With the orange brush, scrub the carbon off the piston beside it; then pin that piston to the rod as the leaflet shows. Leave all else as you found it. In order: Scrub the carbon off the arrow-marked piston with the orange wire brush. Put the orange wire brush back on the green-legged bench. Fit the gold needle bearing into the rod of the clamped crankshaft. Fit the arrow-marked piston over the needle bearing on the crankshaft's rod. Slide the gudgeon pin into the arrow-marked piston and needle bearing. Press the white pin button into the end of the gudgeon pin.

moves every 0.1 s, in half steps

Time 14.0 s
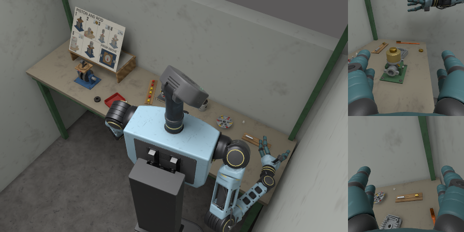C551 R630823456539507592586533461112t519434631i519566631m481566631r481434631e551801359 L525855506592507461461500408112t519566631i519434631m481434631r481566631e443807472

R499498497 L499500497
hold
hold
hold
R498500499
L498498499
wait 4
B503502500
B510507501
B519513501
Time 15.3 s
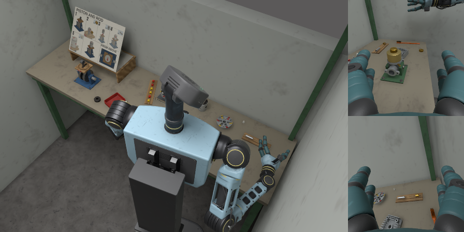C551 R630823457539507592586533461112t519434631i519566631m481566631r481434631e550801361 L524855507592507462461500408112t519566631i519434631m481434631r481566631e443807474

B529520502
B537526502
B544531503
B549534503
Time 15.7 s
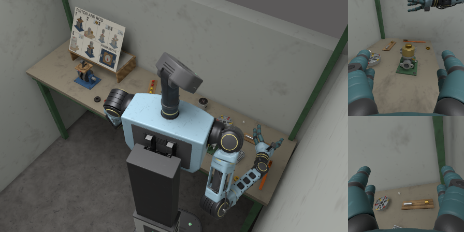C551 R625823477538507592586533462112t519434631i519566631m481566631r481434631e547801379 L520855526592507462462500407112t519566631i519434631m481434631r481566631e438807492

B552536503
B553537503
B552537503
B550535503
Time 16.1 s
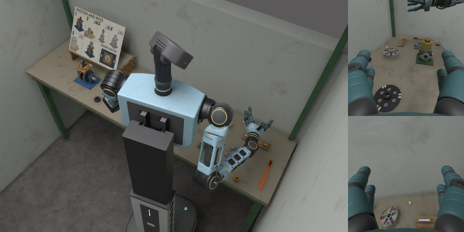C551 R619823506537507592587533462112t519434631i519566631m481566631r481434631e541801407 L512855554593507463463500407112t519566631i519434631m481434631r481566631e432807519

B546532503
B540528503
B533523502
B524517501
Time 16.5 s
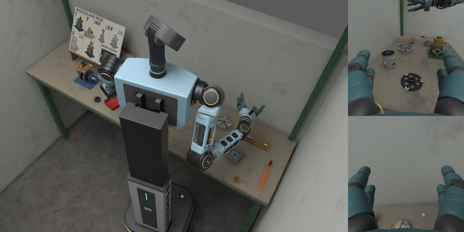C551 R613823529537507593587532463112t519434631i519566631m481566631r481434631e536801429 L506856576593507464464500407112t519566631i519434631m481434631r481566631e426807539

B515510501
hold
hold
hold
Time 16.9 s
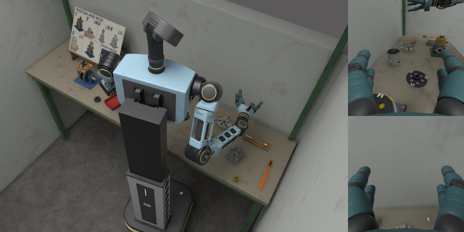C551 R612823533537507593587532463112t519434631i519566631m481566631r481434631e535801433 L505855579593507464464500407112t519566631i519434631m481434631r481566631e424807544

hold
hold
hold
hold
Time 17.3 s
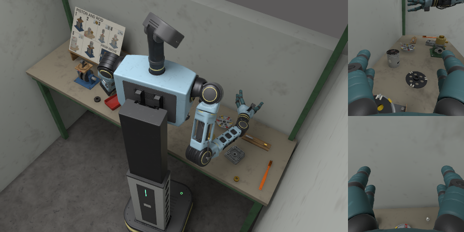C551 R612823533537507593587533463112t519434631i519566631m481566631r481434631e535801433 L505855579593507464464500407112t519566631i519434631m481434631r481566631e425807544

hold
hold
R500500494499496497500t500507500i500493500m500493500r500507500 L501498496502498501500t500493500i500507500m500507500r500493500
R498502493498492493500t500512500i500488500m500488500r500512500 L503498497503496499500t500493501i500507502m500507502r500493502
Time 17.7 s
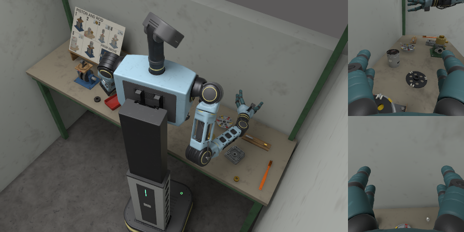C551 R612823532536507593587532464112t519435631i519565631m481565631r481435631e535801433 L505855579593507464464500407112t519565631i519435631m481435631r481565631e425807544

R498504489497484486500t500511500 L506496496504492500500t500483504i500527505m500527505r500473505
R500506483494476481500t500511499i500489499m500489499r500511499 L508496495507490498500t500496500i500504500m500504500r500496500
R500508478492470476500t500511500i500489500m500489500r500511500 L510494491507486498500
R498510476489464472500t500511495i500489497m500489497r500511497 L512492490510484497500t500503497i500493496m500493496r500507496
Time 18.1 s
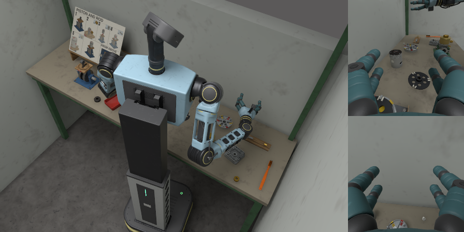C551 R612824531526507596594523473084t519451631i519551631m481551631r481449631e538801433 L507855579595508469469503405092t519555632i519447633m481447633r481553633e423808541

R499510474488462470500t500513488i500488490m500488490r500512490 L513492488510484497500t500501499i500498498m500498498r500502498
R499508474489462468500t500517482i500486485m500486485r500514485 L514492490510484497500t500484501i500523501m500523501r500477501
R498508476490462469500t500514485i500485484m500485484r500515484 L514494490510482497500t500499500i500501500m500501500r500499500
R498510476490462469500t500510489i500487487m500487487r500513487 L514494492510482497500t500488501i500517501m500517501r500483501
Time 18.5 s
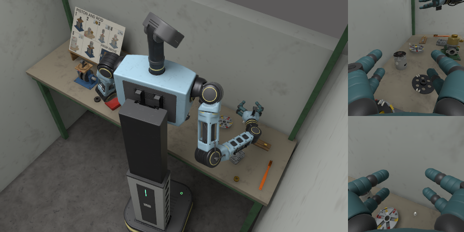C551 R611826527506510599600504494048t519470615i519534619m481534619r481466619e546800431 L509854577597508479478509403076t519548632i519455633m481455633r481545633e420810535

R498510476490462470500t500509494i500490490m500490490r500510490 L512494490510482497500t500508499i500490498m500490498r500510498
R500508477488462470500t500504497i500491494m500491494r500509494 L512492490510482497500t500506499
R498508478489462468500t500503499 L512492490510484497500
R498508478489462468500t500502500i500497499m500497499r500503499 L514492490510484497500
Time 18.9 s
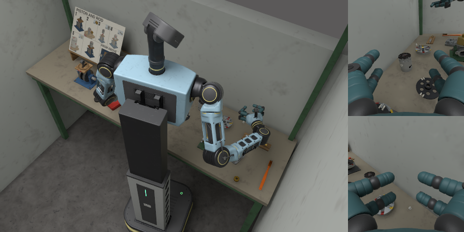C551 R611828523487517598598487516030t519477609i519523610m481523610r481477610e555799430 L512853576599508489488515402091t519554631i519447632m481447632r481553632e418811529

R498508478490462469500t500502499i500498499m500498499r500502499 L514494490510484497500
R498510478490462470500t500504498i500495497m500495497r500505497 L512494490510482497500
R498508478490462470500t500501500i500499500m500499500r500501500e555478495 L512494492510482497500
R498508478488462470500 L512494492511482498500
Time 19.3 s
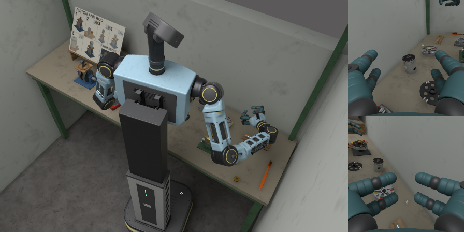C551 R610830519470526592588471537023t519480608i519520608m481520608r481480608e564796429 L515852575600507499498520402094t519555631i519445631m481445631r481555631e418812523

R496508477489462468500 L512494492511482498500
R495508479489460468500 L514494490510482497500
R495508479489460468500 L514492490510482497500
R497510480488462470500 L514494490509484499500
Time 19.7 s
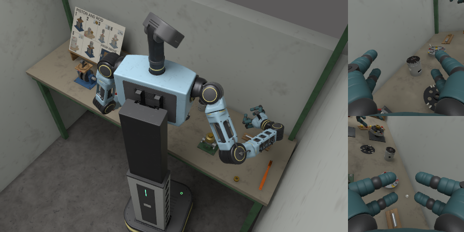C551 R609831515456539581571460558025t519479609i519521609m481521609r481479609e572792429 L517851574599505510508526404094t519555631i519445631m481445631r481555631e419812517

R498510478488462470500 L514494492509484499500
R499512474490462469500 L514496492507484498500
R501514470490462469500 L514498490504482500500
R504516467490462469500 L514500490502484501500
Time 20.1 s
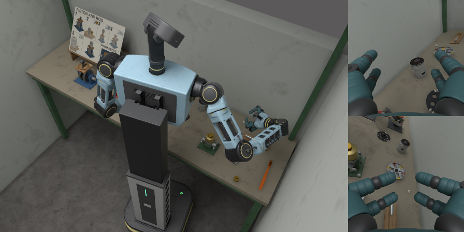C551 R609834511448552568549453573025t519479609i519521609m481521609r481479609e578789429 L520850573598504519517530406094t519555631i519445631m481445631r481555631e421813511

R508520462490462469500 L517504489500484504500
R509524459490462469500 L519508490498484506500
R513528454490462469500 L521510491493484506500
R516530451491462467500 L519512490491484507500
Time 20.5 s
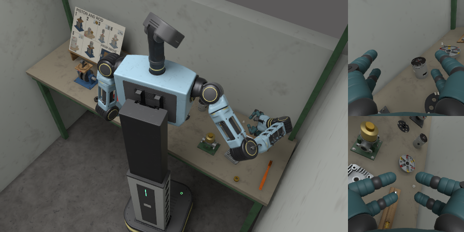C551 R611838505446563555526450583025t519479609i519521609m481521609r481479609e582785429 L523851572596506527524530408094t519555631i519445631m481445631r481555631e424813506

R519534443491462467500 L521514491488484510500e515500478
R523536440493462467500e519474494 L521518489485484511500e513500483
R524540436493462467500 L523518490483484511500
R527542435493462467500 L525520490482484513500
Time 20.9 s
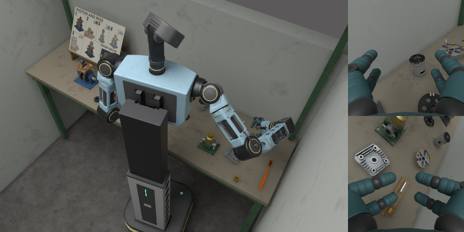C551 R615845494449577539495452588025t519479609i519521609m481521609r481479609e585781428 L527854570592515536532524408094t519555631i519445631m481445631r481555631e426813503

R527544435491462467500 L526520488481486512500
R527542435491462467500 L526520488481486512500
R527542433491462467500 L526520488481486512500
R527542433493462467500 L525520490482484513500
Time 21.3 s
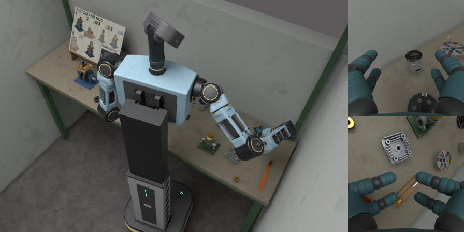C551 R620852483457587525467459585025t519479609i519521609m481521609r481479609e586779427 L532858568587526541538517409094t519555631i519445631m481445631r481555631e425813507

R527544433493460467500 L523522490482484513500e483502585
R527544435493460467500e482506491 L522524491482484513500e496500578
R527544433493462467500e478508490 L523526490480486514500e511500562
R527542433493462467500e477508487 L523526490480486514500e521500546
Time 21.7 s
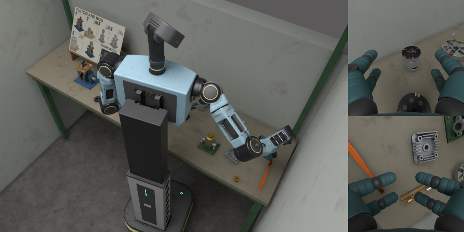C551 R626860472469594514442470576025t519479609i519521609m481521609r481479609e583779425 L536861567581536546546510412094t519555631i519445631m481445631r481555631e424813519

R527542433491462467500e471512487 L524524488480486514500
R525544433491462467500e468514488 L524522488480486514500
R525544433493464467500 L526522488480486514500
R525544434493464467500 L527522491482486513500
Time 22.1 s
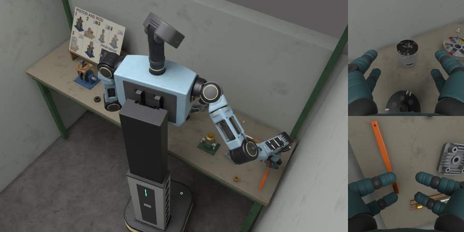C551 R631868460485599505423485562025t519479609i519521609m481521609r481479609e579781423 L541866565574547548553504415094t519555631i519445631m481445631r481555631e429814523

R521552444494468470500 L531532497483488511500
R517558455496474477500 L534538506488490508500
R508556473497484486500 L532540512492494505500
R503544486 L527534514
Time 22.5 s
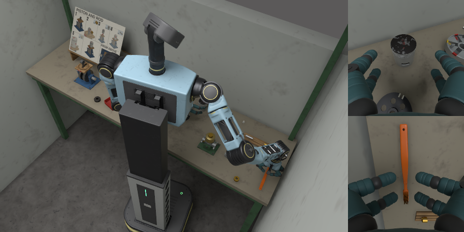C551 R634877452498600501413498549025t519479609i519521609m481521609r481479609e577782423 L546872566568555549558501418094t519555631i519445631m481445631r481555631e439814523

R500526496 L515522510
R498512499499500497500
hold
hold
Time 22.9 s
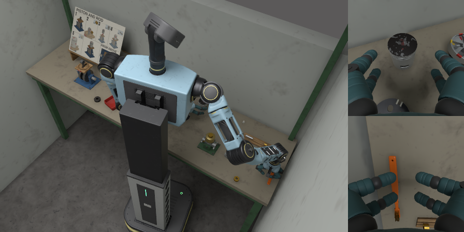C551 R635881451499600500412500548025t519479609i519521609m481521609r481479609e577784424 L548875567568555548558500419094t519555631i519445631m481445631r481555631e443814523

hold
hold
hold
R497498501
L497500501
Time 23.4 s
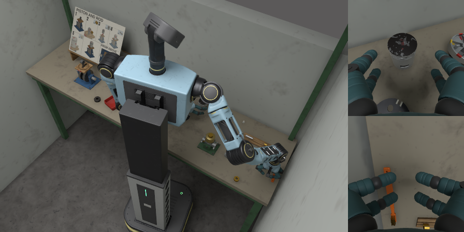C551 R635881451500600500412500548025t519479609i519521609m481521609r481479609e577784424 L548875567568556548558500418094t519555631i519445631m481445631r481555631e443814523

hold
hold
L497498501
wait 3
R500498504t500491504i500509504m500509504r500491504
R505498510t500481515i500522519m500522519r500478519
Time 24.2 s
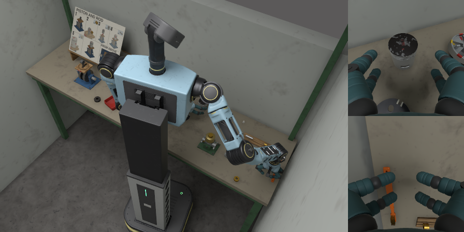C551 R635881452500600500412500548033t519475612i519524611m481524611r481476611e577784424 L548875567568555548558500418094t519555631i519445631m481445631r481555631e443814524

R510498519t500469521i500528521m500528521r500472521
R514500525
R517500528i500516507m500516507r500484507
R518500530
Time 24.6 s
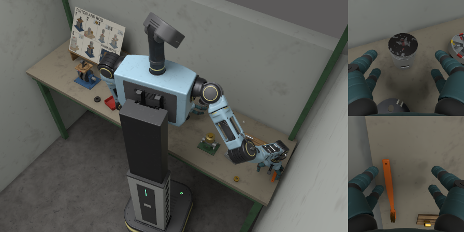C551 R638881456500600500412500548087t519447631i519551631m481551631r481449631e579785426 L548875567568556548558500418094t519555631i519445631m481445631r481555631e442814524

R517498530
R517500530
R517500528
R517500528
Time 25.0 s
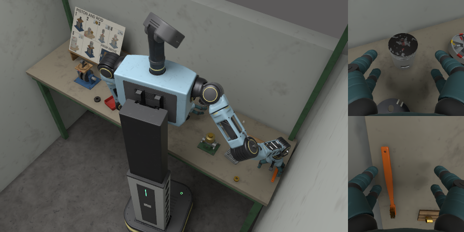C551 R641881461500600500412500548091t519447631i519554631m481554631r481446631e582786430 L548875567568556548558500418094t519555631i519445631m481445631r481555631e442814524

R517500530
R517500530
R517500530
R519498529
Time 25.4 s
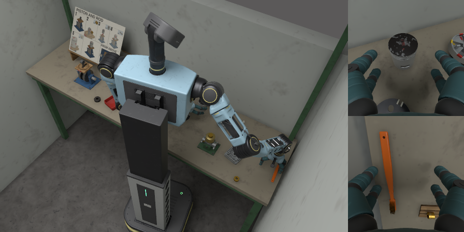C551 R644881466500600500412500548091t519447631i519554631m481554631r481446631e585787434 L548875567568556548558500418094t519555631i519445631m481445631r481555631e442814524

R516502525
R513506522
R507510515
R503512510
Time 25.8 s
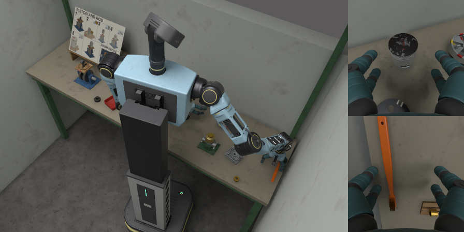C551 R646883469500600500412500548091t519447631i519554631m481554631r481446631e588789438 L548875567568556548558500418094t519555631i519445631m481445631r481555631e442814524

R500514504
R497516501
R498516499
R498516499
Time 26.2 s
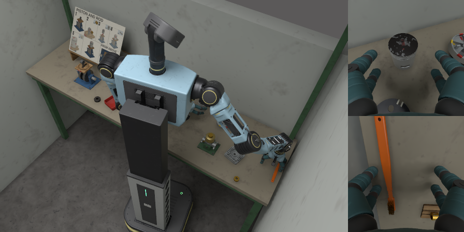C551 R647886470500600500412500548091t519447631i519554631m481554631r481446631e588790440 L548875567568556548558500418094t519555631i519445631m481445631r481555631e442814524

R498514499
R498510499
hold
R496502499
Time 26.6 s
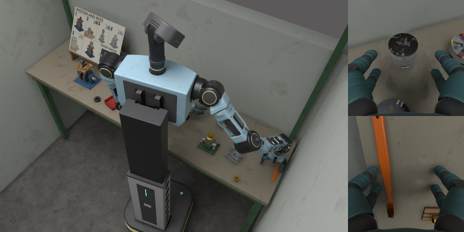C551 R647888470500600500412500548091t519447631i519554631m481554631r481446631e588791442 L548875567568556548558500418094t519555631i519445631m481445631r481555631e442814524

hold
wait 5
R497498497
hold
hold
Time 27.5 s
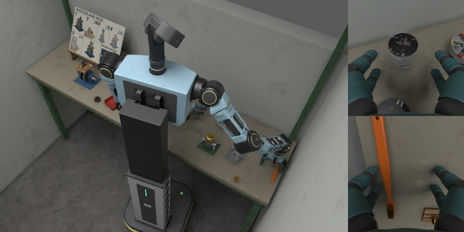C551 R647888469500600500412500548091t519447631i519554631m481554631r481446631e588791442 L548875567568556548558500418094t519555631i519445631m481445631r481555631e442814524

hold
R496498500t500506500i500494500m500494500r500506500
R493500502t500512495i500488496m500488496r500512496
R492500503t500512493i500488495m500488495r500512495
R492500503t500516485i500486487m500486487r500514487
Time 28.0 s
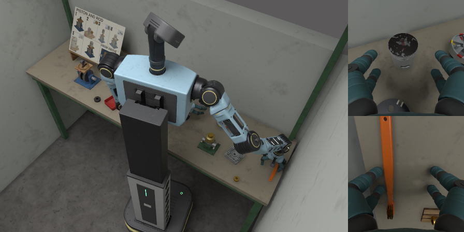C551 R646888470500600500412500548071t519457627i519544629m481544629r481456629e588791442 L548875567568556548558500418094t519555631i519445631m481445631r481555631e442814524

R492500503t500515484i500484483m500484483r500516483
R491498501t500512487i500486485m500486485r500514485
R491498501t500509491i500490489m500490489r500510489
R493498502t500508496i500491494m500491494r500509494
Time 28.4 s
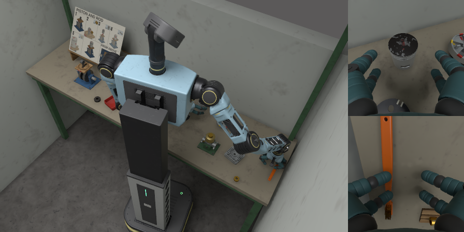C551 R645888470500600500412500548041t519472612i519529614m481529614r481471614e587791441 L548875567568556548558500418094t519555631i519445631m481445631r481555631e442814524

R492498503t500503498i500493496m500493496r500507496
R492498503t500503499i500497498m500497498r500503498
R492498503i500497499m500497499r500503499
R493498502t500502499i500497498m500497498r500503498
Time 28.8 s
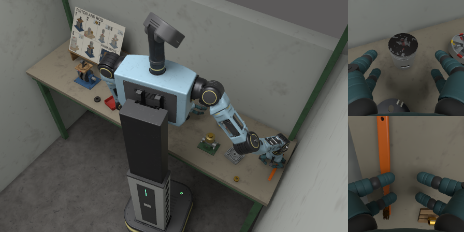C551 R644888471500600500412500548028t519478609i519522609m481522609r481478609e587791441 L548875567568556548558500418094t519555631i519445631m481445631r481555631e442814524

R491498501t500501500i500499500m500499500r500501500
R491498501
R491498501
R493498502
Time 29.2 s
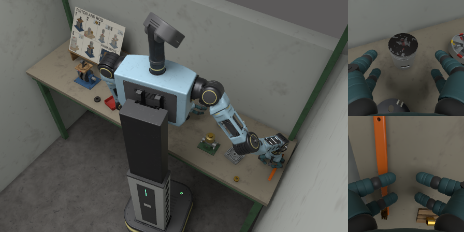C551 R643888471500600500412500548026t519479609i519521609m481521609r481479609e587791440 L548875567568556548558500418094t519555631i519445631m481445631r481555631e442814524

R495498502
hold
R499496497
R500496494
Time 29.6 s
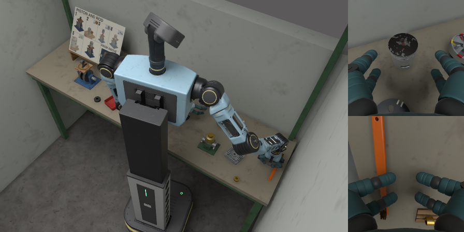C551 R643888471500600500412500548026t519479609i519521609m481521609r481479609e586791440 L548875567568556548558500418094t519555631i519445631m481445631r481555631e442814524

R502494490
R505492487
R506490483
R507490481
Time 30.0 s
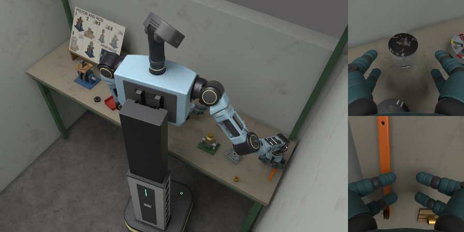C551 R644887470500600500412500548026t519479609i519521609m481521609r481479609e587791440 L548875567568556548558500418094t519555631i519445631m481445631r481555631e442814524

R506490483
R506492485
hold
hold
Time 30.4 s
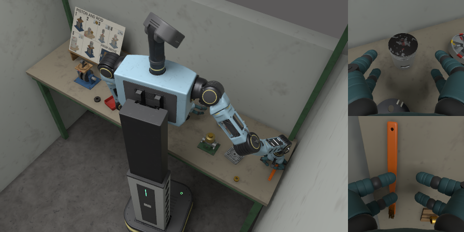C551 R645886467500600500412500548026t519479609i519521609m481521609r481479609e587790439 L548875567568556548558500418094t519555631i519445631m481445631r481555631e442814524

hold
hold
R496492499t500491505i500509505m500509505r500491505
R496484499t500480517i500522520m500522520r500478520
R496482499t500472521i500530521m500530521r500470521
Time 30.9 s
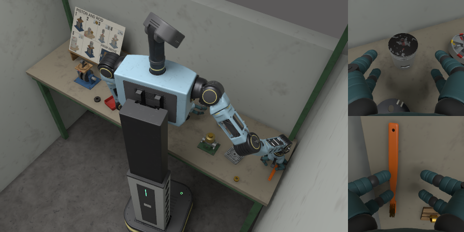C551 R645885467500600500412500548051t518466620i519533621m481533621r481467621e587789438 L548875567568556548558500418094t519555631i519445631m481445631r481555631e442814524

R498482499
R497488501i500515506m500515506r500485506
R498492506t500494502
R497496507500502500500
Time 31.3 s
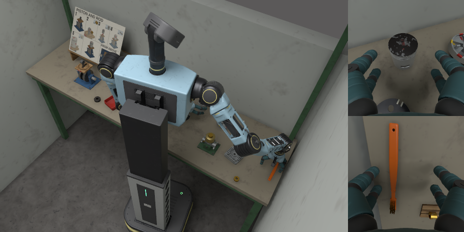C551 R645883467500600500412500548088t519449631i519553631m481553631r481447631e587788437 L548875567568556548558500418094t519555631i519445631m481445631r481555631e442814524

R497498507
R498498506
R498498506
R497498507
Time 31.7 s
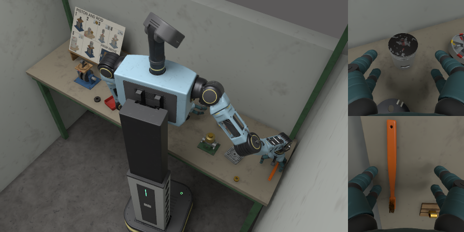C551 R645883469500600500413500549091t518446631i519554631m481554631r481446631e587789437 L548875567568556548558500418094t519555631i519445631m481445631r481555631e442814524

R497498507
R499498508
R499498508500502500500
R498498506
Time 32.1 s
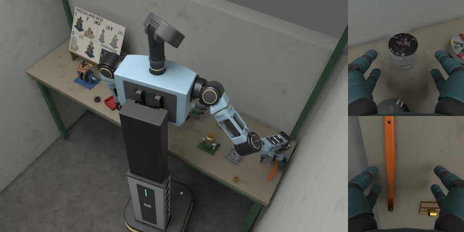C551 R645883470500600500413500549091t518446631i519554631m481554631r481446631e588789438 L548875567568556548558500418094t519555631i519445631m481445631r481555631e442814524

R498498506
R498498506
R498498506
R498500506
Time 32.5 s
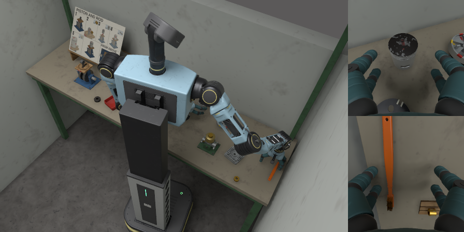C551 R645883471499600500413500550091t518446631i519554631m481554631r481446631e588789439 L548875567568556548558500418094t519555631i519445631m481445631r481555631e442814524

R497504503
R497508501
R498512499
R498516499
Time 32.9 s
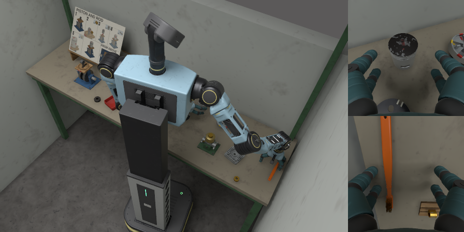C551 R645885472499600500413500550091t518446631i519554631m481554631r481446631e588790440 L548875567568556548558500418094t519555631i519445631m481445631r481555631e442814524

R496516499
R495516502
R490514503
R487508506
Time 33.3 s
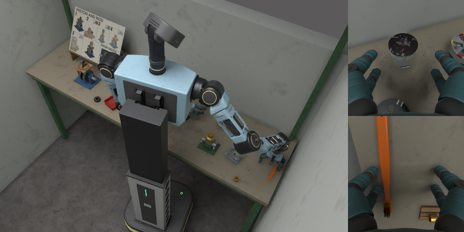C551 R645888472499600500413500550091t518446631i519554631m481554631r481446631e588791442 L548875567568556548558500418094t519555631i519445631m481445631r481555631e442814524

R482502508
R479500511
R478498513
R478498513
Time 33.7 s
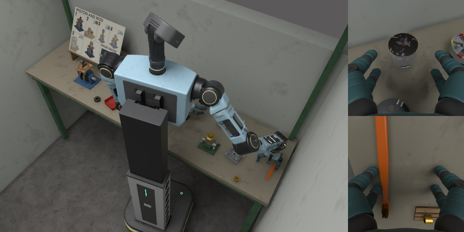C551 R642888474500600500413500550091t518446631i519554631m481554631r481446631e587792441 L548875567568556548558500418094t519555631i519445631m481445631r481555631e442814524

R479498511
R479498509
R485498507
R490498505
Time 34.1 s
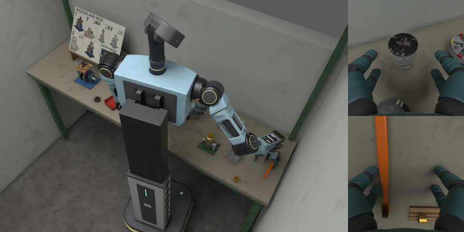C551 R639888476500600500413500550091t518446631i519554631m481554631r481446631e586792440 L548875567568556548558500418094t519555631i519445631m481445631r481555631e443814524

hold
hold
hold
R500496496501502498500t500506500i500493500m500493500r500507500
R504492491501504498500t500512496i500487495m500487495r500513495
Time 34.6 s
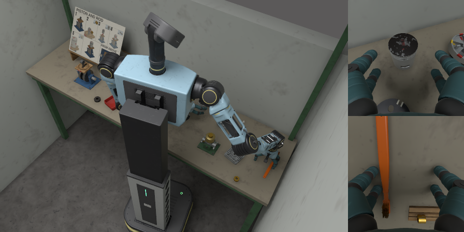C551 R639888476500600500413500550085t518449631i519551631m481551631r481449631e585792439 L548875567568556548558500418094t519555631i519445631m481445631r481555631e443814524

R505488487t500512494i500487493m500487493r500513493
R507486488500504500500t500515486i500484486m500484486r500515486
R507488488500504500500t500515484i500484484m500484484r500516484
R507488488500504500500t500513486i500487486m500487486r500513486
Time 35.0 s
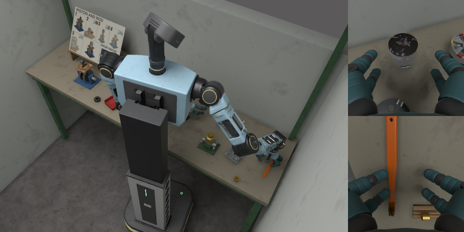C551 R641886474500600500415500552046t519469616i519531617m481531617r481468617e585791438 L548875567568556548558500418094t519555631i519445631m481445631r481555631e443814524

R506488489500504500500t500509491i500491490m500491490r500510490
R506488489500504500500t500508495i500492494m500492494r500508494
R506490489500504500500t500504498i500494497m500494497r500506497
R506494489500504500500t500511493i500483490m500483490r500517490
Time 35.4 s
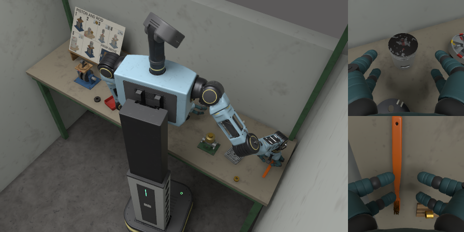C551 R642885472500600500416500554028t519478609i519522609m481522609r481477609e586790437 L548875567568556548558500418094t519555631i519445631m481445631r481555631e442814524

R506496489t500502498i500497498m500497498r500503498
R505498491500504500500t500500501i500501501m500501501r500499501
R504498491t500497502
R504498491
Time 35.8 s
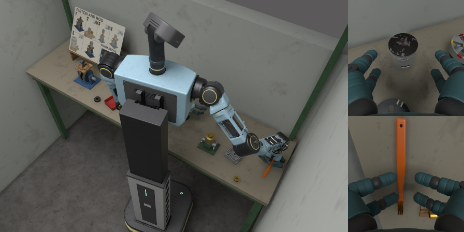C551 R643885470500600500417500556024t519479609i519520609m481520609r481480609e586790438 L548875567568556548558500418094t519555631i519445631m481445631r481555631e442814524

R504498491500502500500
R503498493
R503498493500504500500
R503498493
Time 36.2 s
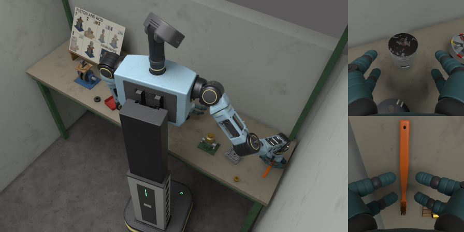C551 R644884469499600500418499557025t519479609i519521609m481521609r481479609e586790438 L548875567568556548558500418094t519555631i519445631m481445631r481555631e442814524

R503498493
hold
R500498496501502498500
R500498496
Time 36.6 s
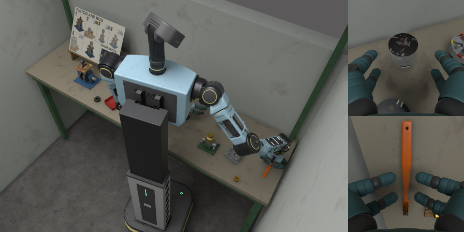C551 R645884468500600500418500558025t519479609i519521609m481521609r481479609e587790438 L548875567568556548558500418094t519555631i519445631m481445631r481555631e442814524

hold
hold
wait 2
Le498498516
Le496496528
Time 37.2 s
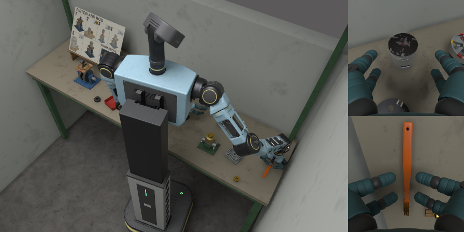C551 R645884468500600500419500558025t519479609i519521609m481521609r481479609e586790438 L548875567568556548558500418094t519555631i519445631m481445631r481555631e442814524

R498500499 L499502502t500495500i500505500m500505500r500495500e500494534
R496508500 L505508508500498500500e514494525
R495516502500502500500 L513516516i500505500m500505500r500495500
R493528502 L523522524500496500500t500495500i500505500m500505500r500495500
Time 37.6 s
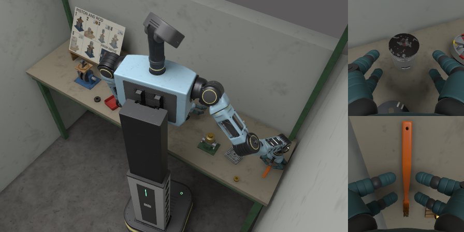C551 R645886468500600500419500558025t519479609i519521609m481521609r481479609e586790438 L549876569567555549559500419085t519551631i519449631m481449631r481551631e444813529

R495534502 L527524525500494500500t500495500i500505500m500505500r500495500
R496536500500502500500 L525524524t500495500i500505500m500505500r500495500
R496534500 L519520518t500495500i500505500m500505500r500495500
R496530500 L517516513t500495500i500505500m500505500r500495500
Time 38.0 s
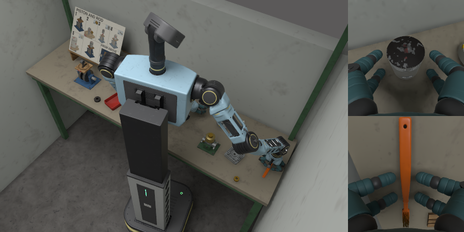C551 R644892469500600500419499559026t519479609i519521609m481521609r481479609e586793443 L554880573566555551561500420074t519545631i519455631m481455631r481545631e453811528

R496524500 L511510511t500495500i500505500m500505500r500495500e530490511
Lt500495500i500505500m500505500r500495500
R496510499 Lt500495500i500505500m500505500r500495500
Lt500495500i500505500m500505500r500495500
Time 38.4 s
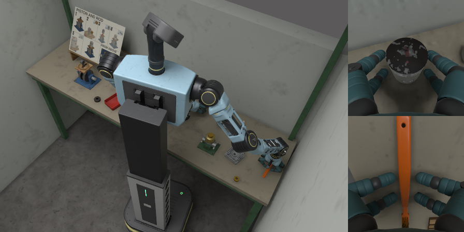C551 R644894469500600501420500559025t519479608i519520608m481520609r481479609e587794445 L555881574566555551561500420063t519539631i519460631m481460631r481540631e456810530

Rt500500501 Lt500495500i500505500m500505500r500495500
Ri500501501m500501501 Lt500495500i500505500m500505500r500495500
Lt500495500i500505500m500505500r500495500
Lt500501500i500505500m500505500r500495500
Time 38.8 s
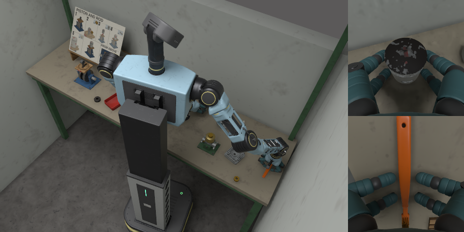C551 R644894469500600500419500559025t519479608i519521608m481521608r481479608e587794445 L555881574566555551561500420053t519534631i519465631m481465631r481535631e457810530

Rt500504501i500496501m500496501r500504501 Lt500501500i500501500m500505500r500495500
Lt500498500i500502500m500502500r500498500
Rt500504501i500496501m500496501r500504501 Lt500482496i500525494m500524494r500475494
Rt500504501i500496501m500496501r500504501 Lt500468490i500544482m500543482r500456482
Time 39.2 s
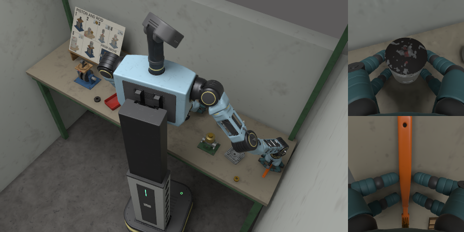C551 R644894469500600500419500559018t519483608i519517608m481517608r481483608e587794445 L555881574566555551561500421050t519533631i519467631m481468631r481532631e456810530

Rt500504501i500496501m500496501r500504501 Lt500462484i500553471m500553470r500448470
Rt500504501i500496501m500496501r500504501 Lt500464485
Rt500499501i500501501m500496501r500504501 Li500553470r500451472
Rm500498501r500500501
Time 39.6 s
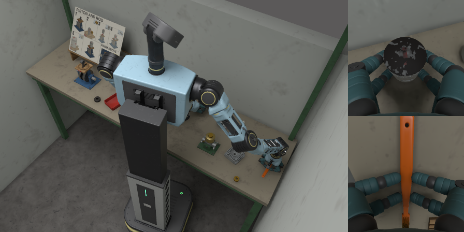C551 R644894469500600500419500559013t519486609i519515609m481513609r481487609e587794445 L555881574566556551561500420047t519530630i519467631m481469631r481529630e456810530

Rt500504497i500493496m500494496r500506496 L502502501
Rt500511492i500484488m500485488r500515488
Rt500516487i500477479m500479479r500522479
hold
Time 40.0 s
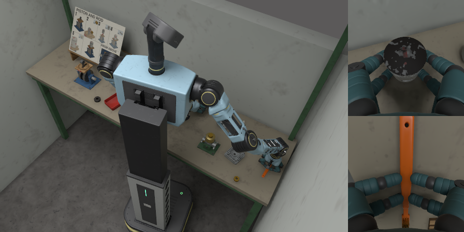C551 R644894469500600501420500559008t519488606i519513606m481510606r481489606e587794445 L555881574566556551561501420047t519531630i519467631m481469631r481528630e456810530

Rt500512491i500481484m500482484r500518484
Ri500481484m500482483r500518483
Rr500519483
Rt500513490i500481483m500481482r500519482
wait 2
R497496497 L502492501
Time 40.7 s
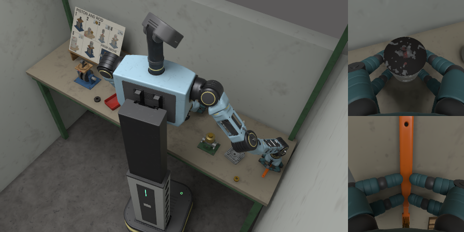C551 R644894469500600501420500559007t518488606i519512606m481510606r481489606e587794445 L555881574566556550561501420047t519531630i519467631m481470631r481528630e457810530

R499480497 L502480501
R499448497 L500460500e474510490
R493416502501500503500 L496440500500502500500i500553469m500547472r500455474e464510488
R464400506504496512500 L491426501497512501500i501553470m501536479r501467481
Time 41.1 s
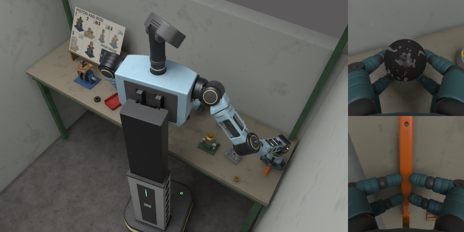C551 R644885469499600501420499559007t518488606i519512606m481510607r481490607e586791439 L556875574566557550560501420047t520531630i519467631m481480629r481519628e453811529

R432400511507492522500 L486420497497522503500
R406406516510488531500 L485420494494532504500
R392414519511486538500e473474453 L484422492493540508500
R385418521512486543500 L485426490492544510500i501553469m501536479r501467481
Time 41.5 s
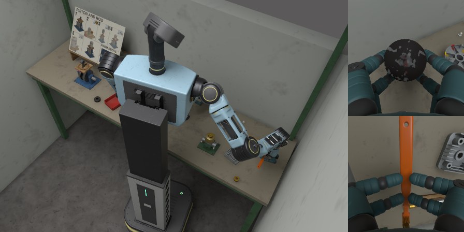C551 R629870472483598505418483554007t518488606i519512606m481510607r481490607e583784429 L554862573571560536545500411047t520531630i519467631m481480629r481519628e442810540

R383418520514486544500 L482428491492544510500
R382418519514486544500 L482428491492544510500
R379418521513486545500 L482426491491544512500
R379418521513484545500 L482424491492544510500t498465485i501553469m501536479r501467482e485414603
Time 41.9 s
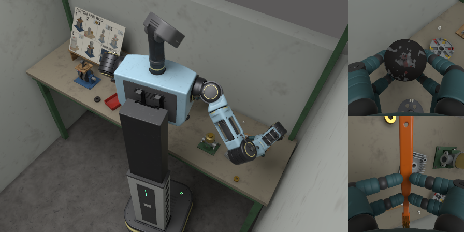C551 R610857475459591509421460546007t518488606i519512606m481510607r481490607e578781423 L551850571574566515522498402047t520531630i519467631m481480629r481519628e436800557

R381420521513484545500 L481426493492544510500
R382420524512486547500 L481430493493542506500
R385420527511488549500 L483434494493540502500
R391422529511488551500 L486440492496538494500i501552469m501536479r501467482
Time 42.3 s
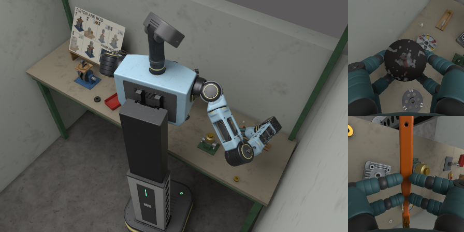C551 R590844480437577511430438537007t518488606i519512606m481510607r481490607e574780420 L549839570573568495498495400047t519531630i519467631m481480629r481519628e434787570

R399424530508490552500 L486446491498536489500i501552469m501536479r501467482
R406430533506490553500 L488456491501532481500i501552470m501536479r501467482
R416434535503492555500 L490464492503528475500i501552470m501536479r501467482
R424438538501494554500e526508521 L493476491504522467500i501552470m501536479r501467482
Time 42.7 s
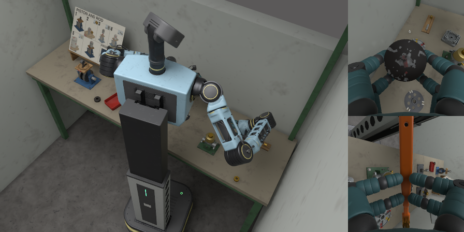C551 R575832486417555509450420532007t518488606i519512606m481510607r481490607e574782421 L547832568578560482480496402047t519531630i519467631m481480629r481519629e431781574

R433442541497494552500e541498522 L493484489506518462500i501552470m501536480r501467482
R440446541495496552500i500480481m500481480r500519481e548492525 L493490489505516457500i501552470m501536480r501467482
R446448542495496552500e553490531 L495496490507514453500i501552470m501536480r502467483
R448450542494498551500e543500533 L495498490508512452500i501552470m502536479r502467482
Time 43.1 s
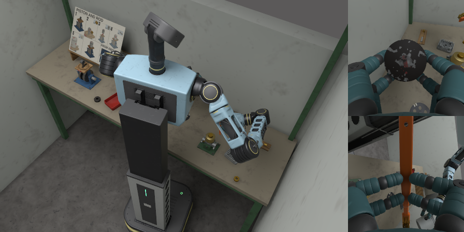C551 R565823493405530505474409532007t518488606i519512606m481510607r481490607e581782425 L547830566588541475471505405047t519531630i519467631m481480629r481519629e426787569

R450452543494498551500e532512535 L495500490508512452500i501552470m502536479r502467482
R448452542494498551500e531512537 L493500489508512452500i501552470m502532481r502471484
R448452542494498551500e525516537 L493502491508512450500i501552470m502531482r502472485
R448452542494498551500e514524535 L495500490506510449500i501552470m502531482r502472485
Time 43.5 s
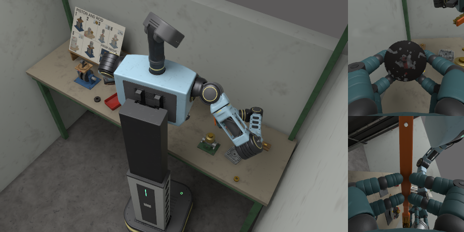C551 R557814500400502503500407536007t518488606i519512606m481510607r481490607e587783431 L547830564594517469467517407048t519531630i519467631m481483629r481516628e426801555

R450452543494498551500 L496500488506510449500i501552470m502531482r502472485
R448452542494498551500 L496500488506510449500i502552470m502531482r502472485
R447452544492498550500 L498500489508512450500i502552469m502531482r502472485
R447452544492498550500 L498500489508512450500i502552469m502531482r502472485
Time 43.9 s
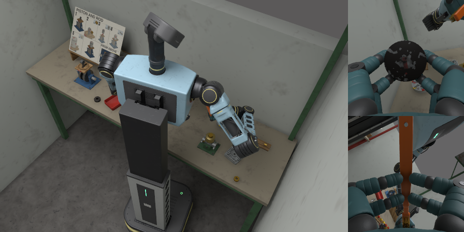C551 R548806507404473502525412540007t518488606i519512606m481510607r481490607e586790437 L547830562593491463467530410048t519531630i519467631m481483629r481516628e433808545

R447454544492498548500e454556532 L500500489508512452500i502552469m502531482r502472485
R451464550494498545500 L500500489505510457500i502552469m502531482r502472485
R457478557494498538500 L500498489505508463500i502552469m502531482r502472485
R469500565496500526500 L499498491505506476500i502552469m502531482r502472485
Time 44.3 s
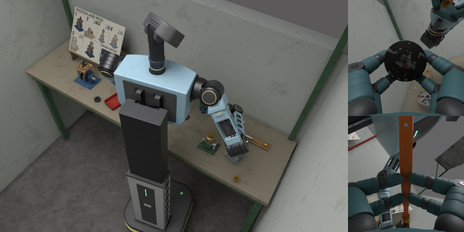C551 R541800516413450502545422544007t518488606i519512606m481510607r481490607e578799443 L547830561586470458471540413048t519531630i519467631m481483629r481516628e446808543

R480520571 Li502552469m502531482r502473485
R486530572 Li502552469m502531482r502473485
R490532567 Li502552469m502531483r502473486
R492528555 Li502552469m502531483r502473486
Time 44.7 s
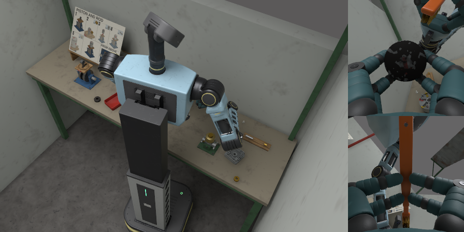C551 R540805528416447502549425544007t518488606i519512606m481510607r481490607e574806455 L547830561584468457472542414048t519531630i519467631m481483629r481516628e449807544

R495522543 Li502552469m502531483r502473486
R495514524 Li502552469m502530483r502473486
Li502552469m502530483r502473486
R497502501 Li502552469m502530483r502473486
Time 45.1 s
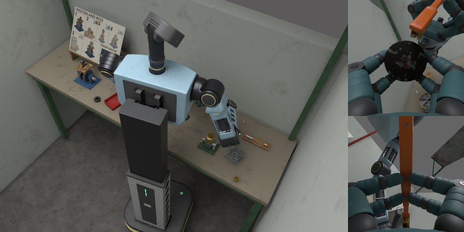C551 R539807532415447503549424544007t518488606i519512606m481510607r481490607e573808460 L547830560584468456471542414048t519531630i519467631m481483629r481516629e449807544

Li502552469m502530483r502473486
Li502552469m502530483r502473486
Li502552469m502530483r502473486
Li502552469m502530483r502473486
Li502552469m502530483r502473486
L497498497i502552469m502530483r503473486
Li502552468m502530483r503473486
Li502552468m502530483r503473486
Li502552468m503530483r503473486
Li502552468m503530483r503473486
Li502552468m503530483r503473486
Li502552468m503530483r503473486
R496498499499500497500 L497498497502498501500i502552468m503530483r503473486
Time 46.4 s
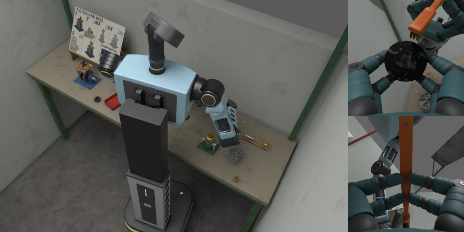C551 R539807532415447503549424544007t518488606i519512606m481510607r481490607e573808461 L547830560584468456471542414048t519531630i519468631m481483629r481516629e449807544

R496498499496500494500 L500498496506496502500i502552468m503530483r503473486
R496498499490498488500 L504502491514492503500t499464484i502552468m503530483r503473486
R496498499482498480500 L509504486523488507500i502552468m503529483r503473486
R497498497476498472500 L513506482531484509500i502552468m503529483r503473486
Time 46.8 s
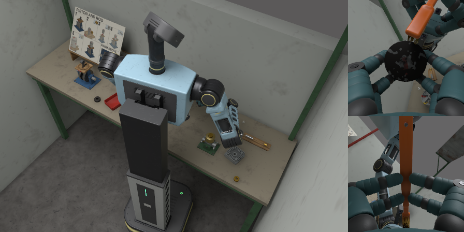C551 R539807532411454505542424550007t518488606i519512606m481510607r481490607e575807459 L548830559587474458474549417048t519531630i519468631m481483629r481516629e446808542

R498496495472500466500 L516508480536482512500i502552468m503529484r503473487
R500496494471502463500e550462463 L519508479541480511500i502552468m503529484r503474487
R501498492473502464500 L517508478541480511500i502552468m503529484r503474487
R500500494478502468500 L516506480535482509500i502552468m503529484r503474487e470506489
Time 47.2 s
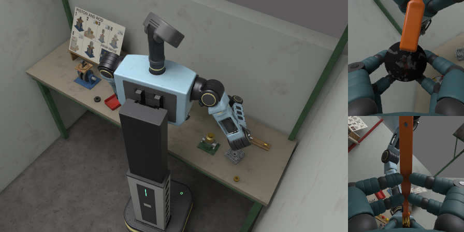C551 R539808532404474512527426562007t518488606i519512606m481510607r481490607e583801453 L552833556593489464479565427048t519531630i519468631m481483629r481516629e440810539

R500500494483502477500 L509504486525486507500i502552468m503529484r503474487
R499500497490502486500 L504502491516492504500i502552468m503529484r503474487
L500500496i502552468m503529484r503474487
Li502552468m503529484r503474487
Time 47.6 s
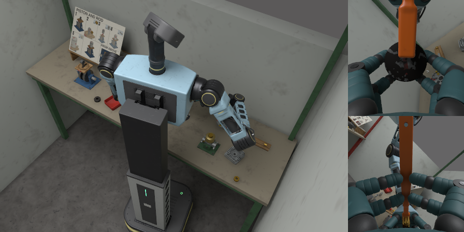C551 R540808531402483514522428565007t518488606i519512606m481510607r481490607e586797450 L553833555595495468481571432048t519531630i519468631m481483629r481516629e437811538

Li502552468m503529484r503474487
Li503552468m503529484r503474487
Li503552468m503529484r503474487
Li503552468m503529484r503474487
R499498504499504502500 Li503552467m503529484r503474487
R500496511499508504500 Li503552467m503529484r503474487
R503494520499512508500 Li503551467m503529484r503474487
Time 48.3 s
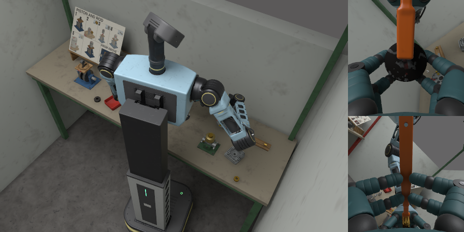C551 R540808532403482516523428565007t518488606i519512606m481510607r481490607e586798450 L553833555595495468481571432048t519531630i519468631m481483629r481516629e437811538

R505494527498514510500 Li503551467m503529484r504474487
R509498522499512508500 Li503551467m503529484r504474487
R511504517500508506500 Li503551468m503528485r504474487
R508516518 Li503551468m504528485r504474487
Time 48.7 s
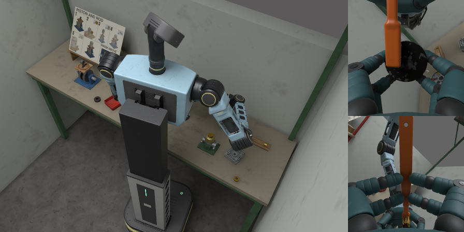C551 R542807536405478522531430564007t518488606i519512606m481510607r481490607e584799451 L553833555595495468481571432048t519532630i519468630m481484629r481516629e437811538

R505524526 Li503551468m504528485r504474487
R503532533 Li503551468m504528485r504474487
R500530534 Li503551468m504528485r504474487
R498512512 Li503551468m504528485r504474487
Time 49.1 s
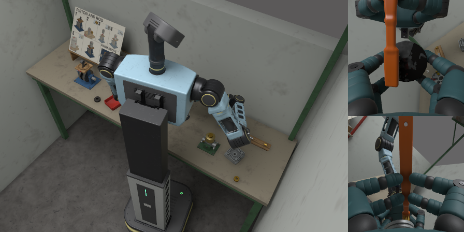C551 R543812541405476522532430564007t518488606i519512607m481510607r481490607e582802457 L553833555595495468481571432048t519532630i519468630m481484629r481516629e437811538

R496490488 Li503551468m504528485r504474487
R496474466500500496500 Li503551468m504528485r504474487
R497470463 Li503551468m504528485r504474487
R496488482 Li503551468m504528485r504474487
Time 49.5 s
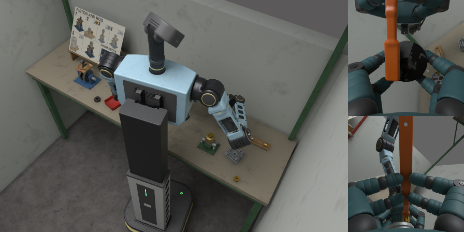C551 R542810538405478522531430564007t518488606i519512607m481510607r481490607e583801453 L553833554595495468481571432048t519532630i519468630m481484629r481516629e437811538

R497510507501498498500 Li503551467m504527485r504474487
R498528527 Li503551467m504527485r504474487
R499532532500498496500 Li503551467m504527485r504474487
R498514512 Li503551467m504527485r504474487
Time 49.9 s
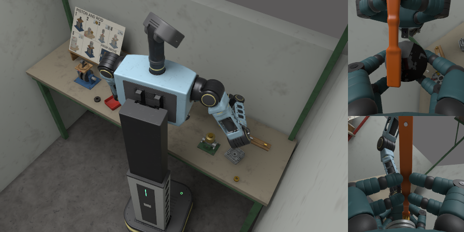C551 R542813541405478521530429564007t518488606i519512607m481510607r481490607e583802457 L553833555595495468481571432048t519532630i519468630m481484629r481516629e437811538

R497492486t500513490i500480480m500481478r500519480e513488488 Li503551467m504527485r504474487
R496476464500500496500 Li503551467m504527485r504474487
R496472460500498496500 Li503551468m504527486r504474488
R497488480 Li503551468m504527486r504474488
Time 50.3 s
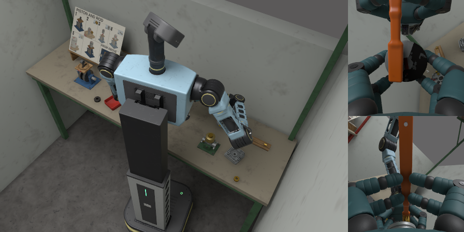C551 R542811538404480520528429564007t518488606i519512607m481510607r481490607e585800454 L553833554595495468481571432048t519532630i519468630m481484629r481516629e437811538

R498512506500496496500 Li503551467m504527485r504474487
R497530525500496496500 Li503551467m504527485r504474487
R498534529500496494500 Li503551467m504527485r504474487
R496516509 Li503551467m504527485r504474487
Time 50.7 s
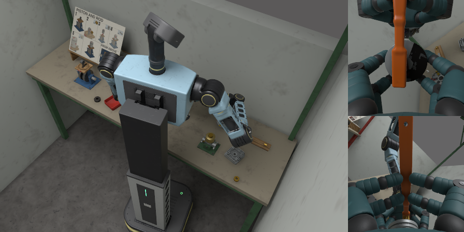C551 R542814540403482517525428565007t518488606i519512607m481510607r481490607e584801458 L553833555595495468481571432048t519532630i519468630m481484629r481516629e437811538

R496494482500498494500 Li503551467m504527485r504474487
R495476462498496493500 L495498496500500500500i503551467m504527485r504474487
R495472457 L495498496i503551467m504527485r505474487
R495490479500496496500 Li503551467m504527485r505474487
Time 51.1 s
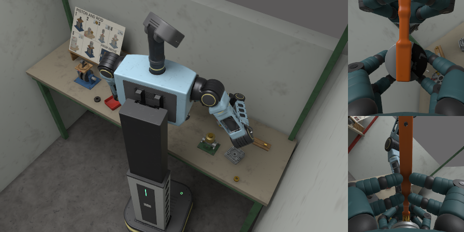C551 R541812536402485516522428566007t518488606i519512607m481510607r481490607e586799454 L553833554595495468481571432048t519532630i519468630m481484629r481516629e437811538

R498514506500496496500 Li503551467m504527485r505474487
R499530525500496494500 Li503551467m504527485r505474487
R498534529500496494500 Li503551467m505527485r505474487
R497516507500496494500 Li503551467m505527485r505474487
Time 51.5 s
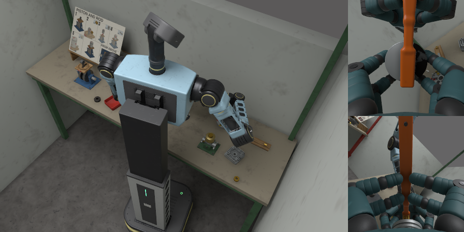C551 R541815538402487513519428566007t518488606i519512607m481510607r481490607e586801458 L553833555595495468481571432048t519532630i519468630m481484629r481516629e437811538

R496494483500496494500 Li503551468m505527486r505474487
R495478462 Li503551468m505527486r505474487
R497474458500498494500 Li503551468m505527486r505474487
R497490480500498496500 Li503551468m505527486r505474487
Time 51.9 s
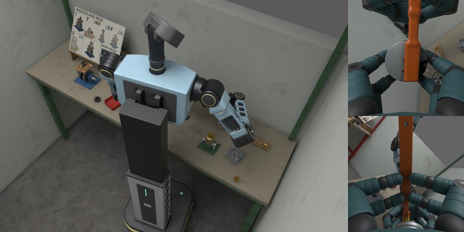C551 R541814534401490511515427567007t518488606i519512606m481510607r481490607e587799455 L553833554595495468481571432048t519532630i519468630m481484629r481516629e437811538

R497512507500496496500 Li503551468m505527486r505474487
R498528527 Li503551468m505527486r505474487
R499532532500498496500 Li503551468m505527486r505474487
R498514512 Li503551468m505527486r505474487
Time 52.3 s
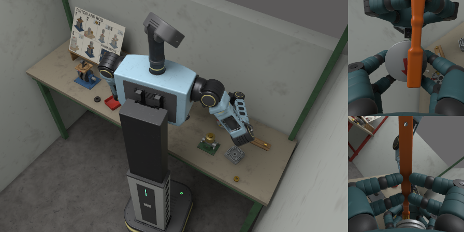C551 R541817537401491509512427567007t518488606i519512607m481510607r481490607e586800459 L553833555595495468481571432048t519532630i519468630m481484629r481516629e437811538

R497492484e512488490 Li503551468m505527486r505474487
R496474464500500496500 Li503551468m505527486r505474487
R498470461500498496500 Li503551468m505527486r505475487
R498488482 Li503551468m505527486r505475487
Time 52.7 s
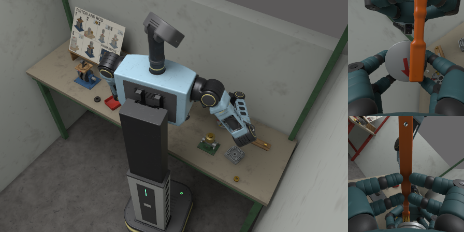C551 R541815534401493508510427567007t518488606i519512606m481510607r481490607e589798456 L553833554595495468481571432048t519532630i519468630m481484629r481516629e437811538

R499510508 Li503551468m505527486r505475487
R498526529t500512491i500480481r500519479 Li504551468m505527486r505474487
R498530533501500498500 Li504551468m505527486r505475487
R498512512 Li504551468m505527486r505475487
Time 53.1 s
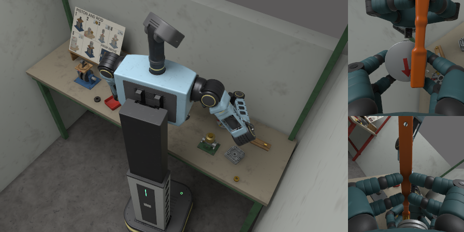C551 R541818537400494507510427567007t518488606i519512607m481510607r481490607e588800459 L553833555595495468481571432048t519532630i519468630m481484629r481516629e437811538

R497490486 Li504551468m505527486r505475487
R498472465 Li504551468m505527486r505475487
R496466460 Li504551468m505527486r505475487
R490470470 Li504551467m505527486r505475487
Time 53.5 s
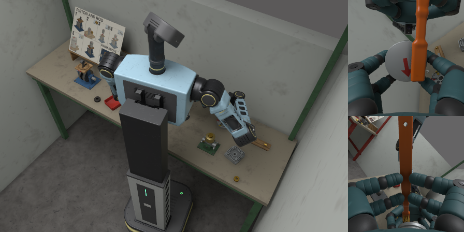C551 R541815533400494507509426567007t518488607i519512607m481510607r481490607e589798456 L553833554595495468481571432048t519532630i519468630m481484629r481516629e437811538

R482476480499502502500 Li504551467m505527486r506475487
R481466482500506506500 Li504551467m505527486r506475487
R485452477500512513500 Li504551467m505527486r506475487
R492448476501512513500 Li504551467m505527486r506475487
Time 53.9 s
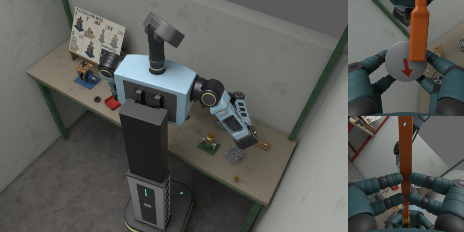C551 R539809530401492510513427567007t518488607i519512607m481510607r481490607e589795450 L553833555595495468481571432048t519532630i519468630m481484629r481516629e437811538

R495456479501510513500 Li504551467m506527486r506475487
R497472486501506509500 Li504551467m506527486r506475487
Li504551467m506526486r506475487
Li504551467m506526486r506475487
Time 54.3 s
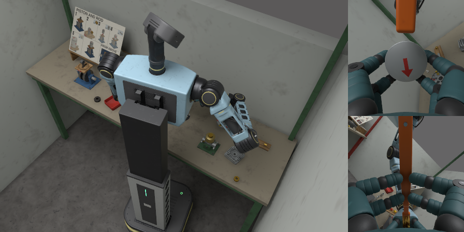C551 R538804527402486515520428566007t518488607i519512607m481510607r481490607e588793445 L553833554595495468481571432048t519532630i519468630m481484629r481516629e437811538

Li504551467m506526486r506475487
Li504551467m506526486r506475487
Li504551467m506526486r506475487
Li504551467m506526486r506475487
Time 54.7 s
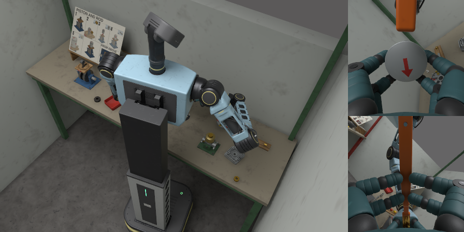C551 R538804528402486515521428566007t518488607i519512607m481510607r481490607e588794445 L553833555595495468481571432048t519532630i519468630m481484629r481516629e437811538

Li504551468m506526487r506475488
R497500497 Li504551468m506526487r506475488
Li504551468m506526487r506475488
Li504551467m506526486r506475487
Li504551467m506526486r506475487
Li504551468m506526487r506475488
Li504551468m506526487r506475488
Li504551468m506526487r506475488
R494494493e508492497 Li504551468m506526487r506475488
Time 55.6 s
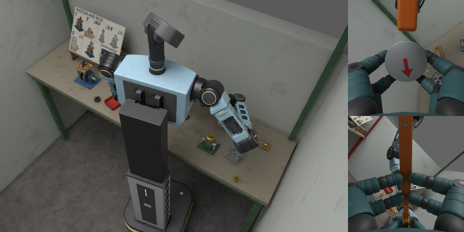C551 R538804527402486515521428566007t518488607i519512607m481510607r481490607e588793445 L553833555595495468481571432048t519532630i519468630m481484629r481516629e437811538

R489486485 L499498497500498500500i504551468m506526487r506475488
R495484468502500494500 L501498498499496502500i504551468m506526487r506475488
R510486450503498486500 L503496499495494507500i504551468m506526487r506475488
R537506437505496476500 L501496498492496514500i504551468m506526487r506475488
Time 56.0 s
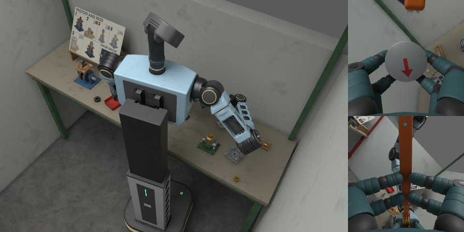C551 R539802522402490515517426565007t518488607i519512607m481510607r481490607e589789441 L554833555595497470481570431048t519532630i519468630m481484629r481516629e437811538

R566532433506494466500 L499496497489498524500i504551468m506526487r507475488
R587554434507494458500 L498494499489502530500i504551468m506526487r507475488
R598566439507494453500e520446475 L498494499487504534500i504551468m506526487r507475488
R602570440508492452500e517452478 L496494500487504534500i504551468m507526487r507475488
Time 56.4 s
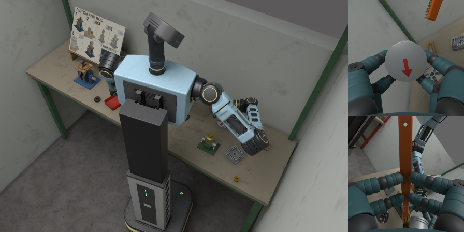C551 R553811511402513513498422563007t518488607i519512607m481510607r481490607e593780434 L554833555594511469469560427048t519532630i519468630m481484629r481516629e433809544

R602570438508492452500e512458481 L496496500485504535500i504551468m507526487r507475488
R603570436508492450500e506466483 L494496498485504533500i504551468m507526487r507475488
R601572436506492449500 L496496499485502533500i504551468m507526487r507475488
R601572436505492448500 L496496499488502532500i504551467m507526486r507475487
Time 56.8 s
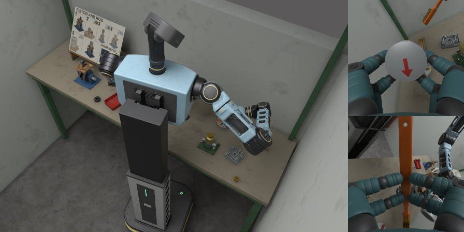C551 R571824501408539510474423558007t518488607i519512607m481510607r481490607e594774431 L554833554590526466457547423048t519532630i519468630m481484629r481516629e431803554

R601574437504492450500 L496496500489502530500i504551467m507526486r507475487
R601574437502492449500e486502486 L496496500490504526500i504551468m507526487r507475488
R601576437502492449500e485506488 L496496500489504524500i504551468m507526487r507475488
R601576437500494449500e485506488 L496496499490504522500i504551468m507526487r507475488
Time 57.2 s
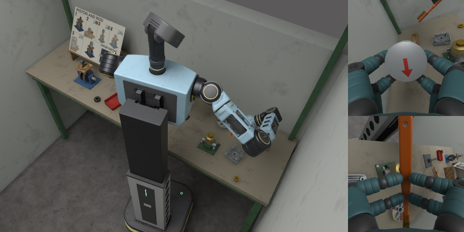C551 R588837491422562508452432556007t518488607i519512607m481510607r481490607e592773428 L554833555585538462449535421048t519532630i519468630m481484629r481516629e433797561

R599578437500494449500e480516490 L498496499492502522500i504551468m507526486r507475487
R599578437498496448500e481516493 L498496499493502519500i504551467m507526486r507475487
R599580437498496448500e477522493 L496496499494502517500i504551467m507526486r507475487
R597580436496496447500e478524496 L496496499494502517500i504551468m507526487r507475488
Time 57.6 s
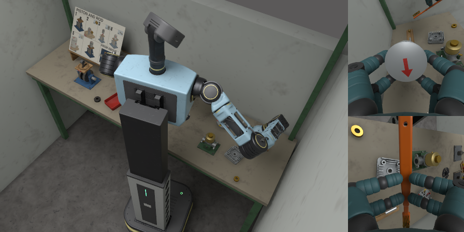C551 R605850481442581506434449554007t518488607i519512607m481510607r481490607e589775427 L554833554580545459445526420048t519532630i519468630m481484629r481516629e435793566

R596580438496496447500e482522497 L496496499494502515500i504551468m507526487r507475488
R596580438496496447500 L498498499494502515500i504551468m507526486r507475487e516480519
R596582438496496447500 L498498499495502513500i504551468m507526486r507475487
R594582437494496447500 L498496499494502515500i504551467m507526486r507475487
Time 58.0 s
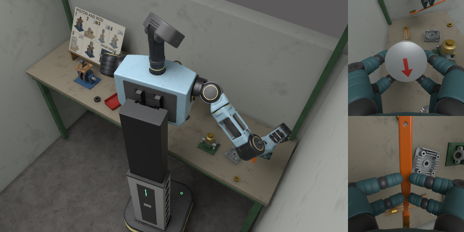C551 R622864471467594504421470554007t518488607i519512607m481510607r481490607e586778427 L553833554575550457442518420048t519532630i519468630m481484629r481516629e437790568

R594582437494496447500 L498496499494502515500i504551467m507526486r507475487
R590580442495496451500 L496496499495500513500i504551468m507526487r507475488
R580580447497496456500 L496498499496500511500i504551468m507526487r507475488
R560580459498496465500 L496498499495500509500i504551468m507526486r507475487
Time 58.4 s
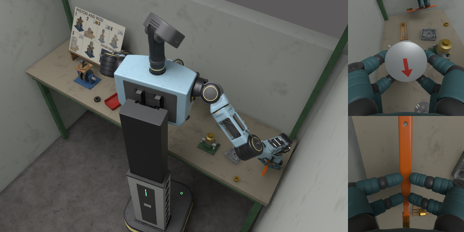C551 R638878462492600501415492552007t518488607i519512607m481510607r481490607e586782429 L553833554571555455441511420048t519532630i519468630m481484629r481516629e439787570

R536582473498498476500 Li504551468m507526486r507475487
R516576487 Li504551467m507526486r507475487
R504562495 Li504551467m507526486r507475487
R498544499 Li504551467m507526486r507475487
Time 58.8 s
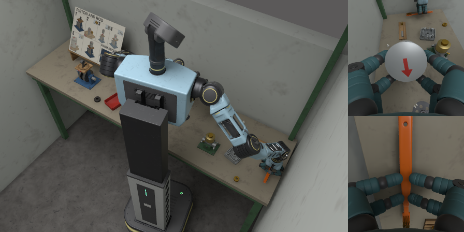C551 R642890460499600501414499552007t518488607i519512607m481510607r481490607e586788434 L553833554570555454441509420048t519532630i519468630m481484629r481516629e440787571

R496532499 Li504551468m507526487r508475488
R496522499 Li504551468m507526487r508475488
Li504551468m507526486r508475487
Li504551468m507526486r508475487
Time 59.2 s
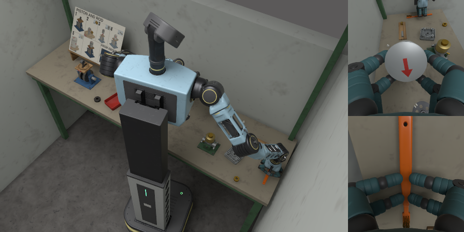C551 R641893460500600500414499552007t518488607i519512607m481510607r481490607e586790437 L553833554570555454441509420048t519532630i519468630m481484629r481516629e440787571

L498498499i504551468m507526486r508475487
Li504551467m508526486r508475487
Li504551467m508526486r508475487
Rt500510494i500484486m500484485r500516484 Li504551468m508526486r508475487
Rt500503498i500494496m500494495r500506495 Li504551468m508526486r508475487
Rt500499500i500501500m500501500r500499500 Li504551468m508526486r508475487
Rt500497500i500503500m500503500r500497500 Li504551467m508526486r508475487
Rt500494500i500506500m500506500r500494500 Li504551467m508526486r508475487
Rt500485504i500515504m500517503r500483503 Li504551468m508526486r508475487
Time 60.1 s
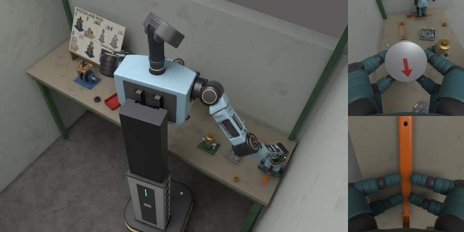C551 R642893460500600500414500552012t518486607i519514606m481512607r481487607e586791438 L553833554570555454441509420048t519532630i519468630m481484629r481516629e440787571

Rt500485504i500517504m500516503 Li504551468m508526486r508475487
Rt500491503i500510503m500511503r500489503 Li504551467m508526486r508475487
Li504551467m508526486r508475487
Ri500502501m500501501r500499501 Li504551467m508526486r508475487
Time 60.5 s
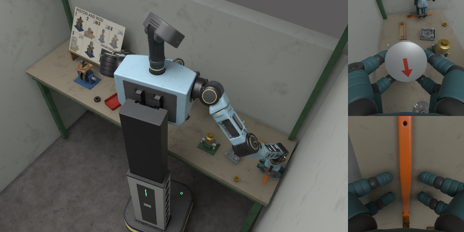C551 R641893460500600500414500552035t518474610i519526610m481526610r481474610e586791438 L553833554570555454441509420048t519532630i519468630m481484629r481516629e440787571

Rt500498502i500501501 Li504551467m508526486r508475487
Rr500499501 Li504551467m508526486r508475487
Li504551467m508526486r508475487
Li504551467m508526486r508475487
R496500499t500497501 Li504551467m508526486r508475487
R496490500 Li504551467m508526486r508475487
R490476503 Li504551467m508526486r508475487
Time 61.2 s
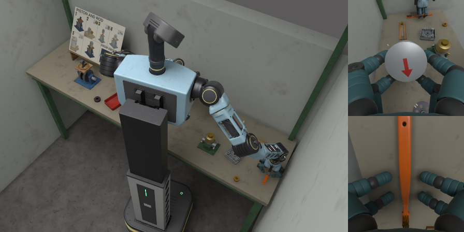C551 R641893460500600500414500552037t518473611i519527611m481526611r481473611e585790437 L554833554570555454441509420048t519532630i519468630m481484629r481516629e440787571

R485450507t500499501 Li504551467m508526486r508475487
R479430511t500500499 Li504551467m508526486r508475487
R477430510t500501499 Li504551467m508526486r508475487
R481444510 Li504551467m508526486r508475487
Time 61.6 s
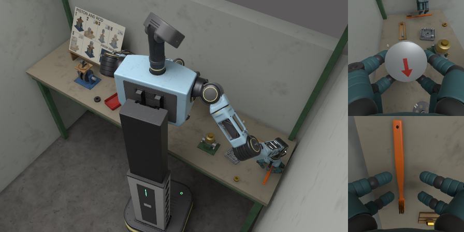C551 R639883462500600500414500552037t518474611i519527611m481526611r481473611e584785430 L553833554570555454441509420048t519532630i519468630m481484629r481516629e440787571

R487466506 Li504551467m508526486r508475487
Li504551467m508526486r508475487
Li504551467m508526486r508475487
Li504551467m508526486r508475487
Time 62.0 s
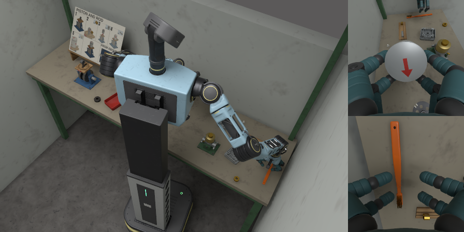C551 R638880462500600500414500552037t518474611i519527611m481526611r481473611e584782428 L554833554570555454441509420048t519532630i519468630m481484629r481516629e440787571

Li504551467m508526486r508475487
Li504551467m508526486r508475487
Li504551467m508526486r508475487
Li504551467m508526486r508475487
Rt500495506i500505506m500505506r500495506 Li504551467m508526486r508475487
Rt500483516i500517516m500517516r500483516 Li504551467m508526486r508475487
Rt500470519i500531519m500531519r500469519 Li504551467m508526486r508475487
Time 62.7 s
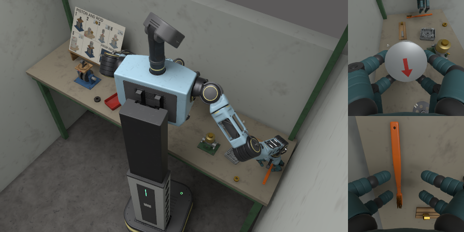C551 R638880462500600500414499552048t519468617i519532617m481531617r481468617e584782428 L553833554570555454441509420048t519532630i519468630m481484629r481516629e440787571

Rt500467514i500530515m500531515r500470515 Li504551467m508526486r508475487
Ri500525507m500525507r500475507 Li504551468m508526487r508475487
Rt500489501 Li504551468m508526487r508475487
Ri500507500r500493500 Li504551467m508526486r508475487
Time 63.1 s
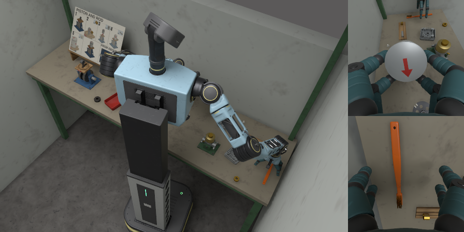C551 R638880462500600500414499552112t518435631i519564632m481564631r481436632e584782428 L553833554570555454441509420048t519532630i519468630m481484629r481516629e440787571

Li504551467m509526486r508475487
Rt500505500i500495500m500494500r500505500 Li504551467m509526486r508475487
R498498499500504500500t500512500i500488500m500488500r500512500 Li504551468m509526487r508475487
R499498502500510500500 Li504551468m509526487r508475487
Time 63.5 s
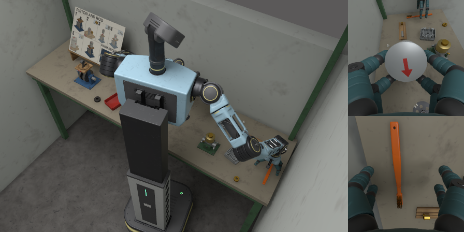C551 R638880462500600500415499552100t518442632i519559632m481558632r481441632e584782428 L553833554570555454441509420048t519532630i519468630m481484629r481516629e440787571

R500496504500522500500t500511499i500490499m500490499r500510499 Li504551468m509526487r508475487
R502496507498532499500t500511499i500490499m500490499r500510499 Li504551468m509526487r508475487
R503496510497546501500t500511500i500489500m500489500r500511500 Li504551468m509526487r508475487
R504496512497556501500t500512500i500489500m500488500r500511500 Li504551468m509526487r508475487
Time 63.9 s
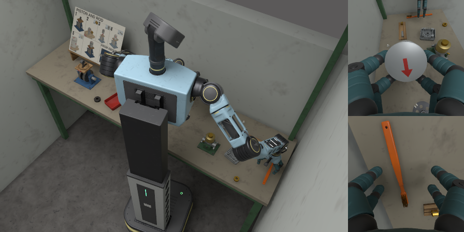C551 R638879464499600500427500568075t518455631i519547631m481546631r481453631e584784429 L553833554570555454441509420048t519532630i519468630m481484629r481516629e440787571

R506496513499564502500t500513500i500488500m500488500r500512500 Li504551468m509526487r508475487
R507494515499568502500t500512500i500489500m500488500r500511500 Li504551468m509526487r508475487
R507494515497568503500t500512500i500489500m500488500r500511500 Li504551468m509526487r508475487
R507494515497568503500t500511500i500488500m500488500r500512500 Li504551468m509526487r508475487
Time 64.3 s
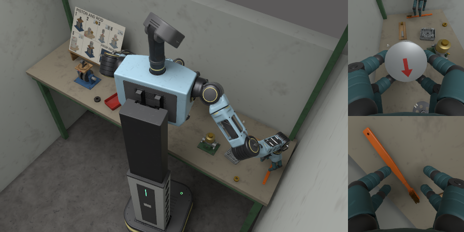C551 R640879466497600499458500591048t518470631i519535631m481533631r481465631e584786431 L553833554570555454441509420048t519532630i519468630m481484629r481516629e440787571

R507494515497568501500t500505500i500488500m500489500r500512500 Li504551468m509526487r508475487
R505494515497570501500t500504500i500495500m500495500r500505500 Li504551468m509526487r508475487
R505494515497570501500i500495500m500496500r500505500 Li504551468m509526487r509475487
R505494515497568501500t500507499i500492498m500492498r500508498 Li504551468m509526487r509475487
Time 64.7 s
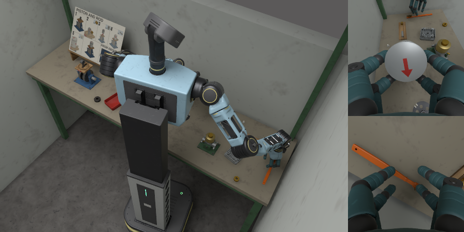C551 R641878469496600499497501600034t518476631i519526631m481525631r481474631e584789434 L553833554570555454441509420048t519532630i519468630m481484629r481516629e440787571

R507494515499568502500t500501500i500498500m500498500r500502500 Li504551468m509526487r509475487
R505494515499568502500i500499500r500501500 Li504551468m509526487r509475487
R507494515499568502500 Li504551468m509526487r509475487
R505494515497570501500 Li504551468m509526487r509475487
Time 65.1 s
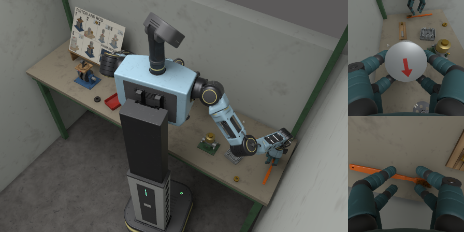C551 R643878472494600500536502593031t518477631i519524631m481523631r481476631e584792437 L553833554570555454441509420048t519532630i519468630m481484629r481516629e440787571

R507494515497570501500 Li504551468m509526487r509475487
R507494515497568503500 Li504551468m509526487r509475487
R504496517497568503500 Li504551468m509526487r509475487
R505496515497568503500 Li504551468m509526487r509475487
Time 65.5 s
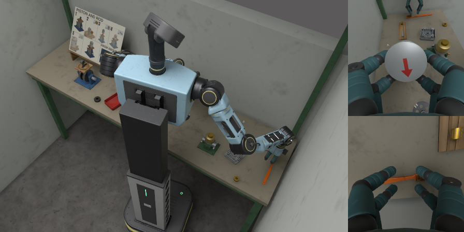C551 R644877475493600501569505572031t518476631i519524631m481523631r481476631e584795441 L553833554570555454441509420048t519532630i519468630m481484629r481516629e440787571

R505494515497570501500 Li504551468m509526487r509475487
R507494515497568501500 Li504551468m509526487r509475487
R505494515497568501500 Li504551468m509526487r509475487
R505494515499568502500 Li504551468m509526487r509475487
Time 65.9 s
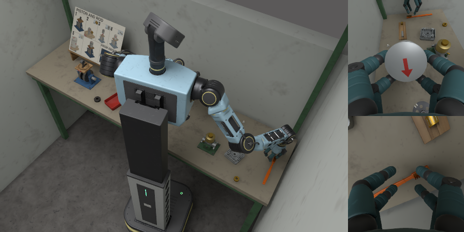C551 R646876477492600502592507540031t518476631i519524631m481523631r481476631e584797445 L553833554570555454441509420048t519532630i519468630m481484629r481516629e440787571

R505494515499570502500 Li504551468m509526487r509475487
R507494515497570501500 Li504551468m509526487r509475487
R507494515497568501500 Li504551468m509526487r509475487
R505494515497568501500 Li504551468m509526487r509475487
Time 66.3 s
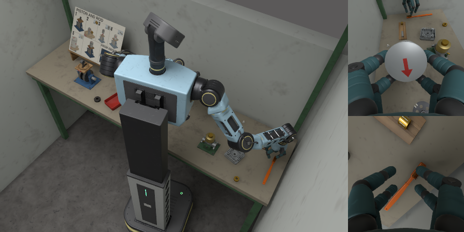C551 R647876480492600504600508501031t518476631i519524631m481523631r481476631e583799449 L553833554570555454441509420048t519532630i519468630m481484629r481516629e440787571

R504494512498568499500 Li504551468m509526487r509475487
R503494510499568497500 Li504551468m509526487r509475487
R500494506500568496500 Li504551468m509526487r509475487
R496496500501568492500 Li504551468m509526487r509475487
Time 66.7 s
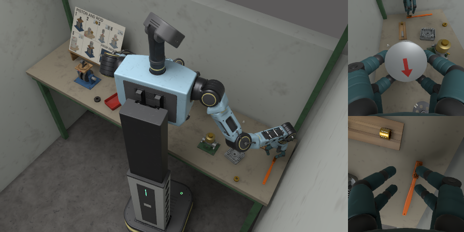C551 R648875482495600506592507462031t518476631i519524631m481523631r481476631e581801451 L553833554570555454441509420048t519532630i519468630m481484629r481516629e440787571

R493496495502568488500 Li504551468m509526487r509475487
R490496488502568484500 Li504551468m509526487r509475487
R487496482503566480500 Li504551468m509526487r509475487
R484496479503564475500 Li504551468m509526487r509475487
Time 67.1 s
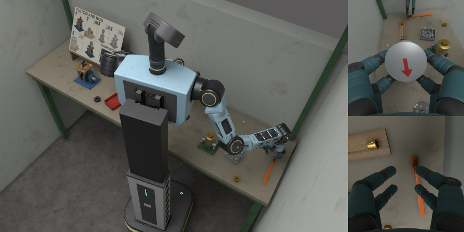C551 R647875480507599507571500430031t518476631i519524631m481523631r481476631e574805450 L553833554570555454441509420048t519532630i519468630m481484629r481516629e440787571

R481496476504564474500 Li504551468m509526487r509475487
R481496476504564474500 Li504551468m509526487r509475487
R479498475504564474500 Li504551468m509526487r509475487
R481498476502564473500 Li504551468m509526487r509475487
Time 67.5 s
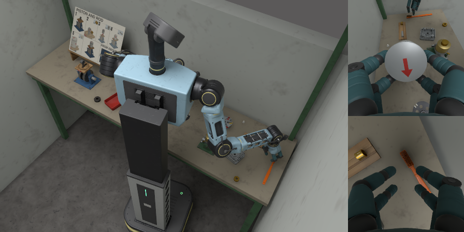C551 R645874476524597503541493409031t518476631i519524631m481523631r481476631e561809450 L553833554570555454441509420048t519532630i519468630m481484629r481516629e440787571

R481498476502564473500 Li504551468m509526487r509475487
R482498478502564471500 Li504551468m509526487r509475487
R481498478502562471500 Li504551468m509526487r509475487
R481498478502562473500e442510540 Li504551467m509526486r509475486
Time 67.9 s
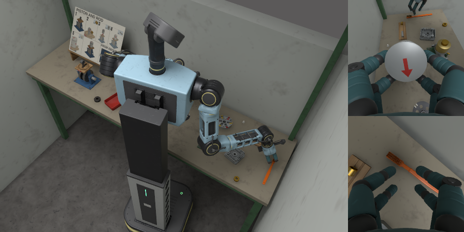C551 R642874472539592493504491400031t518476631i519524631m481524631r481476631e549812454 L553833554570555454441509420048t519532630i519468630m481484629r481516629e440787571

R481498476502562473500e449508545 Li504551467m509526486r509475486
R483498477504564474500e455508551 Li504551468m509526487r509475487
R482498478504562474500e460506555 Li504551468m509526487r509475487
R484500479503560475500e467506558 Li504551468m509526487r509475487
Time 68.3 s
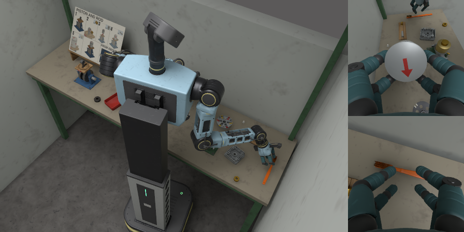C551 R640874468547586480467495406031t518476631i519524631m481524631r481476631e541814462 L553833554570555454441509420048t519532630i519468630m481484629r481516629e440787570

R488510481501552479500e481504551 Li504551468m509526486r509475487
R496524482500540483500 Li504551468m509526486r509475487
R504542482500526489500 Li504551468m509526486r509475487
R512554485 Li504551468m509526487r509475487
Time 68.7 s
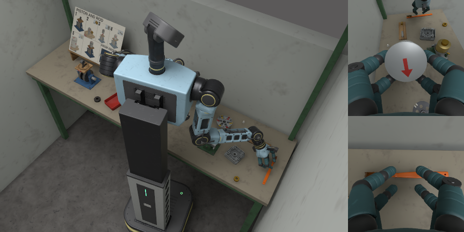C551 R640878465549582469447500415031t518476631i519524631m481524631r481476631e539814469 L553833555570555454441509420048t519532630i519468630m481484629r481516629e440787571

R511550487 Li504551468m509526487r509475487
R510540491 Li504551468m509526487r509475487
R510522491 Li504551468m509526486r509475487
R512510490 Li504551468m509526486r509475487
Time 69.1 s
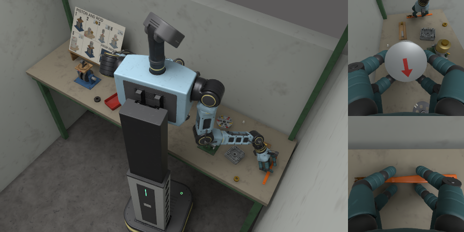C551 R642885464549581469446500416031t518476631i519524631m481524631r481476631e543815470 L553833554570555454441509420048t519532630i519468630m481484629r481516629e440787571

R513502488 Li504551468m509526486r509475487
R512498490 Li504551468m509526487r509475487
R507498492 Li504551468m510526487r509475487
Li504551468m510526487r509475487
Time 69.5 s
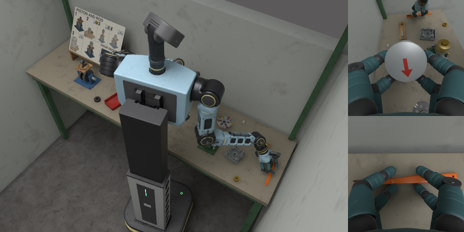C551 R644885462549582469446500416031t518476631i519524631m481524631r481476631e546815469 L553833554570555454441509420048t519532630i519468630m481484629r481516629e440787571

Li504551468m510526486r509475487
Li504551468m510526486r509475487
Li504551467m510526486r509475486
Li504551468m510526487r509475487
Li504551468m510526487r509475487
Li504551468m510526486r509475487
R500498500 Li504551468m510526486r509475487
Li504551467m510526486r509475486
Li504551467m510526486r509475486
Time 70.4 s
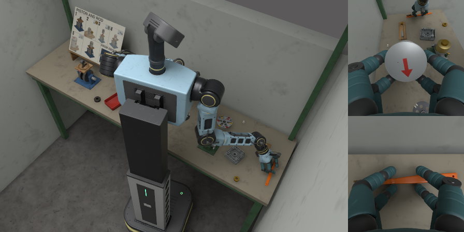C551 R645885462549581469446500416031t518476631i519524631m481524631r481476631e546815469 L553833554570555454441509420048t519532630i519468630m481484629r481516629e440787571

Li504551468m510526487r509475487
Li504551468m510526486r509475487
Li504551468m510526486r509475487
Li504551468m510526486r509475487
R496492500 Li504551468m510526486r509475487
R493484502 Li504551468m510526486r509475487
R488466508 Li504551468m510526486r509475487
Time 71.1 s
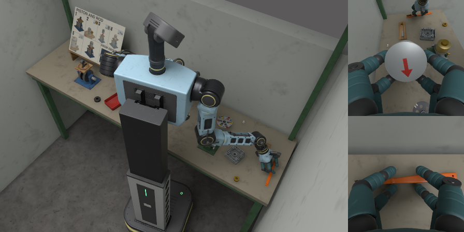C551 R645884462549581469446500416031t518476631i519524631m481524631r481476631e546815470 L553833554570555454441509420048t519531630i519468630m481484629r481516629e440787571

R485448518 Li504551468m510526486r509475487
R489442541498500499500e481498516 Li504551467m510526486r509475486
R500452573496500499500e498500533 Li504551467m510526486r509475486
R509466600494498498500e513500550 Li504551468m510526486r509475487
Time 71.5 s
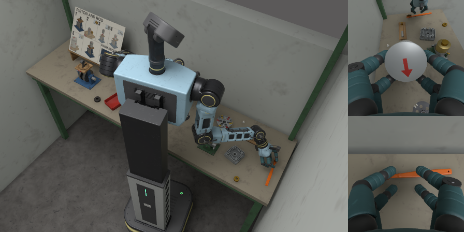C551 R643876468549581468446500416031t518476631i519524631m481524631r481476631e543815472 L553833554570555454441509420048t519531630i519468630m481484629r481516629e440787570

R514474616495498496500e520498561 Li504551468m510526486r509475487
R510476621495498496500e521496563 Li504551468m510526486r509475487
R503476623496498494500e519492563 Li504551468m510526486r509475487
R499482615496498494500 Li504551468m510526486r509475487
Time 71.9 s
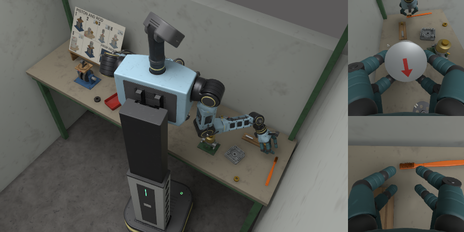C551 R645872488551579466447498415031t518476631i519524631m481524631r481476631e546814482 L554833555570555454441509420048t519531630i519468630m481484629r481516629e440787571

R497496599496498494500 Li504551468m510526486r509475487
R497510571 Li504551467m510526486r509475486
R498522540 Li504551467m510526486r509475486
R498522516 Li504551468m510526486r509475487
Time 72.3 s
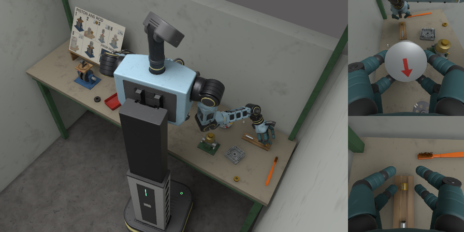C551 R645873502553577465447497415031t518476631i519524631m481524631r481476631e549813489 L553833555570555454441509420048t519531630i519468630m481484629r481516629e440787570

Li504551468m510526486r509475487
Li504551468m510526486r509475487
Li504551467m510526486r509475486
Li504551467m510526486r509475486
Li504551468m510526486r509475487
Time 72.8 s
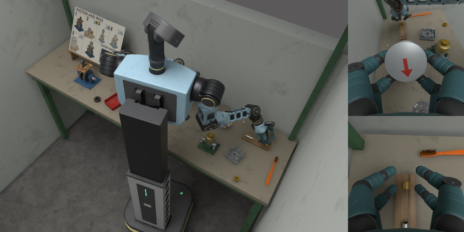C551 R645875502553577465448497415031t518476631i519524631m481524631r481476631e549812489 L553833554570555454441509420048t519531630i519468630m481484629r481516629e440787570

R498500499 Li504551468m510526486r509475487
R499508497 Li504551468m510526486r509475487
R499518497500502500500 Li505551467m510526486r509475486
R497530497500504500500 Li505551467m510526486r509475486
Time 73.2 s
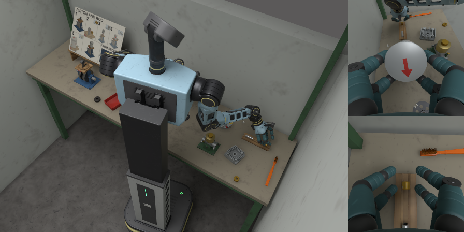C551 R645877502553577465447497415031t518476631i519524631m481524631r481476631e550812489 L553833554570555454441509420048t519531630i519468630m481484629r481516629e440787570

R496534499 Li505551468m510526486r509475487
R498532499 Li505551468m510526486r509475487
R498526499 Li505551468m510526486r509475487
R498516499 Li505551467m510526486r509475486
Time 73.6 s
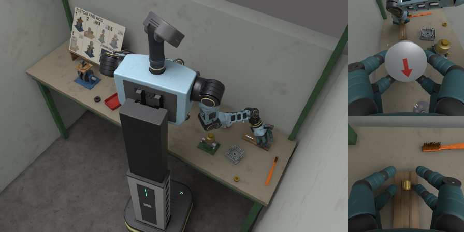C551 R645883502553577464446497416031t518476631i519524631m481524631r481476631e552812490 L553833554570555454441509420048t519531630i519468630m481484629r481516629e440787570

R496508499 Li505551467m510526486r509475486
Li505551468m510526486r509475487
Li505551468m510526486r509475487
Li505551468m510526486r509475487
Li505551467m510526486r509475486
Li505551467m510526486r509475486
Li505551468m510526486r509475487
R499496497 Li505551468m510526486r509475487
Li505551468m510526486r509475487
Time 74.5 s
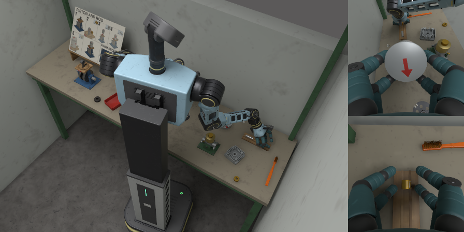C551 R645883502552577464446497416031t518476631i519524631m481524631r481476631e553812490 L553833554570555454441509420048t519531630i519468630m481484629r481516629e440787570

Li505551467m510526486r509475486
Li505551467m510526486r509475486
Li505551468m510526486r509475487
Li505551468m510526486r509475487
Rm500492500r500508500 Li505551468m510526486r509475487
Rm500490500r500510500 Li505551467m510526486r509475486
Li505551467m510526486r509475486
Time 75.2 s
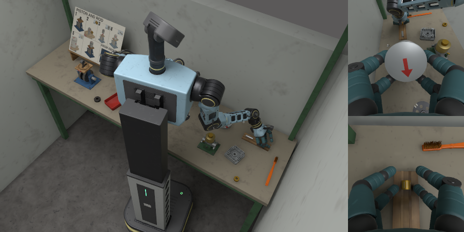C551 R645883502552577464446497416031t518476631i519524631m481519631r481481631e553812490 L553833554570555454441509420048t519531630i519468630m481484629r481516629e440787570

Li505551468m510526486r509475487
Li505551468m510526486r509475487
Rm500496499r500504499 Li505551468m510526486r509475487
Rm500494498r500506499 Li505551467m510526486r509475486
Rm500493498r500507498 Li505551467m510526486r509475486
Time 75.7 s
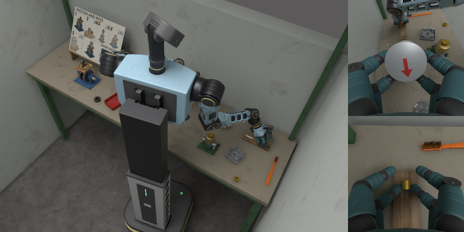C551 R645883502552577464446497416031t518476631i519524631m481515632r481485632e553812490 L553833554570555454441509420048t519531630i519468630m481484629r481516629e440787570

Rm500492497r500508498 Li505551468m510526486r509475487
Rm500491497r500509497 Li505551468m510526486r509475487
Rm500491496r500510496 Li505551468m510526486r509475487
Li505551467m510526486r509475486
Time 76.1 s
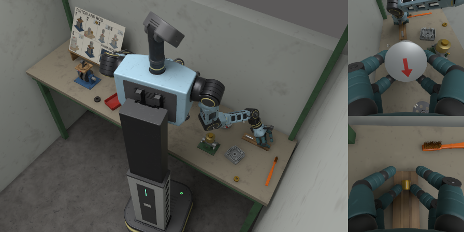C551 R645883502552577464446497416031t518476631i519524631m481515631r481485632e553812490 L553833554570555454441509420048t519531630i519468630m481484629r481516629e440787570

Li505551467m510526486r509475486
Li505551468m510526486r509475487
Li505551468m510526486r509475487
R498492499 L495496502500498500500i505551468m510526486r509475487
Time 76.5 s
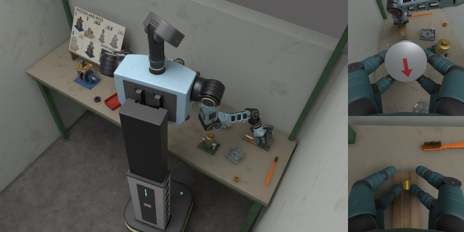C551 R645883502552577464446497416031t518476631i519524631m481515631r481486631e553812490 L553833554570555454441509420048t519531630i519468630m481484629r481516629e440787570

R496482499 L491492507500494500500i505551468m510526486r509475487
R497466497 L482486519502488501500i505551468m510526486r509475487
R498446495498496499500 L472478534501478503500i505551468m510526486r509475487
R500440489497486497500 L465474547501470503500i505551468m510526486r509475487
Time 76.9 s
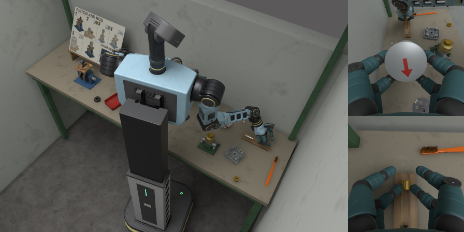C551 R645877502553577464447497415031t518476631i519524631m481515631r481486631e550812489 L551831559573556461447509415048t519531630i519468630m481484629r481516629e437785572

R503448482495474496500 L461470552499466502500i505551468m510526486r509475487
R505462474491464495500 L461470554499464502500i505551468m510526486r509475487
R507468471489458494500 L461468554501464503500i505551468m510526486r509475487
R508472469489454494500e479508432 L462468554501464503500i505551468m510526486r509475487e453466512
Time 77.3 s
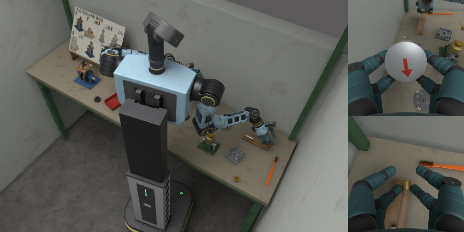C551 R646871499560575471462495408031t518476631i519524631m481515631r481486631e545814483 L545827567578557474463508407048t519531630i519468630m481484629r481516629e428781574

R508474469489454494500 L462468554501466503500i505551468m510526486r509475487e453466510
R508474469491454495500 L463468552499466504500i505551468m510526486r509475487
R509474469491454495500 L463468552499464504500i505551468m510526486r509475487
R509472469491456495500 L462468554499464504500i505551468m510526486r509475487
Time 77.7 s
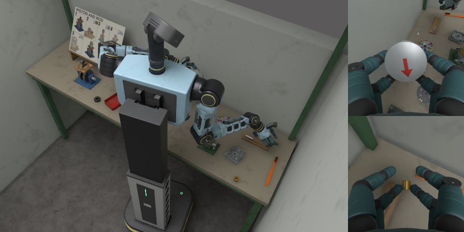C551 R648866494569571486491489401031t518476631i519524631m481515631r481486631e542814471 L539821578580559492485507401048t519531630i519468630m481484629r481516629e420776575

R508474469489456494500 L462468554501464503500i505551468m510526486r509475487
R507474471489456494500 L465470553501466503500i505551468m510526486r509475487
R506476472491460495500 L467472547501468503500i505551468m510526486r509475487
R507480477493466495500 L473476539499474502500i505551468m510526486r509475487
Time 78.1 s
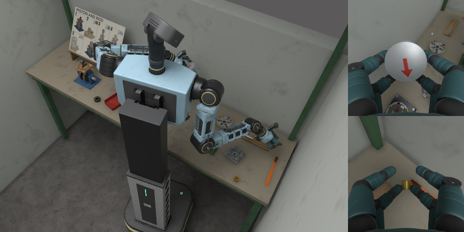C551 R650862489573568499514483402031t518476631i519524631m481515631r481486631e542813457 L533816587579561508504508400048t519531630i519468630m481484629r481516629e415775574

R504486482494474498500 L479482528499480502500i505551468m510526486r509475487
R502490488496484499500 L487490517500488500500i505551468m510526486r509475487
Li505551468m510526486r509475487
L497498503i505551468m510526486r509475487
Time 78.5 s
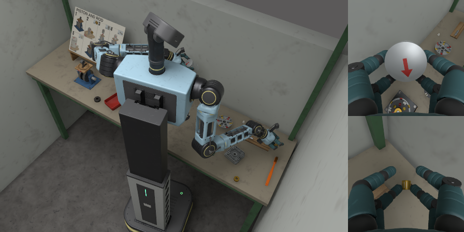C551 R650861488573568504523481404031t518476631i519524631m481515631r481486631e543811450 L531815590578561513511507401048t519531630i519468630m481484629r481516629e413775573

Li505551468m510526486r509475487
Li505551468m510526486r509475487
Li505551468m510526486r509475487
Li505551468m510526486r509475487
Li505551468m510526486r509475487
R499500497 L499498497i505551468m510526486r509475487
Li505551468m510526486r509475487
Li505551468m510526486r509475487
L499498497i505551468m510526486r509475487
Li505551468m510526486r509475487
Li505551468m510526486r509475487
Li505551468m510526486r509475487
Li505551468m510526486r509475487
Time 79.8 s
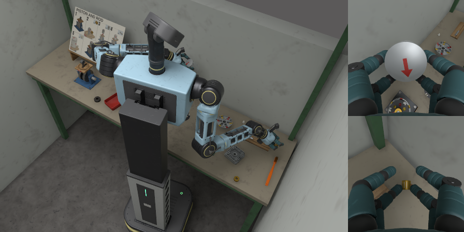C551 R651861488573568504523481404031t518476631i519524631m481515631r481486631e543811450 L531815590578561513511507401048t519531630i519468630m481484629r481516629e413775573

Li505551468m510526486r509475487 B501504504
Li505551468m510526486r509475487 B502512512
Li505551468m510526486r509475487 B504522522
R490494503 Li505551468m510526486r509475487 B505531530
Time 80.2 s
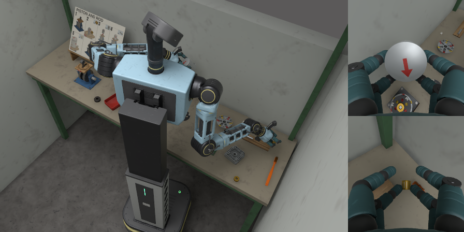C551 R647862495573568507526482405031t518476631i519524631m481515631r481486631e540811455 L525815594577562516515508401048t519531630i519468630m481484629r481516629e405775573

Li505551468m510526486r509475487 B506539537
Li505551468m510526486r509475487 B507545544
Li505551468m510526486r509475487 B507551551
Li505551468m510526486r509475487 B508557556
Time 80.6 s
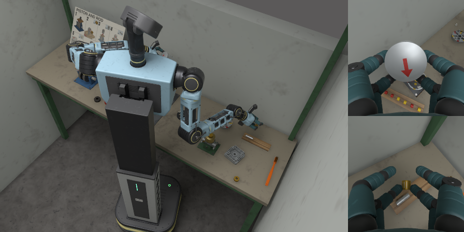C551 R625861526572568516538481410031t518476631i519524631m481515631r481486631e525811471 L491815608575561526527507404048t519531630i519468630m481484629r481516629e376775571

Li505551468m510526486r509475487 B508561559
Li505551468m510526486r509475487 B508563562
Li505551468m510526486r509475487 B508564564
Li505551468m510526486r509475487 B509565564
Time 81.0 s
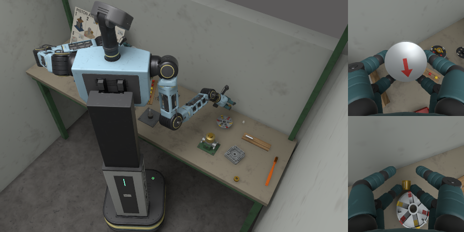C551 R594861559568568528552481417031t518476631i519524631m481515631r481486631e501811491 L448815618570561538542507410048t519531630i519468630m481484629r481516629e336775561

Li505551468m510526486r509475487 B509564563
Li505551468m510526486r509475487 B508562560
Li505551468m510526486r509475487 B507558557
Li505551468m510526486r509475487 B507554552
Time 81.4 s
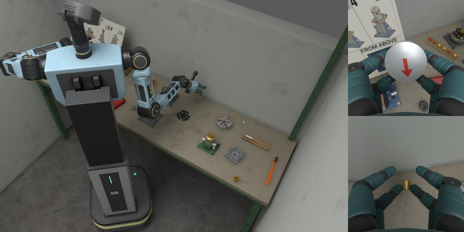C551 R547861593561568541568481430031t518476631i519524631m481515631r481486631e474811506 L392815621560561551560507421048t519531630i519468630m481484629r481516629e299775545

Li505551468m510526486r509475487 B507548547
Li505551468m510526486r509475487 B506541540
Li505551468m510526486r509475487 B505533533
Li505551468m510526486r509475487 B504524525
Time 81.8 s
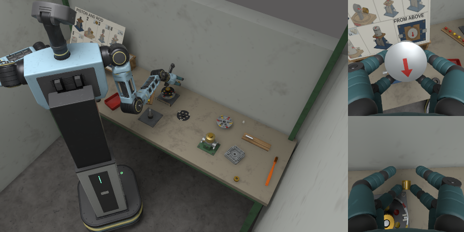C551 R515860608556567549577481439031t518476631i519524631m481515631r481486631e454811513 L358815616554561558570507429048t519531630i519468630m481484629r481516629e276775529

Li505551468m510526486r509475487 B503516516
Li505551468m510526486r509474487 B502507507
L507498498i505551468m510526486r509474487
Li505551468m510526486r509475487
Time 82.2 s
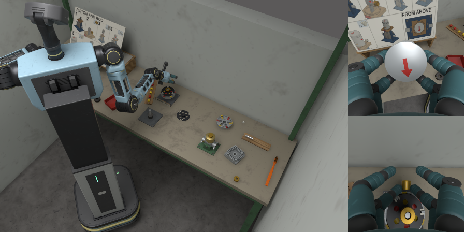C551 R508861612554568550579481441031t518476631i519524631m481515631r481486631e450811514 L350815615552561560572507431048t519531630i519468630m481484629r481516629e271775526

Li505551468m510526486r509474487
Li505551468m510526486r509474487
Li505551468m510526486r509474487
Li505551468m510526486r509474487
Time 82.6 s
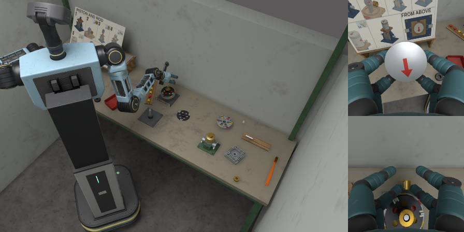C551 R509861612554568550579481441031t518476631i519524631m481515631r481486631e450811514 L351815615552561560572507431048t519531630i519468630m481484629r481516629e271775526

Li505551468m510526486r509474487
Li505551468m510526486r509474487
Li505551468m510526486r509474487
Li505551468m510526486r509474487
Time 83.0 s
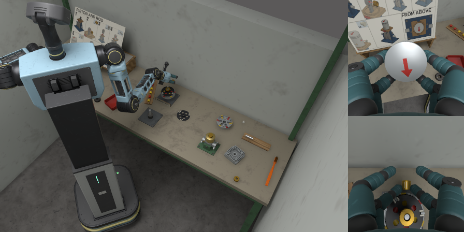C551 R508861612554568550579481441031t518476631i519524631m481515631r481486631e450811514 L351815615552561560572507431048t519531630i519468630m481484629r481516629e271775526

Li505551468m510526486r509474487
Li505551468m510526486r509474487
R499498497 Li505551468m510526486r509474487
R490498498500496500500 L496500499i505551468m510526486r509474487
R477496500499492502500 L494504500500498500500i505551468m510526486r509474487
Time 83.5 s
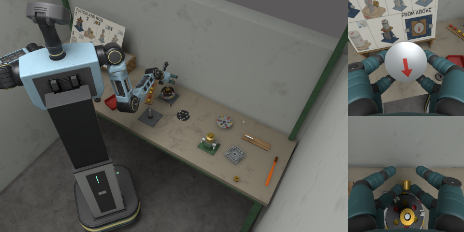C551 R508861612553568551579481442031t518476631i519524631m481515631r481486631e450811514 L351815615552561560572507431048t519531630i519468630m481484629r481516629e271775526

R448492502499482502500 L487512501500496500500i505551468m510526486r509474487
R419486504497470503500 L481520506499494502500i505551468m510527486r509474487
R392482504497460503500e508482456 L473526509499494502500i505551468m510527486r509474487
R376480507496454505500e516480457 L469530510499492502500i505551468m510526486r509474487
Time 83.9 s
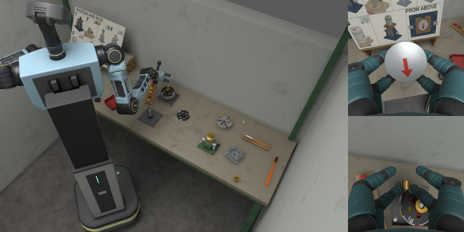C551 R494859613543569558588481456031t518476631i519524631m481515631r481486631e449809509 L348819617549562561574508433048t519531630i519468630m481484629r481516629e271775525

R367480508496452505500e521478461 L466534511499492502500i505551468m510526486r509474487
R364480509495450507500 L468534511500490504500i505551468m510527486r509474487
R364480511495448507500 L467534513500490504500i505551468m510527486r509474487
R364482511495448507500 L467534513500490504500i505551467m511527485r509474486
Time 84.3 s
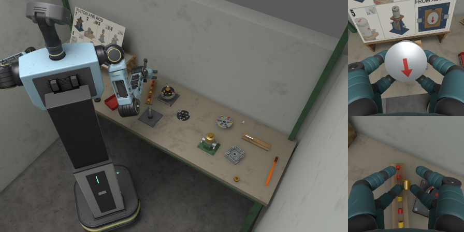C551 R471856615524572565597483483031t518476631i519524631m481515631r481486631e453806504 L342825619545563564577509437048t519531630i519468630m481484629r481516629e271777524

R362482510495448507500e535490498 L468534511499492502500i505551467m511526485r509474486
R362480510495448507500e537494510 L470532512499492502500i505551468m511526486r509474487
R363478512495448507500e539498521 L470528510499492502500i505551468m511526486r509474487
R362480514495448507500e536504535 L472526511499492502500i505551468m511526486r509474487
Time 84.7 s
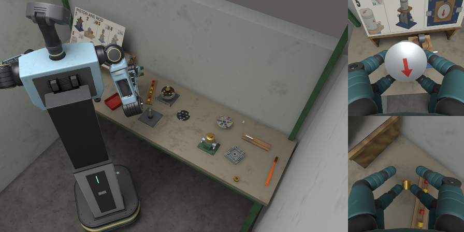C551 R448853617503574567598486512031t518476631i519524631m481515631r481486631e457805504 L337830621541564565580509441048t519531630i519468630m481484629r481516629e272778524

R362480514495448507500e534510547 L475526510499492502500i505551468m511527486r509474487
R361480516495448509500e529514558 L476526508499494502500i505551468m511527486r509474487
R363478519495448509500e523516569 L478524507499494502500i505551467m511527485r509474486
R363476519495448507500e515518580 L478520507501494503500i505551467m511526485r509474486
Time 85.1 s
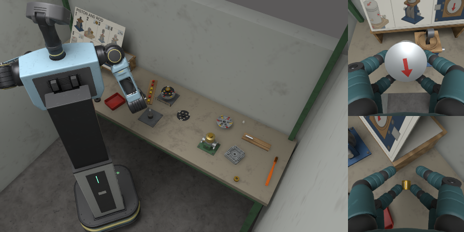C551 R424850620481576562591490540031t518476631i519524631m481515631r481486631e462807513 L333835623538564566582510443048t519531630i519468630m481484629r481516629e272780524

R362476521495448507500e505520589 L481518506501494503500i505551468m511526486r509474487
R362478521493450506500e496520597 L483516506i505551468m511526486r509474487
R361478522493450506500 L483516504499496502500i505551468m511526486r509474487
R363478523493448506500 L483516504499496502500i505551467m511527485r510474486
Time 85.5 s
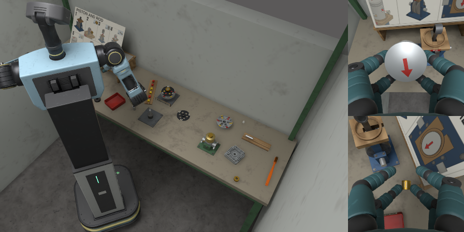C551 R401846624463577552577494564031t518476631i519524631m481515631r481486631e461810528 L329838625536565567583511446048t519531630i519468630m481484629r481516629e273780524

R365478524495450507500 L485516505499494502500i505551467m511527485r510474486
R367478525495452507500 L485514505i505551468m511526486r510474487
R381484528495460507500 L489512502499496502500i505551468m511526486r510474487
R397492530496472505500 L491506501i505551468m511526486r510474487
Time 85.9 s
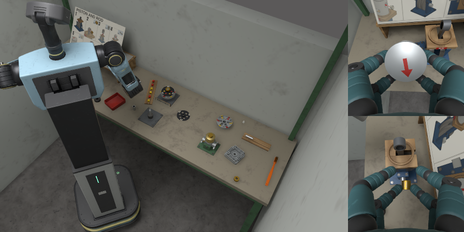C551 R379844628449577538558499581031t518476631i519524631m481515631r481486631e454812544 L327841626533565568585511448048t519531630i519468630m481484629r481516629e274781524

R423500529499484504500 Li505551467m511527485r510474486
R443504526 L499500497i505551468m511527486r510474486
R468504518 Li505551467m511526485r510474486
Li505551467m511526485r510474486
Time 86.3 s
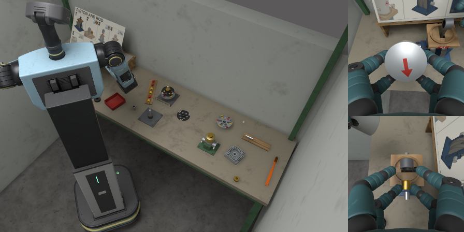C551 R370845632447577535554500584031t518476631i519524631m481515631r481486631e446812552 L326841626533566568585511448048t519531630i519468630m481484629r481516629e274781524

Li505551468m511526486r510474487
Li505551468m511526486r510474487
R501498498 Li505551468m511526486r510474486
Li505551468m511527486r510474486
Li505551468m511527486r510474486
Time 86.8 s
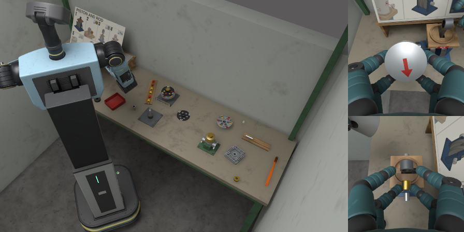C551 R369845633446577535554500584031t518476631i519524631m481515631r481486631e445812553 L326841626533566568585511448048t519531630i519468630m481484629r481516629e274781524

R500498500502498505500 Li505551467m511527485r510474486
R497498501507498511500 Li505551467m511527485r510474486
R496498505513498518500 Li505551468m511526486r510474486
R492496505514496520500 Li505551468m511526486r510474486
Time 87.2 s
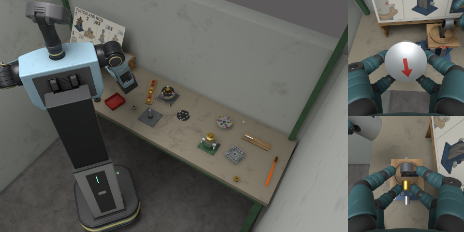C551 R368844633441572537553500585031t518476631i519524631m481515631r481486631e446812551 L326841626533566568585511448048t519531630i519468630m481484629r481516629e274781524

R490496509511498517500 Li505551468m511527486r510474486
R489498507507498511500 Li505551468m511527486r510474486
R492498505 Li505551468m511527486r510474486
Li505551468m511527486r510474486
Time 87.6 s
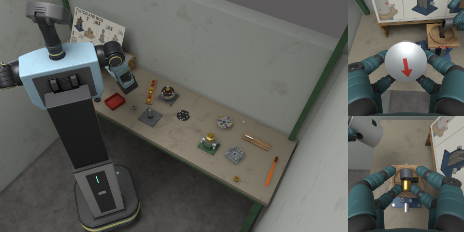C551 R367844635437567539552500585031t518476631i519524631m481515631r481486631e446812551 L326841626533566568585511448048t519531630i519468630m481484629r481516629e274781524

R500498500502500501500 Li505551468m511527486r510474486
Li505551468m511527486r510474486
Li505551468m511527486r510474486
R501498496 Li505551468m511527486r510474486
Li505551468m511527486r510474486
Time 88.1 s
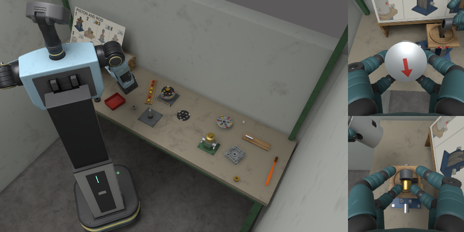C551 R366844635436566540552499585031t518476631i519524631m481515631r481486631e446812551 L326841626533566568585511448048t519531630i519468630m481484629r481516629e274781524

Li505551468m511527486r510474486
R498500499 Li505551468m511527486r510474486
R496500500 Li505551468m511527486r510474486
R497502501 Li505551468m511527486r510474486
R497502501497500497500 Li505551468m511527486r510474486
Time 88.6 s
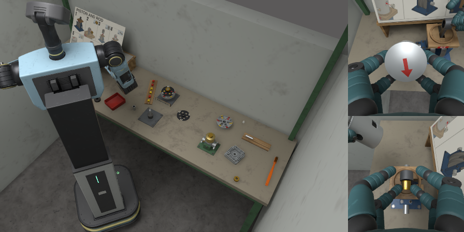C551 R366844635436566540552499585031t518476631i519524631m481515631r481486631e446812551 L326841626533566568585511448048t519531630i519468630m481484629r481516629e274781524

R496500500495500492500 Li505551468m511527486r510474486
R493498502492500486500 Li505551468m511527486r510474486
R492496503491500484500 Li505551468m511527486r510474486
R492496503490500486500 Li505551468m511527486r510474486
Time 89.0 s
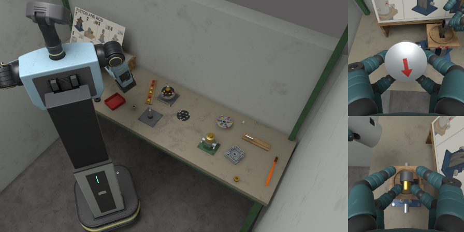C551 R365845636441572537552499585031t518476631i519524631m481515631r481486631e443811554 L326841626533566568585511448048t519531630i519468630m481484629r481516629e274781524

R490496505 Li505551468m511527486r510474486
R490496505 Li505551468m511527486r510474486
Li505551468m511527486r510474486
Rm500499500r500501500 Li505551468m511527486r510474486
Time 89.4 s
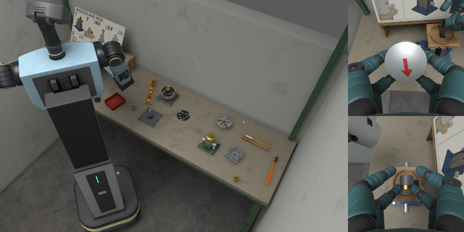C551 R364844637444575535552500585031t518476631i519524631m481515631r481486631e441811557 L326841626533566568585511448048t519531630i519468630m481484629r481516629e274781524

Rm500498501 Li505551468m511527486r510474486
Rm500497501r500501499 Li505551468m511527486r510474486
Rm500495500r500503498 Li505551468m511527486r510474486
Rm500501500r500497499 Li505551468m511527486r510474486
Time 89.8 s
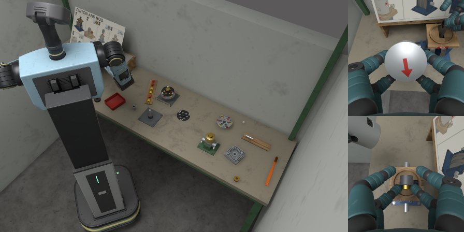C551 R364844637444575535553500585031t518476631i519524631m481515632r481485631e441811557 L327841626533566568585511448048t519531630i519468630m481484629r481516629e274781524

R498500499m500506500r500494500 Li505551468m511527486r510474486
Rm500510499r500490500 Li505551468m511527486r510474486
Rm500511499r500494501 Li505551468m511527486r510474486
Rm500511499r500499501 Li505551468m511527486r510474486
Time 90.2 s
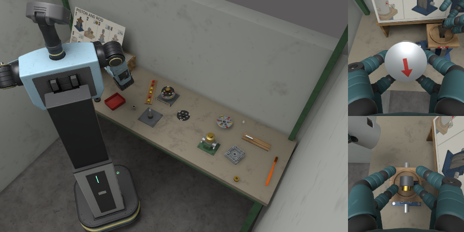C551 R363844637444575535552500585031t518476631i519524631m481523631r481477631e441811557 L326841626533566568585511448048t519531630i519468630m481484629r481516629e274781524

Rm500501500r500502500 Li505551468m511527486r510474486
Rm500496500 Li505551468m511527486r510474486
Li505551468m511527486r510474486
Rm500496500 Li505551468m511527486r510474486
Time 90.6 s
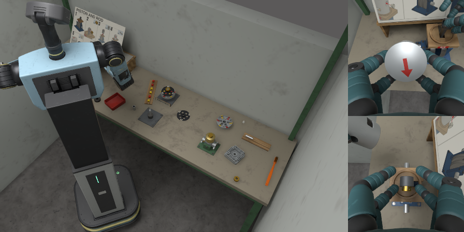C551 R363844637443575535552500585031t518476631i519524631m481523631r481479631e441811557 L326841626533566568585511448048t519531630i519468630m481484629r481516629e274781524

Li505551468m511527486r510474486
Li505551468m511527486r510474486
Li505551468m511527486r510474486
Li505551468m511527486r510474486
Li505551468m511527486r510474486
Li505551468m511527486r510474486
R503498497 Li505551468m511527486r510474486
R509500493501502503500 Li505551468m511527486r510474486
R515500489503502503500 Li505551468m511527486r510474486
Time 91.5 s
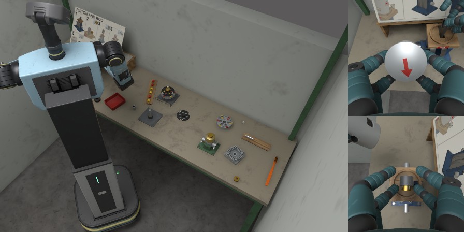C551 R363844637443575535553500585031t518476631i519524631m481521631r481479631e441811556 L326841626533566568585511448048t519531630i519468630m481484629r481516629e274781524

R520500486504504506500 Li505551468m511527486r510474486
R518500486504504506500 Li505551468m511527486r510474486
R512500490 Li505551468m511527486r510474486
Li505551468m511527486r510474486
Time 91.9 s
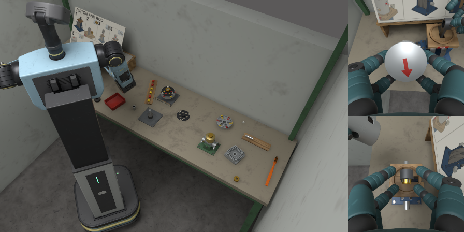C551 R366844635442572538554500584031t518476631i519524631m481521631r481479631e444812553 L326841626533566568585511448048t519531630i519468630m481484629r481516629e274781524

Li505551468m511527486r510474486
Li505551468m511527486r510474486
Li505551468m511527486r510474486
Rm500495500r500504500 Li505551468m511527486r510474486
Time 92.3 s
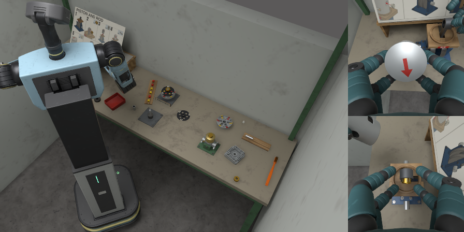C551 R366845635442572538554500584031t518476631i519524631m481521631r481479631e444812552 L326841626533566568585511448048t519531630i519468630m481484629r481516629e274781524

Rm500488499r500512499 Li505551468m511527486r510474486
Rm500488499r500512499 Li505551468m511527486r510474486
Rm500489499r500511499 Li505551468m511527486r510474486
Li505551468m511527486r510474486
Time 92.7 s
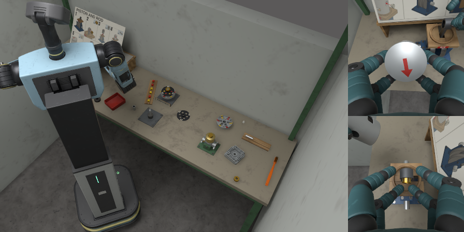C551 R366845635442572538554500584031t518476631i519524631m481510630r481490631e444812552 L326841626533566568585511448048t519531630i519468630m481484629r481516629e274781524

Li505551468m511527486r510474486
Li505551468m511527486r510474486
Li505551468m511527486r510474486
Li505551468m511527486r510474486
Li505551468m511527486r510474486
Li505551468m511527486r510474486
Li505551468m511527486r510474486
Li505551468m511527486r510474486
Li505551468m511527486r510474486
Li505551468m511527486r510474486
Li505551468m511527486r510474486
R497500501 Li505551468m511527486r510474486
R495500502 Li505551468m511527486r510474486
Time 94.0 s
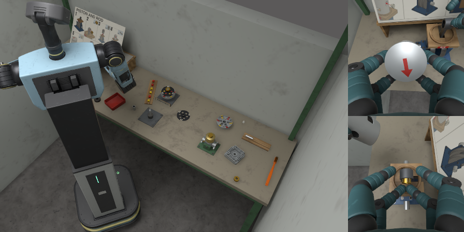C551 R366845635442572538554500584031t518476631i519524631m481507630r481493631e444812552 L326841626533566568585511448048t519531630i519468630m481484629r481516629e274781524

R492500505 Li505551468m511527486r510474486
R491500507 Li505551468m511527486r510474486
R491500507 Li505551468m511527486r510474486
R492498505m500499500 Li505551468m511527486r510474486
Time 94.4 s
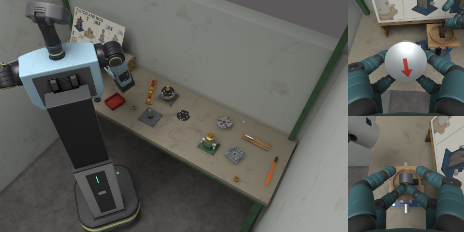C551 R364845636442572538554500584031t518476631i519524631m481507630r481492631e442811554 L326841626533566568585511448048t519531630i519468630m481484629r481516629e274781524

Li505551468m511527486r510474486
Rr500502499 Li505551468m511527486r510474486
Rr500503499 Li505551468m511527486r510474486
Rr500505498 Li505551468m511527486r510474486
Rr500506498 Li505551468m511527486r510474486
R500498500t500501500i500498500m500509501r500496500 Li505551468m511527486r510474486
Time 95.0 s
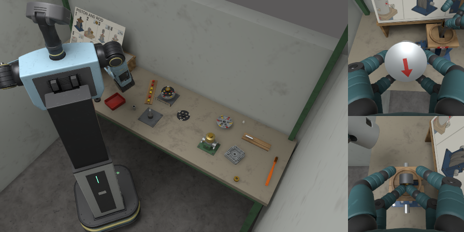C551 R364845636442572538554500584031t518476631i519524631m481507630r481493630e442811554 L326841626533566568585511448048t519531630i519468630m481484629r481516629e274781524

R508494497t500489500i500510500m500528501r500468500 L504496500i505551468m511527486r510474486
R519490488t500477500i500522500m500541500r500450497 L509492504497500503500i505551468m511527486r510474486
R538482474t500467500i500534500m500558497r500433491 L522484508492502505500i505551468m511527486r510474486
R556472459t500469500i500535499m500544497r500456496 L536474512483504511500i505551468m511527486r510474486
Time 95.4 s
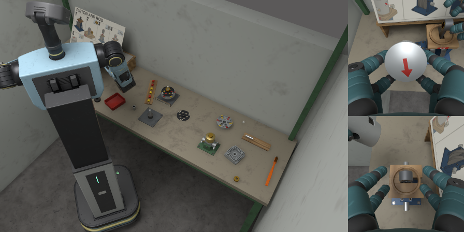C551 R366844636442572538554500584057t518462632i519535632m481533632r481462631e444812553 L327841627532567567585511448048t519531630i519468630m481484629r481516629e275781525

R556468459501500503500i500525499m500526499r500480500 L558462517475506516500i505551468m511527486r510474486
R544472469t500489499m500509500r500498504 L574450526467508520500i505551468m511527486r510474486e546464594
R529476481500498504500m500501501 L584442532462510522500i505551468m511527486r510474486
R520480486500498504500t500498500r500503502 L587442535459510525500i505551468m511527486r510474486
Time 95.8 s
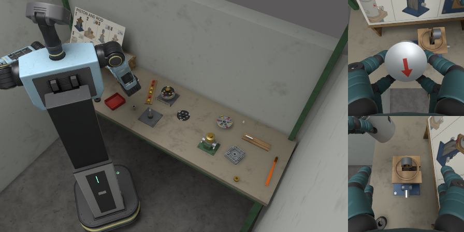C551 R374839630441571538555500584112t518436631i519565631m481567630r481431630e451812547 L336835630528578555582511443048t519532630i519468630m481484629r481516629e281777539

R518478486502498505500t500499500 L591442532459512525500i505551468m511527486r510474486
R520474480503498508500 L593444526459512525500t498464485i505551468m511527485r510474486
R529466475506498513500r500501500 L591462515464512523500i505551468m511527485r510474486
R535462468508498518500 L582486503468510518500i505551468m511527485r510474486
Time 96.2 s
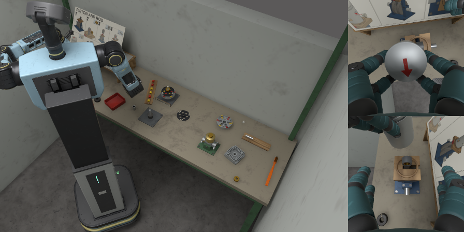C551 R377835627438568539553501585112t518434631i519566631m481566631r481434631e455812544 L352826636518594530576507435048t519532630i519468630m481484629r481516629e299769556

R529468475508500518500e540490468 L559510497478508513500i505551468m511527485r510474486
R515482484 L532526495i505551468m511527485r510474486
L510524497i505551468m511527485r510474486
Li505551468m511527485r510474486
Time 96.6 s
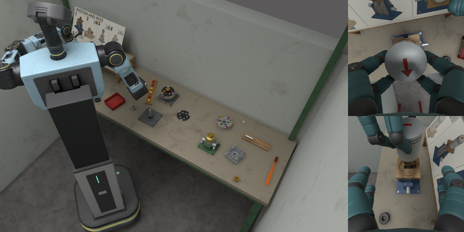C551 R381831624432561541553502585112t518434631i519566631m481566631r481434631e461811539 L360829635513597520573504432048t518532630i519468630m481484629r481516629e311768560

Li505551468m511527485r510474486
Li505551468m511527485r510474486
Li505551468m511527485r510474486
Li505551468m511527486r510474486
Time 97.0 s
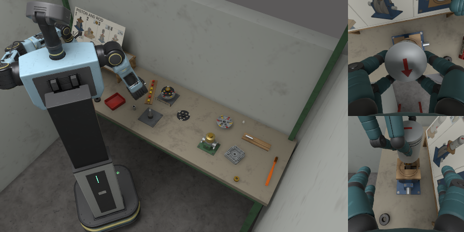C551 R381831624433561541553502585112t518434631i519566631m481566631r481434631e461811539 L360830636513597520573504432048t518532630i519468630m481484629r481516629e311768560

Li505551468m511527486r510474486
Li505551468m511527485r510474486
Li505551468m511527485r510474486
L497498497i505551468m511527485r510474486
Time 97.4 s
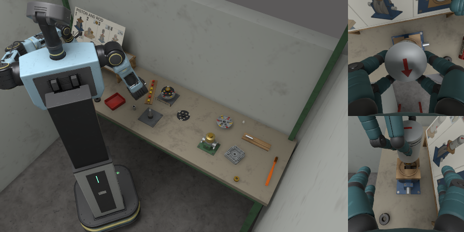C551 R381831624433561541553502585112t518434631i519566631m481566631r481434631e461811539 L360830636513597520573504432048t518532630i519468630m481484629r481516629e311768560

L497496497i505551468m511527485r510474486
Li505551468m511527486r510474486
Li505551468m511527486r510474486
Li504551468m510527485r510474486
Li504551468m510527485r510475486
L500502496i504551468m510527486r509475487
L500510496498500499500i504551468m510527486r509475487
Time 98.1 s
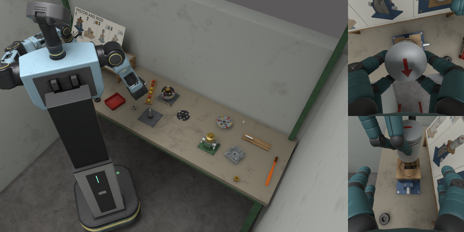C551 R381831624433561541553502585112t518434631i519566631m481566631r481434631e461811539 L360830636513597520573504432048t518532630i519468630m481484629r481516629e311768560

L502520494496498499500i504551468m510527486r509475487
L505526493494498498500i504551468m510527486r509475487
L505530493494498498500i504551468m510527486r509475487
L502528494496500499500i504551468m510527486r509475487
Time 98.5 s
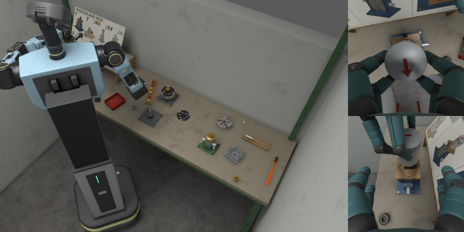C551 R381831624433561541553502585112t518434631i519566631m481566631r481434631e461811539 L360833635514597518574502432048t518532630i519468630m481484629r481516629e314770560

L500526496i504551468m510527486r509475487
L500522496i504551468m510527486r509475487
L499522497t500464485i504551468m510527486r509475487
L499522497i504551468m510527486r509475487
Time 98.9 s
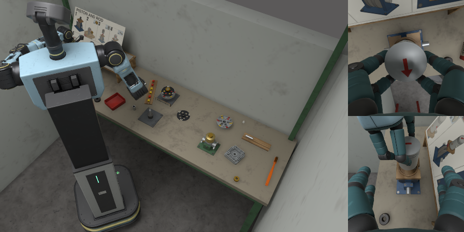C551 R381831624433561541553502585112t518434631i519566631m481566631r481434631e461811539 L361839635514598517573501432048t518532630i519468630m481484629r481516629e316771560

L500522496i504551468m510527486r509475487
L500522496i504551468m510527486r509475487
L500520496i504551468m510526486r509475487
L497520497i504551468m510526486r509475487
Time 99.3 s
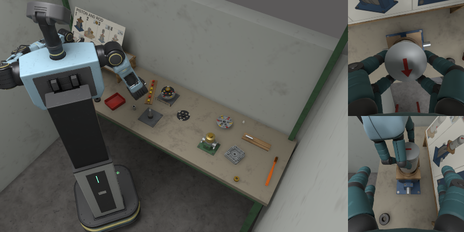C551 R381831624433561541553502585112t518434631i519566631m481566631r481434631e461811539 L361843635514598517573501432048t519532630i519468630m481484629r481516629e318773559

L497518497i504551468m510526486r509475487
L497516497i504551468m510527486r509475487
L500512496i504551468m510527486r509475487
Li504551468m510526486r509475487
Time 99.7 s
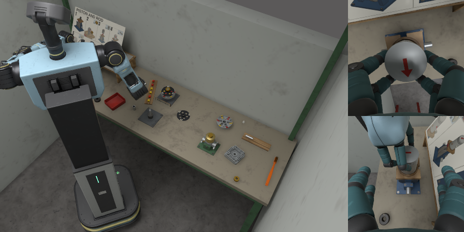C551 R381831624433561541553502585112t518434631i519566631m481566631r481434631e461811539 L361846635514598517573501432048t519532630i519468630m481484629r481516629e319774559

Li504551468m510526486r509475487
Li504551468m510526486r509475487
Li504551468m510526486r509475487
Li504551468m510526486r509475487
Lt499468488i504547475m509523489r508478489
Lt499486497i502522494m503510497r503490497
Lt500501500i500499500m500499500r500501500
Lt500503500i500497500m500497500r500503500
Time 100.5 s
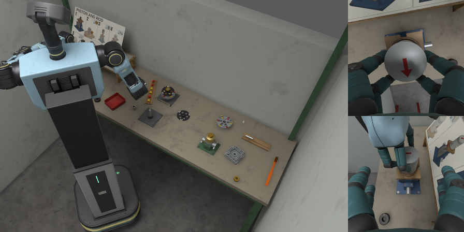C551 R381831624432561541553502585112t518434631i519566631m481566631r481434631e461811539 L361846635514598517573501432052t519533630i519466630m481482630r481517630e319774559

Lt500505500i500496500m500495500r500505500
L499500497t500514501i500487501m500475501r500526501
Lt500517501i500482501m500468500r500532501
Lt500509501i500490501m500476500r500523501
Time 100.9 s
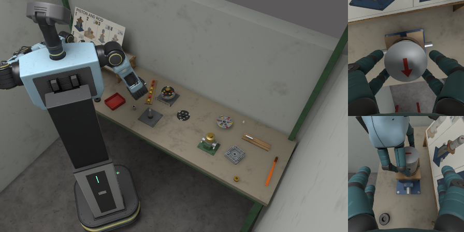C551 R381831624433561541553502585112t518434631i519566631m481566631r481434631e461811539 L361846635514598517573501432079t519548631i519453631m481460631r481540631e319774559

Lt499500500i500499500m500489500
Lt500496500m500499500r500502500
hold
hold
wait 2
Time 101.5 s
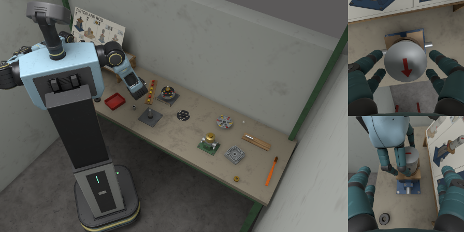C551 R381831624433561541553502585112t518434631i519566631m481566631r481434631e461811539 L361846635514598517573501432075t519545631i519454631m481455631r481545631e319774559

R498498493 L498486495t500498500i500503500m500504500r500497500
R497496490 L495468492t500492500i500512500m500513500r500488500e478484507
R497496484 L492440488t500496500i500506500m500507500r500494500
R498494476502500501500 L487422484t500501500i500499500m500499500r500501500
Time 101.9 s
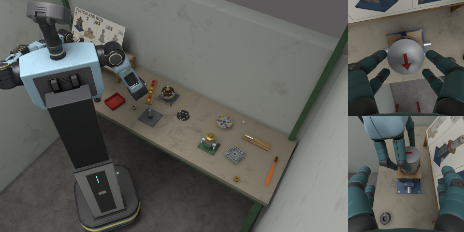C551 R381831623433561541553502585112t518434631i519566631m481566631r481434631e461811539 L360841634514597517573501432063t519540631i519461631m481463631r481538631e316772559

R497492467 L480424473505496493500t500503500i500496500
R498490459503500503500 L474444460511492487500
R496490454 L467482445519486477500
R498490450503500503500 L463514435525484473500
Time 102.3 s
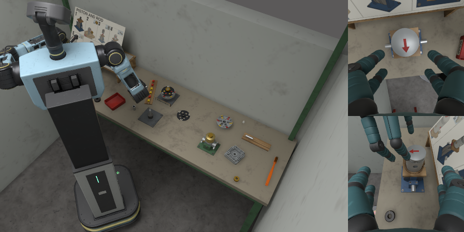C551 R381830617432560542553502585112t518434631i519566631m481566631r481434631e462810533 L356833629520595525577501436069t519543631i519458631m481458631r481543631e301771555

R496490449503500503500 L460536429529482468500
R498490450503500503500 L461544428530480466500
R498490450503500503500 L464546426530480466500
R498488450503500503500 L465546427532480467500
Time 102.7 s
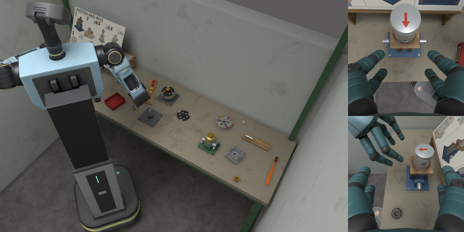C551 R380828609431558543554501584112t518434631i519566631m481566631r481434631e464809526 L350840618533584544584496445069t519543631i519458631m481458631r481543631e284780539

R498490448503500503500 L467548430532480467500
R500490449 L467548430532480467500
R499490452503500503500 L468546432529482468500
R499490457 L470540437528484472500
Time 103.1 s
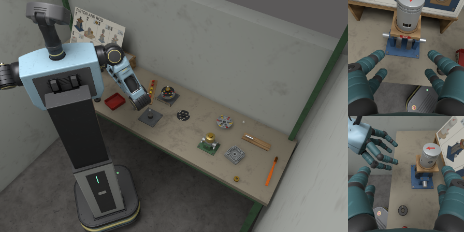C551 R380826601430556544554501584112t518434631i519566631m481566631r481434631e466807518 L344847607541567562588489454069t519543631i519457631m481458631r481543631e276787519

R500494466 L476532450521488478500
R500496477502502501500 L485524467514492486500
L492514482509494493500
hold
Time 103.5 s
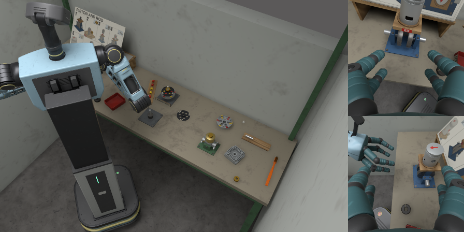C551 R380826597430555545554500584112t518434631i519566631m481566631r481434631e466805513 L342851602543558569589485457069t519543631i519457631m481458631r481543631e275791507

hold
L501500498500500500500
R501498496
hold
hold
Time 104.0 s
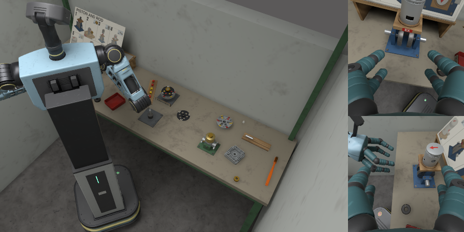C551 R380826597430555545554500584112t518434631i519566631m481566631r481434631e466805513 L342851602543558569589485457069t519543631i519457631m481458631r481543631e276792506

B500499499
B499495494
B498489487
B496482481
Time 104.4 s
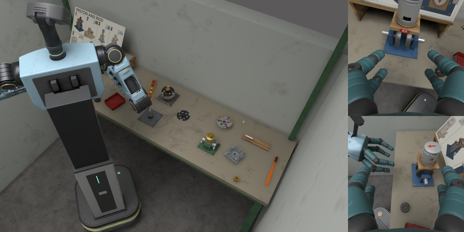C551 R383825597431556546556500583112t518434631i519566631m481566631r481434631e468805512 L345851603544558568588485456069t519543631i519457631m481458631r481543631e278792508

B495476475
B493471469
B492466462
B491460457
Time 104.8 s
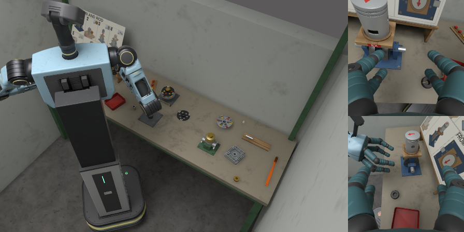C551 R405826598436556552563500577112t518434631i519566631m481566631r481434631e482805505 L368851607550558564584485448069t519543631i519457631m481458631r481543631e292792519

B489456452
B488452447
B487448442
B486444439
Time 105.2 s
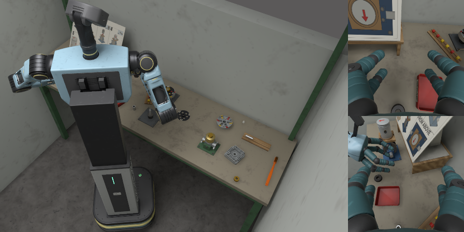C551 R442825596445556562575500566112t518434631i519566631m481566631r481434631e503805491 L406851610560558555575485435069t519543631i519457631m481458631r481543631e318792535

B484441435
B484439432
B483437430
B483435429
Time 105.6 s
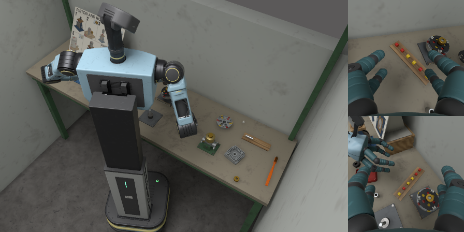C551 R488826583458556572587500550112t518434631i519566631m481566631r481434631e526805469 L456851605570558542560485421069t519543631i519457631m481458631r481543631e354792549

B482434427
B482434426
B482433426
B483434427
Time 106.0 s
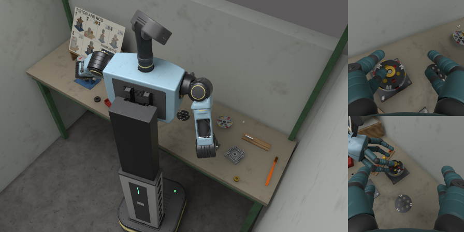C551 R535826559475556579596500529112t518434631i519566631m481566631r481434631e546805439 L508851587577558525541485410069t519543631i519457631m481458631r481543631e396792556

B483435429
B483437430
B484439432
B485441435
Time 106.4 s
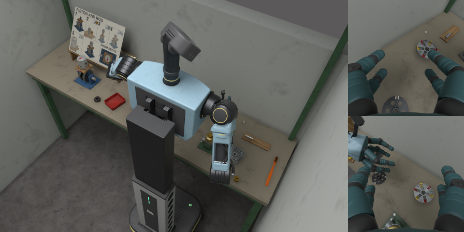C551 R573826527493555583600501508112t518434631i519566631m481566631r481434631e559805407 L553851560581558509521485403069t519543631i519457631m481458631r481543631e437792554

B485444439
B486448443
B488452447
B490456452
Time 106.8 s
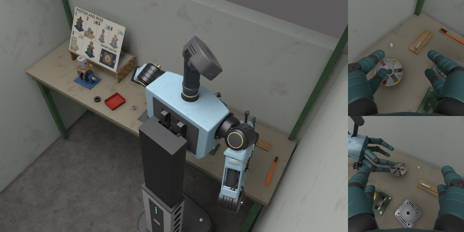C551 R599825494507555583600501491112t518434631i519566631m481566631r481434631e564805379 L585851530581558494503486401069t519543631i519458631m481458631r481543631e469792545

B491461457
B492466463
B493472469
B495477475
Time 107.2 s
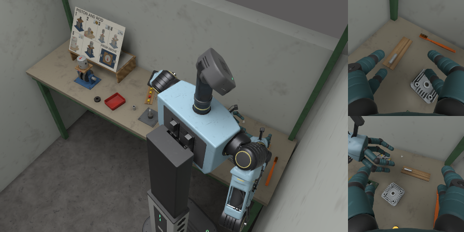C551 R613826471517555582598501479112t518434631i519566631m481566631r481434631e564805361 L603851508580558485492486401069t519543631i519457631m481458631r481543631e490792536

B496483481
B498488487
R497500503 B499494494
hold
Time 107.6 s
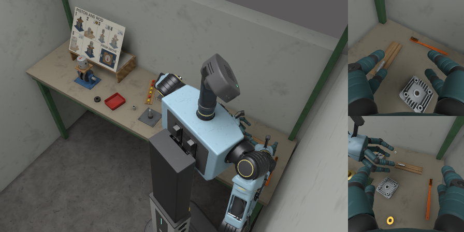C551 R617825462520555581597501475112t518434631i519566631m481566631r481434631e564805354 L609851500579558482488486402069t519543631i519457631m481458631r481543631e497792532

hold
hold
hold
hold
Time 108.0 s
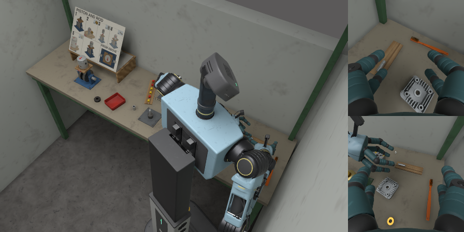C551 R616826463520556581597500475112t518434631i519566631m481566631r481434631e564805354 L608851501579558481488485402069t519543631i519457631m481458631r481543631e497792532

hold
hold
hold
L499502502499496502500
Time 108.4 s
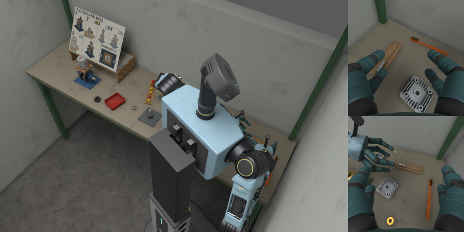C551 R616826463520555581597500475112t518434631i519566631m481566631r481434631e564805354 L609851500579558482488485402069t519543631i519457631m481458631r481543631e497792532

L503504503499492504500
L508510507500482506500
L513514511500474511500
L517518517500466513500
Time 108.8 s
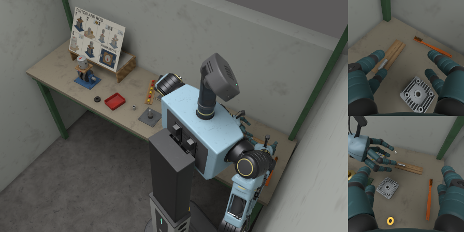C551 R616826463520556581597500475112t518434631i519566631m481566631r481434631e564805354 L610853502578561488496485401069t519543631i519457631m481458631r481543631e497795530

L518522520501460515500
L519524522500458517500
L519524522499456519500
L521524523499456519500e541532453
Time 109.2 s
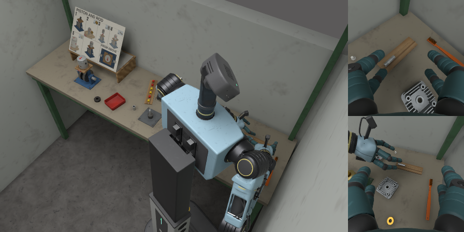C551 R616826463520556581597500475112t518434631i519566631m481566631r481434631e564805354 L613857506573568504520485403069t519543631i519457631m481458631r481543631e501802522

L521524523500456517500e547528456
L521524523500456517500
L522526521498456516500
L521524523497456518500
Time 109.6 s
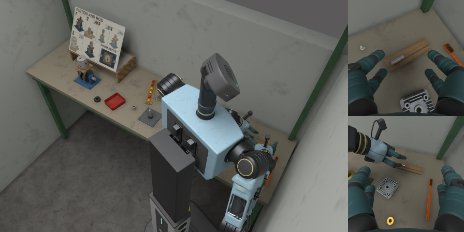C551 R616826463520556581597500475112t518434631i519566631m481566631r481434631e564805354 L617861510563575521545487412069t519543631i519457631m481458631r481543631e509806514

L522524521497456518500
L521524523499456519500
L522526521499456519500
L523524524500456517500
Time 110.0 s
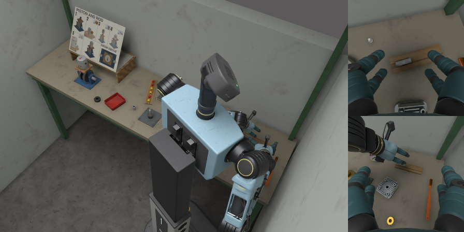C551 R616826462521555581597500475112t518434631i519566631m481566631r481434631e564805354 L621866515547581534567492426069t519543631i519457631m481458631r481543631e520808507

L524526522498458516500
L520530520499462515500
L517536517499468515500e573480459
L507538509e554484465
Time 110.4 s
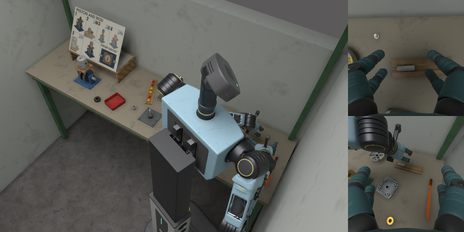C551 R617826462521555581597500475112t518434631i519566631m481566631r481434631e564805354 L624871519531585542582498443069t519543631i519457631m481458631r481543631e533805500

L501536503500490504500e535490475
L497524501
L498512499500498500500
hold
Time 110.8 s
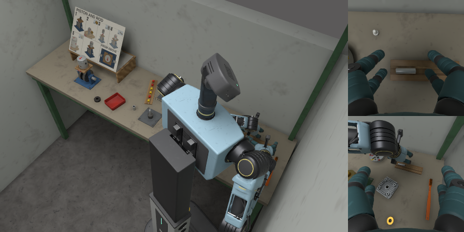C551 R616826462520555581597500475112t518434631i519566631m481566631r481434631e564805354 L625876519527586543585500447069t519543631i519457631m481458631r481543631e537804497

hold
hold
hold
hold
L496508499
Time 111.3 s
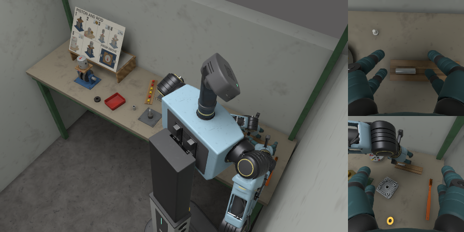C551 R617826462520555581597500475112t518434631i519566631m481566631r481434631e564805354 L625876519527586543585500447069t519543631i519457631m481458631r481543631e538804496

L496518499
L496528499
L496530499
L496530499
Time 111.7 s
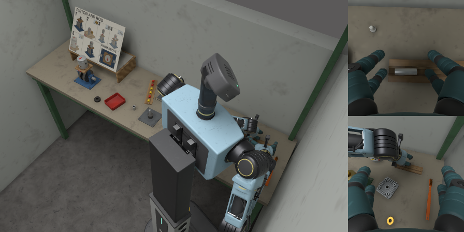C551 R616826462520555581597500475112t518434631i519566631m481566631r481434631e564805354 L624881519526586543585500447069t519543631i519457631m481458631r481543631e539803495

L496524499
hold
L498506499
hold
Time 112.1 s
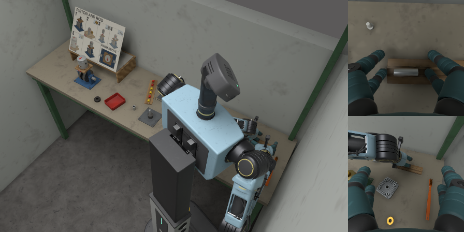C551 R616826462520555581597500475112t518434631i519566631m481566631r481434631e564805354 L624884519527586543585500447069t519543631i519457631m481458631r481543631e541802494

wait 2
Lm500508500r500493500
Lm500517500r500482500
hold
Lm500514500r500485500
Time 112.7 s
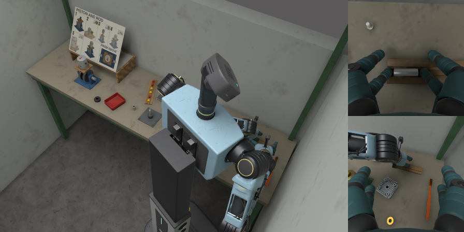C551 R616826462520555581597500475112t518434631i519566631m481566631r481434631e564805354 L624884519527586543585500447069t519543631i519457631m481469631r481531632e541802494

Lm500509500r500491499
Lm500514499r500486498
Lm500514499r500486498
Lm500514498
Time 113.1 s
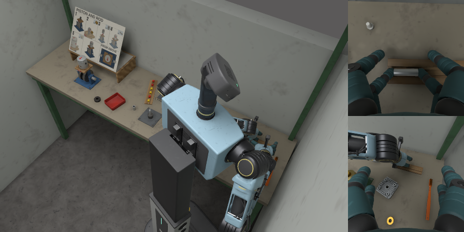C551 R617826462520555581597500475112t518434631i519566631m481566631r481434631e564805354 L624884519527586543585500447069t519543631i519457631m481472632r481527632e541802494

hold
hold
R499498504502500501500 L498486499
R500498511505500504500 L498472499
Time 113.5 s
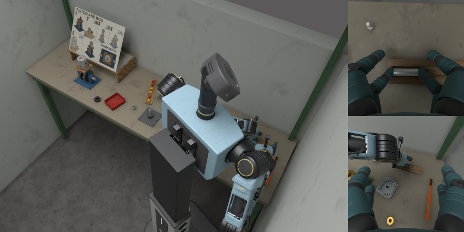C551 R617826462520555581597501475112t518434631i519566631m481566631r481434631e564805354 L624883519527586543585500447069t519543631i519457631m481473633r481527632e541803494

R504498523507500509500 L494454498493498495500
R507496533510500512500 L493442495486494492500
R509496538512498513500 L487450495476490489500
R507496537514498514500 L485462494467484485500e458522499
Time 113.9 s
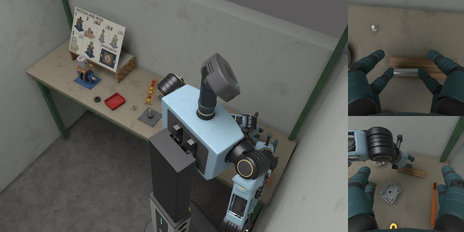C551 R618825467517552584597508476112t518434631i519566631m481566631r481434631e567807358 L624876518528588538586494450069t519543631i519457631m481473633r481527632e534806497

R508496535512498513500 L483476494461482483500
R509494533512500513500 L482482491460480483500
R509496533512500513500 L482484491460480483500
R508496535512500513500 L482486491460482481500
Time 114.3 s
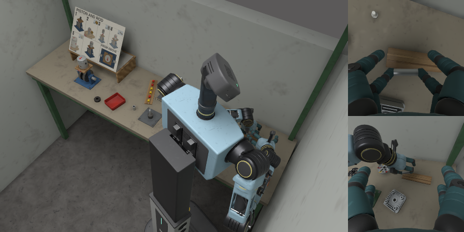C551 R620825473512547587596517477112t518434631i519566631m481566631r481434631e570810362 L621872516534592521589475463069t519543631i519457631m481473633r481527632e528809496

R506496534512500513500 L482486491460482481500
R507496533512500513500 L484486492460480481500
R508498531514500514500 L484484492460480483500
R508502529514500514500 L484484492460480483500e468508499
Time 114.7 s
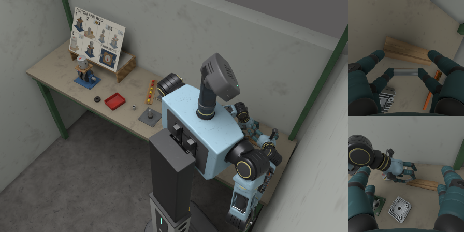C551 R621824479509542590594526479112t518434631i519566631m481566631r481434631e573811367 L619870515542590504589459480069t519543631i519457631m481473633r481527632e521811495

R507506526514500514500 L484482492460482483500
R506512524516502515500 L486482492460482483500
R507516520517502517500 L488480493458480482500
R507522515517504517500 L489478494458480482500
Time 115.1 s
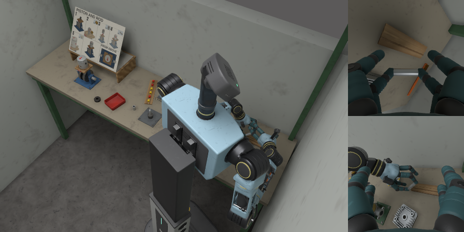C551 R622826484506534594591536481112t518434631i519566631m481566631r481434631e575812369 L617867513552585488585448501069t519543631i519457631m481473633r481527632e517812494

R507526511519504518500 L489476494458480482500
R508530507521506519500 L491474495460480483500
R507536503523508519500 L491472495460480483500
R506542500523510519500 L493472495459482484500
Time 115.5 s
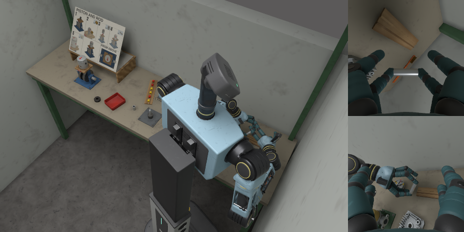C551 R624829485505525597587547484112t518434631i519566631m481566631r481434631e575812371 L616863512561576477579443521069t519543631i519457631m481473633r481527632e513813492

R507546498523510519500 L495470496459482484500
R508548497522510521500 L497468497459480484500
R508548497524510522500 L497468497460480483500
R506548496524510522500 L498470495460480483500
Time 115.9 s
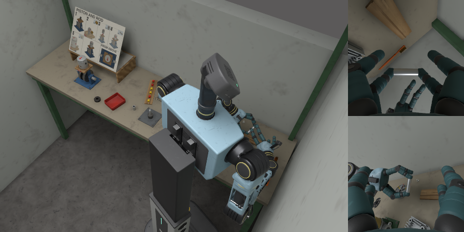C551 R626838485508511599579560487112t518434631i519566631m481566631r481434631e571813375 L616857511571562467569445546069t519543631i519457631m481473633r481527632e512814489

R504548500525510520500 L498470495460482483500e493502485
R504546506523510519500 L503474493461482485500
R500540528518508515500 L515486489468486488500
R498530551511506511500 L528500483478490492500
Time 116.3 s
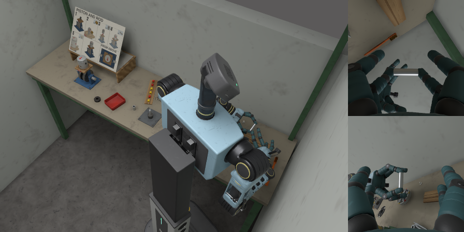C551 R627846487513499599571570492112t518434631i519566631m481566631r481434631e568814385 L617853510580547463559451564069t519543631i519457631m481473633r481527632e512814486

R496522556 L532508484
R497514548501502503500 L527510485
R496506528
R495500513500500500500 L507502494
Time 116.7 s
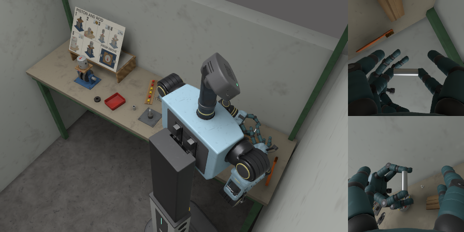C551 R627849495515497599569572492112t518434631i519566631m481566631r481434631e570814393 L622855508582544462557454568069t519543631i519457631m481473633r481527632e516814485

L500500496
hold
hold
hold
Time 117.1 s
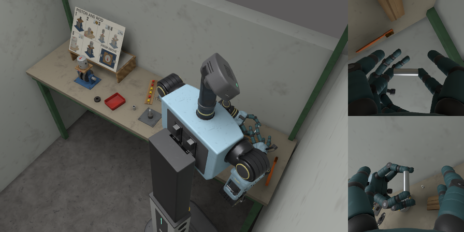C551 R626849495514497599569572492112t518434631i519566631m481566631r481434631e570814394 L622855508582544462557453568069t519543631i519457631m481473633r481527632e516813485

hold
hold
L499498497
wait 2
Re508502495 L501500498
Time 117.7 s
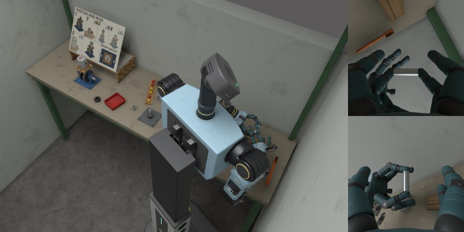C551 R626849495514497599569572492112t518434631i519566631m481566631r481434631e570814394 L622855507582544462557453568069t519543631i519457631m481473633r481527632e516813485

Re516502487
Re522502481
R499500504502502501500
R498502510504502500500
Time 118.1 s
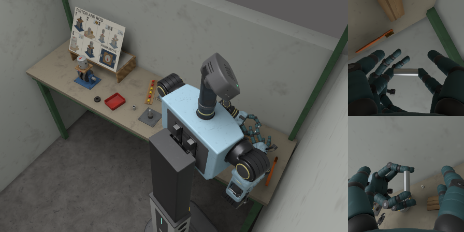C551 R626849496515497599569572492112t518434631i519566631m481566631r481434631e572814391 L622855507581544462557453568069t519543631i519457631m481473633r481527632e516813485

R497504518507506498500
R495504526507508498500
R495504526507508498500
R493504523507506498500
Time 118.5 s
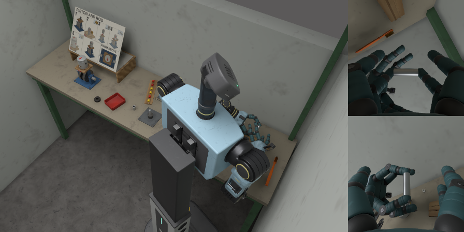C551 R626849500519492598569572493112t518434631i519566631m481566631r481434631e572814397 L622855508582544462557453568069t519543631i519457631m481473633r481527632e516813485

R494502515
R495500507504502500500
hold
hold
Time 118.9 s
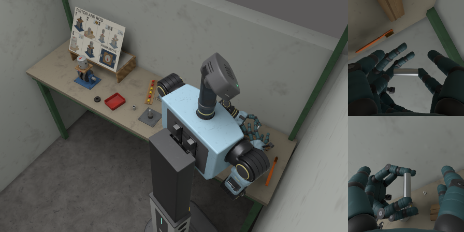C551 R625850501520490598569572493112t518434631i519566631m481566631r481434631e572813400 L622855507582544462557453568069t519543631i519457631m481473633r481527632e516813485

hold
Rm500497500r500504500
Rm500494501r500506501
Rm500480505r500520505
Rm500478505r500522504
Rm500478503r500522503
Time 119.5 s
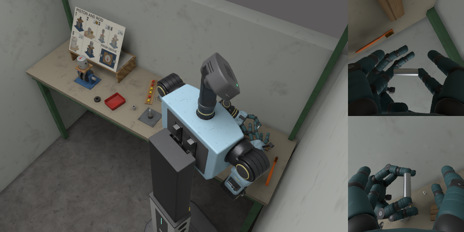C551 R625850501520490598569572493112t518434631i519566631m481556634r481445634e572813400 L622855508582544462557453568069t519543631i519457631m481473633r481527632e516813485

Rm500478501r500522501
Rm500478500r500522499
Rm500478498r500522498
Rm500480497r500520497
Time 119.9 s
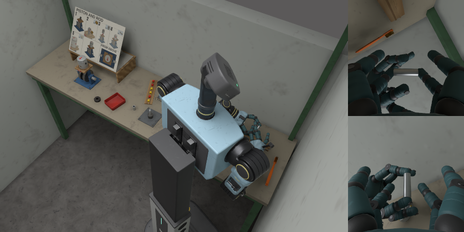C551 R625850501520490598569572493112t518434631i519566631m481527636r481474635e572813400 L622855508582544462557453568069t519543631i519457631m481473633r481527632e516813485

Rm500485496r500515496
Rm500490496
hold
Rm500494497
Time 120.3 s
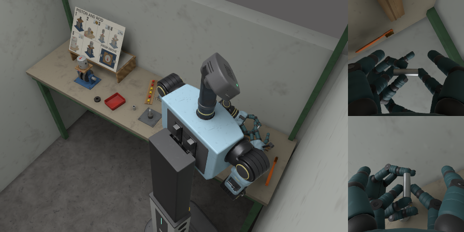C551 R625850501520490598569572493112t518434631i519566631m481514632r481488631e572813400 L622855507582544462557453568069t519543631i519457631m481473633r481527632e516813485

Rm500492497
Rm500489496r500503499 Lm500487500r500513500
Rm500487495r500504499 Lm500482499r500518499
Rm500486495r500505499 Lm500481499r500519499
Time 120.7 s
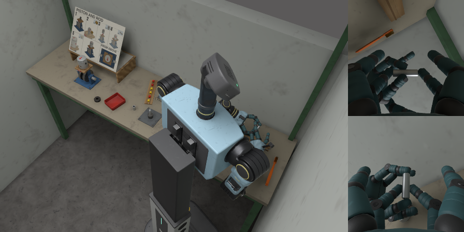C551 R625850501520490597569572493112t518434631i519566631m481510630r481488631e572813400 L622855508581544462557453568069t519543631i519457631m481465633r481534633e516813485

R499500497r500506499 Lm500490499r500509499
Rm500501501r500501500 Lm500502499r500499499
Rm500506503r500499500 Lm500506499r500494499
Rm500507503 Lm500507499
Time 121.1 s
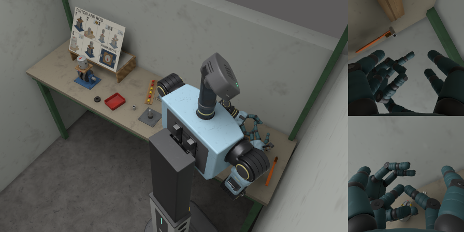C551 R625850501520490598569572493112t518434631i519566631m481505629r481490631e572813400 L622855508582544462557453568069t519543631i519457631m481459632r481541631e516813485

Rm500506502 Lr500496500
hold
hold
hold
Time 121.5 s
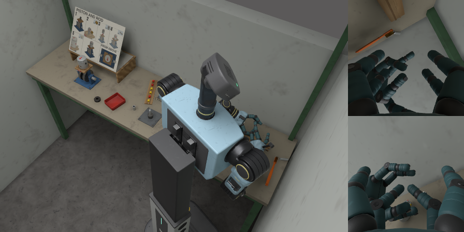C551 R626850501520490598569572493112t518434631i519566631m481510631r481489631e572813400 L622855507582544462557453568069t519543631i519457631m481463631r481537631e516813485

hold
hold
hold
hold
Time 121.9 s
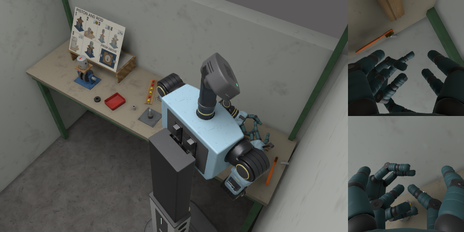C551 R626850501520490598569572493112t518434631i519566631m481511631r481489631e572813400 L622855507582544462557453568069t519543631i519457631m481463631r481537631e516813485

hold
hold
hold
hold
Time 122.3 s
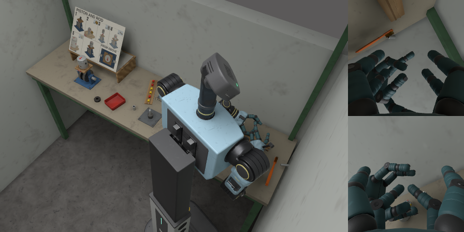C551 R626850501520490598569572493112t518434631i519566631m481511631r481489631e572813400 L622855507582544462557453568069t519543631i519457631m481463631r481537631e516813485

hold
hold
R500494487t500509500i500489500m500525502r500475502 L489492502
R502492473498500499500t500499500i500501500m500555500r500445500 L478486509503500499500
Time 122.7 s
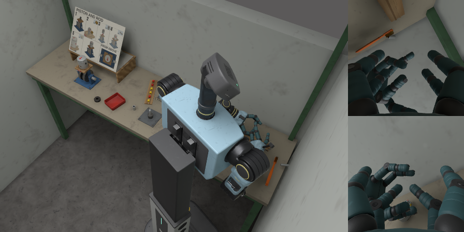C551 R626850501520490598569572493107t518438632i519561632m481520633r481479633e572813400 L621854508581544462557453568069t519543631i519457631m481463631r481537631e516813485

R498488454494500498500t500498500i500502500m500552499 L463480514508504497500
R490486443491498495500 L458476516517508494500
R476488444488494493500 L463480514526514493500
R462492454485492490500 L475484510536518490500
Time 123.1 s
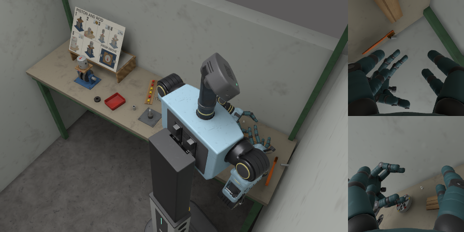C551 R624848492518495598571569490112t518434631i519566631m481564631r481436632e568814391 L615851510581545463558445560069t519543631i519457631m481463631r481537631e510814485

R454496463483492489500e482498433 L485490507540522490500
R453498467481492488500 L488492504543522488500
R452500469481490488500 L488492504543524488500
R453498467481490488500 L488492504543524488500
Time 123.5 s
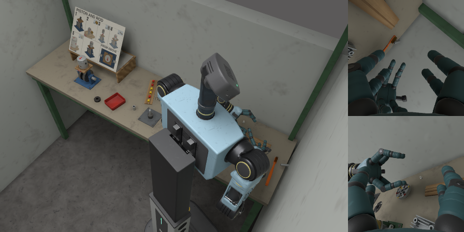C551 R616848487513506599576563486112t518434631i519566631m481566631r481434631e565813379 L613850512579549464561429536069t519543631i519457631m481463631r481537631e507814488

R451498466481490488500 L486492503543522488500
R451498466481490488500 L486492503541522488500
R450500468481490488500 L487492501541522488500
R452500469481490488500 L488492504543522488500
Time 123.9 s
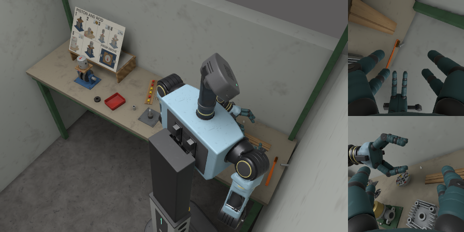C551 R609848482509515598581557484112t518434631i519566631m481566631r481434631e565811369 L611849512578552466559420514069t519543631i519457631m481463631r481537631e504814490

R454500470481492488500 L488492504543522488500
R452500469481492488500 L488492504543522488500
R450498468481490488500 L486492503543524488500
R450498468481490488500 L486492503543524488500
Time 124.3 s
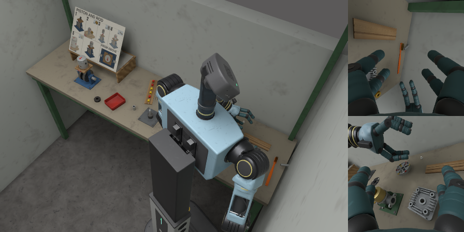C551 R600849476505528596586548481112t518434631i519566631m481566631r481434631e567808359 L609848513577555470552417482069t519543631i519457631m481463631r481537631e500814492

R450498468481490488500 L486492503543522488500
R452498469481490488500 L486492503541522488500
R450498468481490488500 L486492503541522488500
R452500469481492488500 L488492504541522488500
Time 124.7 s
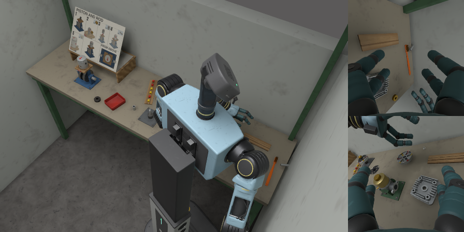C551 R592849471502538593590540481112t518434631i519566631m481566631r481434631e564804353 L607847514578557473543421456069t519543631i519457631m481463631r481537631e497813494

R456500470481492488500 L489492502540522490500
R459500474482492491500 L489492502538520491500
R467500479486494492500 L490494503529516492500
R478500485489496496500 L493496502519510494500
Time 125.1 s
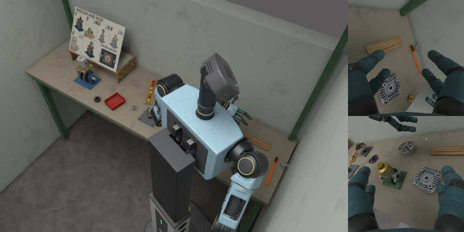C551 R585849467501547588592534481112t518434631i519566631m481566631r481434631e555801352 L606846515578558476533430437069t519543631i519457631m481463631r481537631e493812497

R489500489
L498500499505502498500
hold
hold
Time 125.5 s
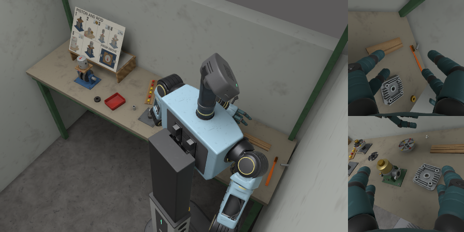C551 R585849466501548587593533481112t518434631i519566631m481566631r481434631e553800352 L605846515578558477531432434069t519543631i519457631m481463631r481537631e492812497

hold
R498500499 B500500499
B502500490
B506500473
B509500455
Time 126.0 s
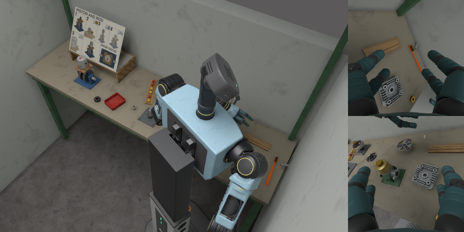C551 R586849464504548587592533478112t518434631i519566631m481566631r481434631e552800351 L609845512578557474529432433069t519543631i519457631m481463631r481537631e496812499

B511500444
L504500500 B512499441
B511499445
B509500456
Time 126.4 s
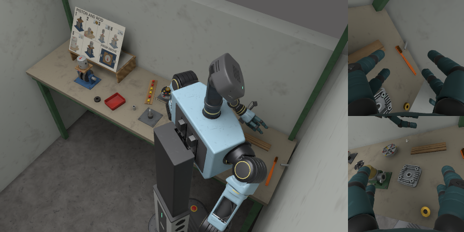C551 R597849457518548586587533463112t518434631i519566631m481566631r481434631e543800351 L628846500572558461517432429069t519543631i519457631m481463631r481537631e513812505

B505500473
hold
L494498500500500500500
hold
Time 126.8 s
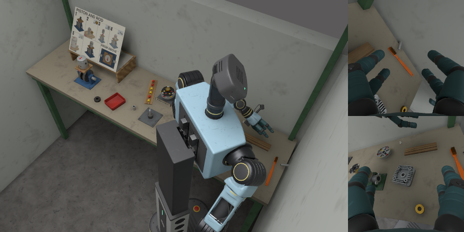C551 R599849454523548585585533459112t518434631i519566631m481566631r481434631e540800350 L632846495570558458514432428069t519543631i519457631m481463631r481537631e518812506

hold
hold
hold
hold
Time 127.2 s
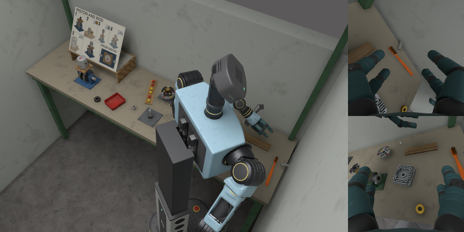C551 R600849454522548585585533459112t518434631i519566631m481566631r481434631e540800351 L632846496570558458514432428069t519543631i519457631m481463631r481537631e518812507

hold
R498498499 L500498494504502500500
R498496499498498499500 L507498488509502499500
R498494499 L517500477518506498500
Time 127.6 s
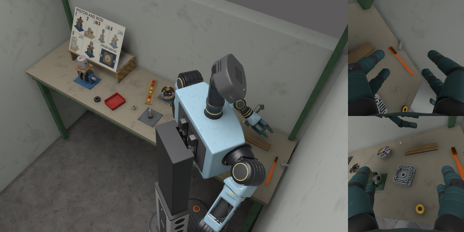C551 R599849454522549585585533459112t518434631i519566631m481566631r481434631e540800351 L632846495570559459513433427069t519543631i519457631m481463631r481537631e518812506

R498492499496496499500 L525500467529508498500
R498490499497494497500 L531500456537510497500
R498486499495494496500 L534498449543512495500
R498486499495494496500 L537496448544514495500
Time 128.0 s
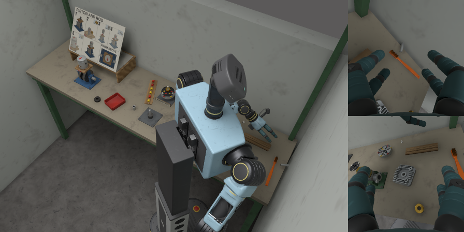C551 R599848454521550584586531460112t518434631i519566631m481566631r481434631e540800351 L636846490569564465509445417069t519543631i519457631m481463631r481537631e523813504

R497486501494494498500 L538498446544514495500
R497486501495494496500 L539498446544514495500
R497486501495494496500 L539498446547512494500
R497486501495494496500 L538498446547512494500
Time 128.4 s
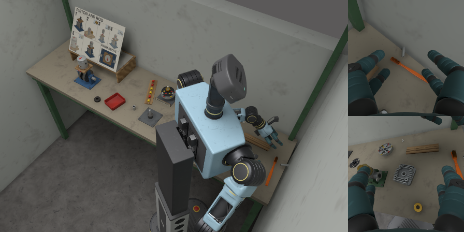C551 R599845454519552583588528462112t518434631i519566631m481566631r481434631e540800352 L644846480568570479500471404069t519543631i519457631m481463631r481537631e530814499

R497486501494494498500 L538498446544512495500
R497488501494494498500 L540506451540512496500
R497490501496494499500 L541516460534510496500
L536524473522506498500
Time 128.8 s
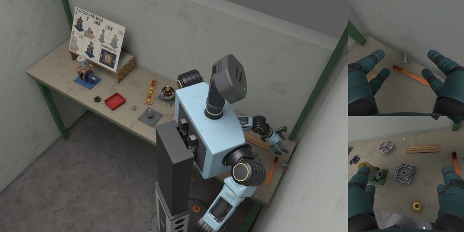C551 R599843454517555582590525465112t518434631i519566631m481566631r481434631e540801352 L651847472569572491493495400069t519543631i519457631m481463631r481537631e538813493

R497496501 L527526485
L515520495
hold
L500502500
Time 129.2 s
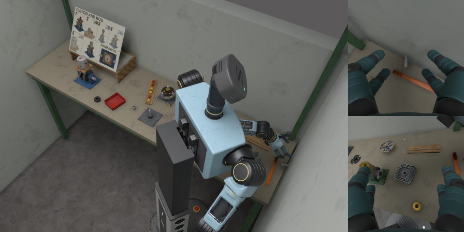C551 R599843454516555582590525465112t518434631i519566631m481566631r481434631e540801352 L655851471569572494492500400069t519543631i519457631m481463631r481537631e542813491

hold
hold
hold
R498504499 L498504499
R498516499e500516500 L497516501e502516507
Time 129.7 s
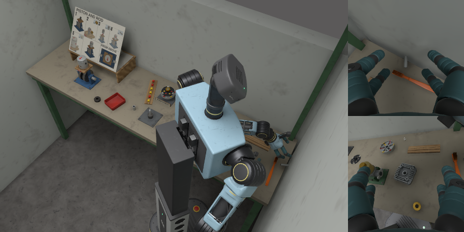C551 R599843454516555582590525465112t518434631i519566631m481566631r481434631e540801352 L655851471569572494492500400069t519543631i519457631m481463631r481537631e542812491

R498534499e500534500 L497532501e502534507
R497550501e500550500 L497550501e500548504
R497564501e502556501 L498562499e500554500
R497564501e502556501 L498564499e500554500
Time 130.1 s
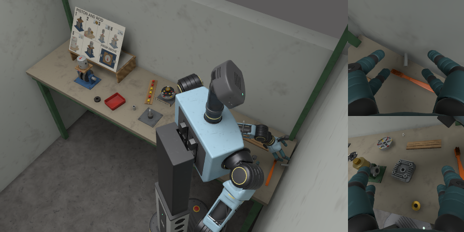C551 R599852454516555582590525465112t518434631i519566631m481566631r481434631e540808352 L655860471569572494492500400069t519543631i519457631m481463631r481537631e542819492

R498558499e502554501 L498558499e500554500
R498552499e500554500 L497554501e500554500
R498552499e500554500 L497552501e500554500
R498544499e497554501 L497544501e500554500
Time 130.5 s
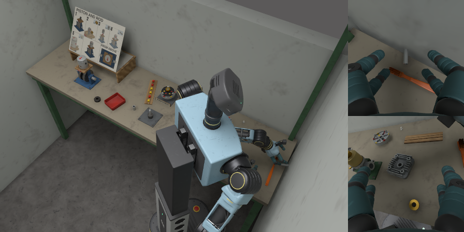C551 R599861454516555582590525465112t518434631i519566631m481566631r481434631e540817352 L655869471569572494492500400069t519543631i519457631m481463631r481537631e542828492

R498530499e496542500 L498528499e499544502
hold
hold
R497500501
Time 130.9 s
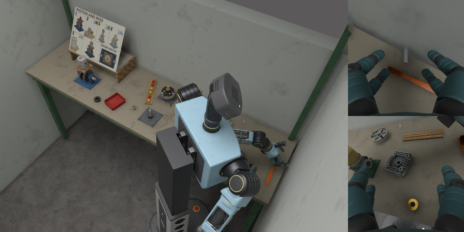C551 R599864454516555582590525465112t518434631i519566631m481566631r481434631e540822352 L655872470569572494492500400069t519543631i519457631m481463631r481537631e542833492

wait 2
Lt500488500i500494500m500512500r500488500
Lt500475501m500515500r500485500
R498500499 L497500501t500473499m500514500r500485500
Lt500471494m500510500r500490500
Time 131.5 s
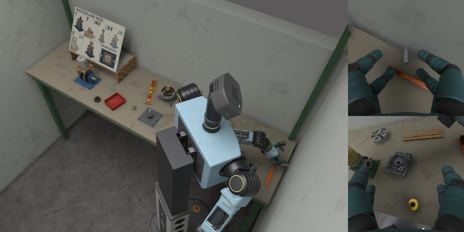C551 R599864454516555582590525465112t518434631i519566631m481566631r481434631e540822352 L655872471569572494492500400054t519522632i519453631m481475631r481525631e542833492

Lt500471490
Lt500474489
Lt500483492
hold
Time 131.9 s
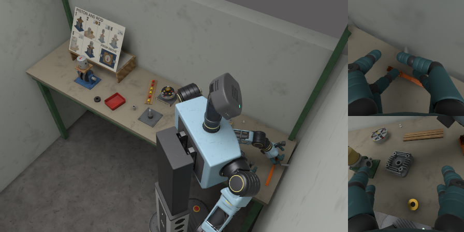C551 R599864454516555582590525465112t518434631i519566631m481566631r481434631e540822352 L655872471569572494492500400023t519491621i519452631m481480631r481520631e542833492

hold
L506506500
L515514499
L527524497
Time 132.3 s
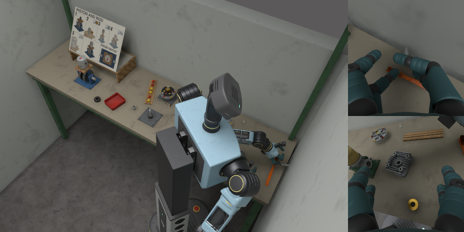C551 R599864454516555582590525465112t518434631i519566631m481566631r481434631e540822352 L656873471569572494492500400021t519489619i519452631m481480631r481520631e543833492

L536532496501502498500
L540538496
L539540498
L530536499500502500500
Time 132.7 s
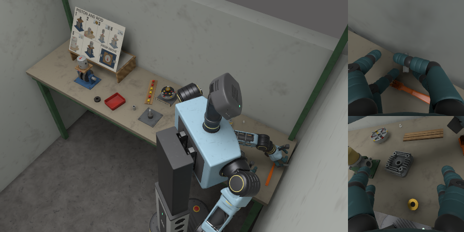C551 R599864454516555582590525465112t518434631i519566631m481566631r481434631e540822352 L662879470569572494491500400021t519489619i519452631m481480631r481520631e550831490

L520532499
L509524499
L502520501
L500512500
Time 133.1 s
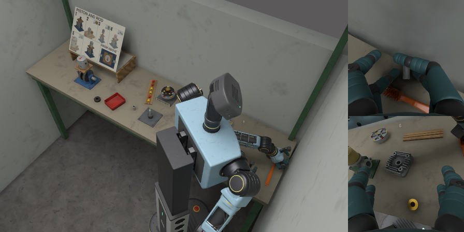C551 R599864454516555582590525465112t518434631i519566631m481566631r481434631e540822352 L665884470569572493490500400021t519489619i519452631m481480631r481520631e553830490

hold
L498502499
hold
hold
Lm500508500r500492500
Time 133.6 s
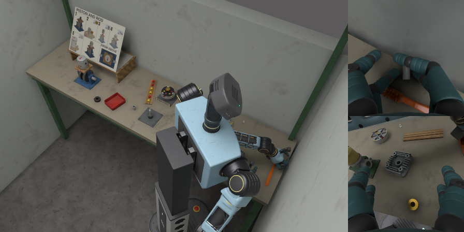C551 R599864454516555582590525465112t518434631i519566631m481566631r481434631e540822352 L665885470569572493490500400021t519489619i519452631m481480631r481520631e554829489

Lr500488499
Lr500489500
Lm500503500r500488498
Lm500503499r500492498
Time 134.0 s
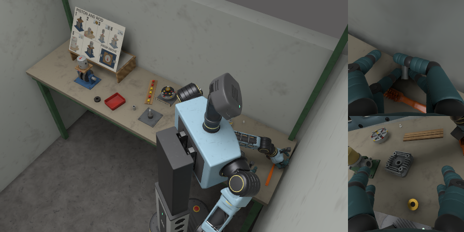C551 R599864454516555582590525465112t518434631i519566631m481566631r481434631e540822352 L665885470569572493490500400021t519489619i519452631m481485632r481510632e554829489

Lm500506498r500494497
Lm500509497r500497497
Lm500511496r500500497
Lm500513495r500503497
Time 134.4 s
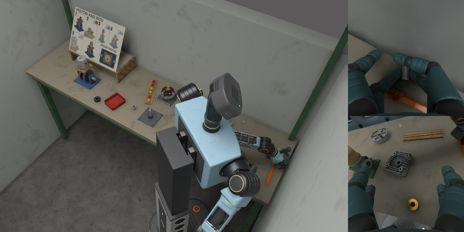C551 R599864454516555582590525465112t518434631i519566631m481566631r481434631e540822352 L665885470569572493490500400021t519489619i519452631m481487631r481512631e554829489

Lm500514495r500503498
hold
hold
L500500506
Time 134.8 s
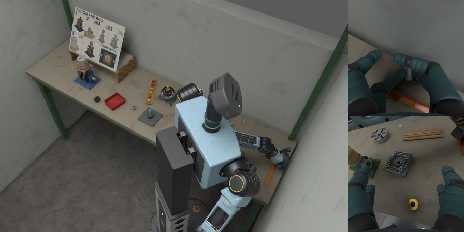C551 R599864454516555582590525465112t518434631i519566631m481566631r481434631e540822352 L665885470569572493490500400021t519489619i519452631m481494629r481519630e554829489

L504500512
L507500520
L510500525
L510500530500504500500
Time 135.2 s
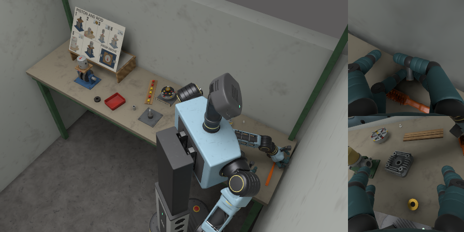C551 R599864454516555582590525465112t518434631i519566631m481566631r481434631e540822352 L667885473569572493490500401021t519489619i519452631m481495629r481520630e555829491

L511500532500508500500
L512500537500514500500
L514500542500520500500
L515500546500524500500
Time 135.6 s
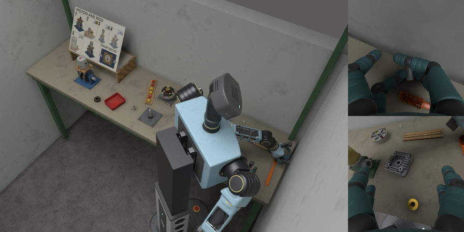C551 R599864454516555582590525465112t518434631i519566631m481566631r481434631e540822352 L669885479568572487481500402021t519489619i519452631m481495629r481520630e558827496

L514500548500528500500m500490503
L510500547500530500500m500483504
L505500544500534500500m500483504
L494500538500536500500m500482503
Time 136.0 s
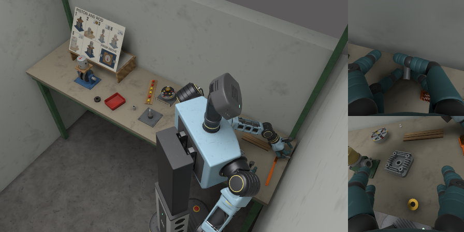C551 R599864454516555582590525465112t518434631i519566631m481566631r481434631e540822352 L671885485566572477467500406021t519489619i519452631m481487631r481516629e562823504

L482500530500540500500m500484503r500498500
L476502525500542500500m500489503
L473502520500542500500m500498502
L473502520500542500500m500502501
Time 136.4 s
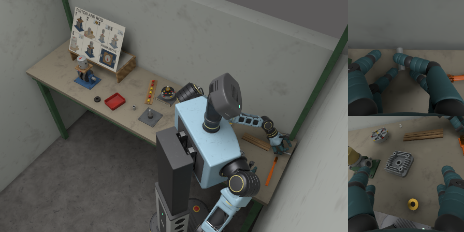C551 R599864454516555582590525465112t518434631i519566631m481566631r481434631e540822352 L667885490558572462444501417021t519489619i519452631m481478633r481514629e563820510

L473502520500542500500
L471504519499542502500
L472502517499540502500
L476502512497532501500
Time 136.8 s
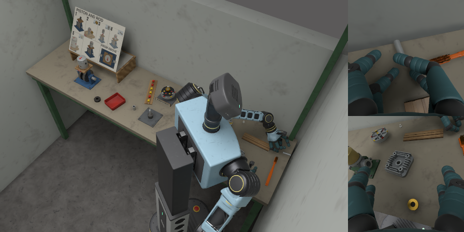C551 R599864454516555582590525465112t518434631i519566631m481566631r481434631e540822352 L663885493548572450427501432021t519489619i519452631m481479634r481514629e566817512

L482502508497524501500
hold
hold
hold
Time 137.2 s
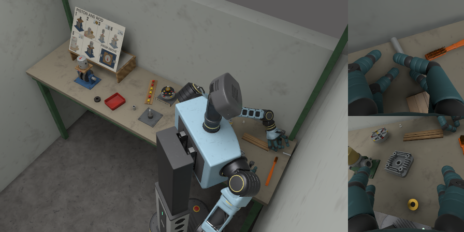C551 R599864454516555582590525465112t518434631i519566631m481566631r481434631e540822352 L662885493544571445421501438021t519489619i519452631m481479634r481514629e569815512

Lm500500501
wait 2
L496494499t500532512i500528500m500500496r500507502
L497488497500498500500m500501495
L498486495499490497500
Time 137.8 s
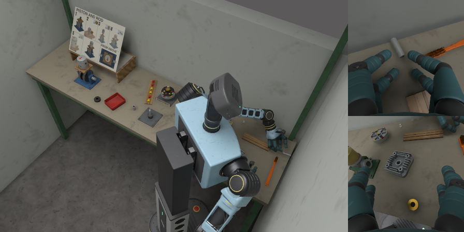C551 R599864454516555582590525465112t518434631i519566631m481566631r481434631e540822352 L662884493544572446422501438026t519515630i519473632m481480631r481519631e568815512

L498490495497480497500i500511499m500500499e465520514
L500494494494474493500r500501500e461524513
L500498494492470493500
L503498493493470491500
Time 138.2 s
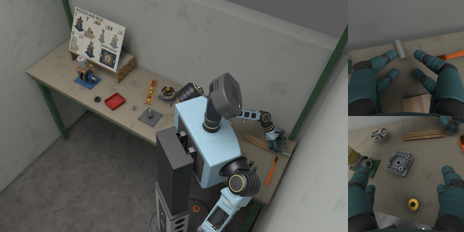C551 R599864454516555582590525465112t518434631i519566631m481566631r481434631e540822352 L663883493554569451432501427025t519520631i519479631m481480631r481520631e562819515

L502498494493468491500
L503498493493468491500
L503500493493468491500
L502500494495468492500
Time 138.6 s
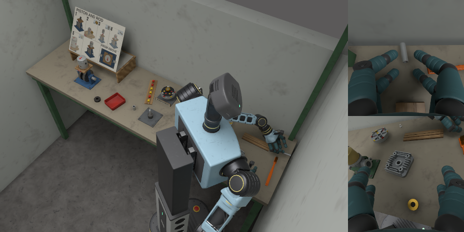C551 R599864454516555582590525465112t518434631i519566631m481566631r481434631e540822352 L664883492565564459446501416025t519520631i519479631m481480631r481520631e556823514

L503500493495470492500
L507498492495476492500
L512500490496482494500
L519502488
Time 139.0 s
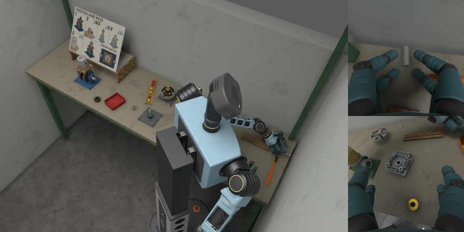C551 R599864454516555582590525465112t518434631i519566631m481566631r481434631e540822352 L665883491572560467458500409025t519520631i519479631m481480631r481520631e553826512

L525504486
L526504486
L526506486
L523506490
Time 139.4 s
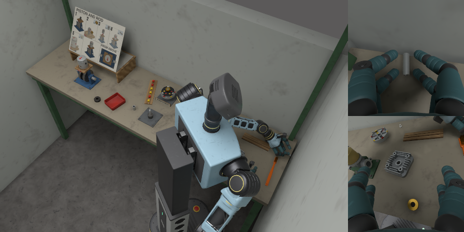C551 R599864454516555582590525465112t518434631i519566631m481566631r481434631e540822352 L670884489573560467459500409025t519520631i519479631m481480631r481520631e557825508

L519506490
hold
hold
hold
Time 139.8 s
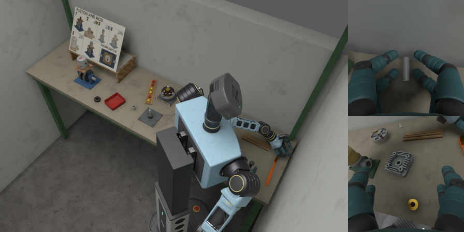C551 R599864454516555582590525465112t518434631i519566631m481566631r481434631e540822352 L672885488573560467459500409025t519520631i519479631m481480631r481520631e561823506

hold
Lm500508500r500492500
hold
hold
hold
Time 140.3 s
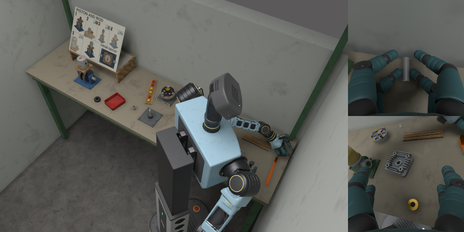C551 R599864454516555582590525465112t518434631i519566631m481566631r481434631e540822352 L672885488573560467459500409025t519520631i519479631m481486631r481514631e561823506

Lr500498500
Lm500503500r500497500
Lm500504500r500496500
Lm500505500r500495499
Lm500506500r500494499
Lm500507499r500494498
Lm500507497r500493497
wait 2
L496498500
L490498503500502500500
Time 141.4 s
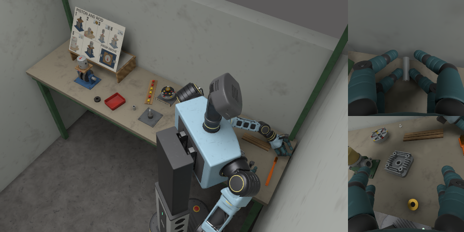C551 R599864454516555582590525465112t518434631i519566631m481566631r481434631e540822352 L672885488573560467459500409025t519520631i519479631m481487632r481513632e561823506

L487498506500508500500
L486498508500514500500
L486498508500518500500
L486498508500522500500
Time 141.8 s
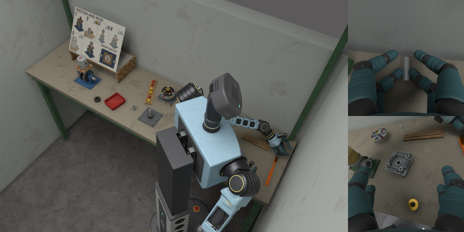C551 R599864454516555582590525465112t518434631i519566631m481566631r481434631e540822352 L670885489570560462452500412025t519520631i519479631m481487632r481513632e560823508

L485498507500524500500
L485498507500524500500
L485498507500524500500
L485498507501524498500
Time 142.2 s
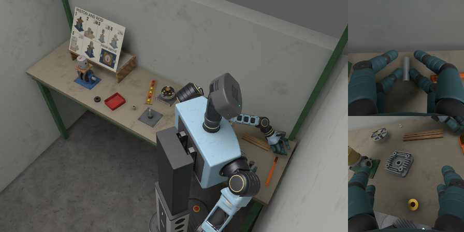C551 R599864454516555582590525465112t518434631i519566631m481566631r481434631e540822352 L668885490564560453441500420025t519520631i519479631m481488632r481513631e562822510

L485498507500524500500
L485498507500524500500
L484498509500524500500
L485498507500524500500
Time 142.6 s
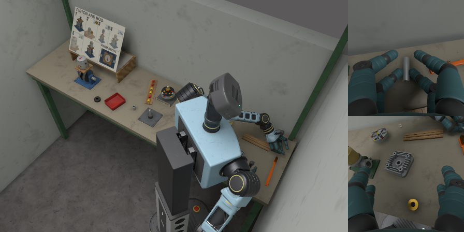C551 R599864454516555582590525465112t518434631i519566631m481566631r481434631e540822352 L665885491557560444430500429025t519520631i519479631m481487632r481513631e565819510

L485498507500524500500
L485500505500522500500
L487498506500518500500
L490500505500514500500
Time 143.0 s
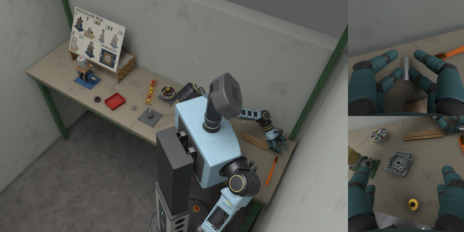C551 R599864454516555582590525465112t518434631i519566631m481566631r481434631e540822352 L663885492550560438422500437025t519520631i519479631m481487632r481513631e569815510

hold
L496498500
hold
hold
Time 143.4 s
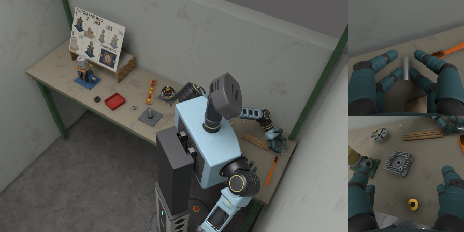C551 R599864454516555582590525465112t518434631i519566631m481566631r481434631e540822352 L662885492548560437420500439025t519520631i519479631m481487632r481513631e572813510

hold
Lm500493500r500507500
Lm500489500r500511500
Lm500490499r500510499
Lm500493500r500507500
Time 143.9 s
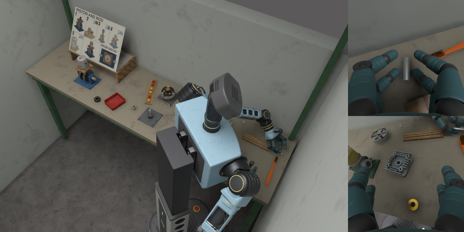C551 R599864454516555582590525465112t518434631i519566631m481566631r481434631e540822352 L662885493548560437420500439025t519520631i519479631m481480632r481520631e571813510

Lm500500499r500501500
Lm500502500r500498500
Lm500503500r500497500
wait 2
L498486499t500506500i500494500m500494500r500506500
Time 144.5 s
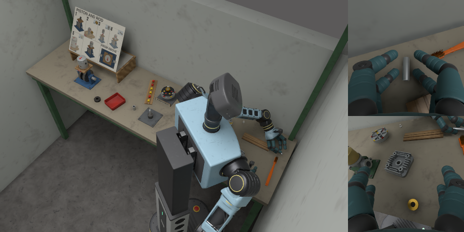C551 R599864454516555582590525465112t518434631i519566631m481566631r481434631e540822352 L662885493549560437420500439025t519521631i519479631m481480631r481520631e571813510

L498474499t500518500i500482500m500481500r500518500
L497460501500492504500m500482500r500518500
L497456503500482506500
L497462503498470510500e442526536
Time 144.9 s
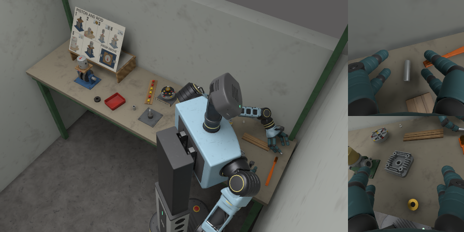C551 R599864454516555582590525465112t518434631i519566631m481566631r481434631e540822352 L663879493551562440424498435059t519538631i519463631m481463631r481537631e565817514

L496476505499462515500
L498484506498456516500
L500488506498454516500
L502490507499454515500
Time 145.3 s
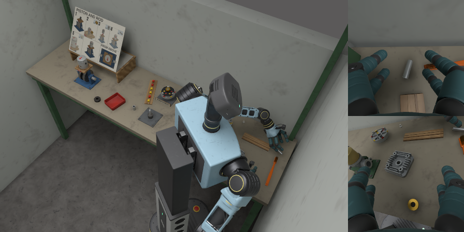C551 R599864454516555582590525465112t518434631i519566631m481566631r481434631e540822352 L663876495558567453443492418061t519538631i519462631m481462631r481538631e557820518

L502490507499454515500
L502490507499454515500
L500492504499454515500
L501492503500452511500
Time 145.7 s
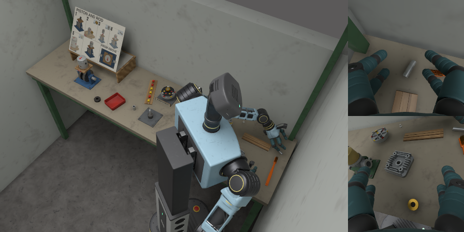C551 R599864454516555582590525465112t518434631i519566631m481566631r481434631e540822352 L663875496562572469467488406061t519538631i519461631m481462631r481538631e554822519

L502494501503452510500
L501494498504450506500
L499496497505450504500
L500494496506450500500
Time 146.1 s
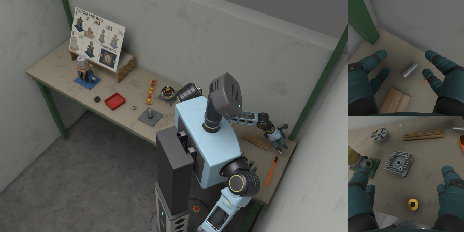C551 R599864454516555582590525465112t518434631i519566631m481566631r481434631e540822352 L664875497565575488495489401061t519538631i519461631m481462631r481538631e553825515

L500496494508452497500
L499498491511452493500
L500498489512452492500
L499498487512452492500
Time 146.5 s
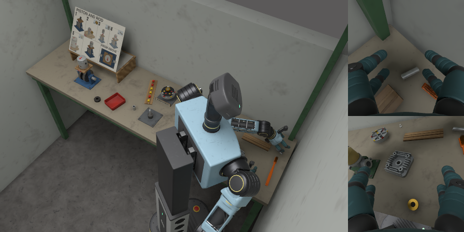C551 R599864454516555582590525465112t518434631i519566631m481566631r481434631e540822352 L664874496568573510521494402061t519538631i519461631m481462631r481538631e552828505

L499500485512452492500e508508434
L499500485512452490500
L499502485512454490500
L499504487512456490500
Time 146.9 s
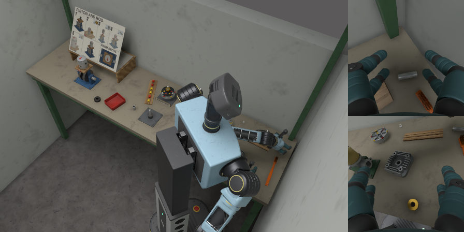C551 R599864454516555582590525465112t518434631i519566631m481566631r481434631e540822352 L664875494566568533546498411061t519538631i519461631m481462631r481538631e553829494

L498508489512460492500e530488456
L497518490508472495500e527486474
L498524495
L498522499
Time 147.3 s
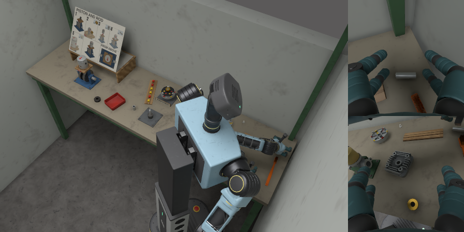C551 R599864454516555582590525465112t518434631i519566631m481566631r481434631e540822352 L664878493562564546559500419061t519538631i519461631m481462631r481538631e558828488

hold
hold
hold
hold
L498506499
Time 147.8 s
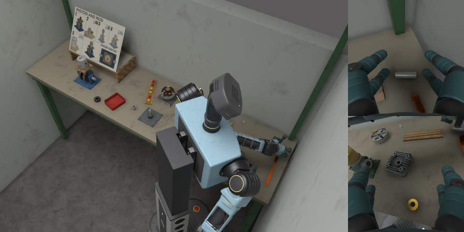C551 R599864454516555582590525465112t518434631i519566631m481566631r481434631e540822352 L664879493562564546559500420061t519538631i519461631m481462631r481538631e558827488

L496514500
L496522499
L496526500e507496503
L497524501e509494504
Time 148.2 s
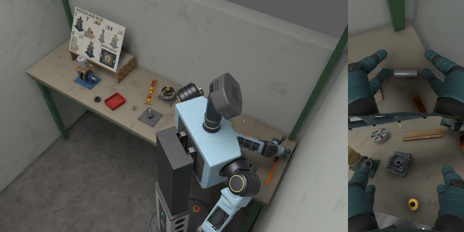C551 R599864454516555582590525465112t518434631i519566631m481566631r481434631e540822352 L664883493562564546559500420061t519538631i519461631m481462631r481538631e559827488

L497522501e509494504
hold
hold
L497502501
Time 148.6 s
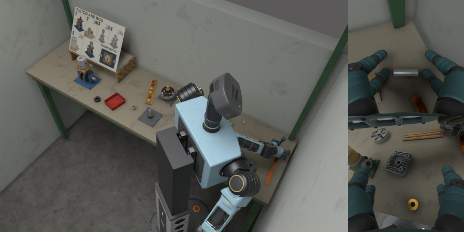C551 R599864454516555582590525465112t518434631i519566631m481566631r481434631e540822352 L664885493562564546559500419061t519538631i519461631m481462631r481538631e560826488

hold
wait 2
Lm500516500r500484500
Lr500483499
Lr500482498
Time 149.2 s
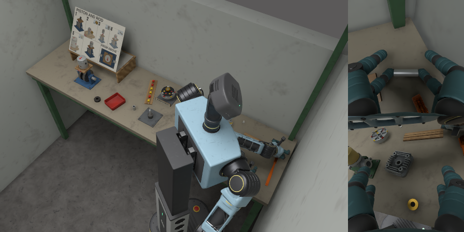C551 R599864454516555582590525465112t518434631i519566631m481566631r481434631e540822352 L664885493562564546559500419061t519538631i519461631m481471632r481528631e560826488

Lm500514498r500482497
Lm500518497r500482496
hold
Lm500518496r500482496
Lr500482495
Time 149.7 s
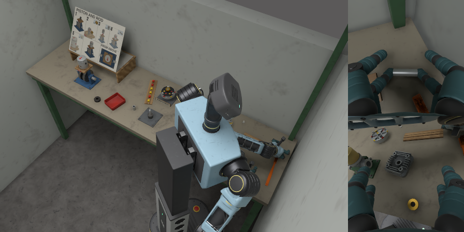C551 R599864454516555582590525465112t518434631i519566631m481566631r481434631e540822352 L664885493561564546559501419061t519538631i519461631m481472632r481526632e560826488

Lr500481495
Lr500480494
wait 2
R499500502 L500486500
R502500505503500499500 L497472501498498499500
R505502510506502500500 L488450504493496497500
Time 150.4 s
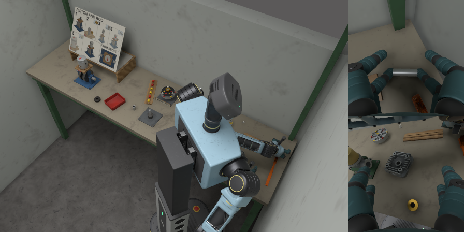C551 R599864455516554583590526466112t518434631i519566631m481566631r481434631e540822352 L664882493561565546560500420061t519538631i519461631m481472633r481526632e560826488

R508502514510502502500 L474436507484494496500
R509502516512502502500 L455438513474490496500
R511504517512502502500 L441448521465486495500
R513504518512502502500 L431458523459482495500
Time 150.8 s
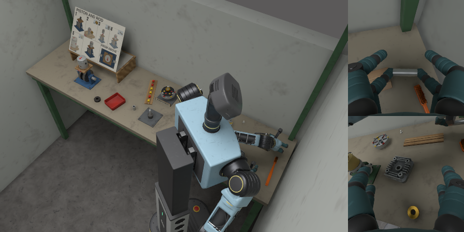C551 R601865457516549586590529466112t518434631i519566631m481566631r481434631e543824353 L657873495560570539564486424061t519538631i519461631m481472633r481526632e551831491

R513504518512504502500 L429464524455480494500e425526495
R512502519512504502500 L429468524455480494500e426520487
R510502519514502503500 L429470524455480494500e430516488
R510502519514502503500 L431472525455480494500
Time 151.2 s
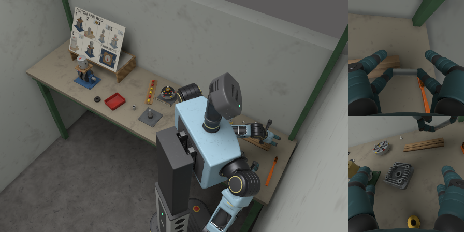C551 R603865461517543589588533467112t518434631i519566631m481566631r481434631e546826354 L645868499559576526571466438061t519538631i519461631m481472633r481526632e538834490

R512502519514502503500 L434476522455480494500
R514500520513502505500 L439478520455480494500e447506471
R513498522514500508500 L442482519455480494500e452502463
R513496522516500508500 L446484518456480492500
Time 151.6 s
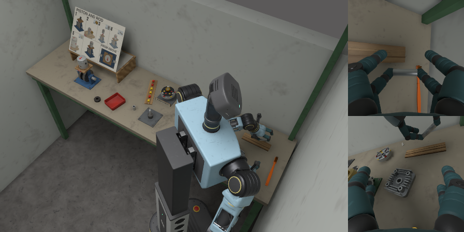C551 R606865464516536592587539470112t518434631i519566631m481566631r481434631e551828354 L635865502560579512575449458061t519538631i519461631m481472633r481526632e529836487

R513496522515500510500 L449488517456478492500
R514494525515500510500 L451492516456478492500
R514494526515498510500 L454494515456480492500
R514492526515498510500 L456496514456480492500
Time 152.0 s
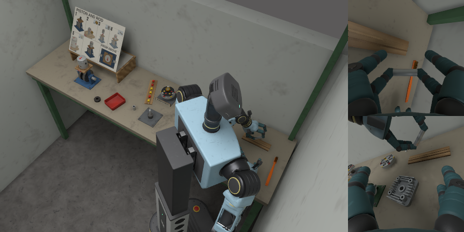C551 R608864469514528595585546474112t518434631i519566631m481566631r481434631e556830356 L628863504563578499576438481061t519538631i519461631m481472633r481526632e522835483

R514492526517498513500 L458498514456480492500
R514490526517498513500 L461498513456480492500
R514492526517498513500e522512526 L461498513457480490500e471496485
R514492526517498513500 L461500513457478490500e471494485
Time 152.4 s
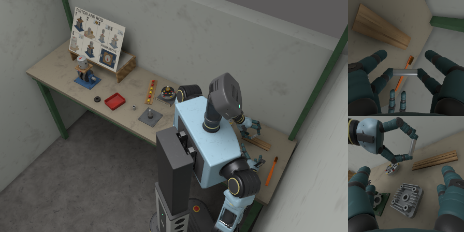C551 R611863473511520597581555480112t518434631i519566631m481566631r481434631e560832360 L621863506568572488573432507061t519538631i519461631m481472633r481526632e517834480

R514492526517498513500 L461500513456478492500
R514490526517498513500 L461500513456480492500
R515490527517498513500 L460500510456480492500
R515490529517498513500 L460498510457480490500
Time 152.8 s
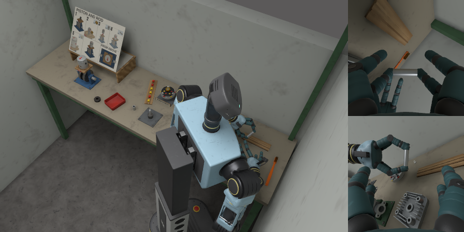C551 R613861478508511599577562486112t518434631i519566631m481566631r481434631e562834366 L615863508573565479568434533061t519538631i519461631m481472633r481526632e513833477

R515490529517498513500 L460500510457480490500
R514492526517498513500 L462500511457480490500
R514490526517498511500 L462500511457480490500e474492490
R512492530517498511500 L464500510456480492500e475492493
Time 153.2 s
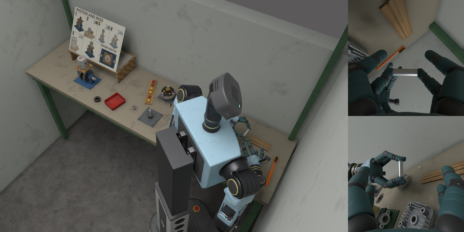C551 R616860483507502600572569494112t518434631i519566631m481566631r481434631e564835372 L609863510579554473559442556061t519538631i519461631m481472633r481526632e509832474

R510492536515498510500 L469504508460480493500e482492491
R504498551512498509500 L489510502468484494500
R499502564508498507500 L508516495478490496500
R496506562 L522518491488494498500
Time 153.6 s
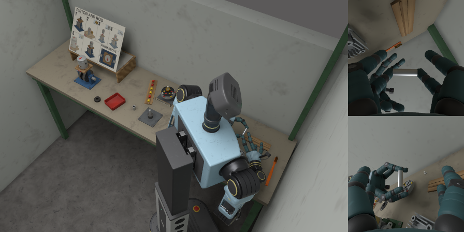C551 R617859492505495600569573500112t518434631i519566631m481566631r481434631e566835381 L608864510584546470552451570061t519538631i519461631m481472633r481526632e508831472

R494506551 L525514490
R493504529 L516508491
R495500513
hold
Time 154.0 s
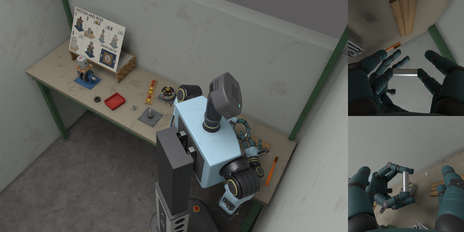C551 R616860497505495600568573500112t518434631i519566631m481566631r481434631e567835387 L610866509584546470551452571061t519538631i519461631m481472633r481526632e510832472

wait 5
R499500497
hold
hold
hold
R499500504
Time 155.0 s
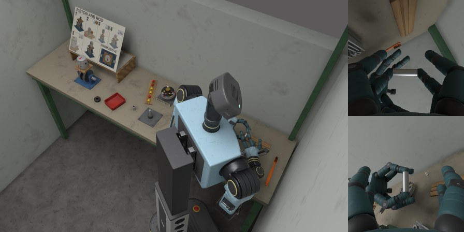C551 R616860497505495600568573500112t518434631i519566631m481566631r481434631e567835387 L610866509584546471551452571061t519538631i519461631m481472633r481526632e510832472

R496502509
R496502518
R494504521
R494502521
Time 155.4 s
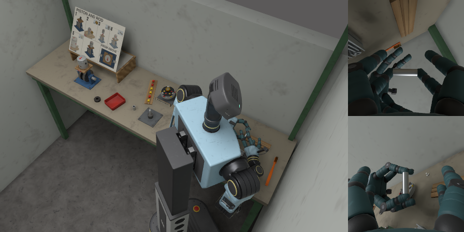C551 R616861499505495600568573500112t518434631i519566631m481566631r481434631e568835390 L610866509584546471551452571061t519538631i519461631m481472633r481526632e510832472

R496502518
R496502509
hold
R498500499
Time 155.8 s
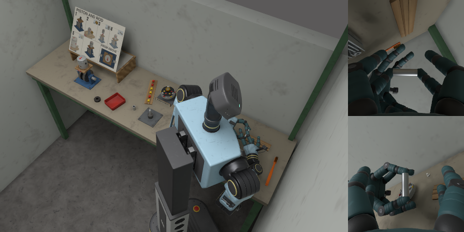C551 R615861502505495600568573500112t518434631i519566631m481566631r481434631e568834392 L610866509584546471551452571061t519538631i519461631m481472633r481526632e510832472

R498498499502500501500
hold
hold
hold
Rm500496500r500503500
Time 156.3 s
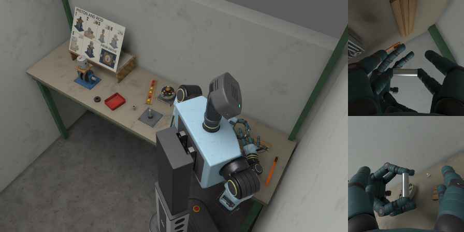C551 R615861502505495600568573500112t518434631i519566631m481566631r481434631e568834392 L610866509584546471551452571061t519538631i519461631m481472633r481526632e510832472

Rm500484504r500514504
Rm500478505r500522505
Rm500478504r500522504
Rm500478502r500522503
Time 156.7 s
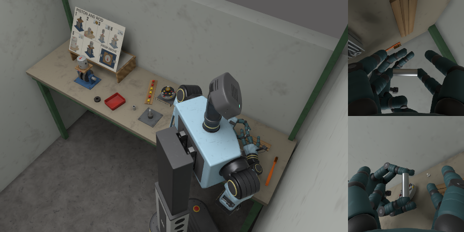C551 R615861502505495600568573500112t518434631i519566631m481545636r481455636e568834392 L610866509584546471551452571061t519538631i519461631m481472633r481526632e510832472

Rm500478500r500522501
Rm500478499r500522499
Rm500479497r500520498
Rm500483496r500515497
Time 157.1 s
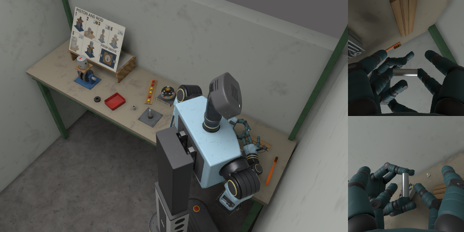C551 R615861502505495600568573500112t518434631i519566631m481520634r481478636e568834392 L610866509584546471551452571061t519538631i519461631m481472633r481526632e510832472

Rm500488496r500511497
Rr500508497
Rr500506497
Rm500497499r500506496
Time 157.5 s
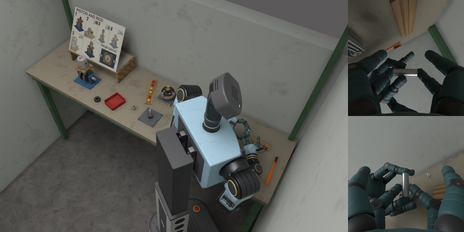C551 R615861502505495600568573500112t518434631i519566631m481513632r481486633e568834392 L611866509584546471551452571061t519538631i519461631m481472633r481525632e510832472

Rm500495498r500506496
Rm500493498r500507496 Lm500489500r500514500
Rm500492497r500510495 Lm500483499r500517500
Rm500490496r500512494 Lm500482499r500519500
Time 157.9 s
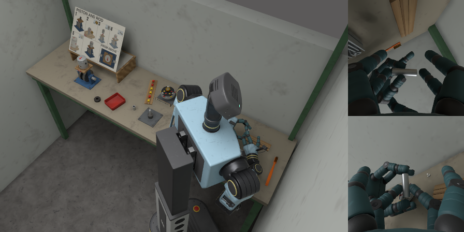C551 R615861502505495600568573500112t518434631i519566631m481513632r481487631e568834392 L611866509584546471551452571061t519538631i519461631m481462632r481536632e510832472

Rm500489495r500513494 Lm500490499r500512499
Lm500501499r500501499
Lm500506499r500496499
Lm500507500r500495500
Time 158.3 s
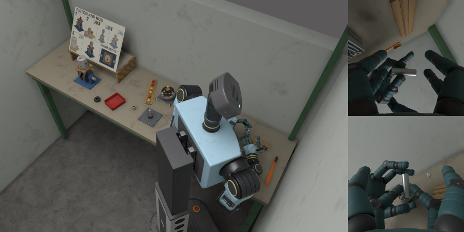C551 R615861502505495600568573500112t518434631i519566631m481513632r481488630e568834392 L610866509584546471551452571061t519538631i519461631m481459631r481540631e510832472

Lm500505500r500496500
hold
hold
R503496486 L489494502t500495500i500505500m500505500r500495500
R507492475 L478488507
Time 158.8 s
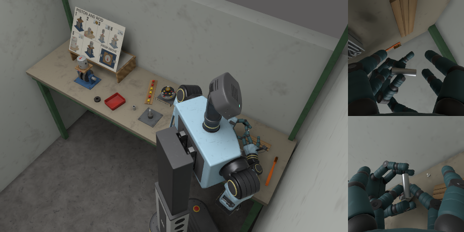C551 R615861502505495600568573500112t518434631i519566631m481513632r481488630e568834392 L610866509584546471551452571060t519538631i519462631m481463631r481537631e510832472

R512486462497500497500 L470480517507504503500
R514484458493500495500 L470474523515508506500t500497500i500505499m500506499r500494499
R513486466490500492500 L483476528525514512500t500491499i500513498m500514498r500486498
R508492479487500489500 L499482530530518516500t500499500i500501500m500499500r500501500
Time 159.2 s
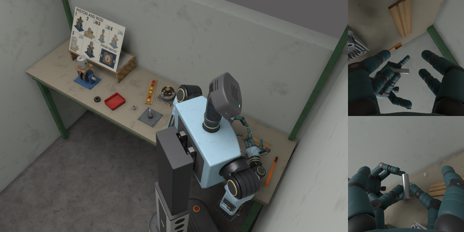C551 R618859496505498600570572498112t518434631i519566631m481513632r481488630e568835385 L606862513581551471555449566046t519531631i519469631m481471631r481529630e507831475

R505496491485500488500 L512488530535520520500t500502500m500496500
R503498497486500486500 L517488530538522519500r500507501e527514553
R501498498486500486500e520502475 L518488530540522519500e540514541
R501498496486500486500 L518488530540522519500e551514530
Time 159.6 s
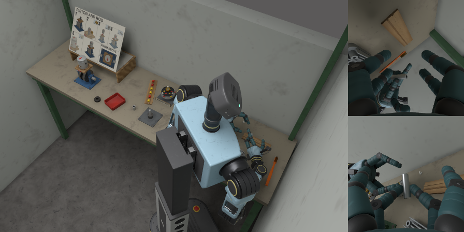C551 R619859495505506600575566492112t518434631i519566631m481513632r481488630e571836381 L608861518571565473568444547049t519533631i519468631m481468631r481533631e511834483

R501498496485500488500 L517488528539520521500e554510527
R501498496485500488500 L517488528539520521500e547508535
R501498496485500488500 L517488528538520519500
R501496496485500488500 L517488530538520519500
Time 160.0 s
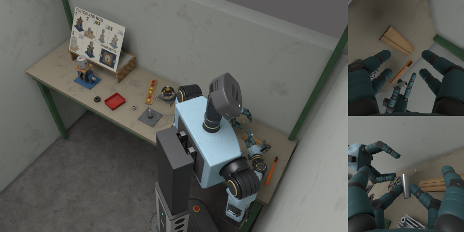C551 R619859495506514599579560486112t518434631i519566631m481513632r481488630e574836378 L611859523560578481579445525049t519533631i519468631m481467631r481533631e518835489

R501498498484500485500 L517492530538522519500e533500542
R501496498484500485500 L517494530540522517500e536500530
R501498496484498485500 L515498529541520516500e531498526
R501498496484498485500 L515500527541520516500
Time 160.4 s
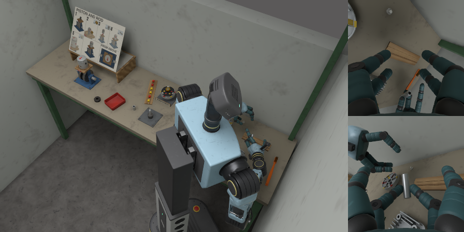C551 R620859494508523597584551481112t518434631i519566631m481513632r481488630e577835375 L614859529550586493586450503050t519533631i519468631m481467631r481533631e524835495

R501498496484500485500e504500500 L514504526542520514500
R501498498482500485500 L513508528543522512500
R501498498482500485500 L511512528543522510500
R501498498480500484500 L509514527541520509500
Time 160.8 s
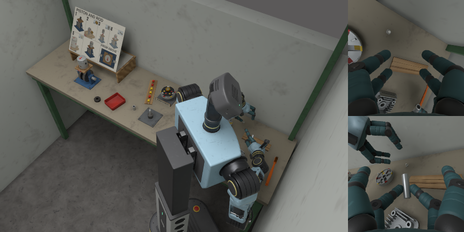C551 R620859494509532594588542477112t518434631i519566631m481513632r481488630e577835376 L616860534544590509589458481050t519533631i519468631m481467631r481533631e525835501

R501498496480500484500 L509516527542520507500
R503498497480500484500 L509518527542520507500
R503498497480500484500 L509522527543522505500
R503496497480500484500 L507522526543522505500e484492526
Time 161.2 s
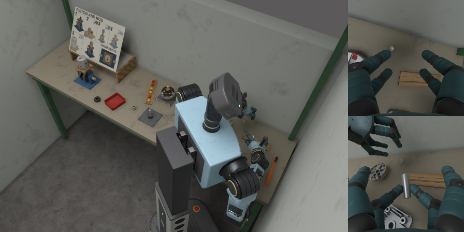C551 R621859494513541590591531473112t518434631i519566631m481513632r481488630e575836378 L618863539542587525587470462050t519533631i519468631m481467631r481533631e524834505

R501498496480500484500 L507524526543522505500
R501498496480500484500 L507522526543522505500
R501498498480500484500 L507524526543522505500
R501498498480500484500 L507524526543520505500
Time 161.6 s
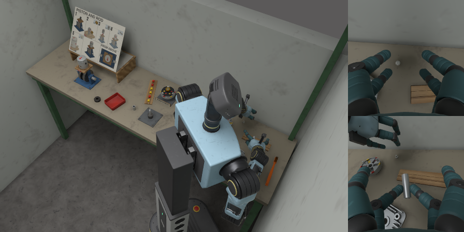C551 R621859494517550585594519470112t518434631i519566631m481513632r481488630e573836381 L620867544543581541582484445050t519533631i519468631m481467631r481533631e521833508

R501498498482500485500 L506530524538518506500
R501498498484500485500 L506536519535516505500
L502538511523512502500
L500536506e498498506
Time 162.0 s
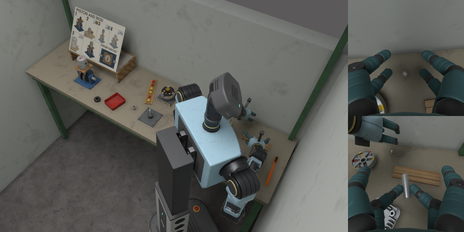C551 R622859493521556580595509469112t518434631i519566631m481513632r481488630e572835383 L621873548545573552577499436050t519533631i519468631m481467631r481533631e520832509

L499524502
L498512499
L499504497
hold
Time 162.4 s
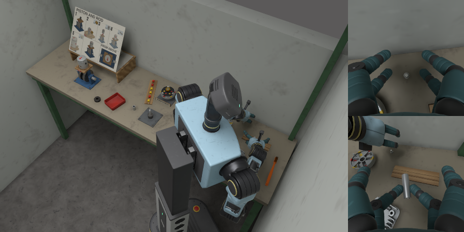C551 R622859493521556580595508469112t518434631i519566631m481513632r481488630e572835383 L621876549546572553576500435050t519533631i519468631m481467631r481533631e520832510

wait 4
L500498496
hold
hold
hold
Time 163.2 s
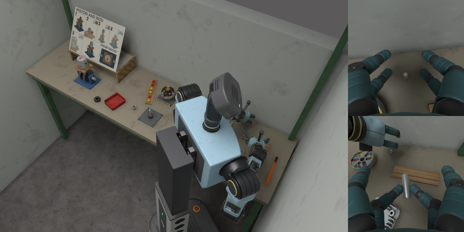C551 R622859493521556580595508469112t518434631i519566631m481513632r481488630e572835383 L621877548546572553576500435050t519533631i519468631m481467631r481533631e520832510

L499508497
L497518497
L498530495
L498534495
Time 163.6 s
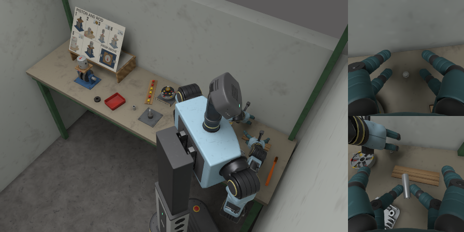C551 R622859493521556580595508469112t518434631i519566631m481513632r481488630e572835383 L621880548546572553576500435050t519533631i519468631m481467631r481533631e520832509

L498534495
L499526497
L499516497
hold
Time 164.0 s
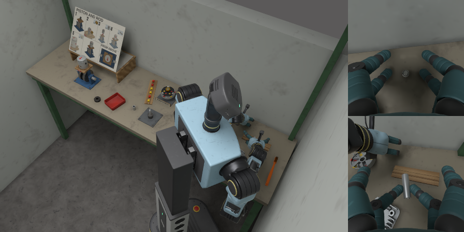C551 R622859493521556580595508469112t518434631i519566631m481513632r481488630e572835383 L621884548545572553576500435050t519533631i519468631m481467631r481533631e521833508

hold
hold
hold
L497500497
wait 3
Lm500508500r500493500
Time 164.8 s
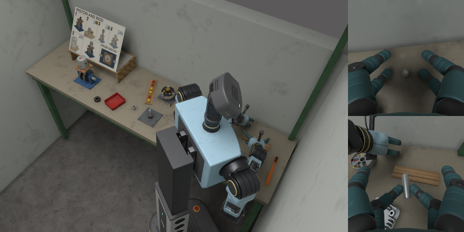C551 R622859493521556580595508469112t518434631i519566631m481513632r481488630e572835383 L620885548546572553576500435050t519533631i519468631m481467631r481533631e521833508

Lm500510502r500490502
Lm500511501r500488501
Lm500511501r500488500
Lm500513499r500486499
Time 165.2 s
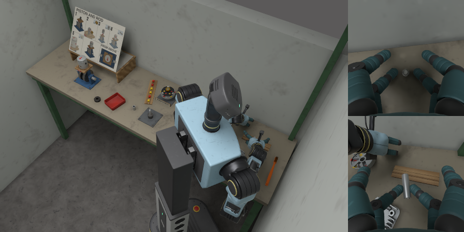C551 R622859493521556580595508469112t518434631i519566631m481513632r481488630e572835383 L620885548546572553576500435050t519533631i519468631m481479632r481520632e521833508

Lm500514498r500486498
Lm500512498r500488498
hold
Lm500507499r500494499
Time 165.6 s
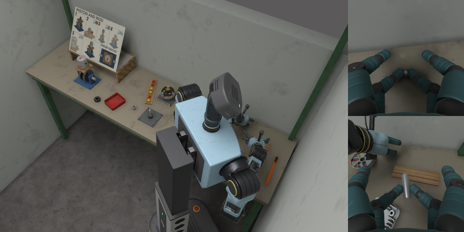C551 R622859493521556580595508469112t518434631i519566631m481513632r481488630e572835383 L620885548546572553576500435050t519533631i519468631m481489631r481510631e521833508

Lm500510497r500491497
Lm500514496r500488496
Lm500516494r500485494
Lm500517492r500482492
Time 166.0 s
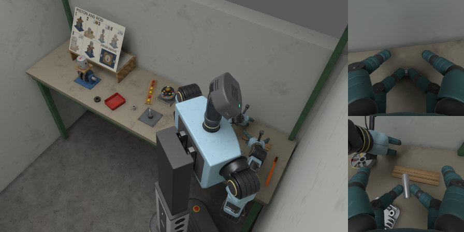C551 R622859493521556580595508469112t518434631i519566631m481513632r481488630e572835383 L620885548546572553576500435050t519533631i519468631m481491632r481510632e521833508

Lm500518491r500481491
Lm500497498r500500497
Lm500492498r500508498
Lm500492498
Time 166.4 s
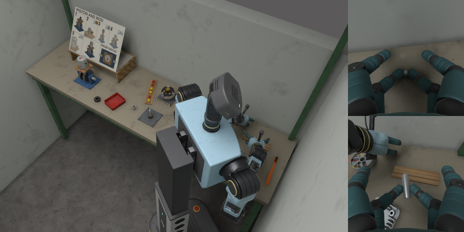C551 R622859493521556580595508469112t518434631i519566631m481513632r481488630e572835383 L620885548546572553576500435050t519533631i519468631m481487630r481513630e521833508

Lm500490499r500511499
Lm500494501r500506501
Lm500498501r500502501
hold
Lr500498501
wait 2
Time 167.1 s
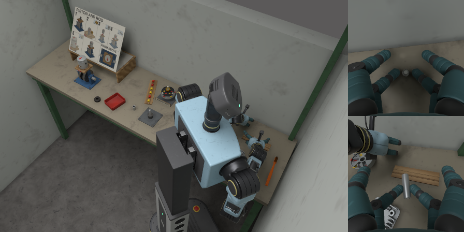C551 R622859493521556580595508469112t518434631i519566631m481513632r481488630e572835383 L620885548546572553576500435050t519533631i519468631m481481631r481518631e521833508

L500498500
hold
hold
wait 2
Lm500512499r500488499
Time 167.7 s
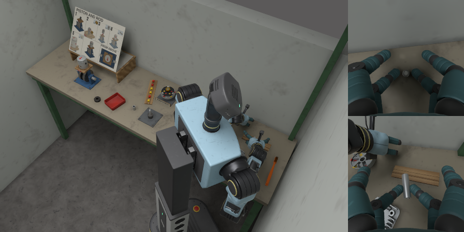C551 R622859493521556580595508469112t518434631i519566631m481513632r481488630e572835383 L621885548546572553576500435050t519533631i519468631m481481631r481518631e521833508

hold
Lm500511499
hold
Lm500509498r500492497
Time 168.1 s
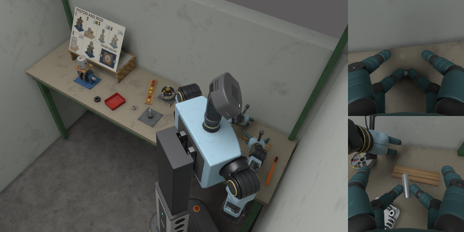C551 R622859493521556580595508469112t518434631i519566631m481513632r481488630e572835383 L621885548546572553576500435050t519533631i519468631m481490631r481510632e521833508

Lm500513497r500489495
Lm500514496r500485494
Lm500516494r500482492
Lm500518491r500481491
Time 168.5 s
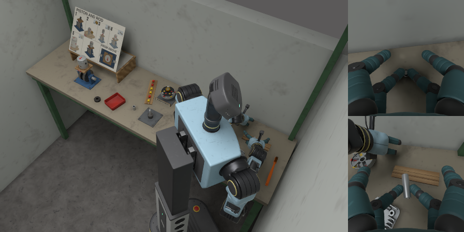C551 R622859493521556580595508469112t518434631i519566631m481513632r481488630e572835383 L621885548546572553576500435050t519533631i519468631m481491632r481510632e521833508

Lm500517492
hold
hold
R499498497 L499486497
R501498498498498499500 L499472497
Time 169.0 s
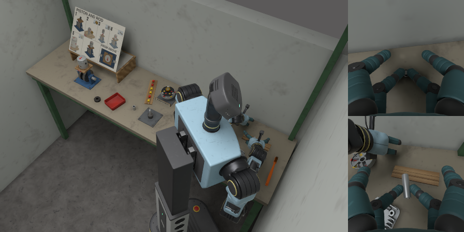C551 R622859493521556580595508469112t518434631i519566631m481513632r481488630e572835383 L621884548545572553576500435050t519533631i519468631m481491632r481510632e521833508

R501496496499494497500 L495446490499504497500e484494515
R501494496500490496500 L492424482498508495500e471492521
R504494495500488496500 L483406461493518489500e448486523
R504492495500486496500 L475400441489528483500e429478524
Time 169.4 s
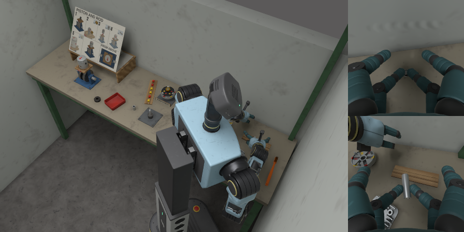C551 R622859493519556580596506473112t518434631i519566631m481513632r481488630e574836382 L620874545550571549573497432050t519533631i519468631m481491632r481510632e516832510

R504492495500484496500 L469396429487534478500e417470527
R504492495498482493500 L469396424486536475500e416464530
R506492496498484493500 L471404425485536477500
R506492496500486496500 L474412433486532480500
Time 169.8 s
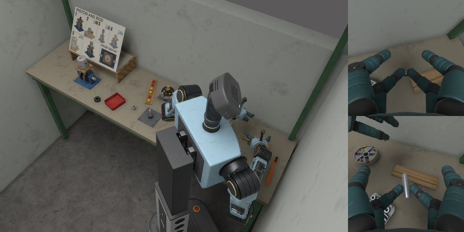C551 R623858493513557581598503482112t518434631i519566631m481513632r481488630e580835381 L615857534566567533557483420050t519533631i519468631m481491632r481510632e502826515

R505494498499488497500 L482432446489526483500
L487452461492518488500
R501498498501496498500 L491474478
R499498497 L495486490
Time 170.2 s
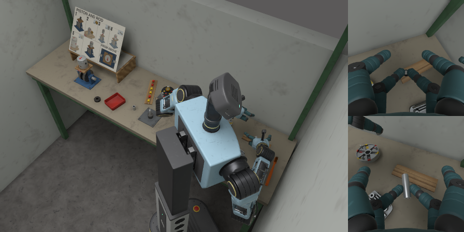C551 R624857493509557582599501488112t518434631i519566631m481513632r481488630e583835380 L613848526574564521546474415050t519533631i519468631m481491632r481509632e496822518

hold
hold
hold
B500501501
B499505505
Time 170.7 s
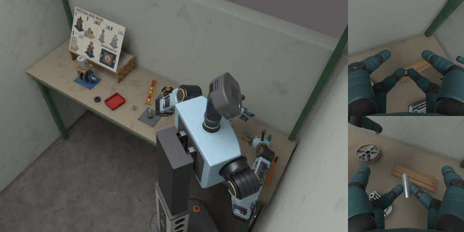C551 R623857493509556582599501488112t518434631i519566631m481513632r481488630e583835380 L612847526575563520545474415050t519533631i519468631m481491632r481509632e496822518

B497511510
B495517515
B493522519
B492527524
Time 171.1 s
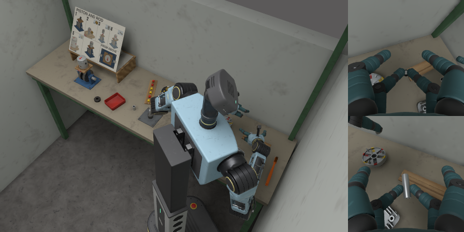C551 R618857500507556582600501491112t518434631i519566631m481513632r481488630e581835388 L606847532574564523548474416050t519533631i519468631m481491632r481509632e487822521

B490532529
B489537534
B487542538
B486546542
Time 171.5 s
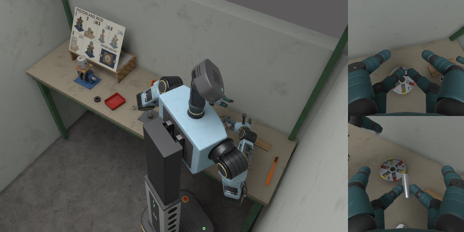C551 R598857522498556583600501502112t518434631i519566631m481513632r481488630e574835405 L582847554571564531557474422050t519533631i519468631m481491632r481509632e467822529

B484549545
B483552548
B482555551
B481558553
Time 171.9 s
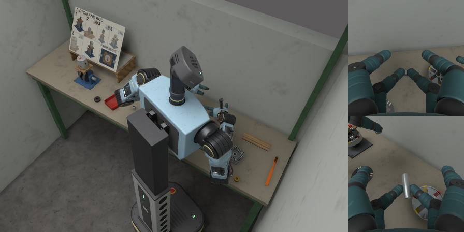C551 R567857549486556581599501517112t518434631i519566631m481513632r481488630e561835429 L547847577566563541568474431050t519533631i519468631m481491632r481509632e437822536

B480561555
B480562557
B479563558
B479564558
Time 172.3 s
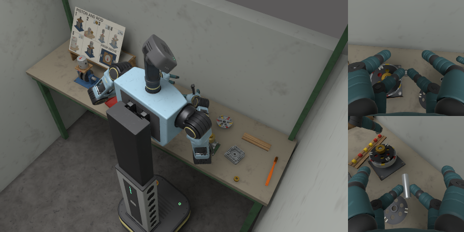C551 R527857574472557578594501533112t518434631i519566631m481513632r481488630e541835455 L502847599558563551579474444050t519533631i519468631m481491632r481509632e401822539

B479564558
B479563558
B479563558
B479562557
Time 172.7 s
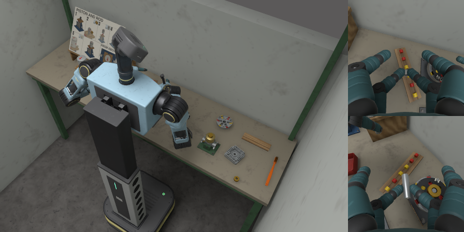C551 R481857592459557571587501549112t518434631i519566631m481513632r481488630e516835478 L452847613548563561587474459050t519533631i519468631m481491632r481509632e363822536

B480560555
B481557553
B483555550
B484552547
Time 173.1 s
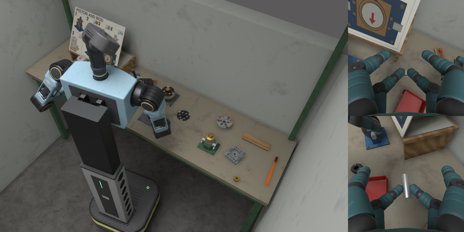C551 R437857602448557564578501563112t518434631i519566631m481513632r481488630e490835494 L405847617538563568593474473050t519533631i519468631m481491632r481509632e330822527

B485549544
B486544541
B487540537
B488536533
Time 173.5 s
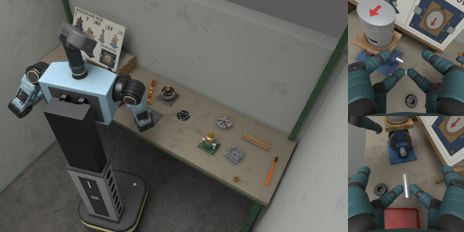C551 R402857604440557557569501572112t518434631i519566631m481513632r481488630e468835504 L369847615529563572595474485050t519533631i519468631m481491632r481509632e306822517

B490531528
B493526524
B494521519
B496515514
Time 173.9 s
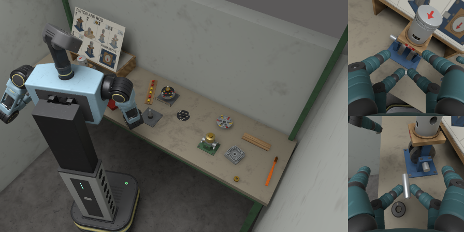C551 R381857603436557552564501577112t518434631i519566631m481513632r481488630e455835508 L347847612523563574596474492050t519533631i519468631m481491632r481509632e292822509

B497509508
B499504504
hold
hold
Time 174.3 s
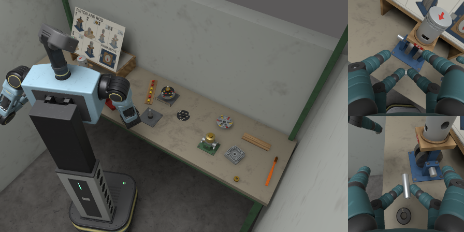C551 R377857603435556551563501578112t518434631i519566631m481513632r481488630e452835509 L343847611522563574596474494050t519533631i519468631m481491632r481509632e289822507

hold
L499500497
hold
hold
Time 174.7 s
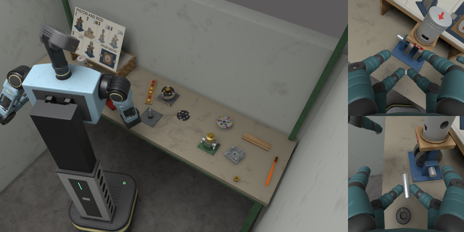C551 R377857603435556551563501578112t518434631i519566631m481513632r481488630e452835509 L343847611522563574596474494050t519533631i519468631m481491632r481509632e289822507

hold
hold
R502494505 L504494495501504498500
R505488515499500497500 L505490493499508497500
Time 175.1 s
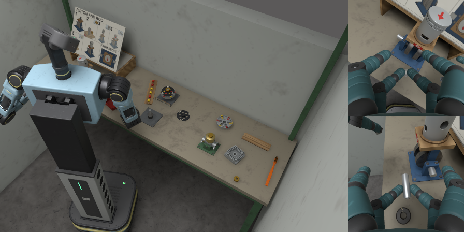C551 R377857603435556551563501578112t518434631i519566631m481513632r481488630e452834509 L343847611522563574596474493050t519533631i519468631m481491632r481509632e289822507

R508476531498500495500 L511480487500514494500
R512464547497500492500 L515470484499522491500
R516454566495500492500 L520462480499528487500
R518446577493500489500 L524456477499534485500
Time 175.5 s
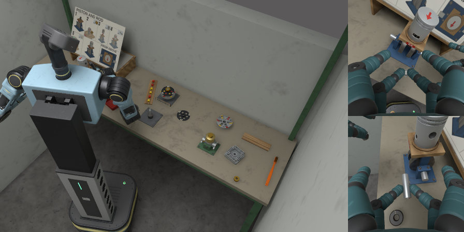C551 R379852610437560550562500578112t518434631i519566631m481513632r481488630e451833517 L345843608533563571594469484050t519533631i519468631m481491632r481509632e283817508

R514444582492500488500 L526454476500536483500
R508446580493500489500 L527458478499534485500
R490462571495500492500 L528474489498526489500e462458533
R474480558 L528490500499518491500e478478535
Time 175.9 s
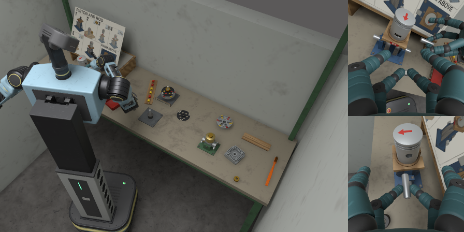C551 R380844624441566547562500578112t518434631i519566631m481513632r481488630e447827532 L350836605551559563586462467050t519533631i519467631m481491632r481509632e275809511

R469494542 L523502507
R473500526 L516506508
R483500511
L506502500
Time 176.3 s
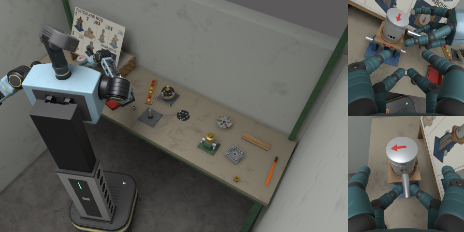C551 R375844630442567546562500578112t518434631i519566631m481513632r481488630e443823538 L353837607555558560584459463050t519533631i519467631m481491632r481509632e274809515

hold
hold
R501500498
hold
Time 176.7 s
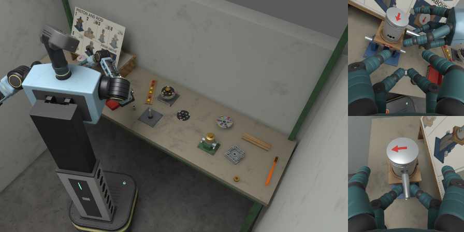C551 R374844630442566547562500578112t518434631i519566631m481513632r481488630e442823538 L353837607555558560584459463050t519533631i519467631m481491632r481509632e274809515

hold
R503500499502500505500
R501502498505502508500
R500504500508502512500
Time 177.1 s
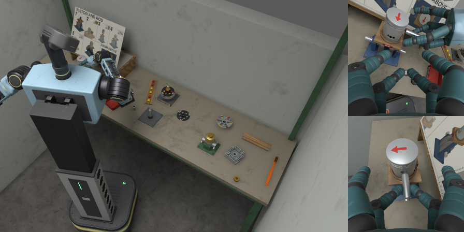C551 R374844630440564548563500578112t518434631i519566631m481513632r481488630e442824537 L353837607555558560584459463050t519533631i519467631m481491632r481509632e274809515

R497504501507502511500
R493502502506500507500
R487500506
R484498509
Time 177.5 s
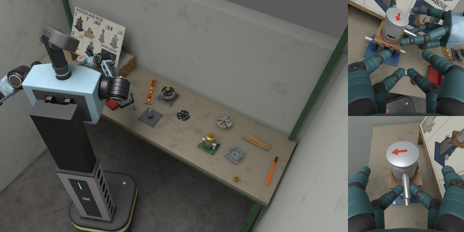C551 R373845631438560550563500578112t518434631i519566631m481513632r481488630e442825536 L353837607555558560584459463050t519533631i519467631m481491632r481509632e274809515

R481498510
R481498510
R485498507
R492498503
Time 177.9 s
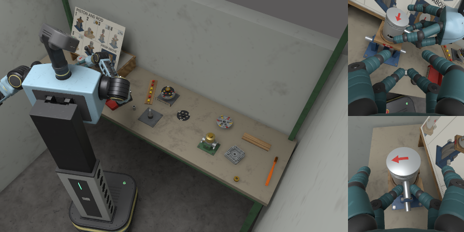C551 R370845633438560550563500578112t518434631i519566631m481513632r481488630e439823538 L353837607555558560584459463050t519533631i519467631m481491632r481509632e274809515

hold
hold
R501498498
hold
Rm500508500r500491500
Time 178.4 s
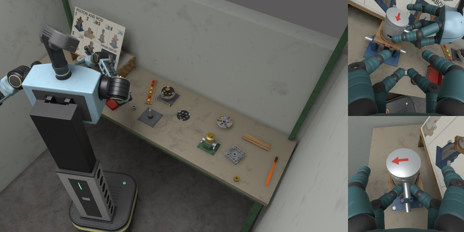C551 R369845633438560550563500578112t518434631i519566631m481513632r481488630e439823539 L353837607555558560584459463050t519533631i519467631m481491632r481509632e274809515

Rm500511499r500490499
Rr500491498
Rm500508500r500491500
Rm500501500r500497501
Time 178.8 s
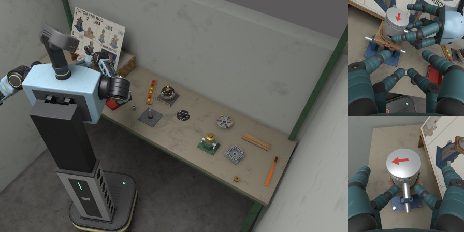C551 R369845634438560550563500578112t518434631i519566631m481522631r481480629e439823539 L353837607555558560584459463050t519533631i519467631m481491632r481509632e274809515

Rm500498500r500499502
Rr500501502
hold
hold
Rr500501500
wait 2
R507498494498498499500
R514498490497494497500
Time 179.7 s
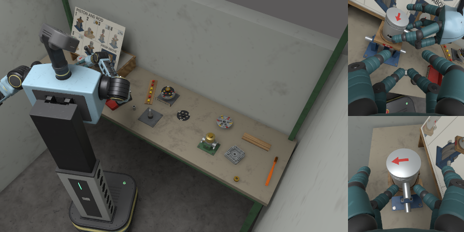C551 R369845633438560550563500578112t518434631i519566631m481521631r481479631e439823539 L353837607555558560584459463050t519533631i519467631m481491632r481509632e274809515

R523496485494488493500
R530496482493484489500
R530496482493486489500
R525498484493488491500
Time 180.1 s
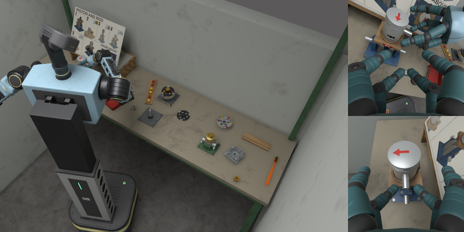C551 R373845631438565543557500582112t518434631i519566631m481521631r481479631e442822540 L353837607555558560584459463050t519533631i519467631m481491632r481509632e274809515

hold
hold
hold
hold
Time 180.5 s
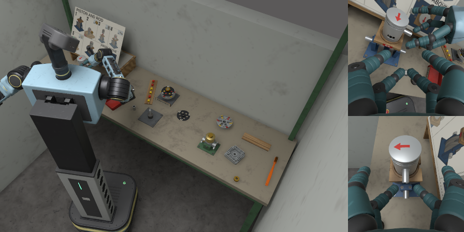C551 R375845630438567540554501584112t518434631i519566631m481521631r481479631e443821540 L353837607555558560584459463050t519533631i519467631m481491632r481509632e274809515

Rm500492500r500508500
Rm500489500r500512500
Rm500489500r500512500
Rm500490499r500510499
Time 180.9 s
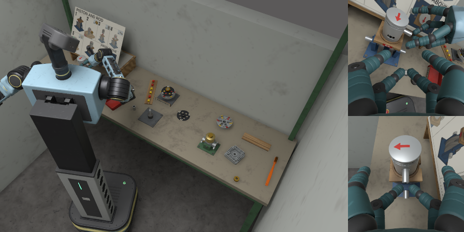C551 R375845630438567540554501584112t518434631i519566631m481512631r481489631e443821541 L353837607555558560584459463050t519533631i519467631m481491632r481509632e274809515

hold
hold
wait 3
R498498499
R495498502
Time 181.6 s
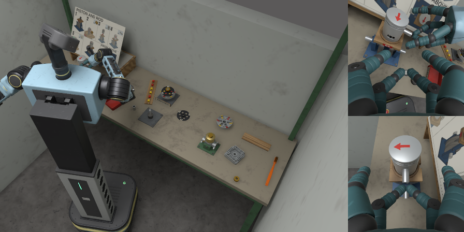C551 R375845630438567540554501584112t518434631i519566631m481507630r481493631e443821541 L353837607555558560584459463050t519533631i519467631m481491632r481509632e274809515

R490500505
R487500506
R487500506
R489498507
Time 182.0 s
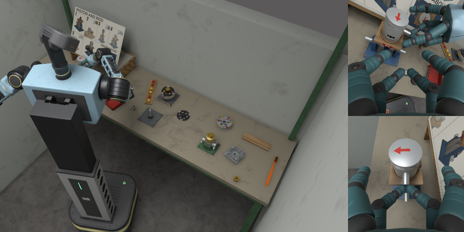C551 R373845631438568540554501584112t518434631i519566631m481507630r481493631e442820542 L353837607555558560584459463050t519533631i519467631m481491632r481509632e274809515

hold
R497498501
hold
hold
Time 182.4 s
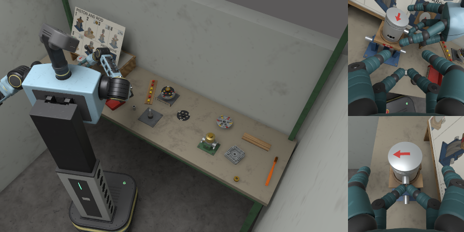C551 R372845632438567540554501584112t518434631i519566631m481507630r481493631e441820543 L353837607555558560584459463050t519533631i519467631m481491632r481509632e274809515

hold
Rr500501500
Rm500509503r500491503
Rm500529506r500471506
Rm500548504r500452503
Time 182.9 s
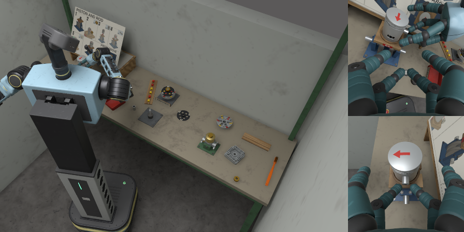C551 R372845632438567540554501584112t518434631i519566631m481522635r481478635e441820543 L353837607555558560584459463050t519533631i519467631m481491632r481509632e274809515

Rm500550498r500450498
Rm500536495r500463495
Rm500520495r500480495
hold
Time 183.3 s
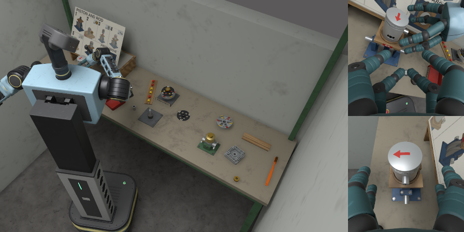C551 R372845632438567540554501584112t518434631i519566631m481564632r481436632e441820543 L353837607555558560584459463050t519533631i519467631m481491632r481509632e274809515

hold
R510494491499500497500t500507500i500493500m500494500r500506500 L501498498
R522486482500500496500t500512500i500488500m500489500r500511500 L502496501498500499500
R537478469502500494500r500511500 L501492503
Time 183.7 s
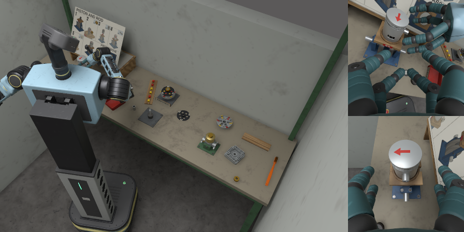C551 R373844631439569540554500584099t518443632i519558632m481558632r481442632e442820542 L353837607555558560584459464050t519533631i519467631m481491632r481509632e274809515

R550472457508500497500t500510499i500490499m500490499r500510499 L502490507497498497500
R551476451518500503500t500510499i500489499m500490499r500510499 L502486511496496494500
R543484448529498509500t500511497i500489498m500490499r500511498 L503484514494494493500
R534490451537496516500t500512489i500488491m500489493r500512492 L506482517493496491500
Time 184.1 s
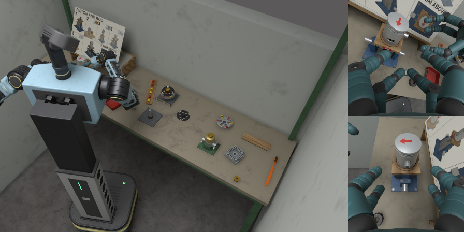C551 R381840623438563547554492584074t518455630i519546630m481547631r481454630e449826534 L353835609555558559583455466050t519533631i519467631m481491632r481509632e274809517

R528492455541496522500t500517483i500485485m500487487r500514486e551534415 L507484520493498489500
R523490462540496526500t500515484i500484483m500483482r500516483 L510482525493502485500
R522490470538494529500t500511488i500487486m500486485r500513486 L513480528494506481500
R518488481535492532500t500509493i500490490m500490489r500510490 L517480530493510478500
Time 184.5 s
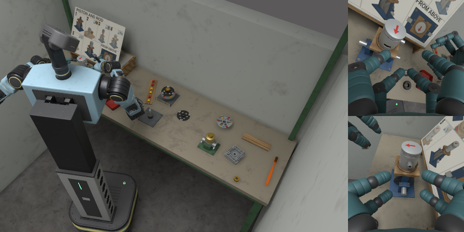C551 R384838618429542556554481582039t519473611i519529613m481529614r481471614e457831521 L355832614561556556578447467050t519533631i519467631m481491632r481509632e275809522

R515488489532492534500t500508496i500491494m500491493r500508493 L518480532495512474500
R513488494531492537500i500491497m500492496r500508496 L521480534495514473500
R513488499529492537500t500505500i500497499m500492498r500508498 L521480534493516472500
R513490499529492537500t500503500i500495499 L523480534494516470500
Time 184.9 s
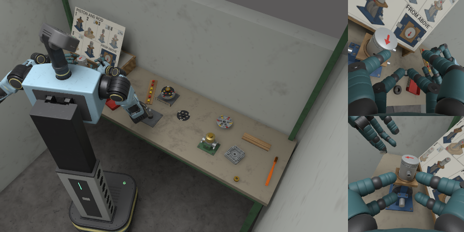C551 R386836617420517557553478582024t519480609i519521609m481520609r481480609e461831516 L359829620574547548566434464050t519533631i519467631m481491632r481509632e276810528

R513488500529492537500t500504498i500494497m500495497r500505497 L523478534494516470500
R513488500529492537500t500501500i500497500m500498500r500501500 L523480534496516471500
R511486500528492538500 L523478534496518471500
R509486499530492539500 L523480534496518471500
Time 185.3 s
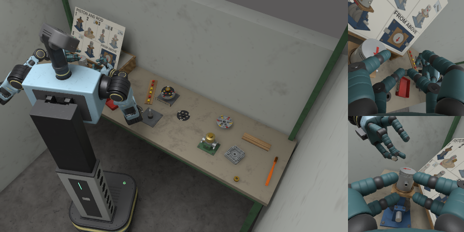C551 R387834617416491553554476581019t519482609i519518609m481518609r481482608e455833514 L363826626585535539550423460050t519533631i519467631m481491632r481509632e282814534

R509486499531492537500 L523480534494516470500
R507484498531492537500 L524480533493516472500
R502482501528492534500 L528484528495514473500
R484476509522494527500 L536494512497512480500
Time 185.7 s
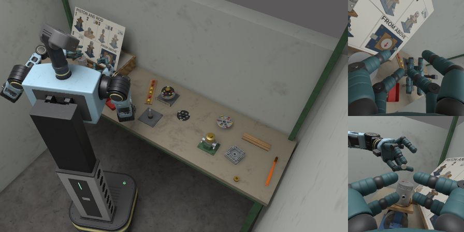C551 R388831617418466546555474579020t519482609i519518609m481518609r481482609e445833517 L367823631593522530533415459050t519533631i519467631m481491632r481509632e291819541

R466470517516496519500 L543508495497508484500
R461470519 L541512483
R465474514504498506500 L530514482
R478484509 L518508486
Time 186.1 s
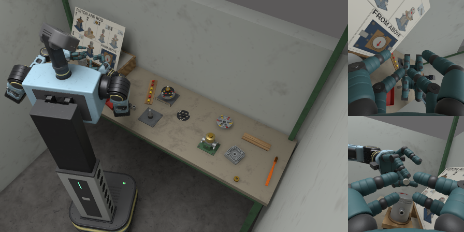C551 R382826621420458542556474579020t519482609i519518609m481518609r481482609e439831523 L373825629595517527527413459050t519533631i519467631m481491632r481509632e295821542

hold
R498496499 L506500496
hold
hold
hold
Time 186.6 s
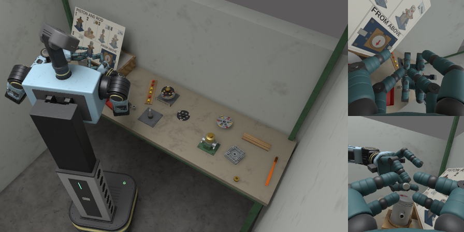C551 R381826621420458542556474579020t519482609i519518609m481518609r481482609e438830524 L373825629595517528528413459050t519533631i519467631m481491632r481509632e296822542

hold
R495494502499500497500
R487490506498500495500
R479486509498498495500
R479484509498498495500
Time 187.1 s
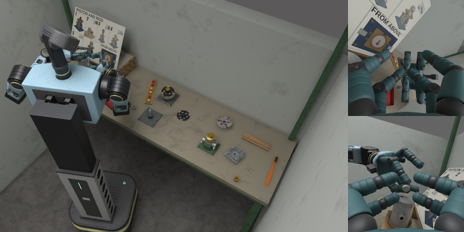C551 R379825622419460542555474579020t519482609i519518609m481518609r481482609e438830525 L373825629595517528528413459050t519533631i519467631m481491632r481509632e296822542

R485488507
hold
R498496499501500498500
hold
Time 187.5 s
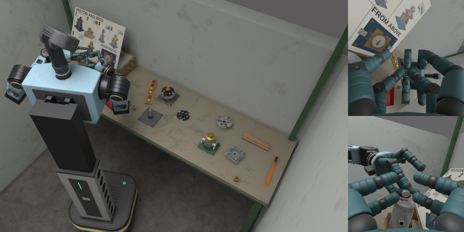C551 R377824623418461542554473580020t519482609i519518609m481518609r481482609e437829526 L373825629595517528528413459050t519533631i519467631m481491632r481509632e296822542

R503498497
hold
Rt500505500i500495500m500495500r500505500
hold
Rt500505500i500495500m500495500r500505500
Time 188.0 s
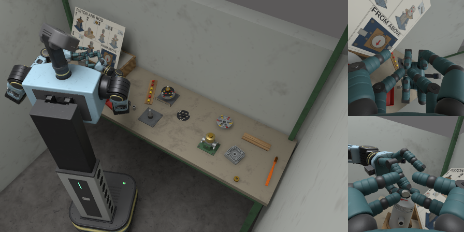C551 R377823623418461542554473580013t519485609i519515609m481515609r481485609e437829526 L373825629595517528528413459050t519533631i519467631m481491632r481509632e296822542

Rt500505500i500495500m500495500r500505500
Rt500505500i500495500m500495500r500505500
Rt500505500i500495500m500495500r500505500
Rt500505500i500495500m500495500r500505500
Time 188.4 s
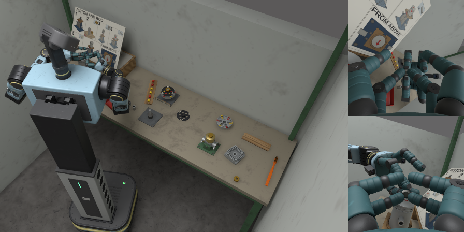C551 R377823623418461542554473580002t519491609i519510609m481510609r481490609e437829526 L373825629595517528528413459050t519533631i519467631m481491632r481509632e296822542

Rt500505500i500495500m500499500r500500501
Rt500500499i500499499m500498498r500502498
Rt500501498i500498497m500496496r500504496
Rt500500499i500499498m500497498r500503498
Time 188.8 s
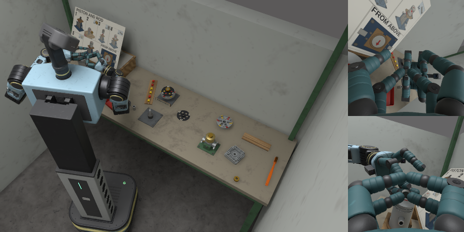C551 R377824623418461542554473580000t519493609i519507609m481509610r481490610e438829526 L373825629595517528528413459050t519533631i519467631m481491632r481509632e296822542

Rt500501499i500498498m500496497r500504497
Rt500500499i500499499m500497498r500503498
hold
Lm500491500r500509500
Lm500490499r500509499
Lm500492498r500508498
Lm500489499r500511499
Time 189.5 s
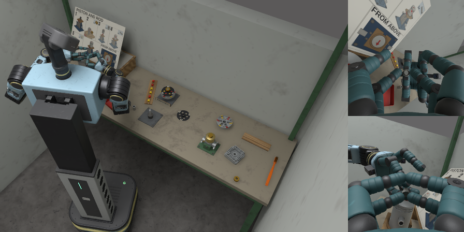C551 R377823623418461542554473580000t519493608i519507608m481509609r481490610e438829526 L373825629595517528528413459050t519533631i519467631m481485632r481515631e296822542

Lm500494500r500506500
Lm500497501r500503501
hold
Lm500501500
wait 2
R512504492 L492492503
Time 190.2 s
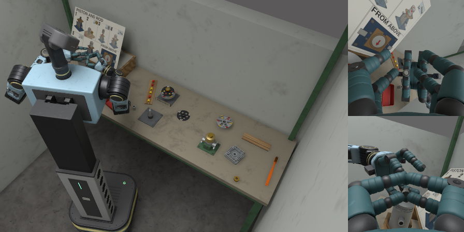C551 R377823623418461542554473580000t519493608i519507608m481509609r481490610e437829526 L373825629595517528528413459050t519533631i519467631m481479631r481521631e296822542

R521510489 L479488509502500501500
R532526489491504501500 L456486509508500507500
R534538494483506500500 L434492499514500514500
R524548505471508498500 L418506480524498522500
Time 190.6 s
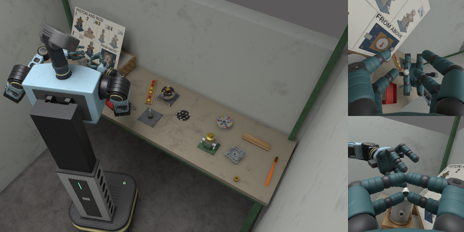C551 R381827622419463545555476580000t519493608i519507608m481509609r481490610e439830524 L367824631594519528530415456050t519533631i519467631m481479631r481521631e293820542

R511550515463508495500e519506490 L411520458531498526500
R503548516460506487500 L409532442536498530500
R498542510458502480500 L407540435537500531500
R500538504460498474500 L410544434537500533500
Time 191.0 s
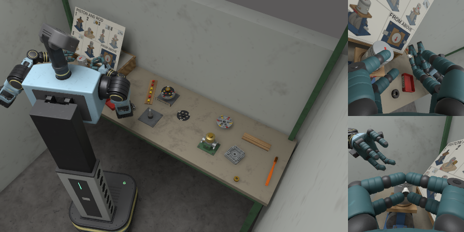C551 R382836625418479554557490582000t519493608i519507608m481509609r481490610e443831522 L351828623590528534543431442050t519533631i519467631m481479631r481521631e284818530

R499536502463496473500 L415544436535500532500
R486534510468496477500 L436540448530500528500
R469530520477496483500 L461536466522500521500
R461524524485498488500 L489528485515500512500
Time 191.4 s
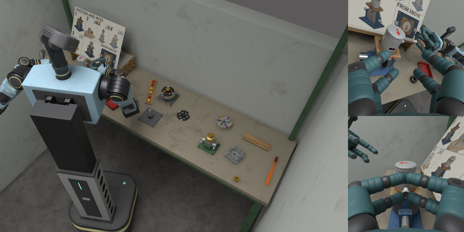C551 R380842627416500554554499584000t519493608i519507608m481509609r481490610e450830525 L340835615584536540553450432050t519533631i519467631m481479631r481521631e280816517

R462516522 L505518498
R475508514 L510510502
hold
hold
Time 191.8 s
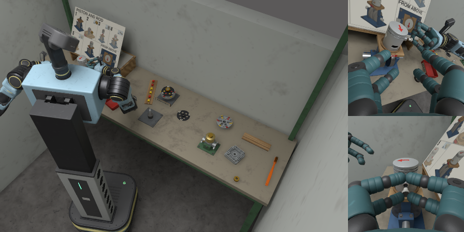C551 R374845630416504553554500584000t519493608i519507608m481509609r481490610e447828529 L340838615584536541554454430050t519533631i519467631m481479631r481521631e281816516

hold
hold
hold
R497498501
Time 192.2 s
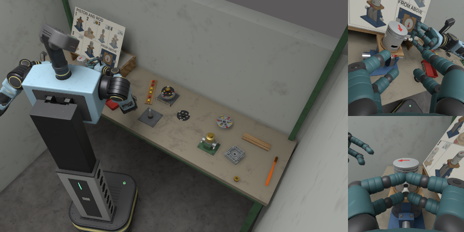C551 R374845630416505553554500584000t519493608i519507608m481509609r481490610e447828530 L340838615584536541554454430050t519533631i519467631m481479631r481521631e281816516

R494498504
R492498505
R492498505
R492498503
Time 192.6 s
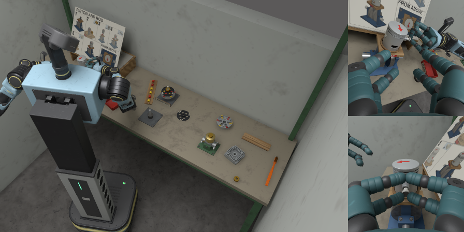C551 R373844631416504553554500584000t519493608i519507608m481509609r481490610e445828531 L340838615584536541554454430050t519533631i519467631m481479631r481521631e281816516

R493500502
R495500502
R495500502
R495500502
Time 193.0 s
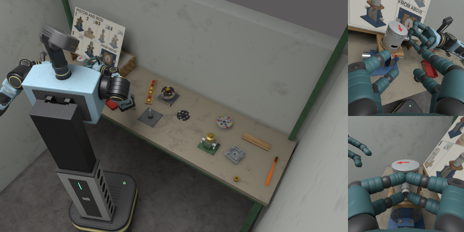C551 R371845632416504553554500584000t519493608i519507608m481509609r481490610e444827532 L340838615584536541554454430050t519533631i519467631m481479631r481521631e281816516

R493500502
hold
hold
hold
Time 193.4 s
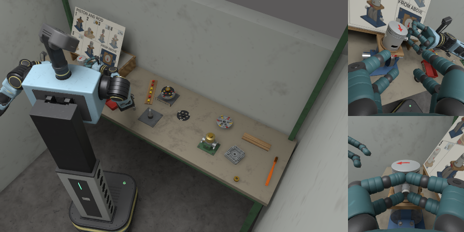C551 R370845633416504554554500584000t519493608i519507608m481509609r481490610e443827532 L340838615584536541554453430050t519533631i519467631m481479631r481521631e281816516

hold
R496496500
R490496505
R486496508499502497500
R486498510
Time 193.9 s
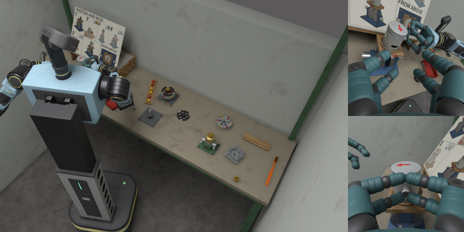C551 R369845634416505554554500584000t519493608i519507608m481509609r481490610e442826534 L340838615584536541554453430050t519533631i519467631m481479631r481521631e281816516

R487498506
R490498505
hold
hold
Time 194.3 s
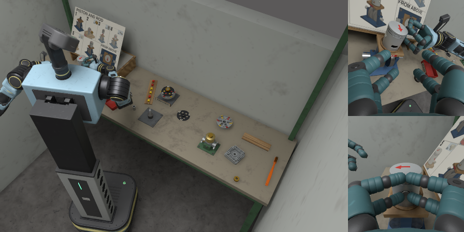C551 R367845635416506554554500584000t519493608i519507608m481509609r481490610e440825535 L340838615584536541554453430050t519533631i519467631m481479631r481521631e281816516

hold
Rt500501500i500499499m500496497r500504497
Rt500502499i500496498m500494496r500506496
Rt500503498i500496497m500493495r500507495
Rt500502499i500497498m500494496r500506496
Rt500497500i500502499m500499497r500502497
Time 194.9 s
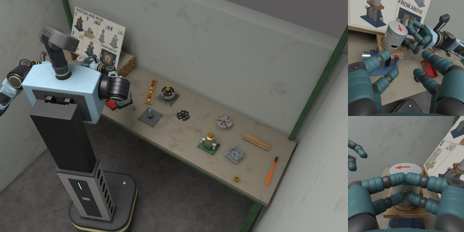C551 R367845635416506554554500584000t519494607i519506607m481509609r481490609e440825535 L340838615584536541554453430050t519533631i519467631m481479631r481521631e281816516

Rt500493501i500507501m500504499r500497499
Rt500492502i500509502m500506500r500495500
Rt500493502m500506501r500494501
Rr500497501
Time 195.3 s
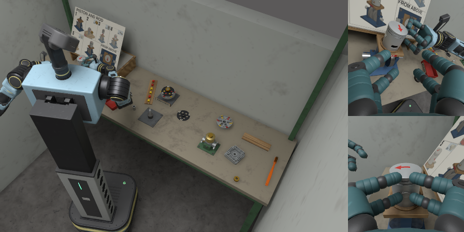C551 R367845635416506554554500584011t519486609i519513609m481514609r481486609e440825535 L340838615584536541554453430050t519533631i519467631m481479631r481521631e281816516

Rt500499500m500501500
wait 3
R504498495
R506498489
R504498484502500505500
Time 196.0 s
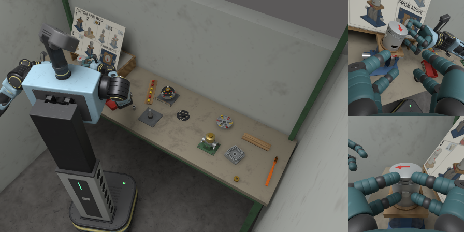C551 R367845635416506554554500584014t519485609i519515609m481515609r481485609e440825535 L340838615584536541554453430050t519533631i519467631m481479631r481521631e281816516

R500498478505500508500
R493500478507500511500
R490498486507500509500 L501498496
R490500492
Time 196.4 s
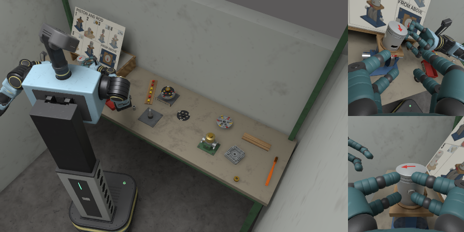C551 R366844632416500554554500584014t519485609i519515609m481515609r481485609e439827532 L340838615584536541554454430050t519533631i519467631m481479631r481521631e281816516

R490498498
hold
hold
R500498500
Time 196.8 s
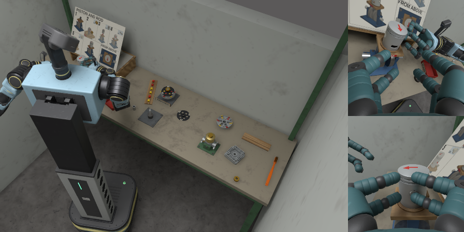C551 R365844632416499554554500584014t519485609i519515609m481515609r481485609e437826532 L340838615584536541554453430050t519533631i519467631m481479631r481521631e281816516

hold
Rm500501501
hold
hold
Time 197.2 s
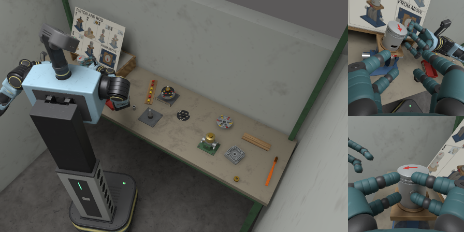C551 R365844632416499554554500584014t519485609i519515609m481515608r481485609e437826532 L340838615584536541554454430050t519533631i519467631m481479631r481521631e281816516

hold
hold
hold
hold
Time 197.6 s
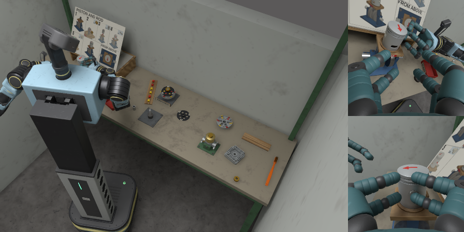C551 R365844632416499554554500584014t519485609i519515609m481515608r481485609e437826532 L340838615584536541554454430050t519533631i519467631m481479631r481521631e281816516

Rm500502502
hold
Rt500498500i500503500m500504502r500498500 Lt500498500i500501500m500493500r500507500
R505496493501500503500t500488502i500513502m500516504r500488502 Lt500510500i500489500m500477500r500522500
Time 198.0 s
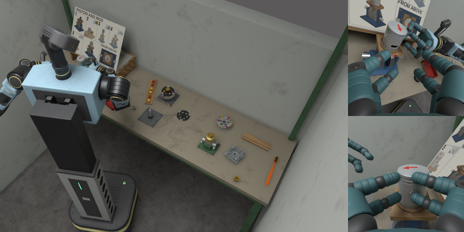C551 R365844632416499554554500584016t519484609i519516609m481515609r481484610e437826532 L340838615584536541554454430049t519533631i519468631m481477631r481524631e281816516

R512494490t500477513i500525515m500535516r500475515 Lt500522500i500477500m500466500r500533500
R529486479502500505500t500469520i500531521m500548519r500469521 L501498498t500530501i500468500m500461500r500539500
R545478470504500506500t500461518i500540518m500556511r500459518 L499496497t500521500
R562464466506500507500t500473510i500528510m500549507r500471510e554522458 L489494494t500514499
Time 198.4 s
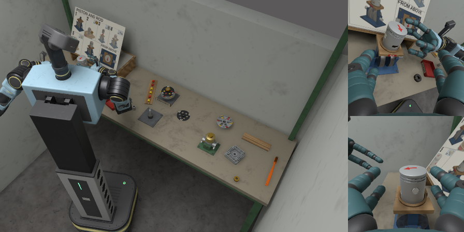C551 R370842629416496555555500584092t519445631i519553630m481564629r481448631e440828529 L340838614584536541554454430108t519562632i519438632m481438632r481563632e281816516

R572458457504500506500i500520503m500517501r500480502 L481490488i500494499
R574448451504500506500t500494500m500497503 L471484481m500498499
R566442450m500492504 L464480476
R552450458m500494502 L465482478
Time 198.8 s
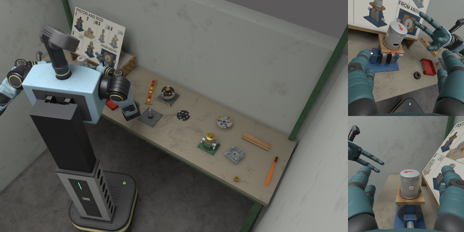C551 R381834622417494555555500583112t519434631i519566631m481569631r481435631e451832520 L335835612584536541555454430112t519566631i519434631m481434631r481566631e280815513

R537462471 L472488483
R521478484 L484492492
hold
R506496496
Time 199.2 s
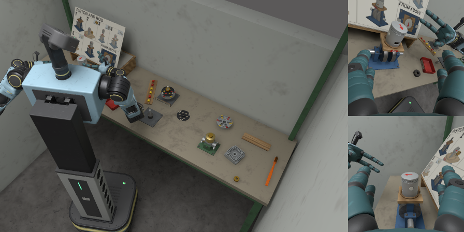C551 R385831619417493555555500584112t519434631i519566631m481566631r481434631e456832517 L332834611584536541554453430112t519566631i519434631m481434631r481566631e279814512

hold
hold
hold
hold
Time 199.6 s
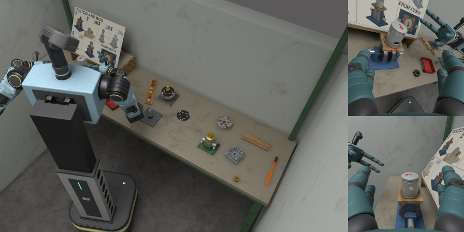C551 R385830619417493555555500584112t519434631i519566631m481566631r481434631e457832517 L332834610584536541554454430112t519566631i519434631m481434631r481566631e279814511

hold
hold
hold
hold
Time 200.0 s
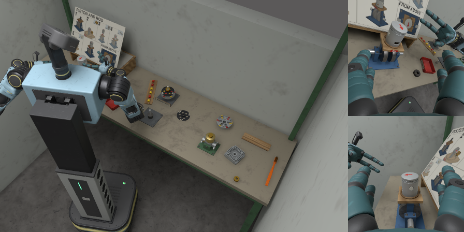C551 R385831619417493555555500584112t519434631i519566631m481566631r481434631e456832517 L332834611584536541554453430112t519566631i519434631m481434631r481566631e279814511

hold
hold
hold
hold
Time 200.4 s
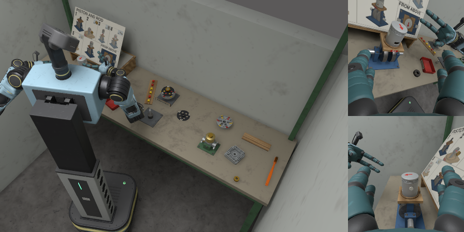C551 R385831619417493555555500584112t519434631i519566631m481566631r481434631e456832517 L332834611584536541554453430112t519566631i519434631m481434631r481566631e279814511

done
